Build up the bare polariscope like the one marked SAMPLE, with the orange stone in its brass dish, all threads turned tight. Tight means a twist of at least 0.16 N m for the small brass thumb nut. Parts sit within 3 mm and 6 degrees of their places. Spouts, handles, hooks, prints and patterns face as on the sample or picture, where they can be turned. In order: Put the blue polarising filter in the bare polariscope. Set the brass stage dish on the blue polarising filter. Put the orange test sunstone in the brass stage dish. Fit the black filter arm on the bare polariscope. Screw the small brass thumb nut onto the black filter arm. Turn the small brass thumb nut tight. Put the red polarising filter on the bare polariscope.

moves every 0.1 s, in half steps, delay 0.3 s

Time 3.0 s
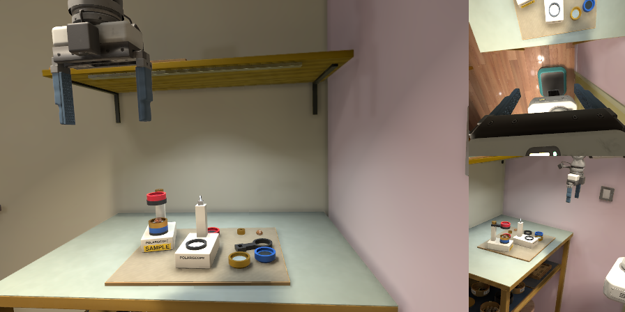C505 R457492352499600501599501488110e461426259

hold
B504500500
B513500500
B525500500
B535500500
B541500500
B542500500
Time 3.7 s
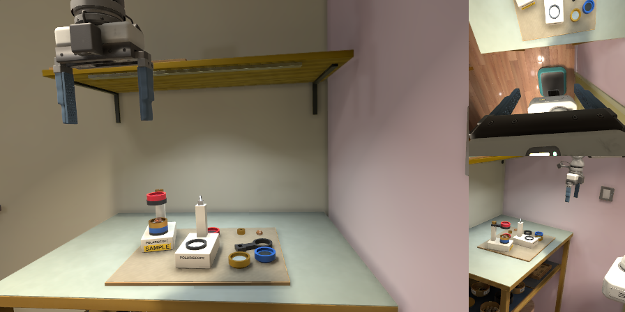C505 R457492354499600501599501488110e461426261

B538500500
B529500501
B517500501
hold
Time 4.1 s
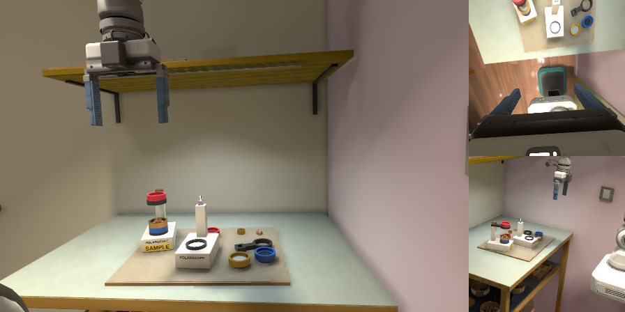C505 R459492369499600501599501488110e463426276

hold
hold
hold
R519520511500502500460 B500500500
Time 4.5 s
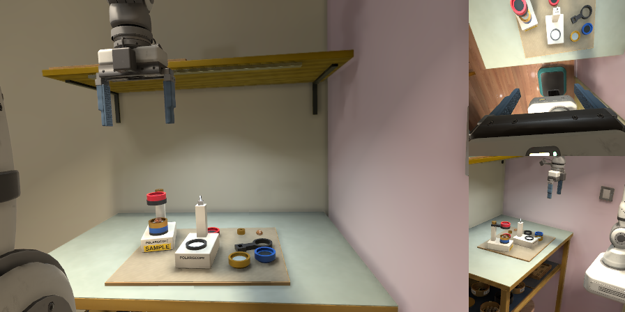C505 R460492377499600501599501488110e464426284

R541542521500504500500
R564566534500508500500
R574578541500510500500
R578582541500514500500
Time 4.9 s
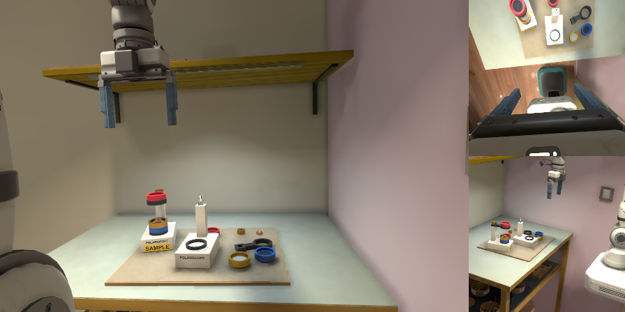C505 R462494378499600501599501487110e464426285

R577584543500516500500
R577584543500518498500
R579582543500518498500
R579582543500520498500
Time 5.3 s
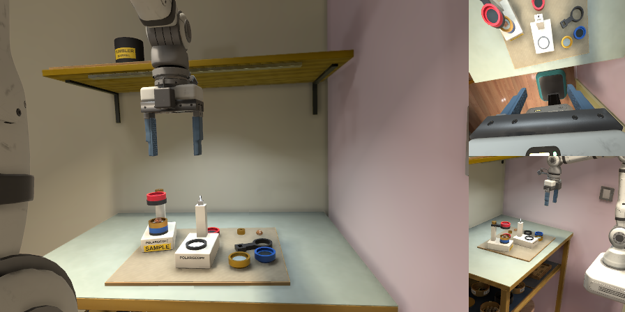C505 R477509386499600500598501479078e465427295

R579582543502520500500
R577584543502518500500
R575584543502518500500
R575586543500516498500
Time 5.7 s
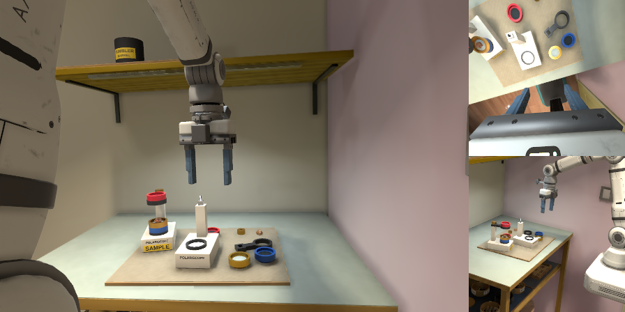C505 R490524393499600500595501469070e470430310

R574588541500514498500
R572590541500512498500
R566590536502510500500
R550582527
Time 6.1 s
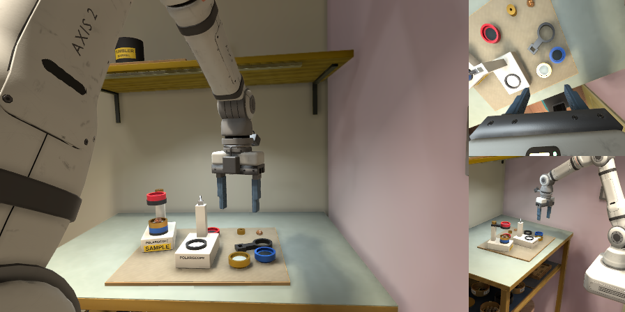C505 R507543403499600500590501456070e479437326

R531566518
R513538509500500498500
R504516502
hold
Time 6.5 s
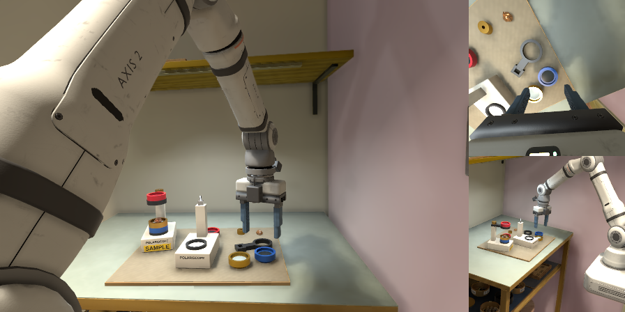C505 R519559409498600500587502451070e488447340

R500500500
hold
R500500500
hold
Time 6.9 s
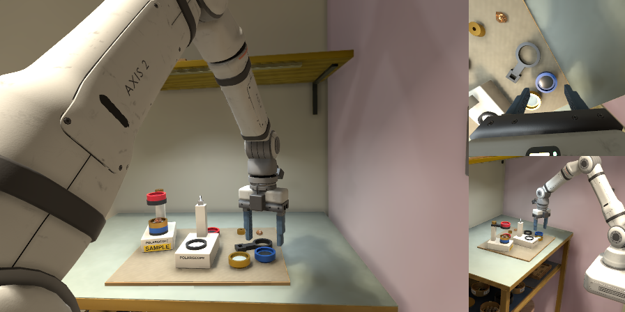C505 R520564410499600500587501451070e490450343

hold
hold
R500522502
R502542504
R502548504
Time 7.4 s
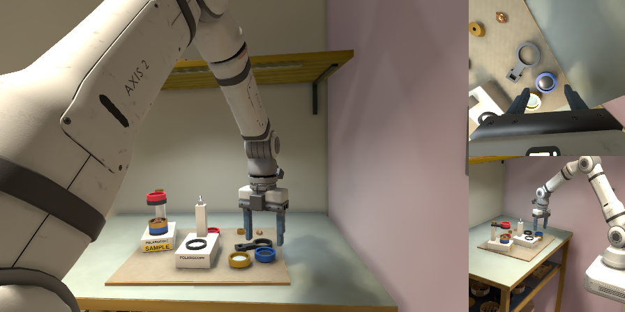C505 R520564411499600500587501451070e490450343

R502534504
R498518500
hold
hold
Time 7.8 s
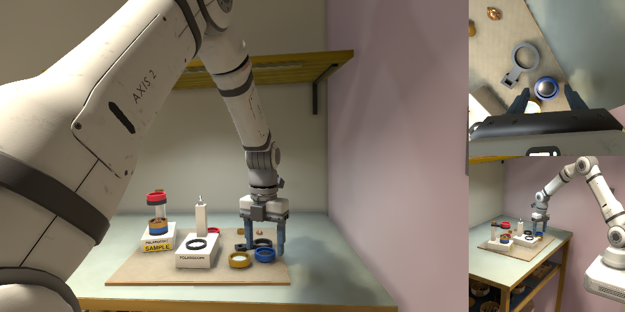C505 R521571411499600500587501451070e492452346

hold
hold
hold
R500500500500500500478
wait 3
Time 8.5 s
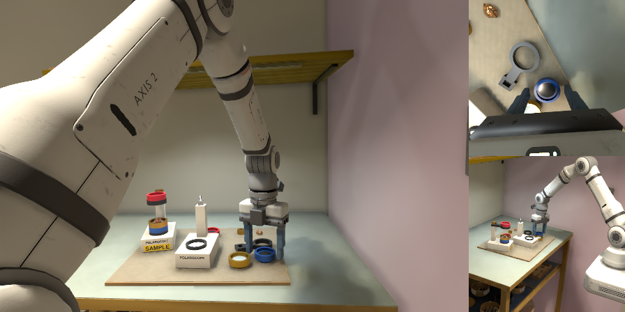C505 R520573411499600500587501451070e492454347

hold
hold
R500488498
R498468500
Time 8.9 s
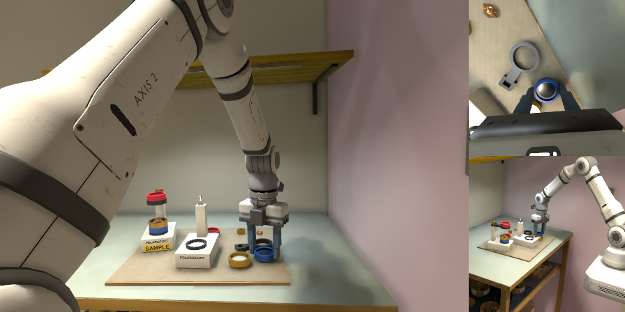C505 R520573411499600500587501451052e492454347

R482450501500502500500
R454442501500508500500
R426446501500514500500
R410456502500518500500
R404464502500520500500
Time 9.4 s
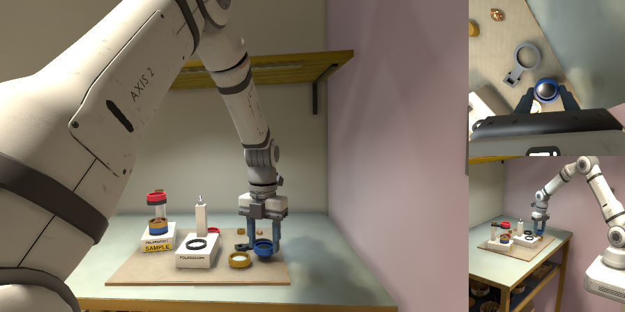C505 R520569411499600501587501451051e490451345

R402470502500522500500
R402468502500520500500
R402470502500518500500
R414480503500514502500
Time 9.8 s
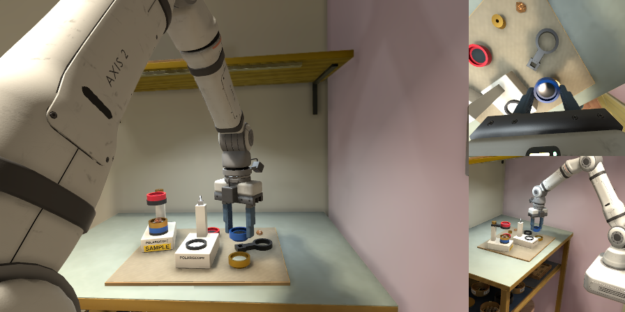C505 R505559412500600501582501443051e481445340

R434496502500508502500
R462508502
R484508501
R496504500
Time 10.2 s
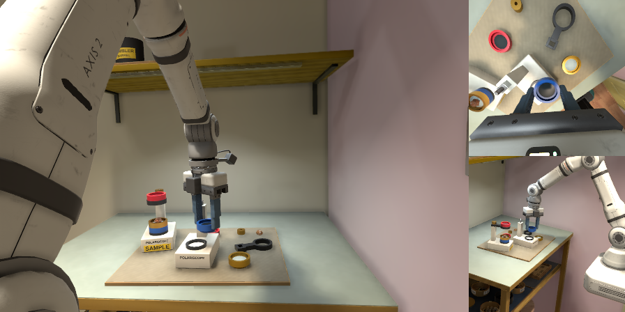C505 R484553412500600501573500431051e472441336

hold
hold
R500500500
hold
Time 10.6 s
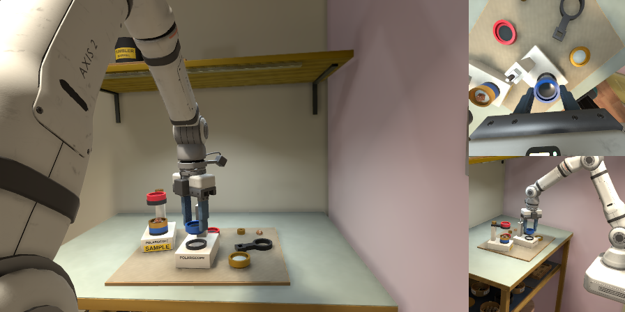C505 R479554412499600501572501431051e470441337

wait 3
R500518498
R498534498
R498538498
R498528500
R500520498
R500516500
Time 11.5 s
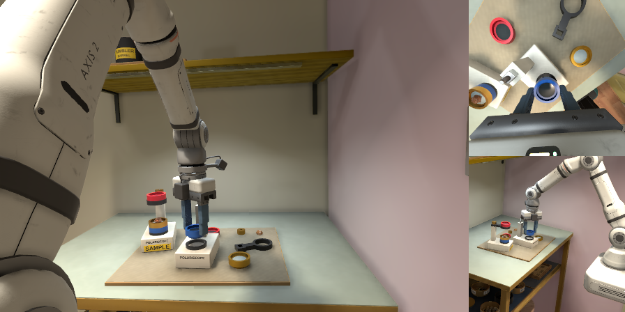C505 R479556412499600501572501431051e470442338

R500510500
hold
hold
hold
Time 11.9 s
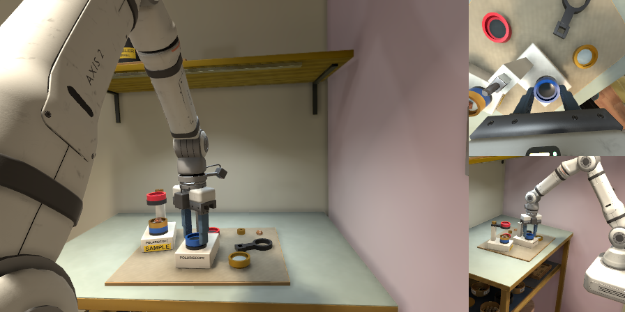C505 R478562412499600501572501431051e470444341

hold
R500500500500502500519
hold
hold
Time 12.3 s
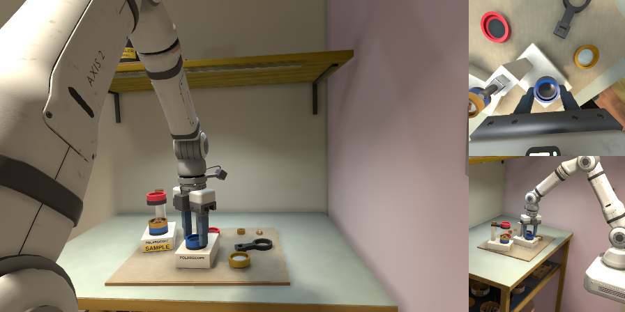C505 R478563412499600501572501431051e470444341

hold
hold
hold
R500496500
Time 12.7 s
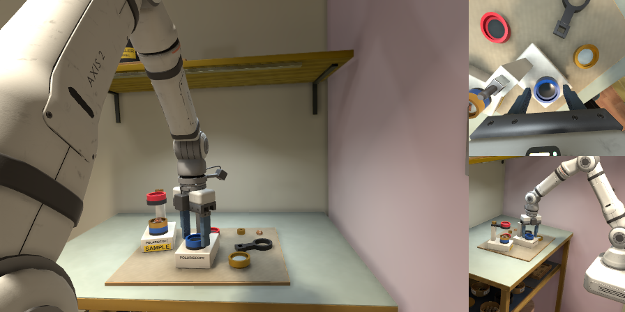C505 R478563412499600501571501430069e470444341

R502478498
R508458499
R528446494
R553448487
R575472481
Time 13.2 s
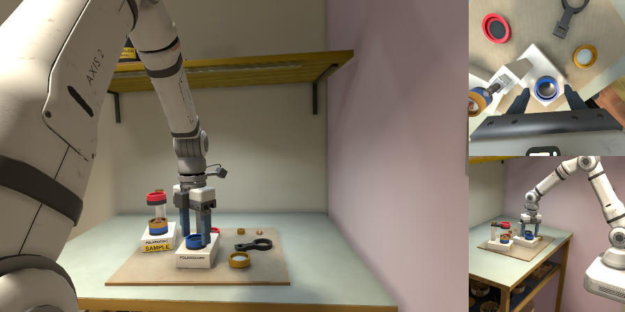C505 R479560412499600501571501430070e470444341

R588502477
R588532477
R579546481
R555550487
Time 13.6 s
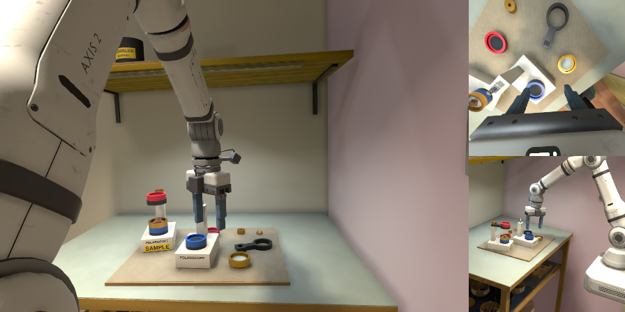C505 R490553409499600501571501430070e474440335

R531544492
R510530497
R502514498
hold
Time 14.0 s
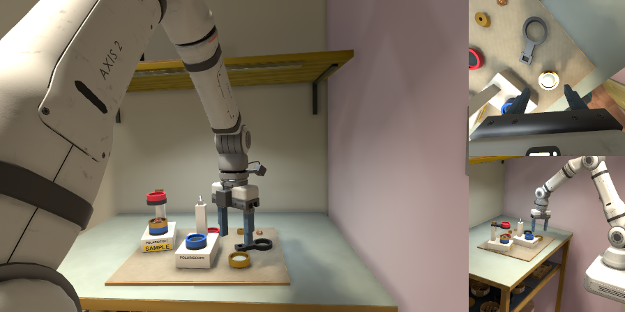C505 R504561406499600501571501430070e481443337

R500500500
hold
hold
hold
R500520500
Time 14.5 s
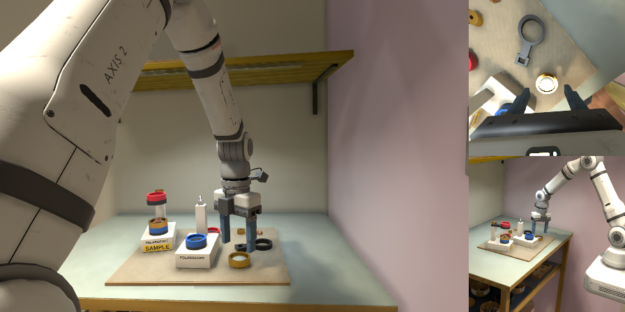C505 R504564406500600501571501430070e482445339

R502540502
R502546502
R500534500
R498516498
R500506498
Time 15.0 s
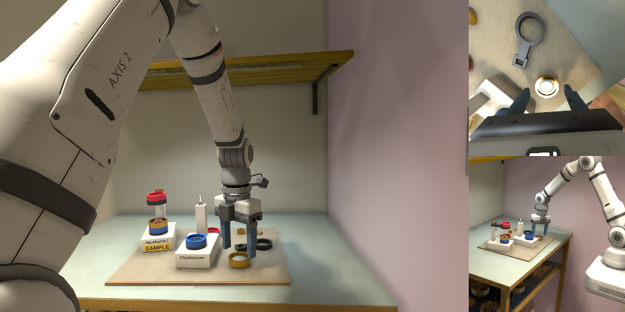C505 R505569406500600501571501430070e483446341

hold
R500500500
hold
hold
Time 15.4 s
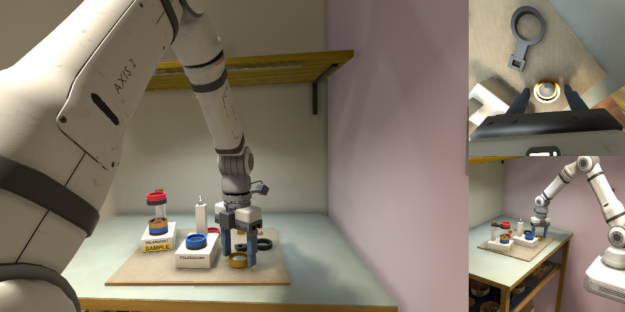C505 R505573406500600501571501430070e484448344

R500500500500498500478
hold
R500500500500500500500
hold
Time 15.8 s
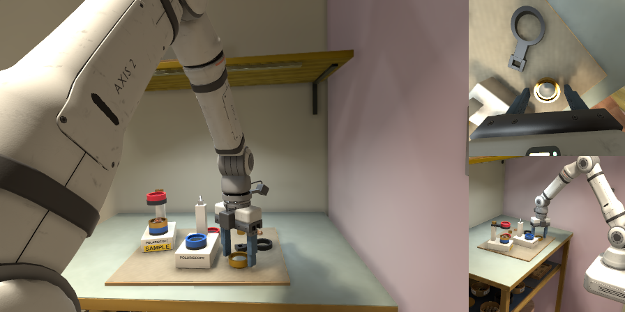C505 R505573406500600501571501430070e484448344

hold
hold
R500496500
R500478500
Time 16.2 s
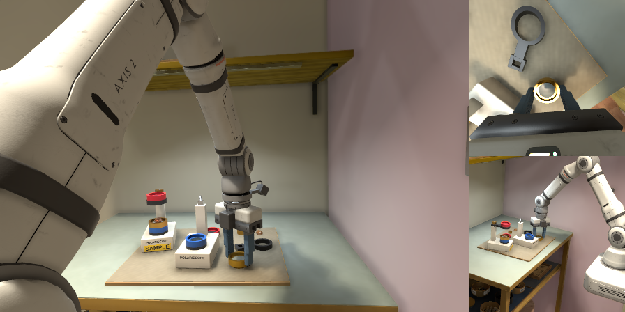C505 R505573406500600501572501430051e484448344

R496456502
R482434505
R465424510
R445426515
R429438518
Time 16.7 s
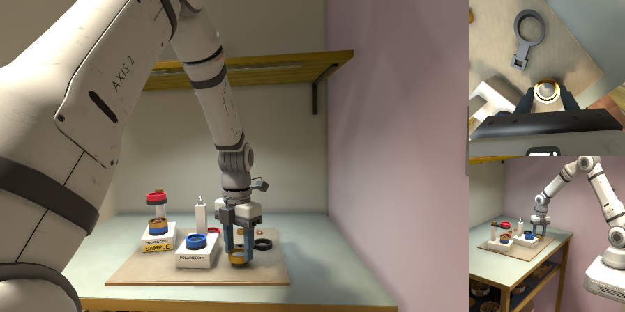C505 R504569406500600501572501430051e483447342

R417452521
R415462521
R429480518
R447494513
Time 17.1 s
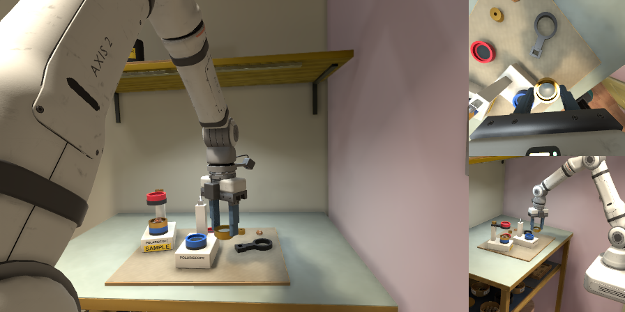C505 R497556408500600501572501430051e477441336

R472504506
hold
R500502500
hold
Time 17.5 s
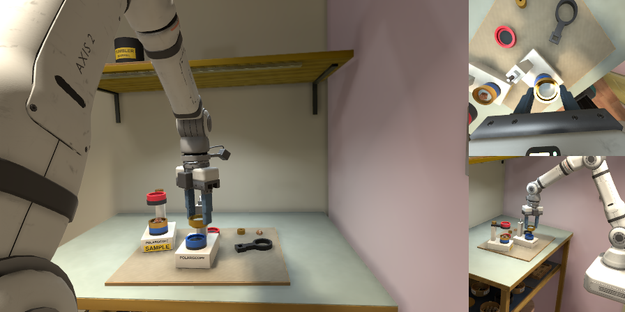C505 R480550412500600501572501430051e470440335

hold
hold
hold
hold
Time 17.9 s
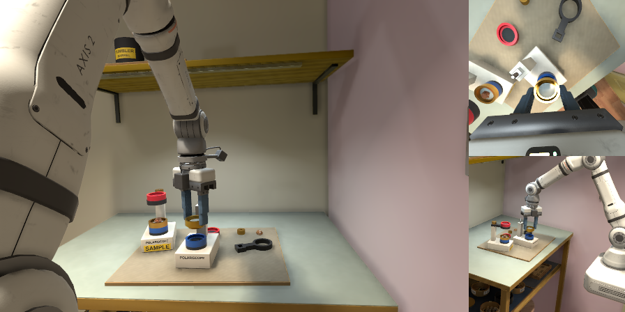C505 R479551412499600501572501430051e470441335

hold
R498518498
R496534496
R498538496
R500528498
R500520500
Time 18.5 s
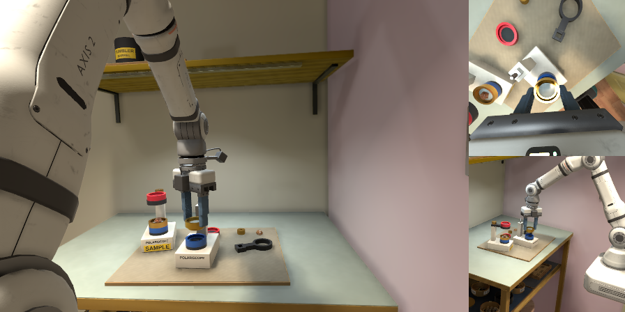C505 R479553412499600501572501430051e470441336

R500516500
hold
R500502498
hold
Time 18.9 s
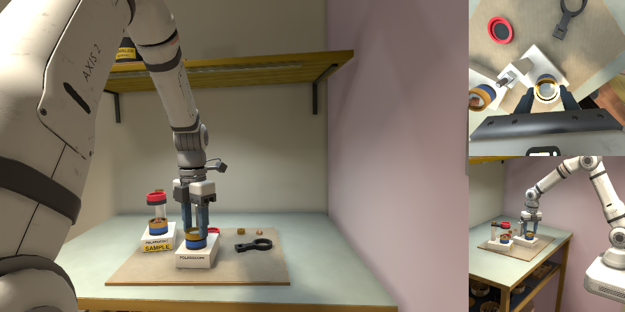C505 R478559412499600501572501430051e470443339

hold
hold
R500502500500500500515
hold
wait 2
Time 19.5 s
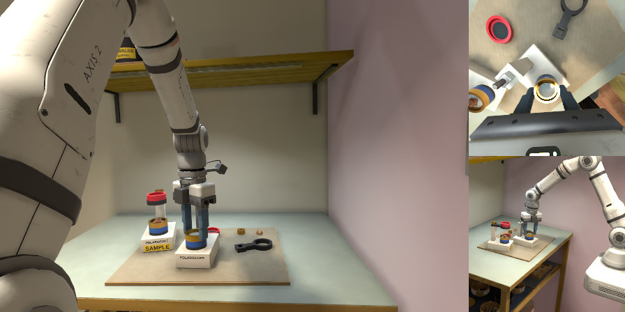C505 R478559412499600501572501430051e470443339

hold
R500498500
R500486500
R500462500
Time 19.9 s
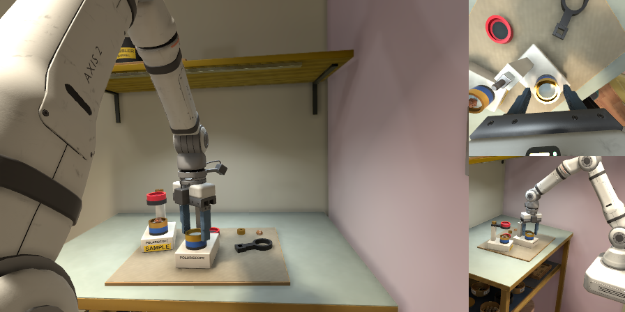C505 R478559412499600500572501430066e470443339

R502432502500508500500
R506408506500522500500
R515398515500538500500
R526398526500550500500
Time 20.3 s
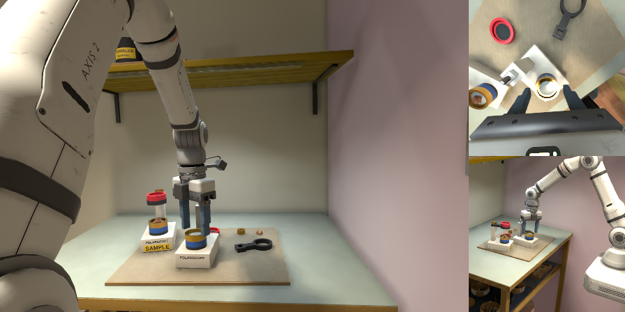C505 R478555412499600500571501430066e470442338

R544424539500560500500
R563466556500566500500
R572512567498572500500
R574546569498576500500
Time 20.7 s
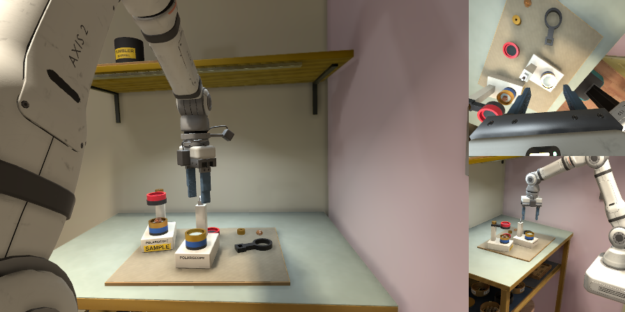C505 R482535415499600501550501413066e470438331

R570560567500578498500
R570564563502576498500
R570564563502572498500
R568566562500568500500
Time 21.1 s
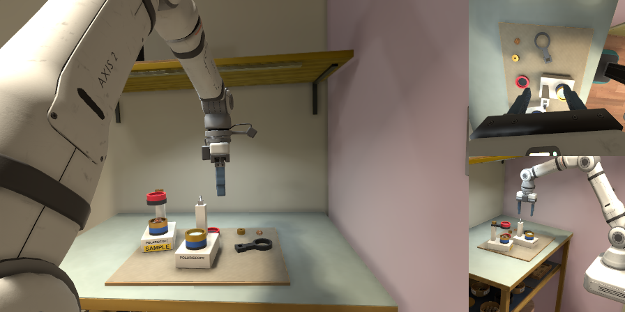C505 R496538428499600500502500400066e476445342

R568566562500562500500
R566568562502552500500
R559564554502540498500
R544556539502524498500
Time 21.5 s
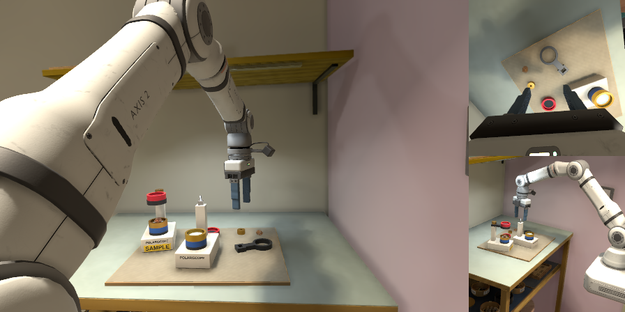C505 R509550441499600500454499411066e484459355

R525538524500512498500
R511520511
R502506502502500500500
hold
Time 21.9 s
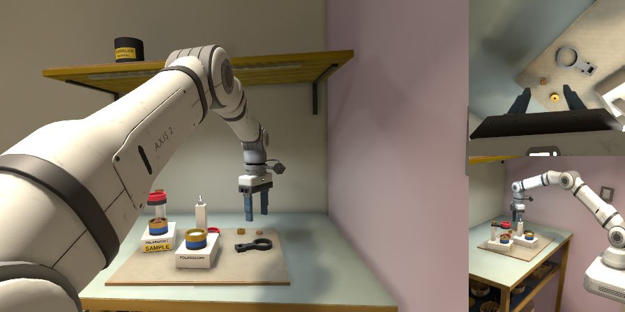C505 R520563451499600500434500425066e491475366

hold
R500500500
hold
hold
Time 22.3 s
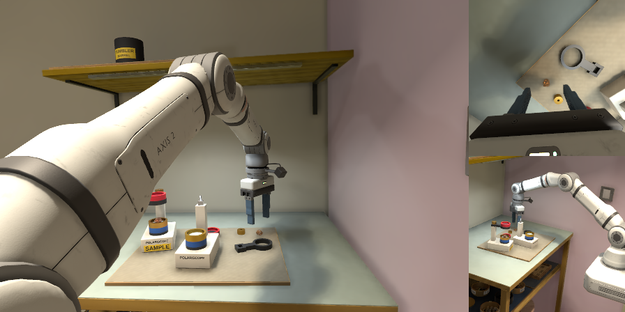C505 R521564451499600501433500426066e492478367

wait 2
R500522500500504500472
R500544500500506500500
R500552500500506500500
R500538502
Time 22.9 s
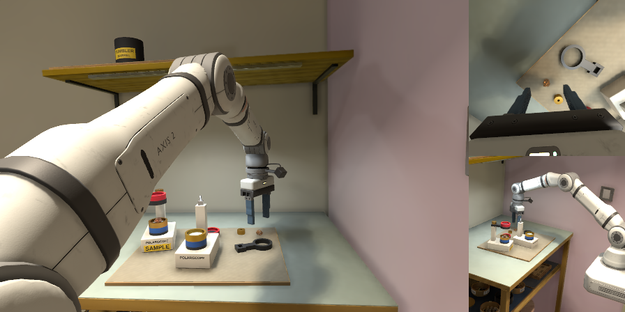C505 R521564451499600501433500426066e492478367

R500520500
hold
hold
hold
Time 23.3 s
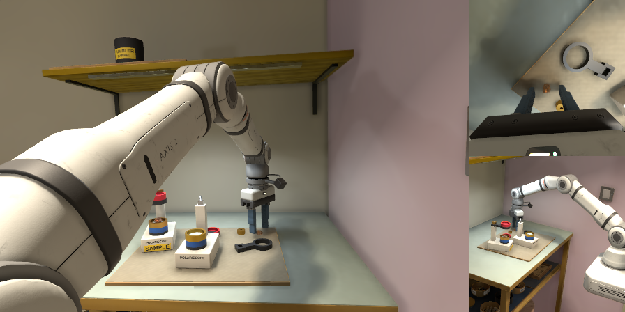C505 R521573452499600501431500428044e493481369

hold
hold
R500498500500500500474
hold
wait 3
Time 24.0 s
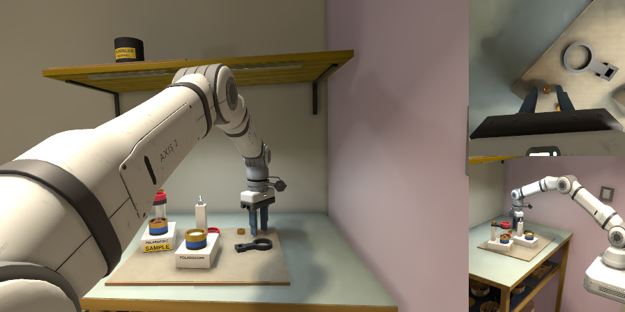C505 R521574452500600501431500428038e493482369

hold
R498488498
R494464494500496500500
R483444485500480500500
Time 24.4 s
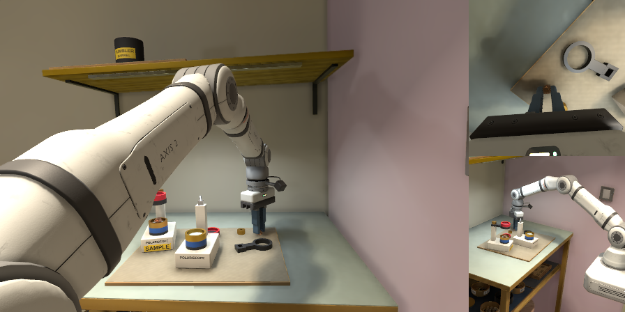C505 R521574452500600501431500428015e493482369

R470436472500452500500
R462442464500430500500
R462450464498420500500
R466462468498420500500
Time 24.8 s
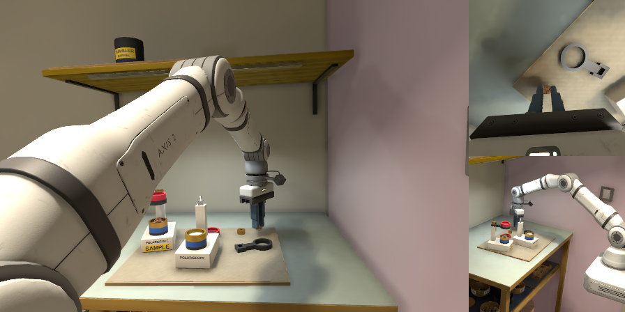C505 R519568450500600501434500425015e492478367

R468470472498420500500
R470472472500420502500
R472472472500420502500
R474474474500420500500
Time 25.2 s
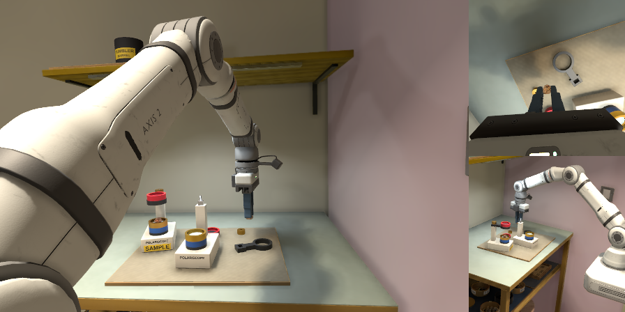C505 R512558444500600501480501402015e487466360

R473478476500420500500
R473478476500420500500
R475478476500420500500
R475478476500420500500
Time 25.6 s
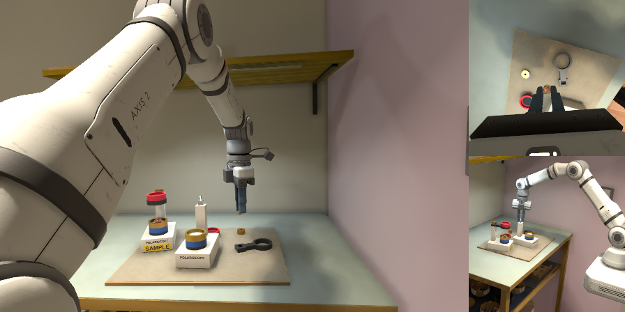C505 R507553438500600501534501406015e484459355

R475478476498420500500
R475478476498420500500
R475478476500418500500
R475478478500418500500
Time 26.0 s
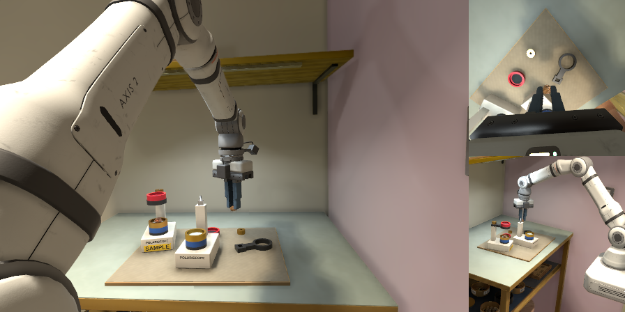C505 R502549434500600501574501433015e481453350

R475478476500420500500
R475478476500420500500
R473478476500420502500
R473478476498420500500
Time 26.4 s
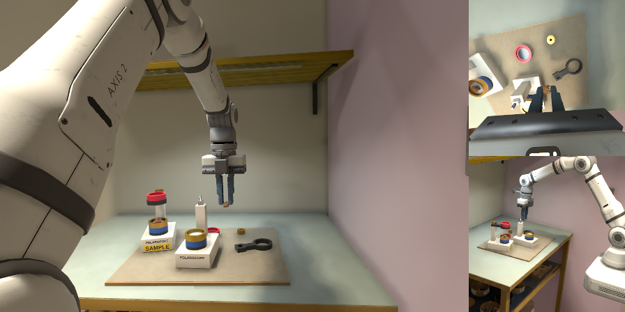C505 R497545429500600501598500483015e478448345

R473478476500420500500
R472482472500420500500
R468482470500420500500
R466490468500420500500
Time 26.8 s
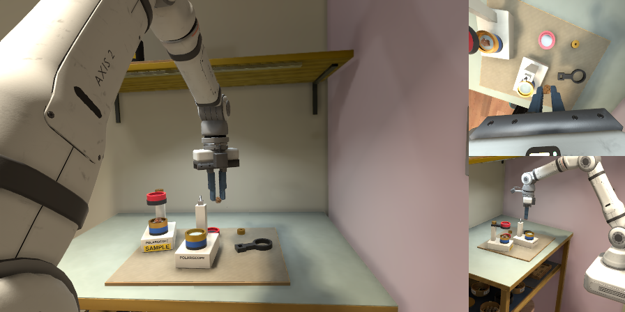C505 R491540424500600501590500543015e475444340

R464500468500420500500
R466518468500420500500
R468540472498418500500
R477556479498430500500
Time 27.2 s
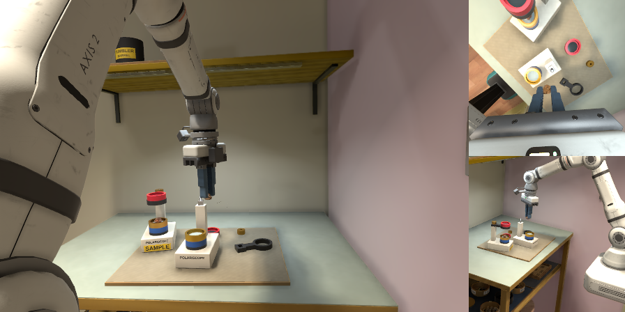C505 R485537419500600501554499584015e472440334

R487562487500448500500
R494550494502470502500
R498528498500486502500
R500508500500496500500
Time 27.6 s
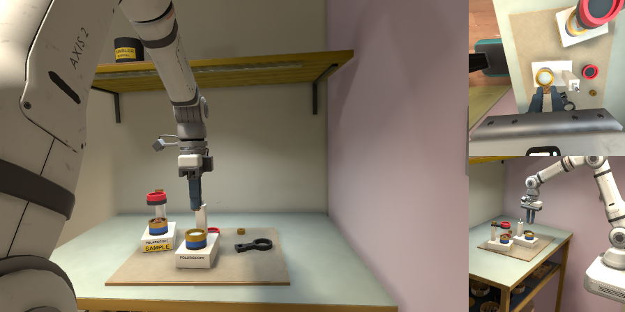C505 R479543413500600500503500600015e470439333

hold
hold
hold
hold
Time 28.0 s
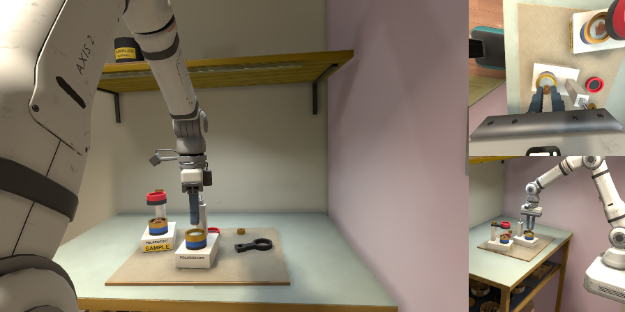C505 R478550412499600500489500599015e470440335

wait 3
R500516496500498500500
R503532490500496500500
R502534492
R500524496
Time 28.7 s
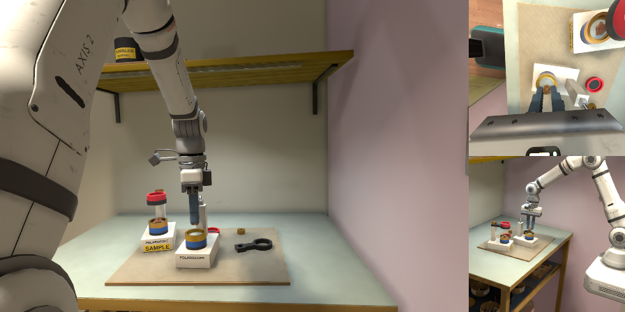C505 R478550412500600501489499599015e470440335

hold
hold
hold
hold
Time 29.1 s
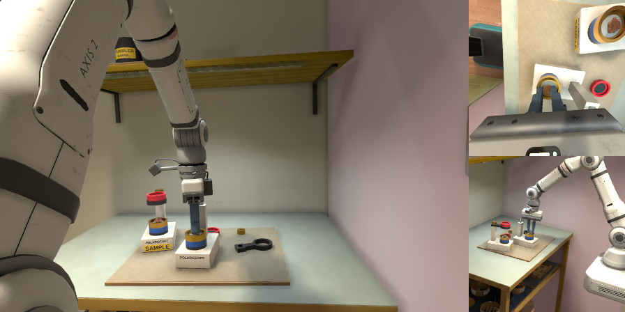C505 R479556411500600501487499599015e470441337

R500500500
R500500500500500500531
hold
hold
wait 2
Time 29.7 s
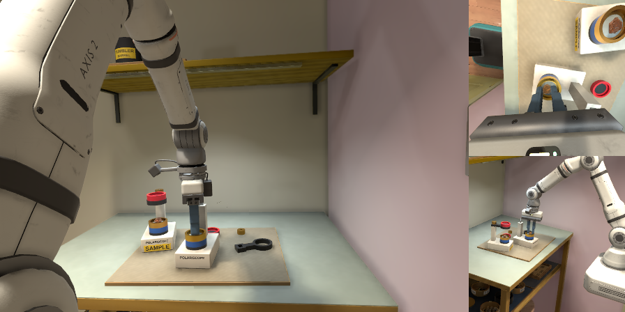C505 R479556411500600501487499599021e470442337

hold
R500486500
R502460500
R508428504
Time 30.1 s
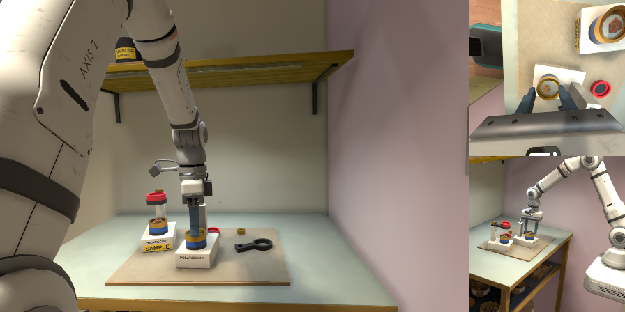C505 R478556411500600501487499599046e470442337

R519406509500498500500
R541416521500496500500
R570456534500492500500
R588508542500488500500
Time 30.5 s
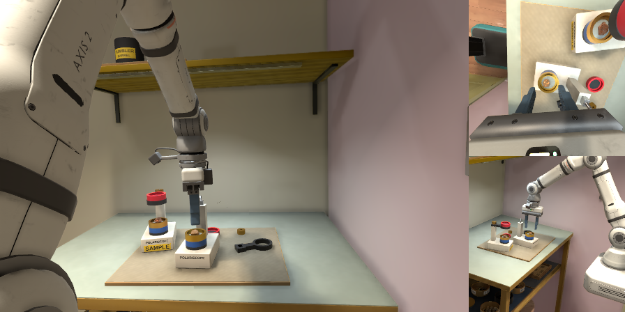C505 R479547411500600501487499599046e470440334

R589550544500486500500
R578578537500484500500
R564594530500486500500
R547594521500488500500
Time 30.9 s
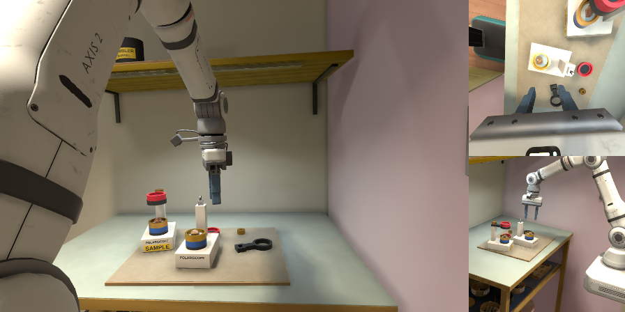C505 R493541418499600501481499598046e474440335

R527582512
R512558505
R504530500
hold
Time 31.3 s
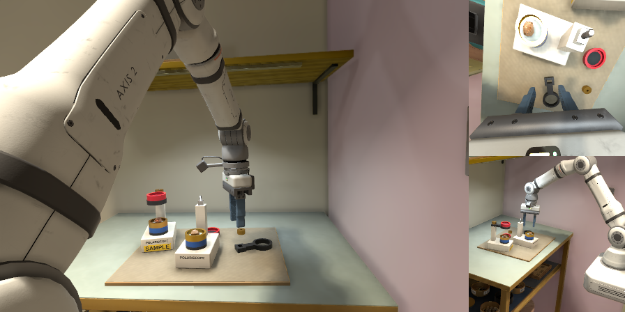C505 R505558424499600500472500596046e482450347

hold
R498498500500498500500
R498500500
hold
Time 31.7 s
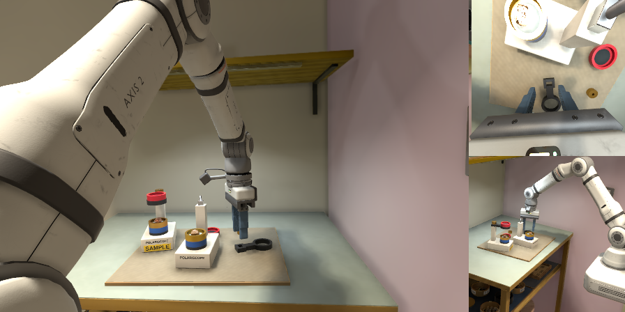C505 R506564424499600501472499596046e484454350

hold
hold
R500478500500500500492
R498454498
R490424495500504500500
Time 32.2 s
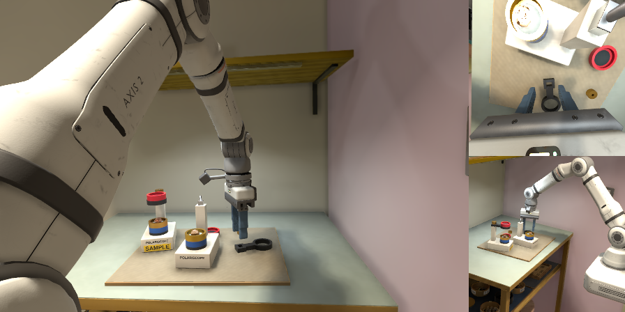C505 R506564424499600500471499596046e484454350

R477412489500506500500
R457412483500510498500
R438426474500512498500
R422448467500512500500
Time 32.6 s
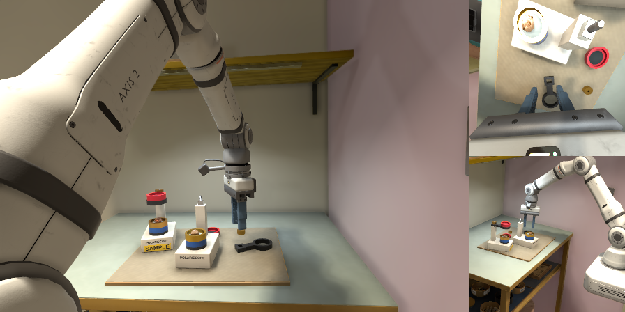C505 R505556424499600500472499596038e483451347

R414470463500512500500
R416504461500510500500
R424532465500510500500
R451550479
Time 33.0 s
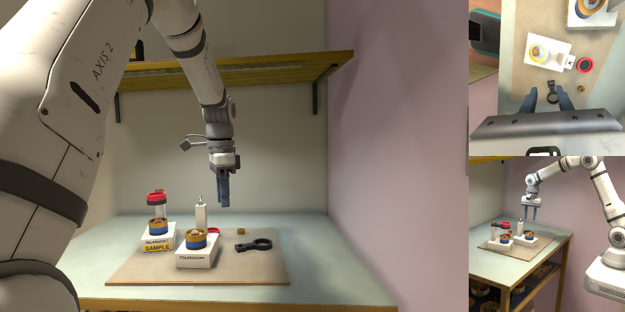C505 R494541419500600501479499598038e476442337

R477552491498504502500
R494536498
R500516500
R500502500
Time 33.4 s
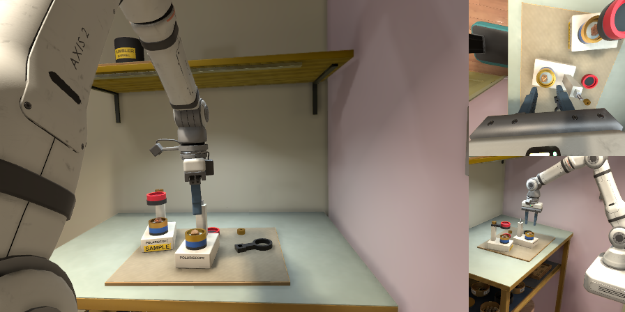C505 R479545412500600501485499599038e470439333

hold
hold
hold
hold
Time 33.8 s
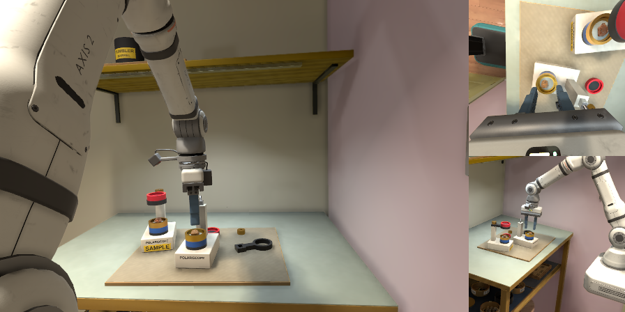C505 R479550412500600500486500599038e470440335

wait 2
R500516494502500500492
R501532490
R501534490500500500500
R500524496
hold
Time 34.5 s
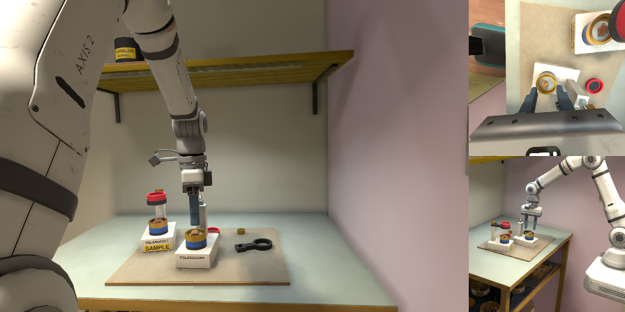C505 R478550412500600500486500599038e470440335

hold
hold
R500500500
hold
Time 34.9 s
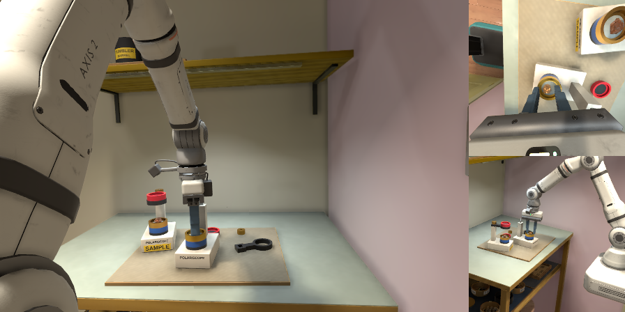C505 R479557411500600501486499599030e470442337

R500500500500500500482
hold
hold
hold
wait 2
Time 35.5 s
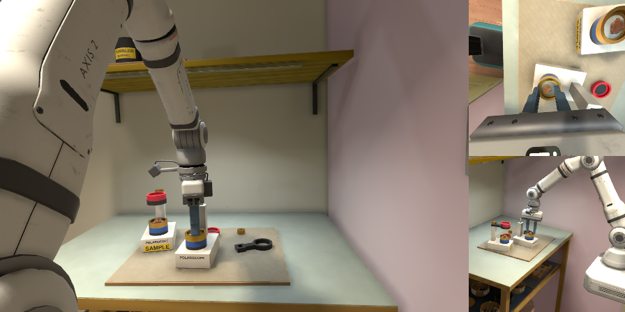C505 R479557411500600501486499599029e470442337

R500494500
R500482500
R500470500
R500468500
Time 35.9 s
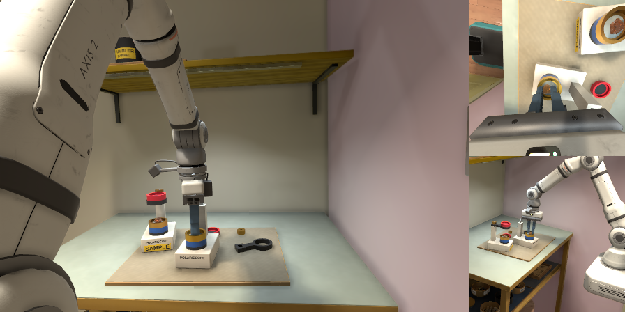C505 R479557411500600501486499599015e470442337

R500476500
R500486500
hold
hold
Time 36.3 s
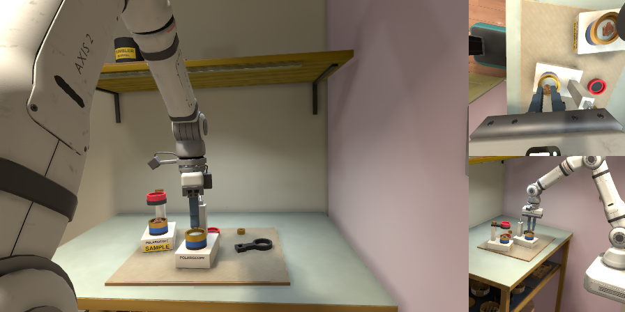C505 R479551411500600501486499599015e470440335

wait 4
R500518506
R499534510500502500500
R499536510
R500524504
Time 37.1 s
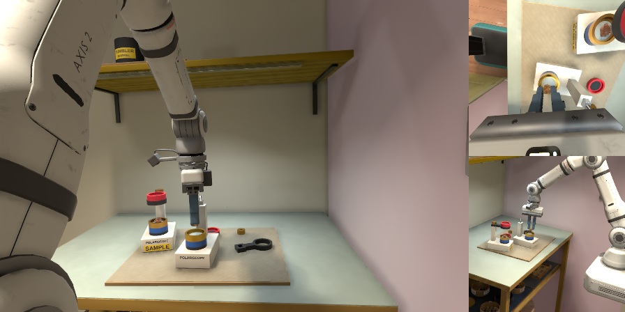C505 R479550411500600501486499599015e470440334

R500510498
R500504498
hold
hold
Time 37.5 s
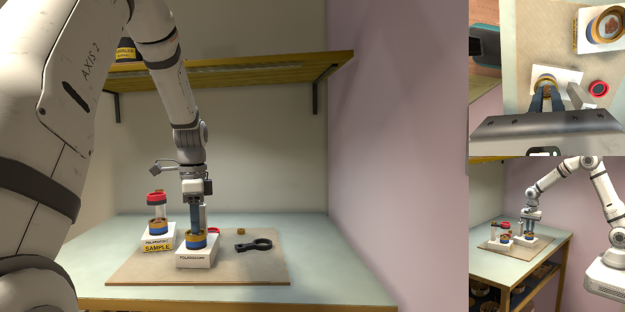C505 R478557412500600501487499599015e470442338

R500502500500500500531
hold
hold
hold
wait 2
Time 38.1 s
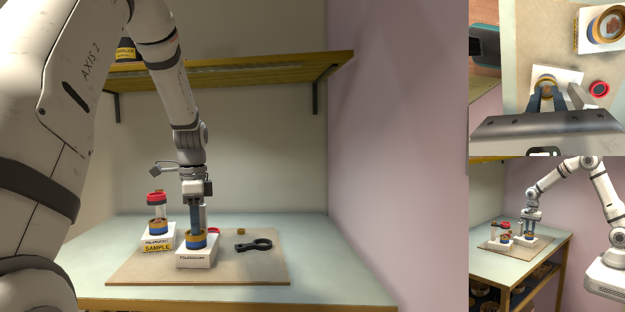C505 R478557412500600501487499599026e470442338

R502484500
R502460500
R508428504
R517404509
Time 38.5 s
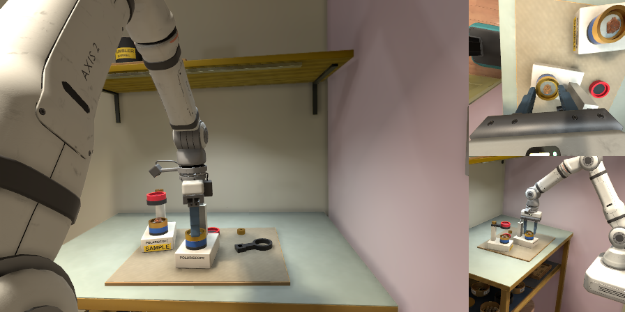C505 R478557412500600501487499599046e470442338

R541416521500496500500
R570458534500492500500
R588510542498488500500
R589550544498486500500
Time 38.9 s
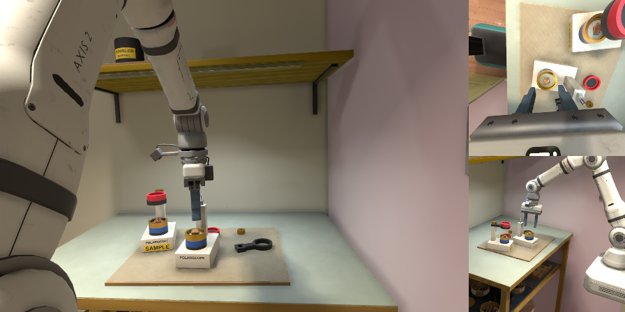C505 R480545413500600501487499599046e470439333

R578576537500484500500
R564594530502486500500
R547594521502488500500
R527582512
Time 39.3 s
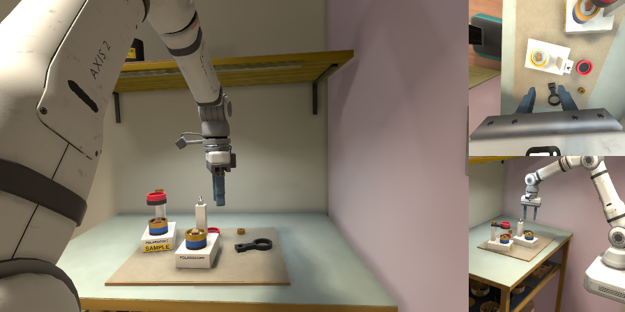C505 R495543420499600500479500598046e477444339

R510556505500496498500
R502530500
hold
hold
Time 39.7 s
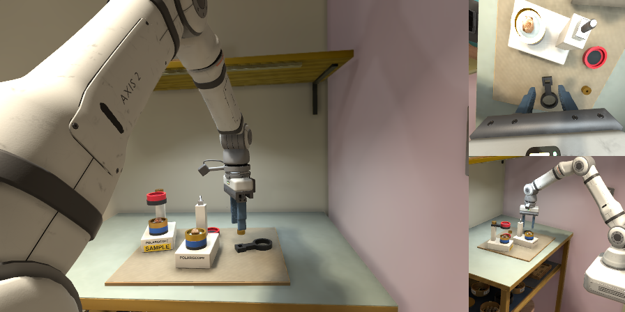C505 R505561425499600501472499596046e483453349

hold
hold
hold
hold
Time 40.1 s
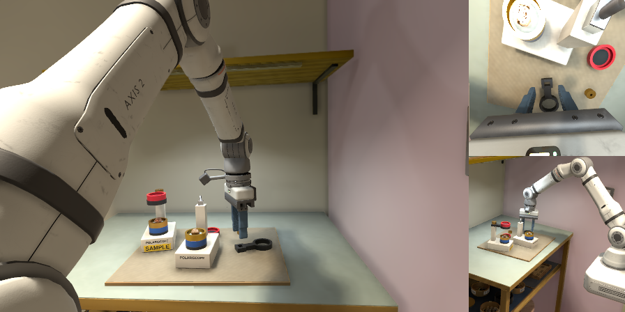C505 R506564425500600500471500596046e484455351

R500524500
R500548500
R500556500
R502542500
R500522498
R500508498
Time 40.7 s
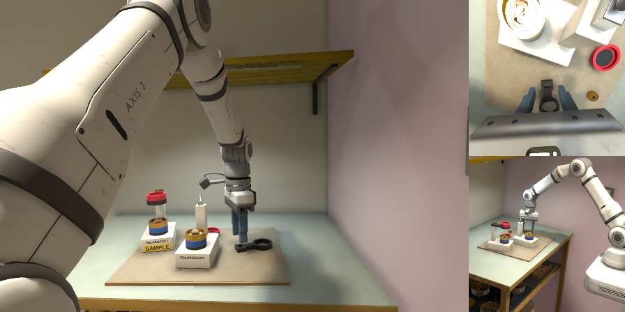C505 R506569425500600500471500596046e484456353

hold
hold
R500500500500500500476
hold
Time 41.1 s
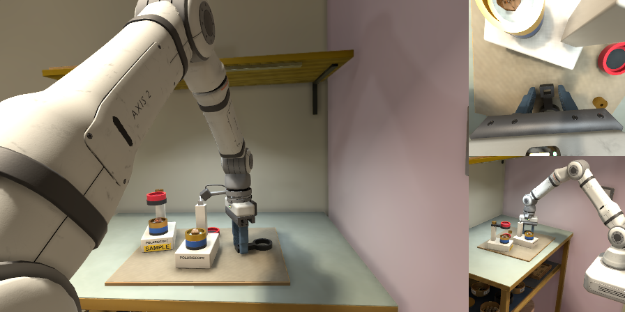C505 R506575426500600500471500596046e485459355

hold
hold
hold
hold
R500486500
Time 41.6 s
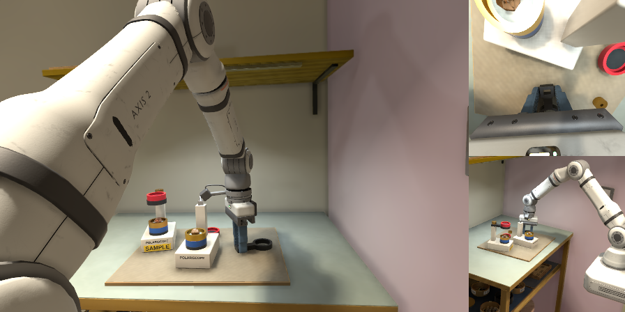C505 R506575426500600500471500596032e485459355

R500462500500502500500
R498436500500518500500
R494416500500544500500
R490414501500566500500
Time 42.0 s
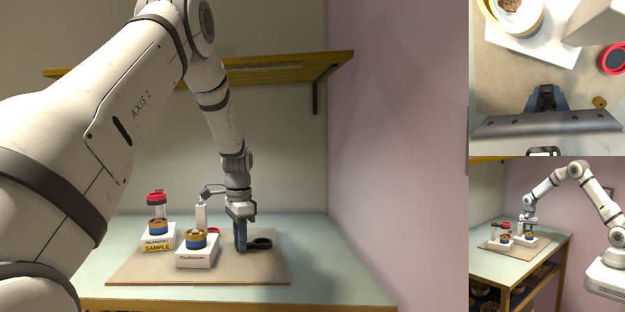C505 R506574426500600500471500596027e485459355

R488422503500576500500
R486436503500578500500
R482442503500578500500
R480446503500578500500
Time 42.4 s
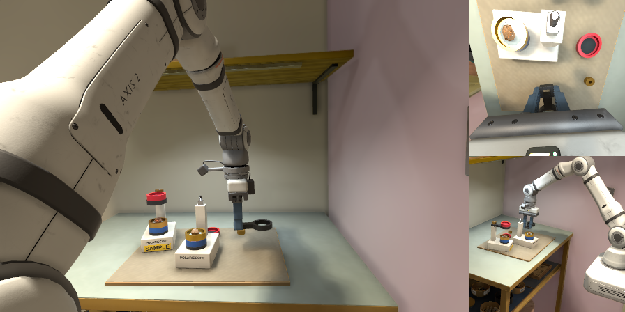C505 R505559426500600501497499600027e483453349

R478448503500580500500
R476452502500580500500
R470454502500580500500
R466456504500578500500
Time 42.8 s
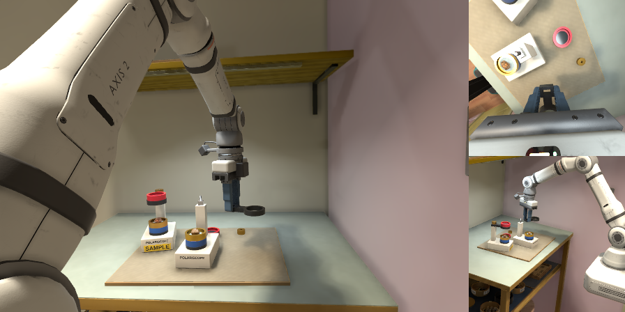C505 R501546426500600501554499584027e480448345

R462458504500578500500
R453456507500578500500
R441454506500580500500
R441468506500568500500
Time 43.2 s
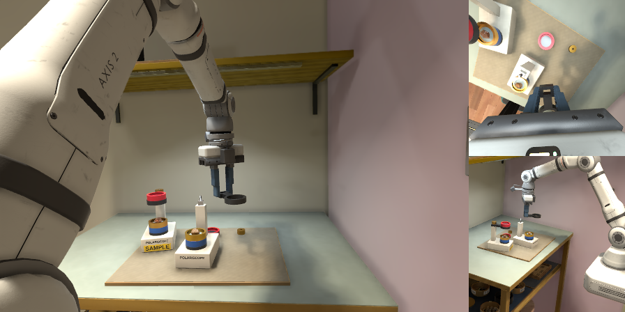C505 R496538427500600501587500549027e477446342

R450494505500546500500
R466512504500524500500
R484512501500510500500
R496504500
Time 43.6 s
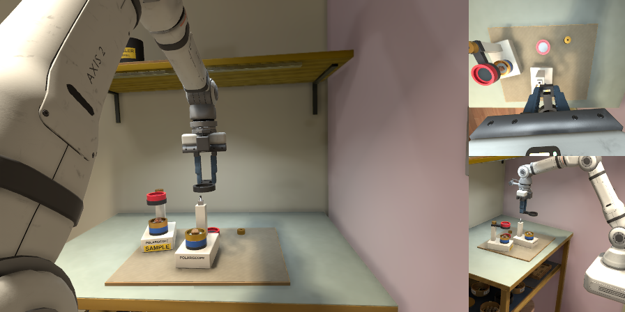C505 R484530428500600501600500495027e472443340

R500500500500500502500
R500500500
hold
hold
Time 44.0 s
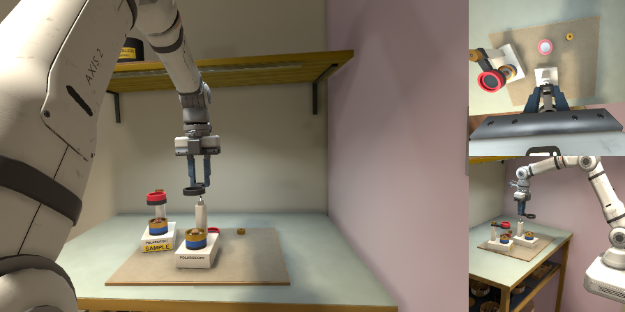C505 R481532428500600501599500488027e470444340

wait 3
R500520498
R498538496
R498546496
R498536498
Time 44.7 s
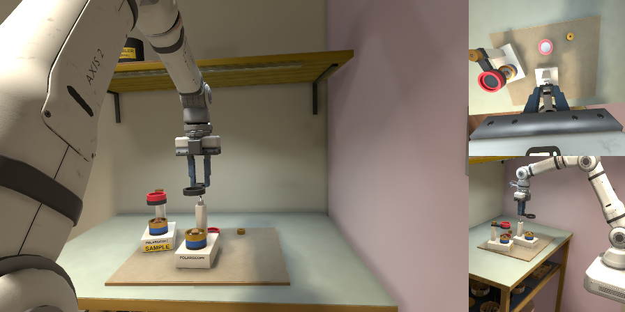C505 R480532428499600501599501488027e470444340

R500524500
R500518500
R500514500
R500514498
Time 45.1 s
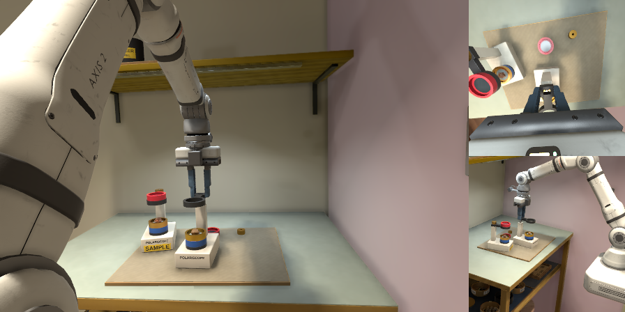C505 R480539428499600501599501488027e471445342

hold
hold
R500500500
hold
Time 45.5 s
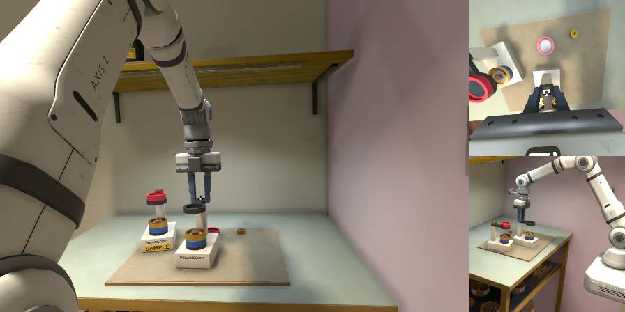C505 R480543428500600501599501488027e471446344

hold
R500500500500498500515
hold
hold
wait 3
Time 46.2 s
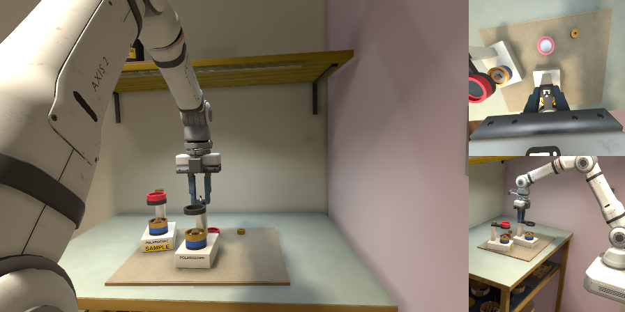C505 R480543428499600501599501489029e471446344

R500488500
R504466502
R519460519
R543476543500496500500
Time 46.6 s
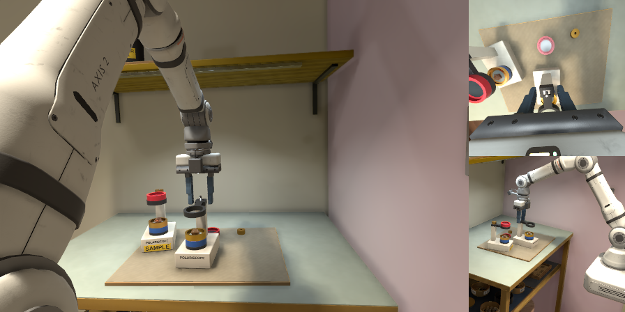C505 R480543428499600501599501489042e471446344

R558506560500478500500
R560528560500452500500
R549536547500432500500
R540536539500424500500
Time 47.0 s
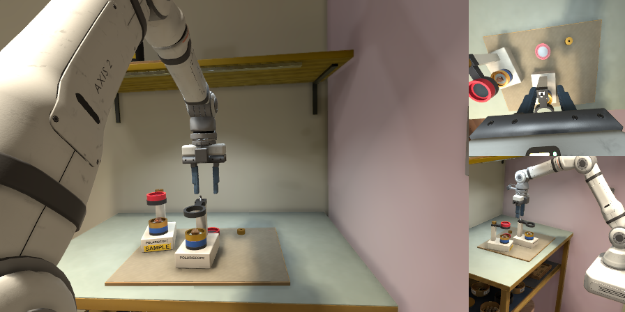C505 R486538433499600501600501491042e472447345

R534536534500424500500
R532534532502424500500
R532534528502422500500
R530534528502422498500
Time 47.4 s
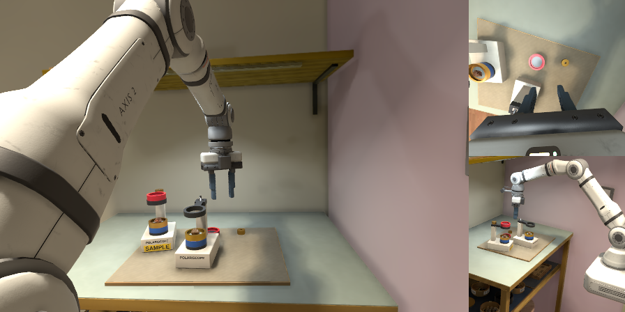C505 R495545443499600500593501536042e478457355

R530540530500422498500
R532548532500424500500
R530554528500434500500
R523556521500454500500
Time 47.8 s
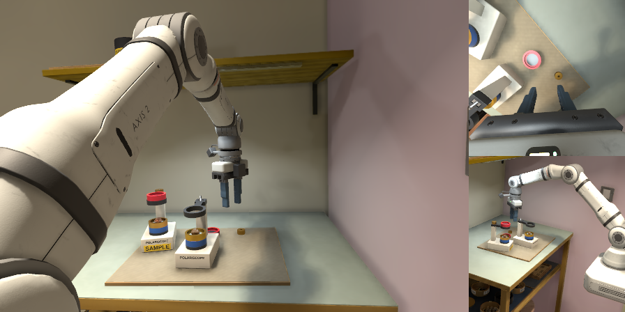C505 R501551448499600501567500574042e481465361

R511544513502474500500
R504524506
R502506500
hold
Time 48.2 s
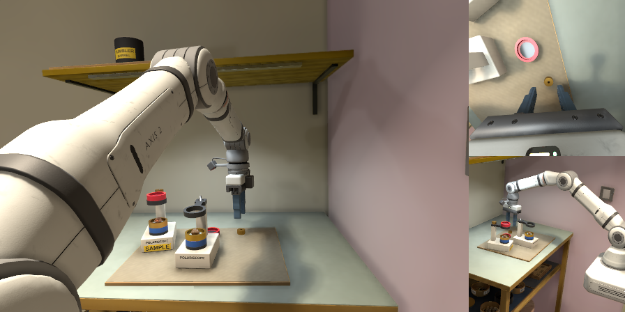C505 R507562454500600500526500597042e485475367

hold
hold
hold
hold
hold
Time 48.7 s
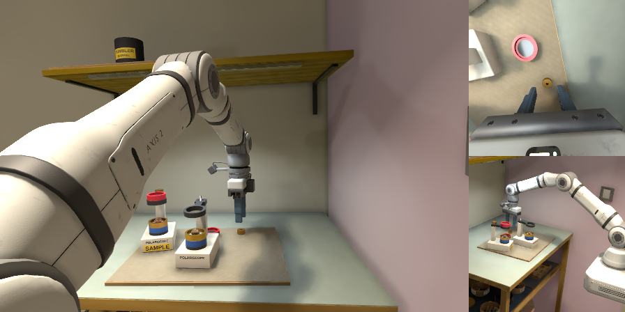C505 R507564455499600501524499597042e485477368

hold
R500524500
R500548502
R500558500
R500542502
R498520498
R500506500
hold
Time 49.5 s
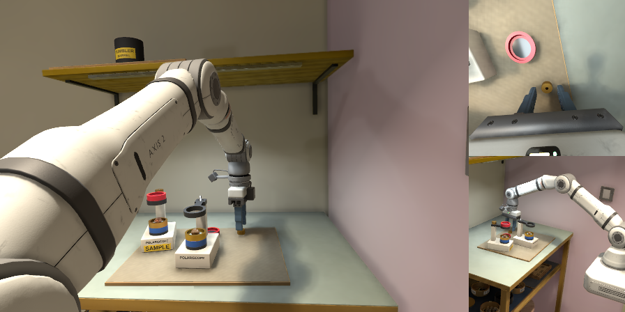C505 R507571455499600501524499597042e486480370

hold
hold
R500498500500500500477
hold
hold
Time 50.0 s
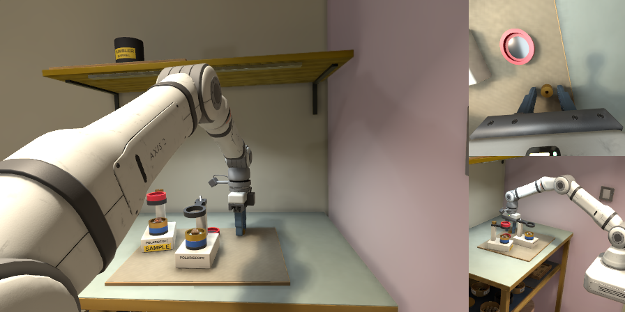C505 R507574455499600501524499597042e486481371

hold
hold
hold
R498486498
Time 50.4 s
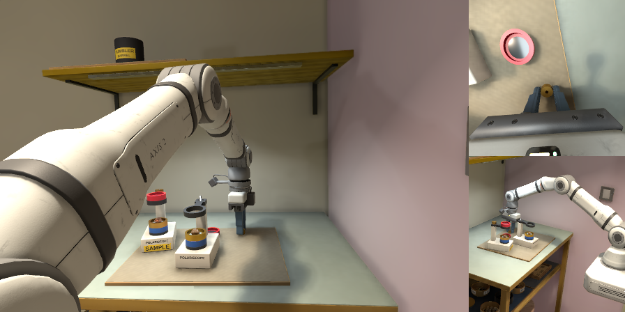C505 R507574455499600501524499597024e486481371

R498460498500498500500
R492428494500482500500
R483406483500458500500
R474402474500436500500
R466410466500422500500
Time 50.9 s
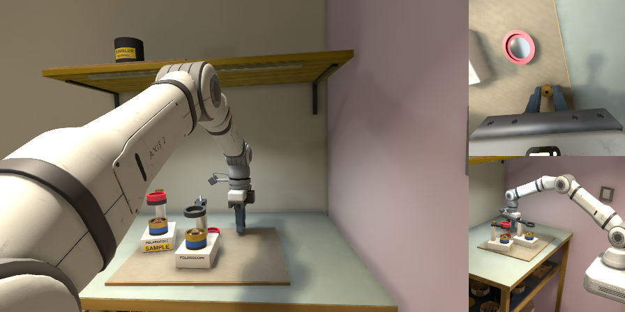C505 R507571455499600501524499597023e486479370

R462426462498418500500
R458436459498416500500
R457444457500416500500
R453446453500416500500
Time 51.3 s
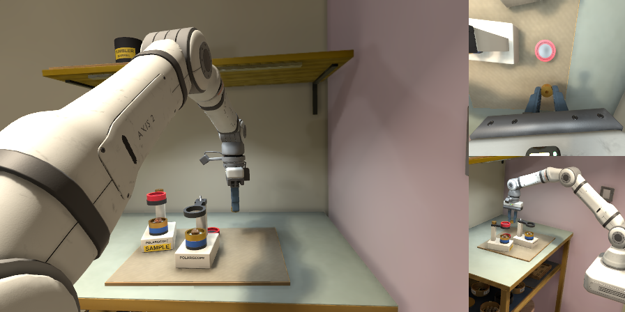C505 R502553450500600501485499599023e482467363

R447446447500418500500
R440444440498418500500
R440450440498432500500
R449464449500456500500
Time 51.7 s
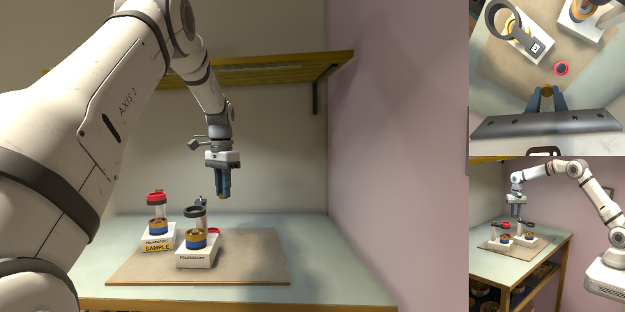C505 R494541442500600501434499575023e477456354

R466482464500478502500
R483496483
hold
hold
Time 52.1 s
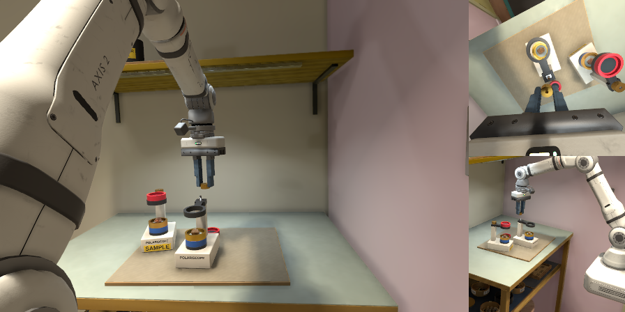C505 R483533431500600501408500539023e471445342

hold
hold
hold
hold
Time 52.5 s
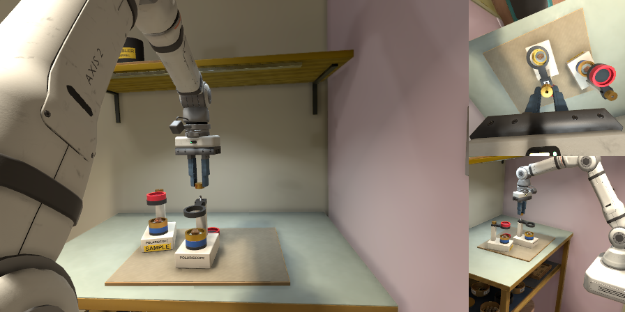C505 R480532428499600501406499534023e470444340

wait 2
R500518500
R500534498
R500536498
R500522498
R500514498
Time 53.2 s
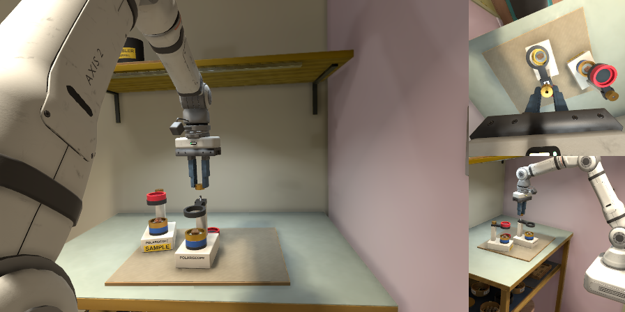C505 R480534428499600501406499534023e470444340

R500514500500506500500
R500510500500546500500
R500504500500590500500
R500502500500616500500
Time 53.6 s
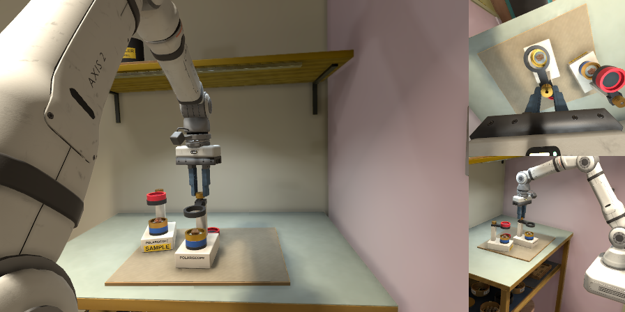C505 R480538428499600501406499534023e471445342

R500502500500622500500
R500502500500622500500
R500502500500622500500
R500502500500622500500
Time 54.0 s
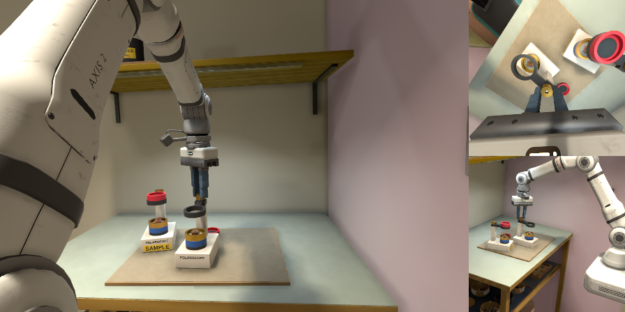C505 R480539428499600501434499575023e471445342

R500502500500622500500
R500502500500622500500
R500500500500622500500
R500500502500624500500
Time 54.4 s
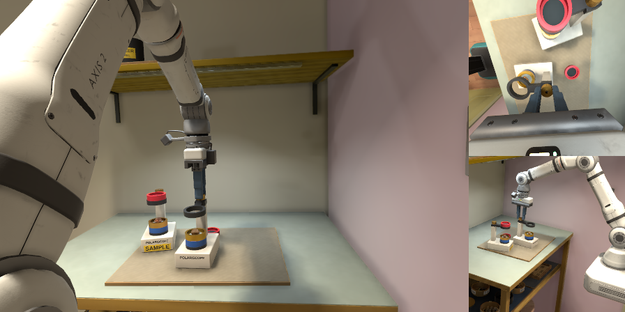C505 R480539428499600501511499599023e471445342

R500500502500622500500
R500500502500622500500
R500500502500622500500
R500500502500622500500
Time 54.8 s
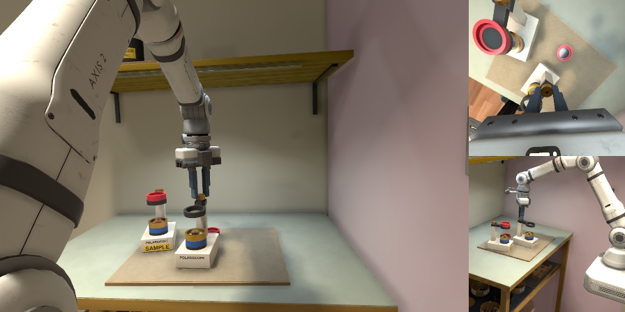C505 R480539428499600501587500549023e471445342

R500500502500622500500
R500500502500622500500
R500500502500622500500
R500500500500622500500
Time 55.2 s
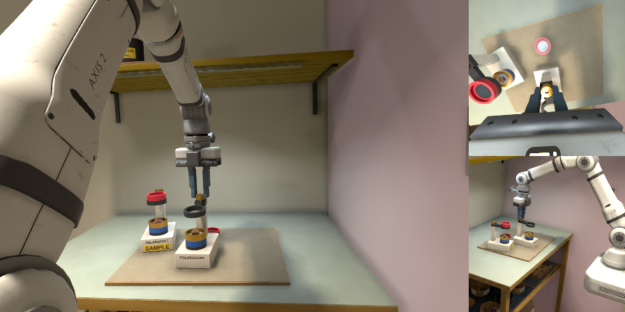C505 R480539428500600501598501478023e471445342

R500500500500622500500
R500500500500622500500
R500500500500622500500
R500500500500622500500
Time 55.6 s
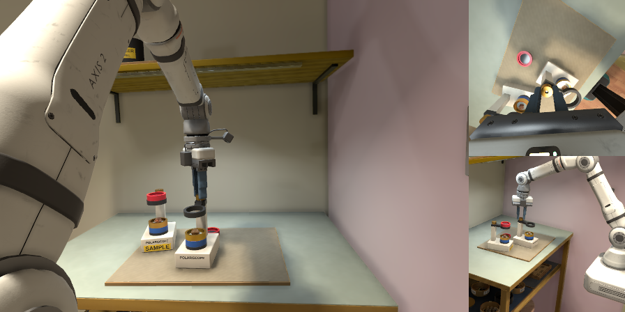C505 R480539428500600501540501408023e471445342

R500500500500622500500
R500500500500622500500
R500500500500622500500
R500500500500622500500
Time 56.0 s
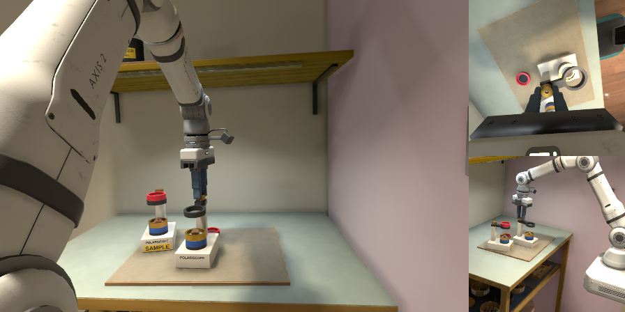C505 R480539428500600501468501405023e471445342

R500500500500614500500
R500500500500574500500
R500500500500532500500
hold
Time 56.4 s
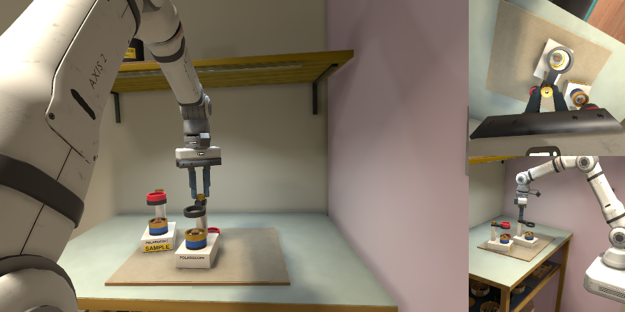C505 R480539428500600501405500470023e471445342

hold
R500500500500500500510
hold
hold
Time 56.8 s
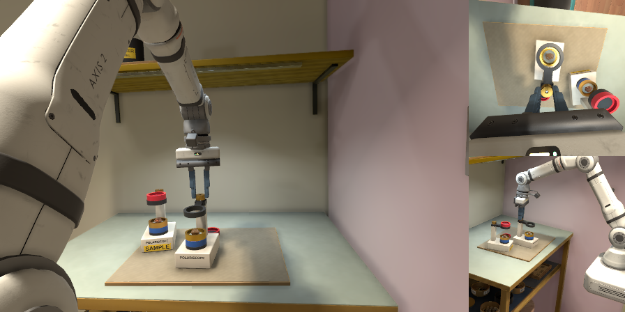C505 R480539428500600501400500493023e471445342

hold
R500500500500492500500
R500498500500452500500
R500498500500410500500
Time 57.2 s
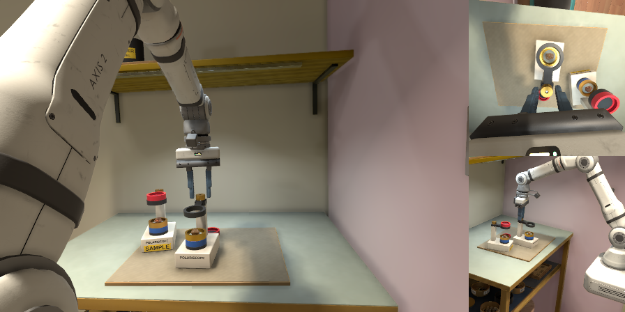C505 R480539428500600501400500493033e471445342

R500498500500384500500
R500500500500378500500
R500500500500378500500
R500500500500378500500
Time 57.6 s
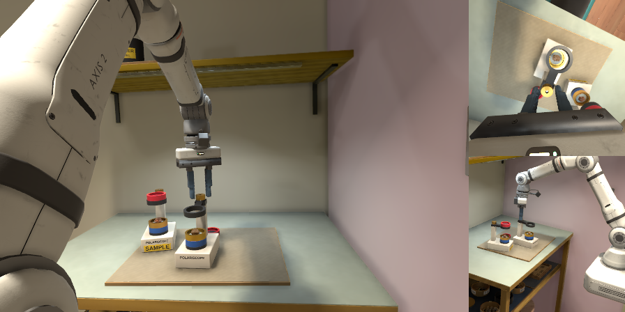C505 R480539428500600501411500455033e471445342

R500498498500378500500
R500498498500376500500
R500500500500376500500
R500500500500378500500
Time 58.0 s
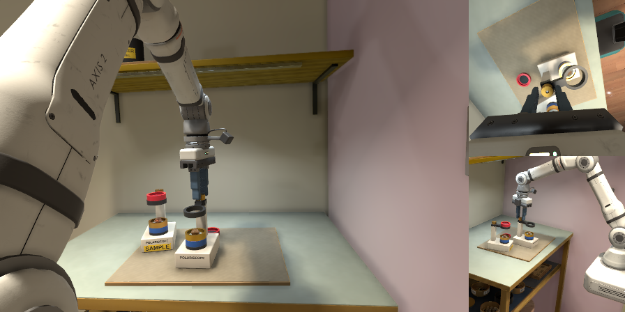C505 R480539428500600501474501403033e470445342

R500500500498378500500
R500498498498378500500
R500500500500378500500
R500500500500378500500
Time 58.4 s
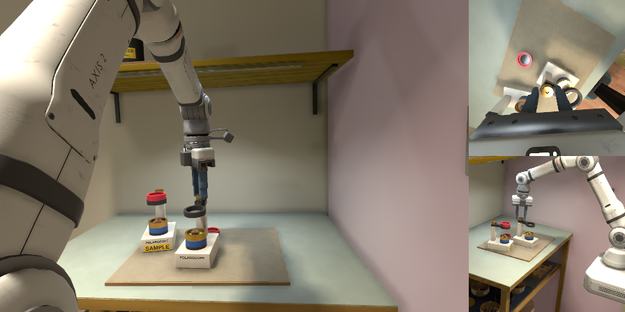C505 R480539428500600501555501417033e470445342

R500500500500378500500
R500500500500376500500
R500500500500376500500
R500500498500378500500
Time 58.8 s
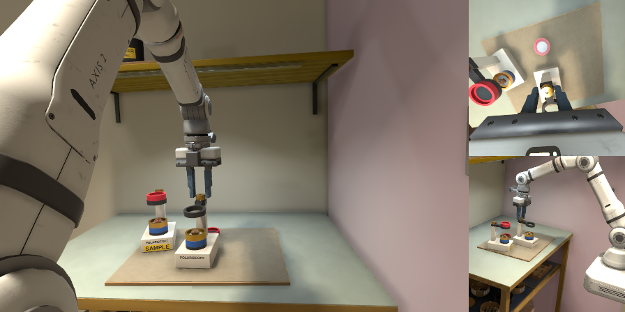C505 R480539428500600501599500486033e471445342

R500498500500378500500
R500498500500378500500
R500500500500378500500
R500500500500378500500
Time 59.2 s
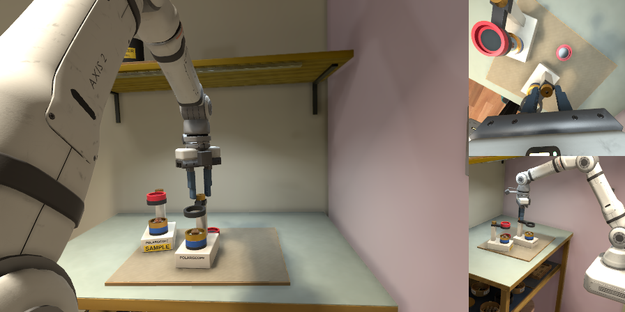C505 R480539428500600501583500556033e471445342

R500500500500378500500
R500500500500378500500
R500500500500376500500
R500498500500376500500
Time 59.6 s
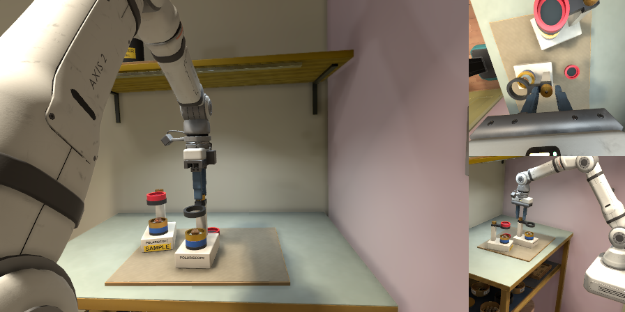C505 R480539428499600501513499599033e471445342

R500498500500378500500
R500500498500386500500
R500500500500424500500
hold
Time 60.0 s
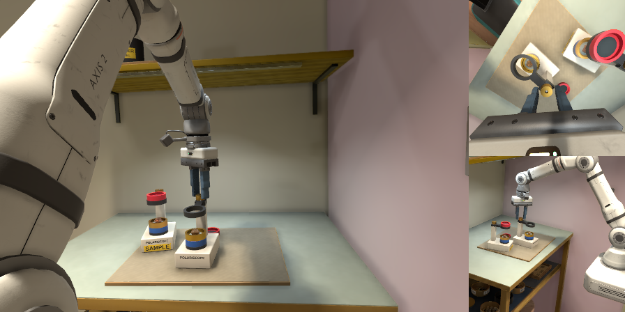C505 R480539428499600500427499568033e471445343

hold
R500500498500500500500
hold
hold
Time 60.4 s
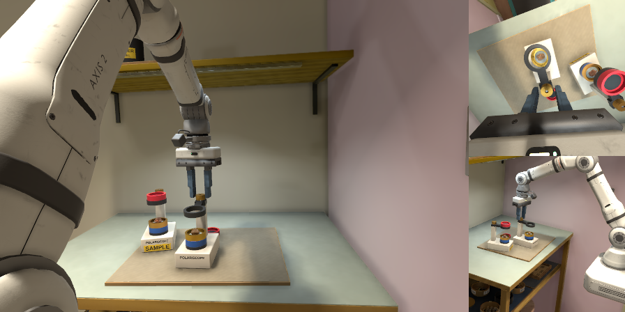C505 R480539428500600500405500531033e471445343

R500498500502500500484
hold
R500500500500500500500
hold
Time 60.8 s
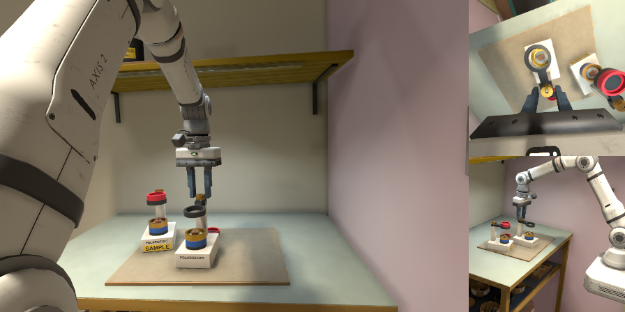C505 R480539428500600500405500531033e471445343

hold
hold
R500500500500526500500
R500500500500570500500
R500500500500606500500
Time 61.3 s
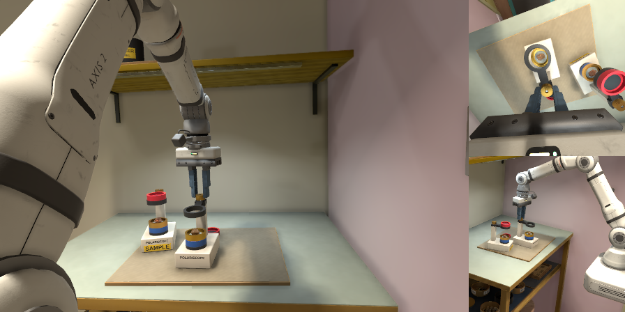C505 R480539428500600501405499530023e471445342

R500500500500620500500
R500500500500622500500
R500500500500622500500
R500500500500622500500
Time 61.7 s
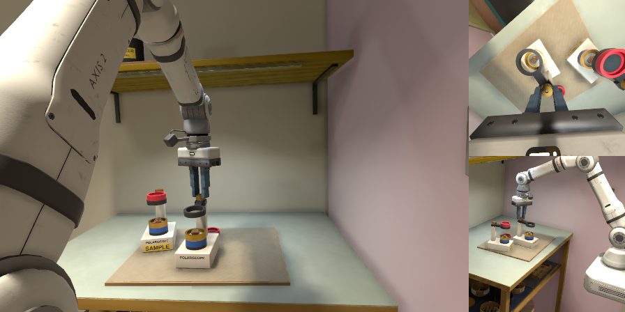C505 R480539428500600501424499565023e471445342

R500500500500624500500
R500500500500624500500
R500500500500622500500
R500500500500622500500
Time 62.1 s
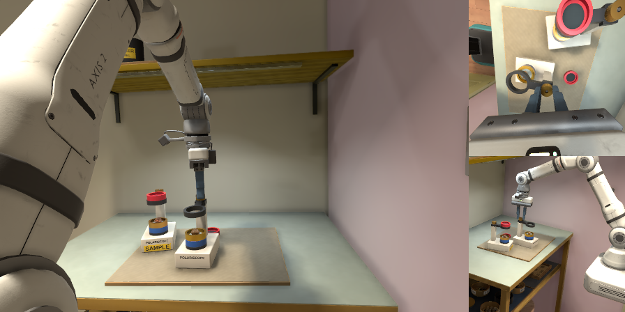C505 R480539428500600501498499600023e471445342

R500500500500622500500
R500500500500622500500
R500500502500622500500
R500500502500624500500
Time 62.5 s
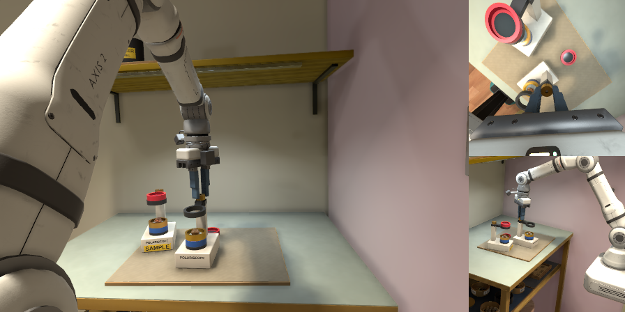C505 R480539428500600500573500568023e471445342

R500500502500624500500
R500502502500622498500
R500502502500622498500
R500502500500622500500
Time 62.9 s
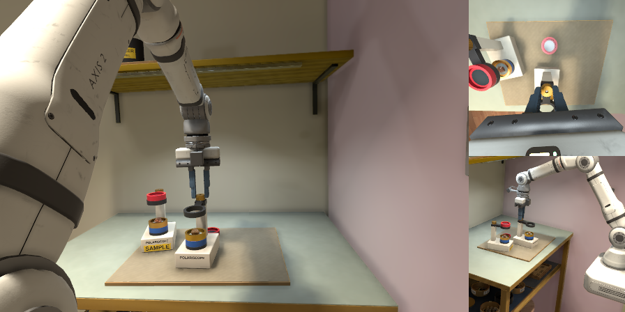C505 R480539428499600500600501490023e471445342

R502502500500622498500
R502502500500622498500
R502502500500624500500
R502502500500624500500
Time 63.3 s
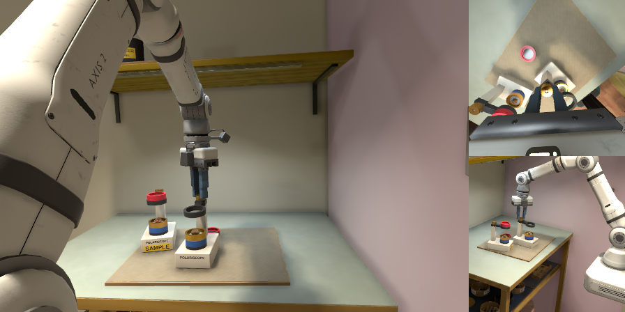C505 R480539428499600500567501426023e471445342

R502502500500622498500
R502502500500622498500
R502502500500622500500
R502502500500624500500
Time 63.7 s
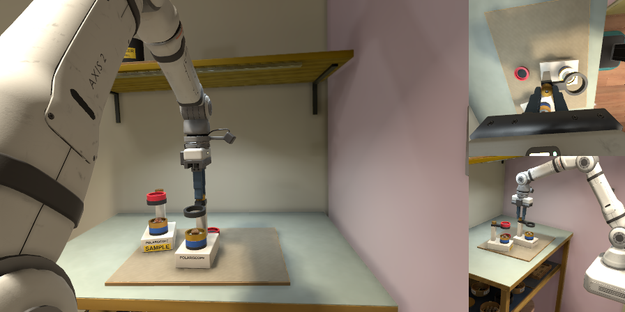C505 R480539428499600501479501402023e471445342

R502502500500622500500
R500502500500598500500
R500502498500552500500
R500502498500516500500
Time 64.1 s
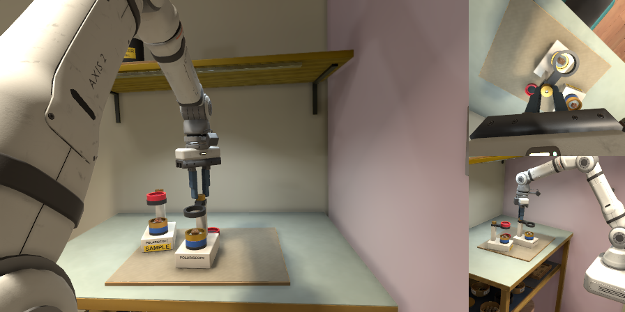C505 R480539428499600501419500442023e471445343

hold
hold
R500502498500500500510
hold
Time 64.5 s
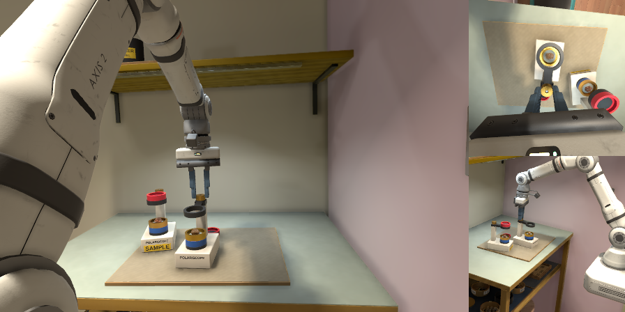C505 R480539428499600501400500492023e471445342

hold
R500500500
R500498500500490500500
R500498500500452500500
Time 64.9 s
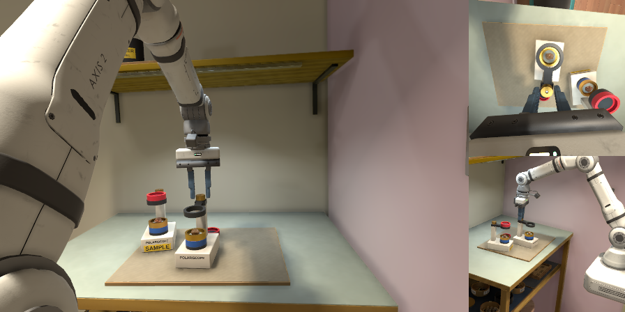C505 R480539428499600501400500494029e471445342

R500500500500410500500
R500500500500384500500
R500500500500378500500
R500498500500378500500
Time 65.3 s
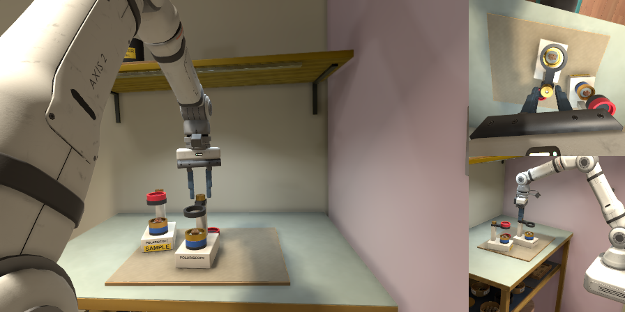C505 R480539428499600501404500473033e471445342

R500498500500378500500
R500500500500376500500
R500500500500376500500
R500500500500378500500
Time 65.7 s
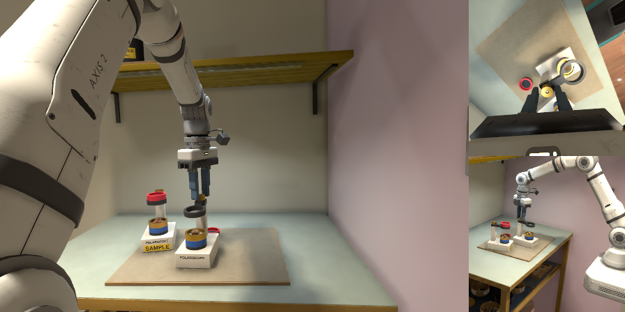C505 R480539428500600501455501411033e471445342

R500500500500378500500
R500500500500378500500
R500500498500378500500
R500498498500378500500
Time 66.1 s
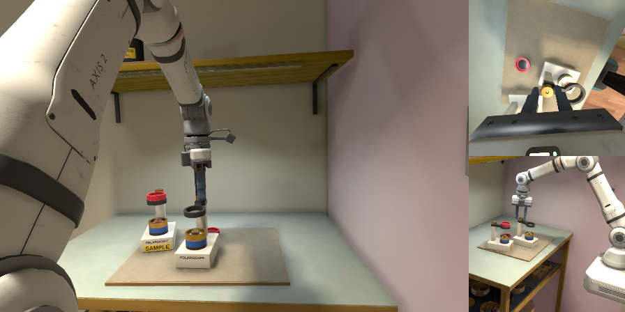C505 R480539428500600501527501404033e471445343

R500498500500378500500
R500500500500378498500
R500500500500376498500
R498500500500376500500
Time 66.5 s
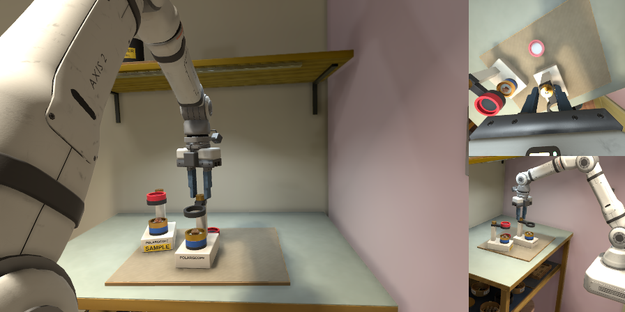C505 R480539428499600501594501465033e471445342

R500498500498378500500
R500500500498378500500
R500500500500378500500
R500500500500378500500
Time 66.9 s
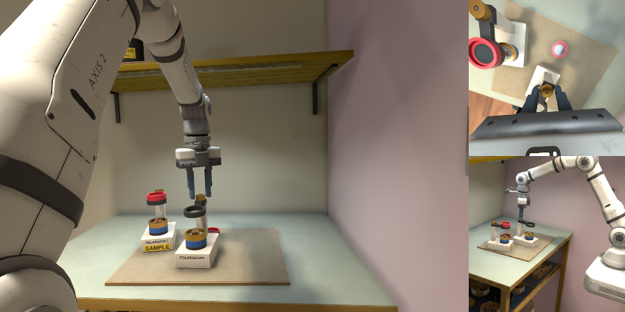C505 R480539428499600501588500547033e471445342

R500500498500378500500
R500500500500378500500
R500500500500378500500
R500498500500376500500
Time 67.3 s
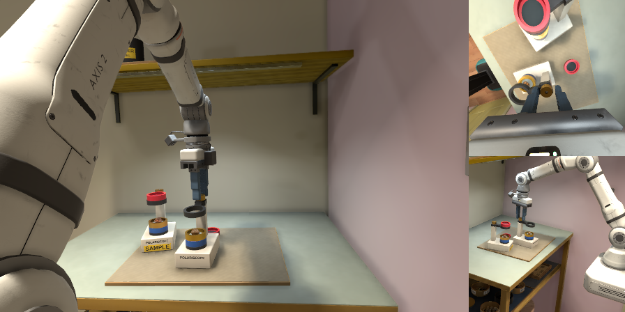C505 R480539428500600500524500597033e471445343

R500498498500376500500
R500498500500378500500
R500500500500386500500
R500500500500424500500
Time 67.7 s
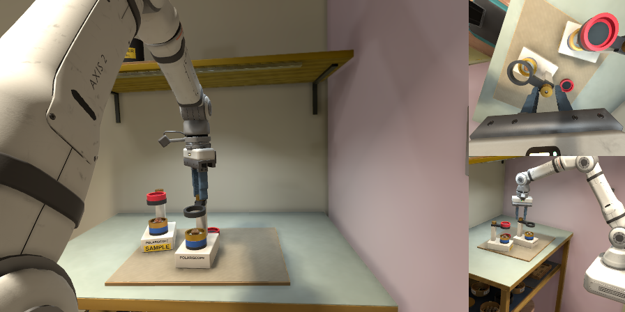C505 R480539428500600501443500582033e470445343

hold
R500500498500494500500
hold
R500500500
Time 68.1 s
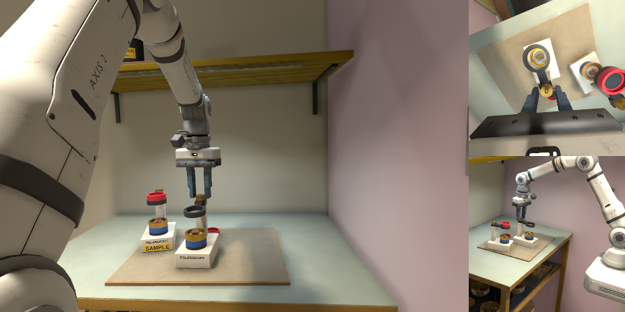C505 R480539428500600501405500531033e470445343

R500498500500500500484
hold
hold
R500500500
hold
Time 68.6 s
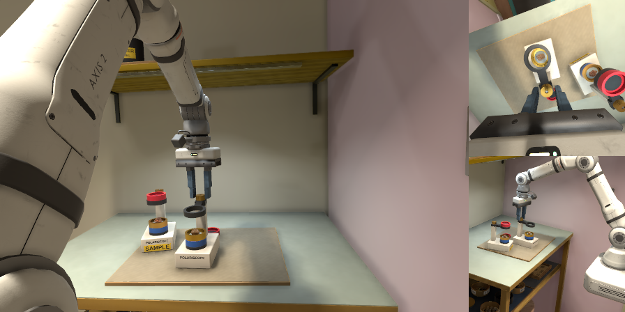C505 R480539428500600501405500530027e470445343

hold
R500500500500526500500
R500500500500570500500
R500500500500606500500
R500500500500620500500
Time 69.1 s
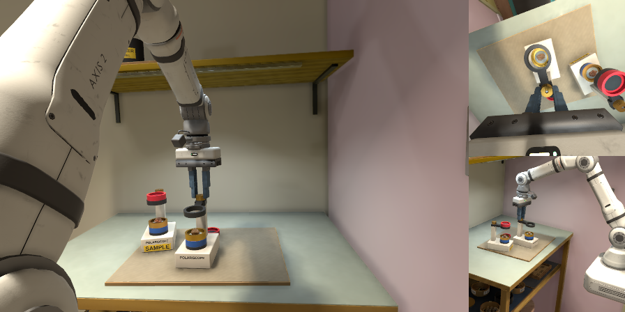C505 R480539428500600501405500531022e470445343

R500500500500624500500
R500500500500624500500
R500500500500622500500
R500500500500622500500
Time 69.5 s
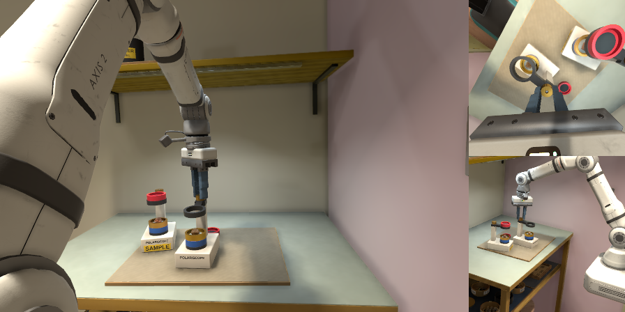C505 R480539428500600501439499579022e471445343

R500500500500622500500
R500500500500622500500
R500500500500622500500
R500500500500624498500
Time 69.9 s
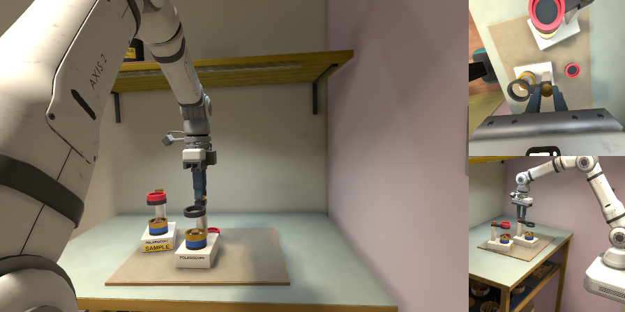C505 R480539428500600500529500596022e471445343

R500500500500624498500
R500500500500622500500
R500500500500622498500
R500500500500622498500
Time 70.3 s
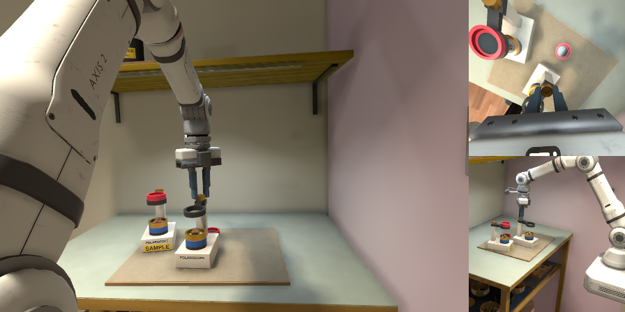C505 R480539428499600500591500541022e471445343

R500500500500622498500
R500500500500622498500
R500500500500624498500
R500500500500624498500
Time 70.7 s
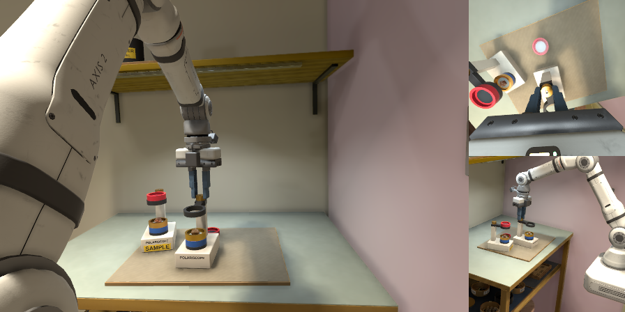C505 R480540428499600501595501470022e471445342

R500502500500622498500
R500502500500622500500
R500502500500622500500
R500502500500622500500
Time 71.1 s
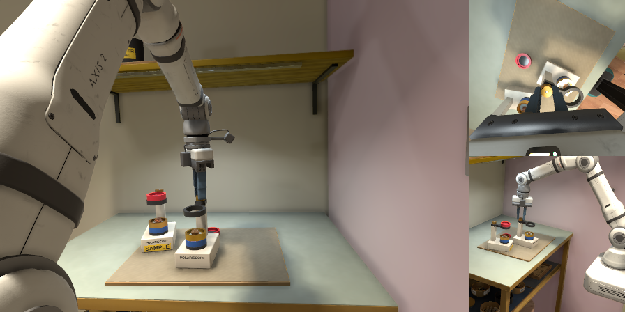C505 R480540428500600501531501405022e471445342

R500502500500622500500
R500502500500624500500
R500502500500624500500
R500502500500622500500
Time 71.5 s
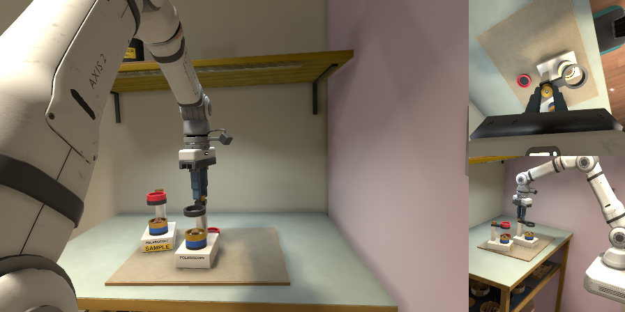C505 R480540428500600501450501413022e470445342

R500502500500598500500
R500502500500552500500
R500502500500516500500
hold
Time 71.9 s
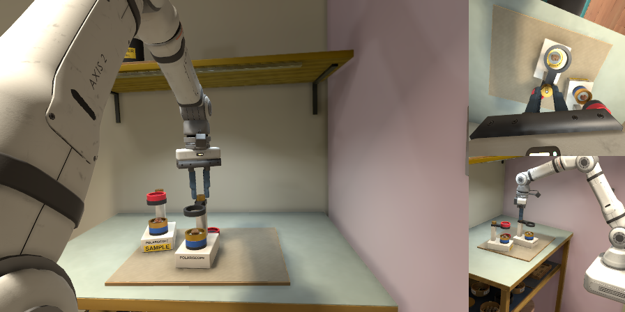C505 R480540428500600501402500479022e470445343

hold
R500502500500500500511
hold
hold
R500500500
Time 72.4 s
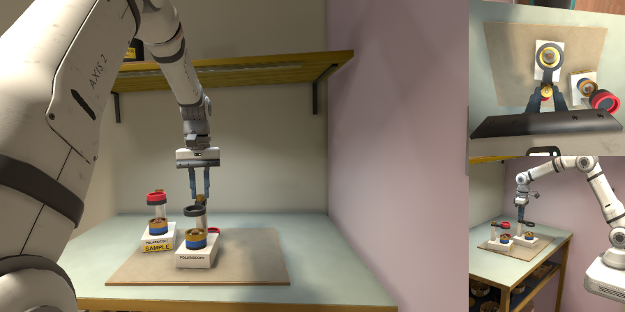C505 R480540428500600501400500493022e471445343

R500498500500490500500
R500498500500452500500
R500500500500410500500
R500500500500384500500
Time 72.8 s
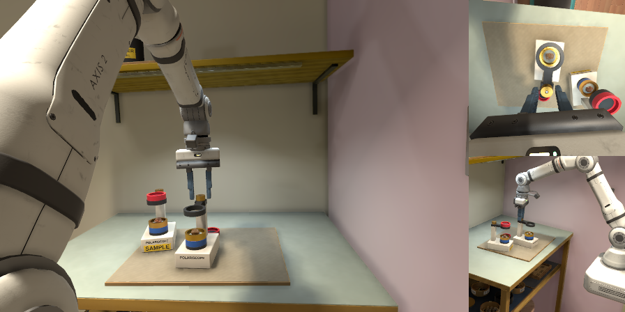C505 R480540428500600501400500493033e471445343

R500500500500378500500
R500498500500378500500
R500498498500378500500
R500500498500376500500
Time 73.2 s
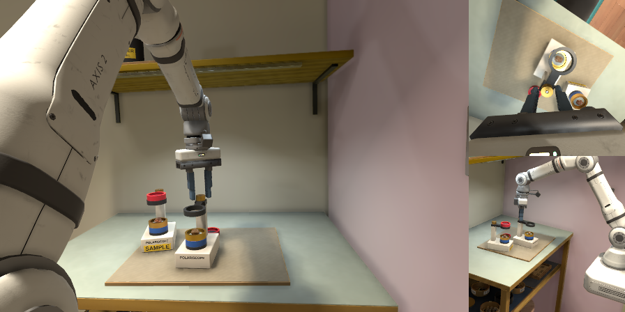C505 R480540428500600501416500445033e470445343

R500500500500376500500
R500500500498378500500
R500500500498378500500
R500500500500378500500
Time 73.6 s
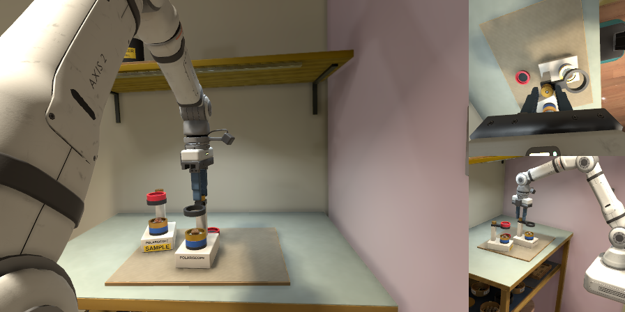C505 R480540428500600501485501401033e470445342

R500500500500378500500
R500498500500378500500
R500500500498376500500
R500500500500376500500
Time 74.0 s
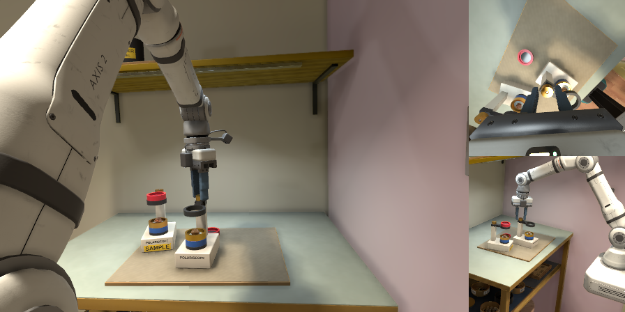C505 R480540428500600501556501417033e470445343

R500500498500378500500
R500498498500378500500
R500498500500378500500
R500500500500378500500
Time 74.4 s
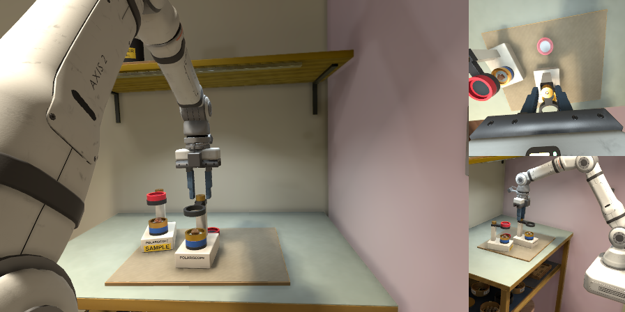C505 R480540428500600501600500497033e471445343

R500500500500378500500
R500500500500376500500
R500500500500376500500
R500500500500378500500
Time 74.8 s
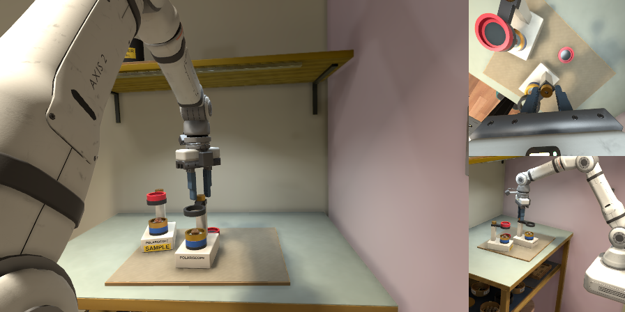C505 R480540428500600501576500565033e471445343

R500498498500378500500
R500498500500378500500
R500500500500378500500
R500500500500378500500
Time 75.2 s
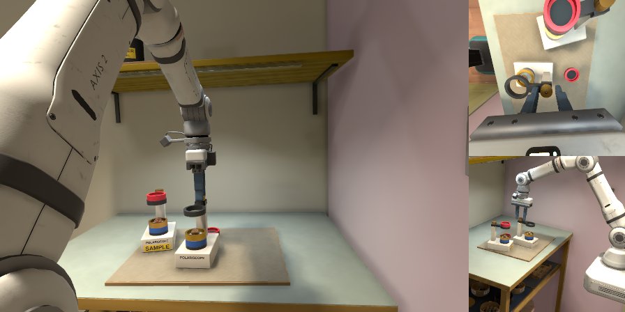C505 R480540428499600501492499600033e471445343

R500500500500384500500
R500500500500424500500
R500500500500468500500
hold
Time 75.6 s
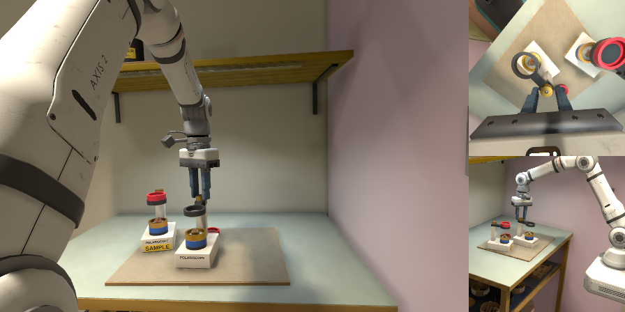C505 R480540428499600500427499568033e471445343

hold
R500498498500500500484
hold
R500500500
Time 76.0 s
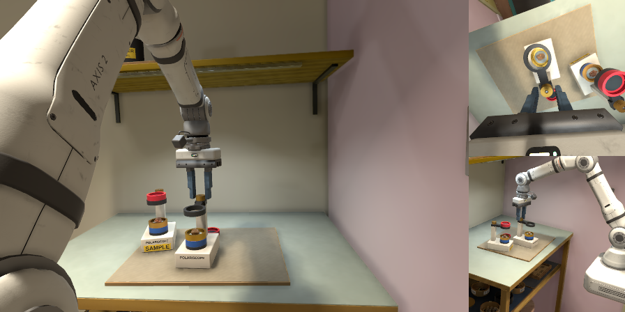C505 R480540428500600500405500530033e471446343

hold
hold
hold
R500500500500508500500
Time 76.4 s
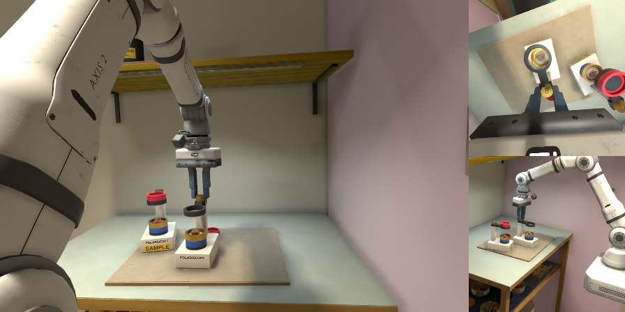C505 R480540428500600500405500530023e471445343

R500500500500548500500
R500500500502590500500
R500500500502616500500
R500500500500622500500
R500500500500624500500
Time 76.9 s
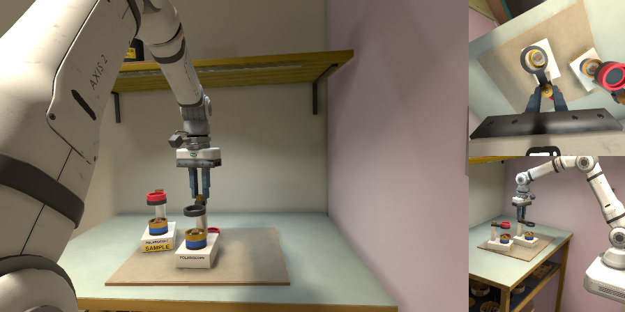C505 R480540428500600500413499549023e471445343

R500500500500622500500
R500500500500622500500
R500500500500622500500
R500500500500624500500
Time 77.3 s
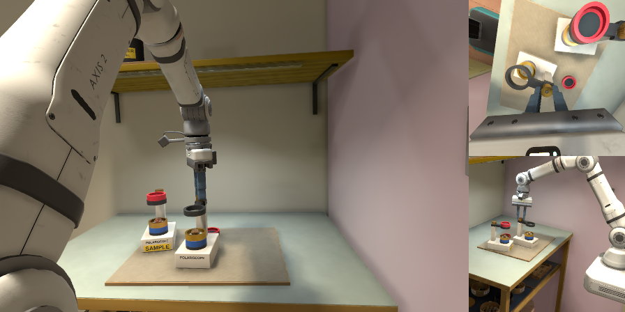C505 R480540428500600501467499594023e471445343

R500500500500624500500
R500500500500622500500
R500500500500622500500
R500500500500622500500
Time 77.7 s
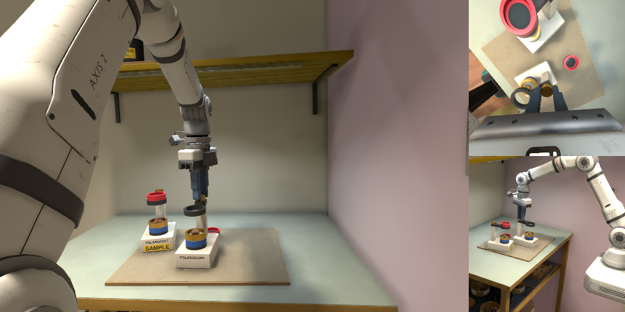C505 R480540428500600501558500582023e471445343

R500500500500624500500
R500502500500622500500
R500502500500622500500
R500502500500622500500
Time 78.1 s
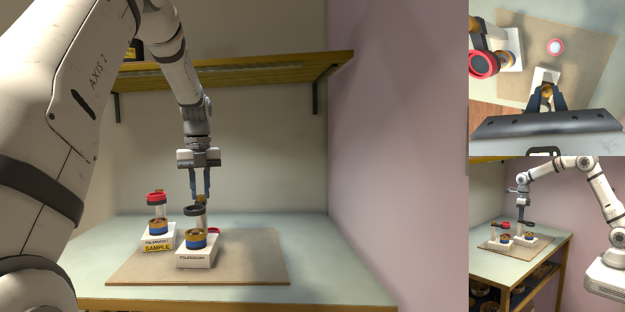C505 R480540428499600501599500512023e471445343

R500502500500624500500
R500502500500624500500
R500502500500622500500
R500502500500622500500
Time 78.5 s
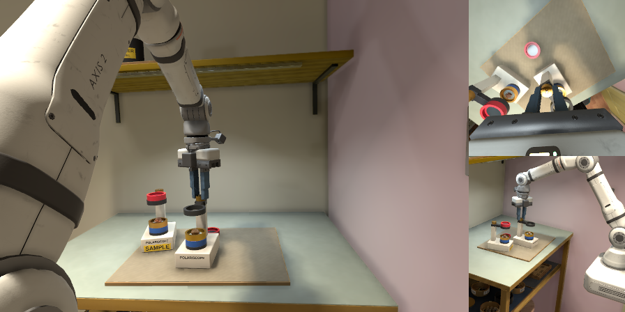C505 R480540428499600501575501434023e471445343

R500502500500622500500
R500502500500624500500
R500502500500624500500
R500502500500622500500
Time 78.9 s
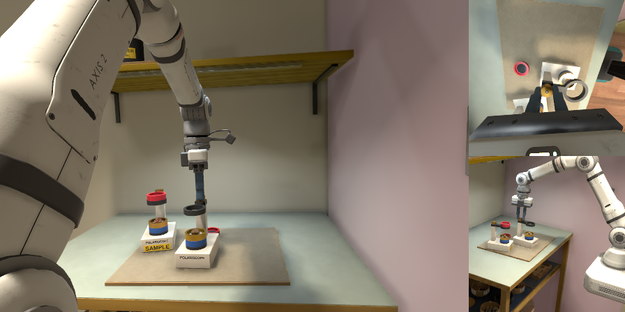C505 R480540428499600501500501400023e471445343

R500502500500622500500
R500502500500622500500
R500502500500616500500
R500502500500576500500
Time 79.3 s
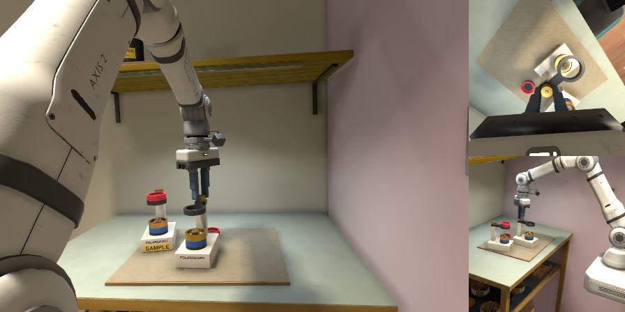C505 R480540428499600501425500433023e471445343

R500502500500532500500
hold
hold
R500502500500500500511
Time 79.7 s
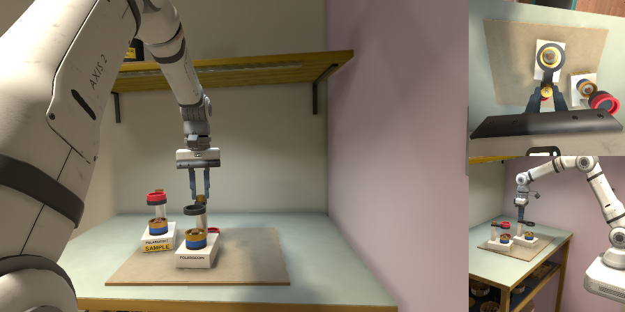C505 R480540428499600501400500492023e471445343

hold
hold
hold
R500498500500492500500
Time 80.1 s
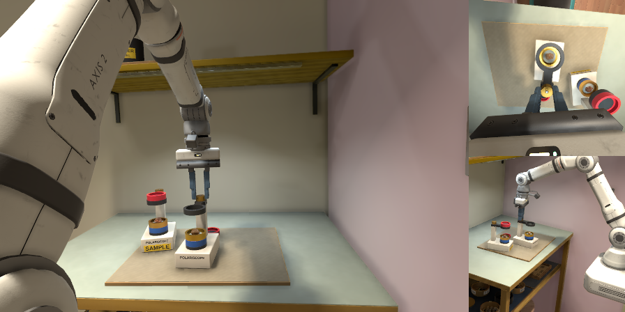C505 R480540428499600501400500493027e471445343

R500498500500458500500
R500500500500418500500
R500500500500396500500
R500500500500390500500
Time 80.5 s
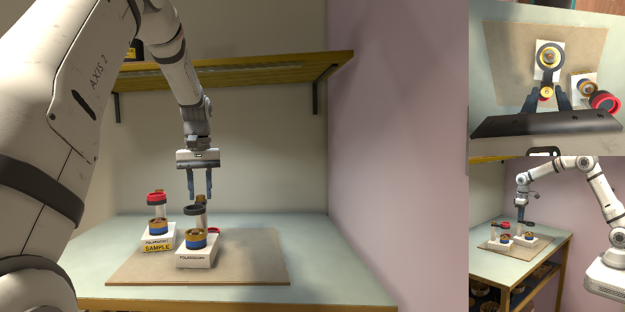C505 R480540428499600501400500492034e471445343

R500498500500390500500
R500500500500390500500
R500500500500390500500
R500500500500390500500
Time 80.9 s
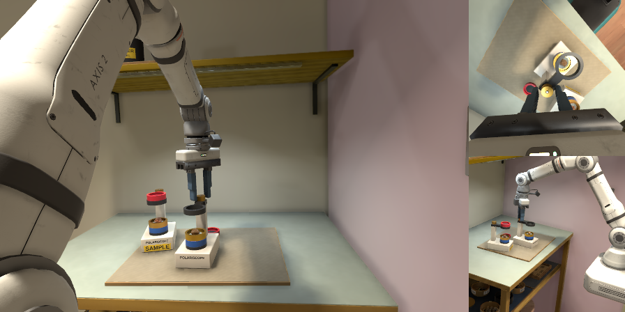C505 R480540428500600501424500435034e471446343

R500498500500392500500
R500498500500392500500
R500500500500390500500
R500500500500396500500
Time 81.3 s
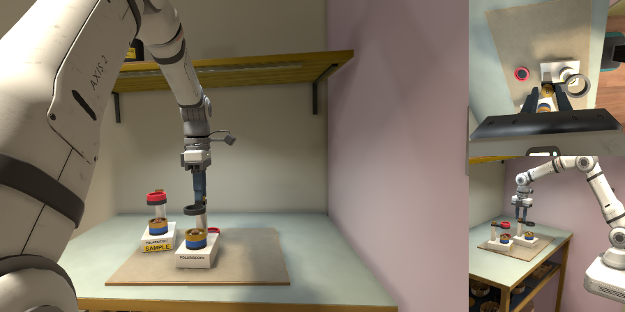C505 R480540428500600501499501400034e471446343

R500500498500432500500
R500500498500472500500
hold
hold
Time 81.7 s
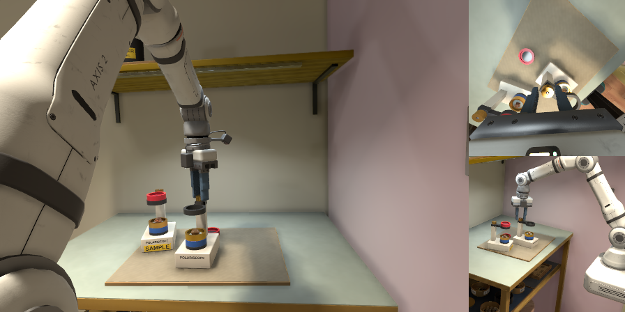C505 R480540428500600501565501424034e471446343

R500498500500500500483
hold
hold
R500500500
hold
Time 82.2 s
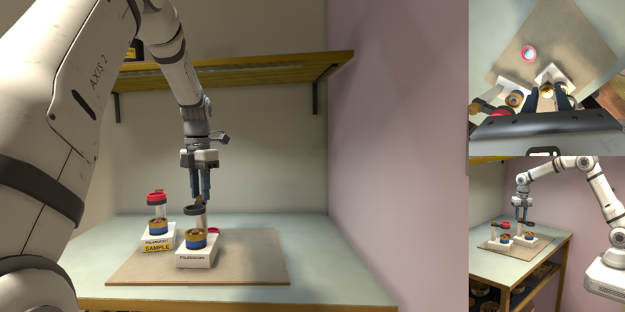C505 R480540428500600501570501428034e471445343

hold
R498500500500508500500
R500500500500546500500
R500502500500588500500
R500502500500612500500
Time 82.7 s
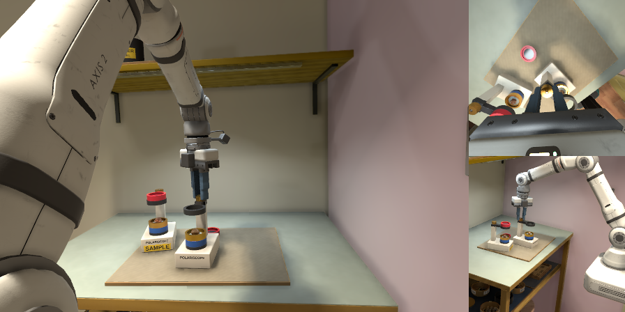C505 R480540428500600501569501428023e471445343

R500502498500616500500
R500502498500618500500
R500502498500612500500
R500502498500574500500
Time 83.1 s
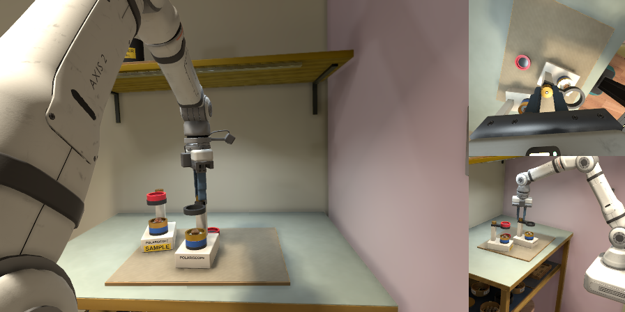C505 R480540428500600501527501404023e471445343

hold
hold
R500502500500500500500
hold
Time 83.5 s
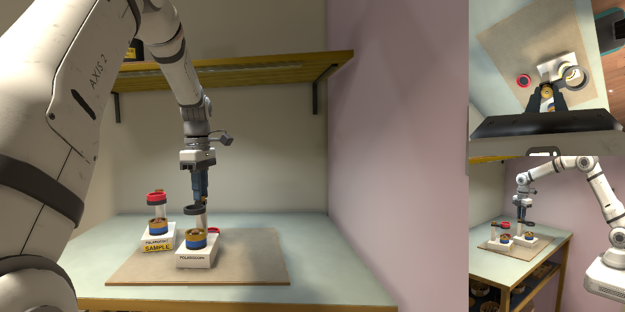C505 R480540428500600501458501409023e471445343

hold
R500504500500520500500
R500504498500542500500
R500504498500556500500
R500504498500558500500
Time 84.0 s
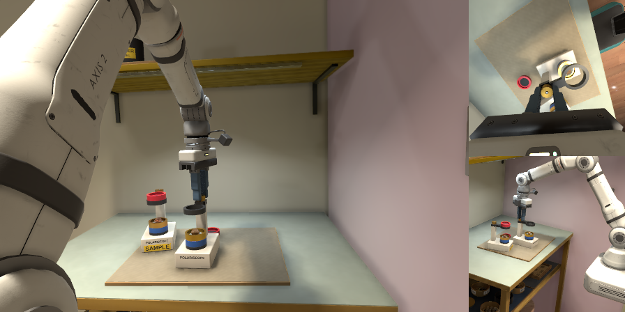C505 R480540428500600501455501411023e471445343

R498504498500558500500
R498506498500554500500
R500506498500536500500
hold
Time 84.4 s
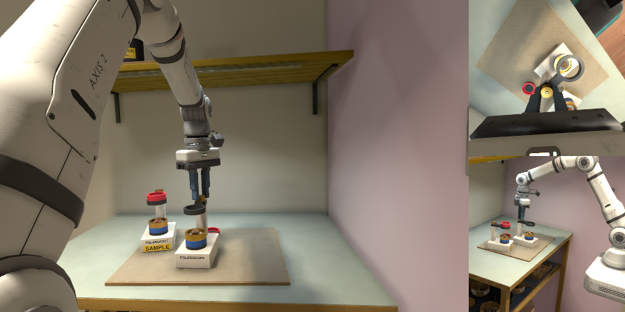C505 R480540428500600501429500430023e471445343

hold
hold
hold
R500506498500504500540
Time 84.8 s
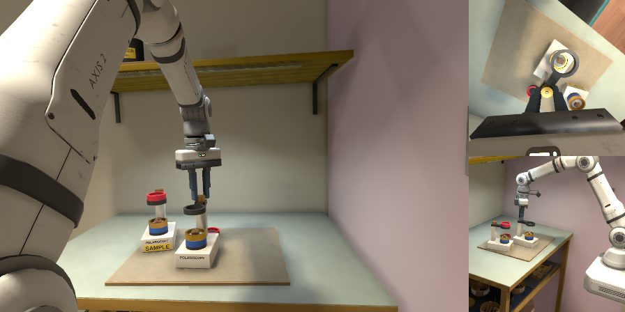C505 R480540428500600501414500449023e471445342

R500506498500504500540
R500504500500502500540
R500498500500500500536
hold
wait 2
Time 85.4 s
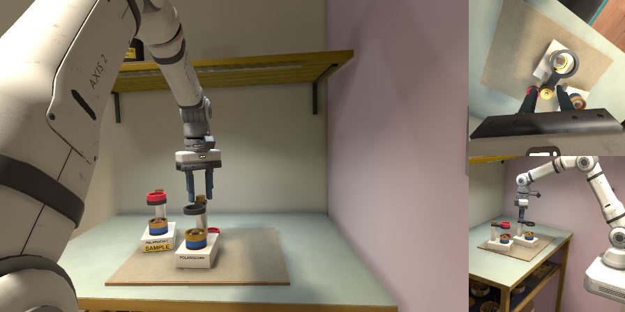C505 R480541428500600501414500450043e471445343

hold
R500488502
R500468504
R503458520
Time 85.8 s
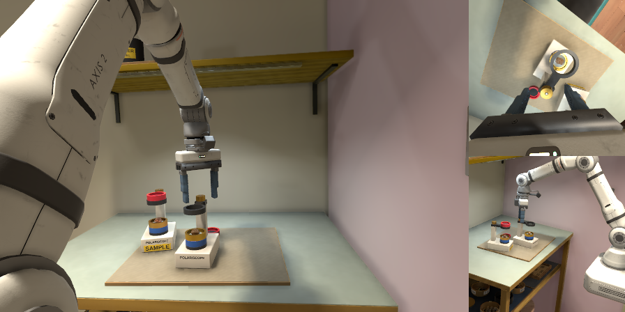C505 R480541428500600501414500450070e471445342

R507462545
R514492569
R515530581
R513564573
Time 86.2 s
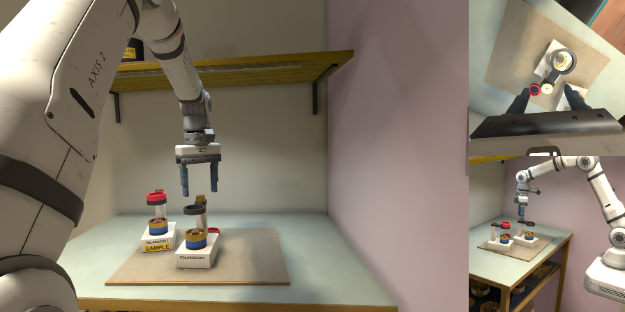C505 R480536429500600501414500450070e471445342

R510582561
R507592543
R504596528
R503588516
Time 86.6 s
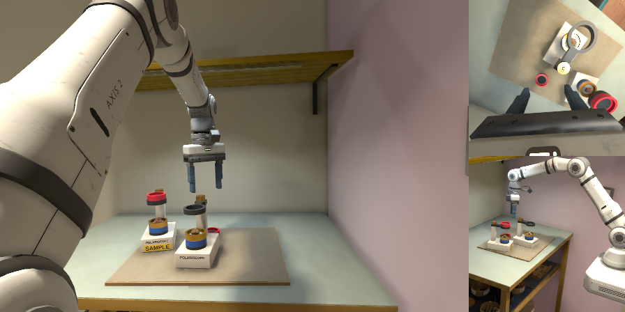C505 R483539443499600501414500450070e472455354

R501572508
R500548502
R500524500
hold
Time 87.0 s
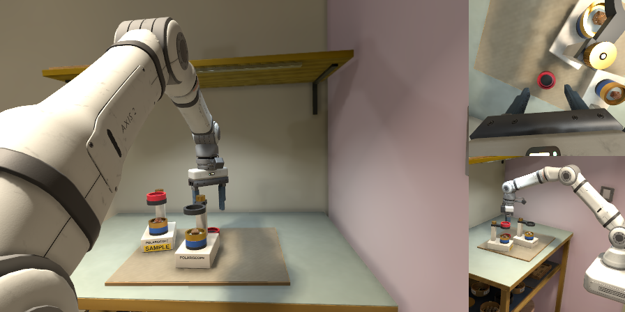C505 R484556450500600500414500450070e474466364

hold
hold
hold
hold
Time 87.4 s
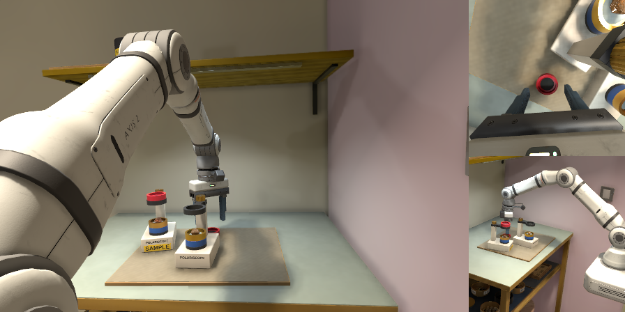C505 R484564451500600501414500450070e474469366

hold
R498522498
R498542498
R498548498
R500532502
R500516500
hold
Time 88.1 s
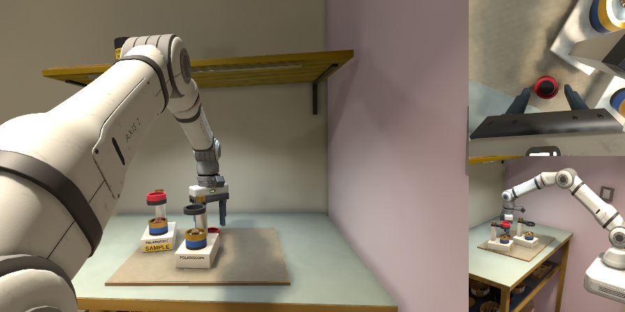C505 R484568450500600501414500450070e474470367

hold
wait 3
R500500500500500500477
hold
hold
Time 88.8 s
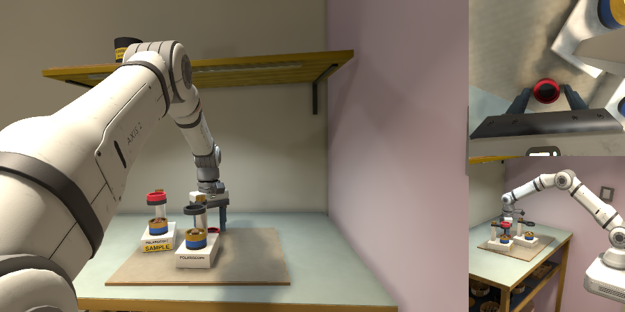C505 R484573451500600501414500450070e474472368

hold
hold
hold
R500484500
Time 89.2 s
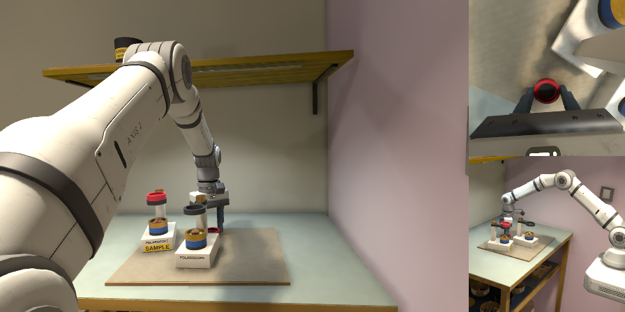C505 R484573451500600501414500450052e474472368

R500458498
R498424496
R499398492
R497382488
R497380478
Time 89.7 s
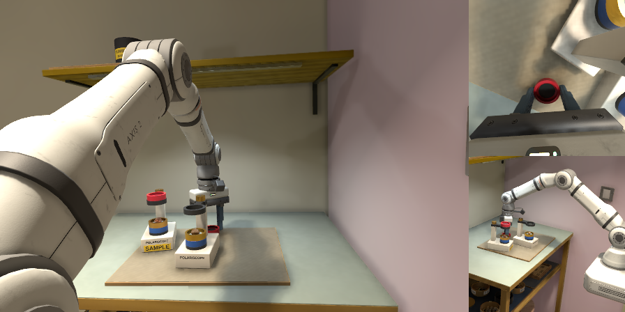C505 R484571451500600501414500450051e474471367

R494384464
R493392447
R489408427
R486430407
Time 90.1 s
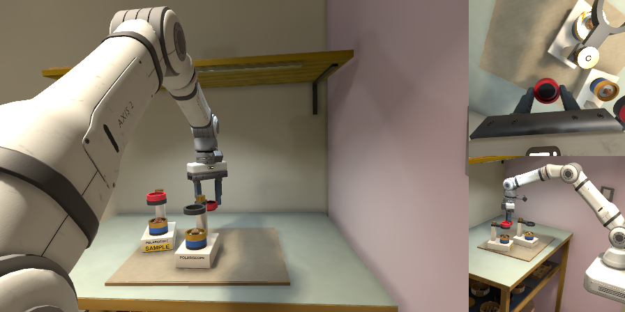C505 R483548448500600501414500450051e473461359

R483456393
R481478383
R482502397
R487524423
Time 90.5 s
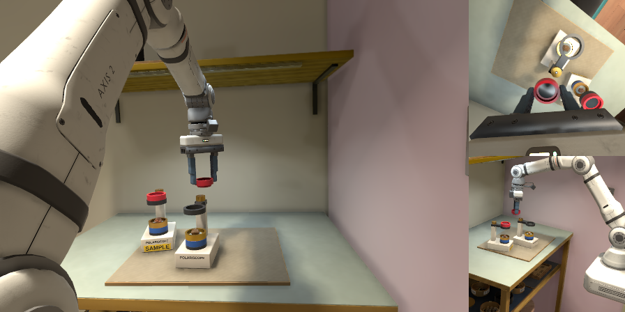C505 R481530435500600501414500450051e471447345

R493532457
R499524482
R500508496
hold
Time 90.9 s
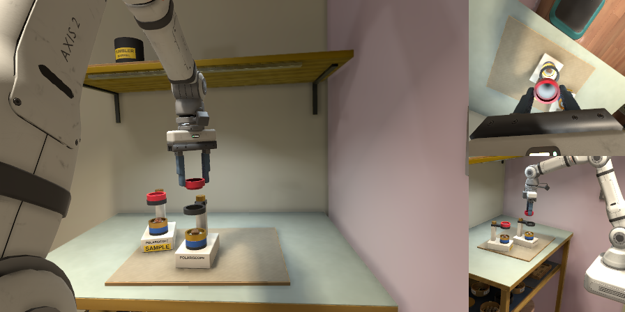C505 R478529414500600502414500450051e469436328

hold
hold
hold
hold
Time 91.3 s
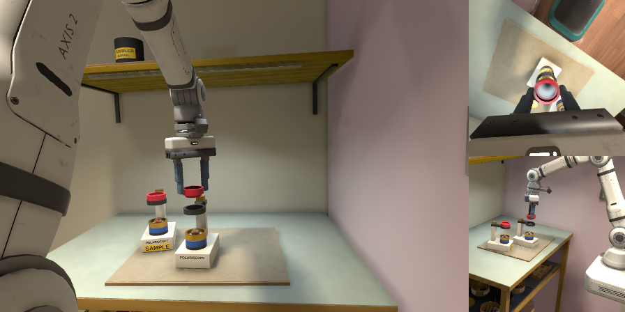C505 R478532412500600501414500450051e469436327

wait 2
R502518498
R502534498
R502540498
R500530500
R500520498
R500514500
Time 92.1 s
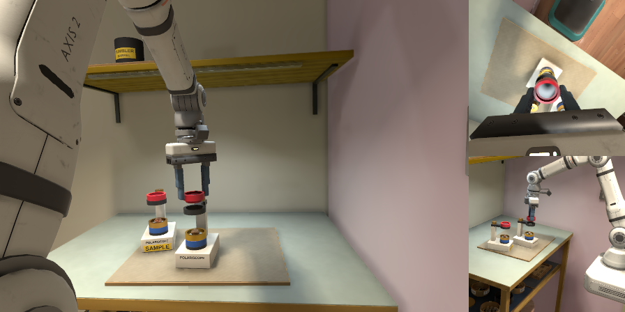C505 R478535412500600501414500450051e469437328

R500510500
hold
hold
R500500500500500500515
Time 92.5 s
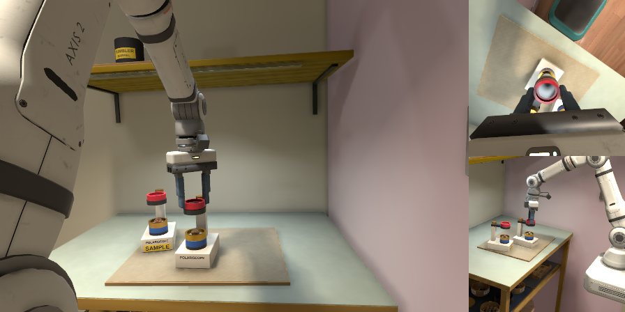C505 R478540412500600501414500450051e469438330

hold
hold
hold
R500488500
R500468500
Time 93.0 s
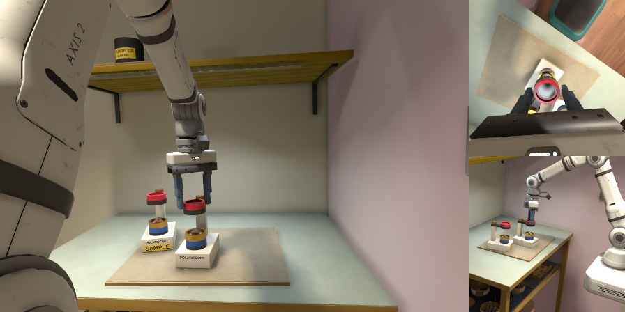C505 R478541412500600501414500450063e469438331

R499444492
R497424478
R495420458
R492432433
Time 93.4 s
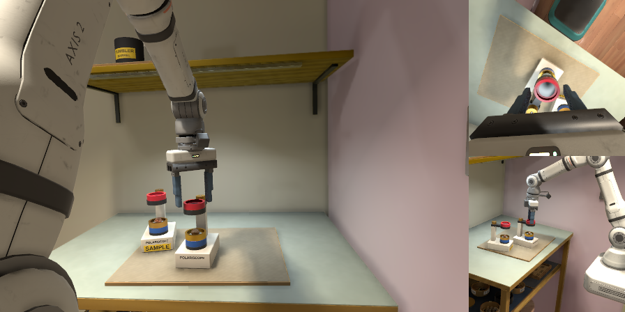C505 R478538412500600501414500450066e469437330

R491452425
R492468433
R495482456
hold
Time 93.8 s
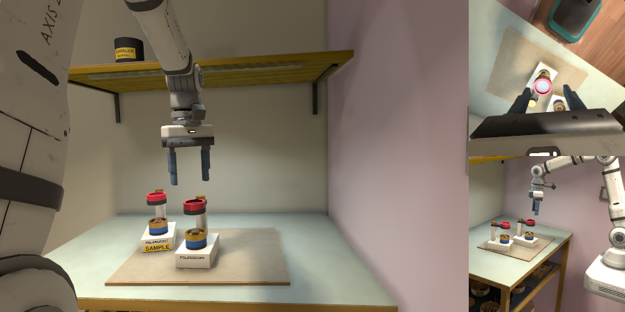C505 R478525407500600501414500450066e468432318

R500498496
hold
R500500500
hold
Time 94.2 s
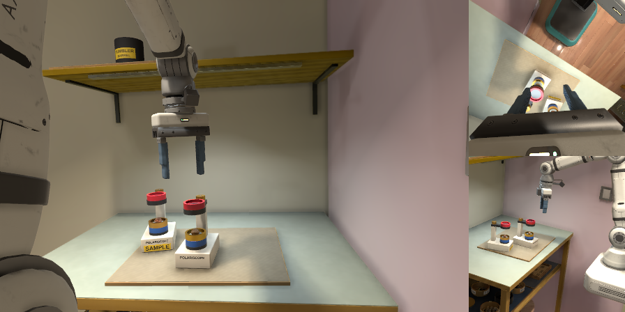C505 R476519395500600501414500450066e466429307

hold
hold
hold
hold
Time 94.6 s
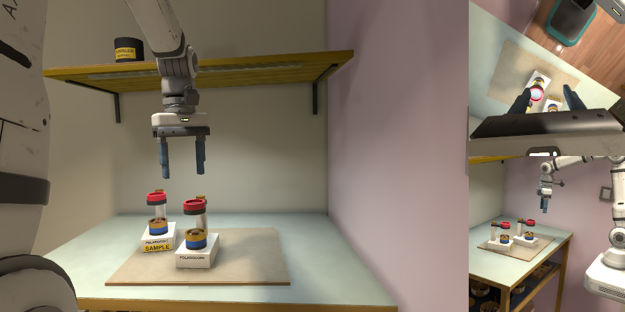C505 R476519395500600501414500450066e466429308

hold
hold
hold
hold
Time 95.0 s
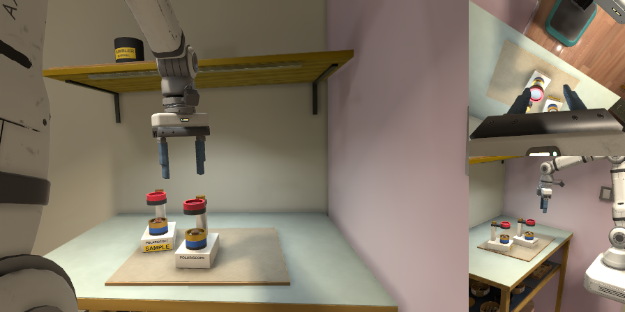C505 R476519395500600501414500450066e466429308

done
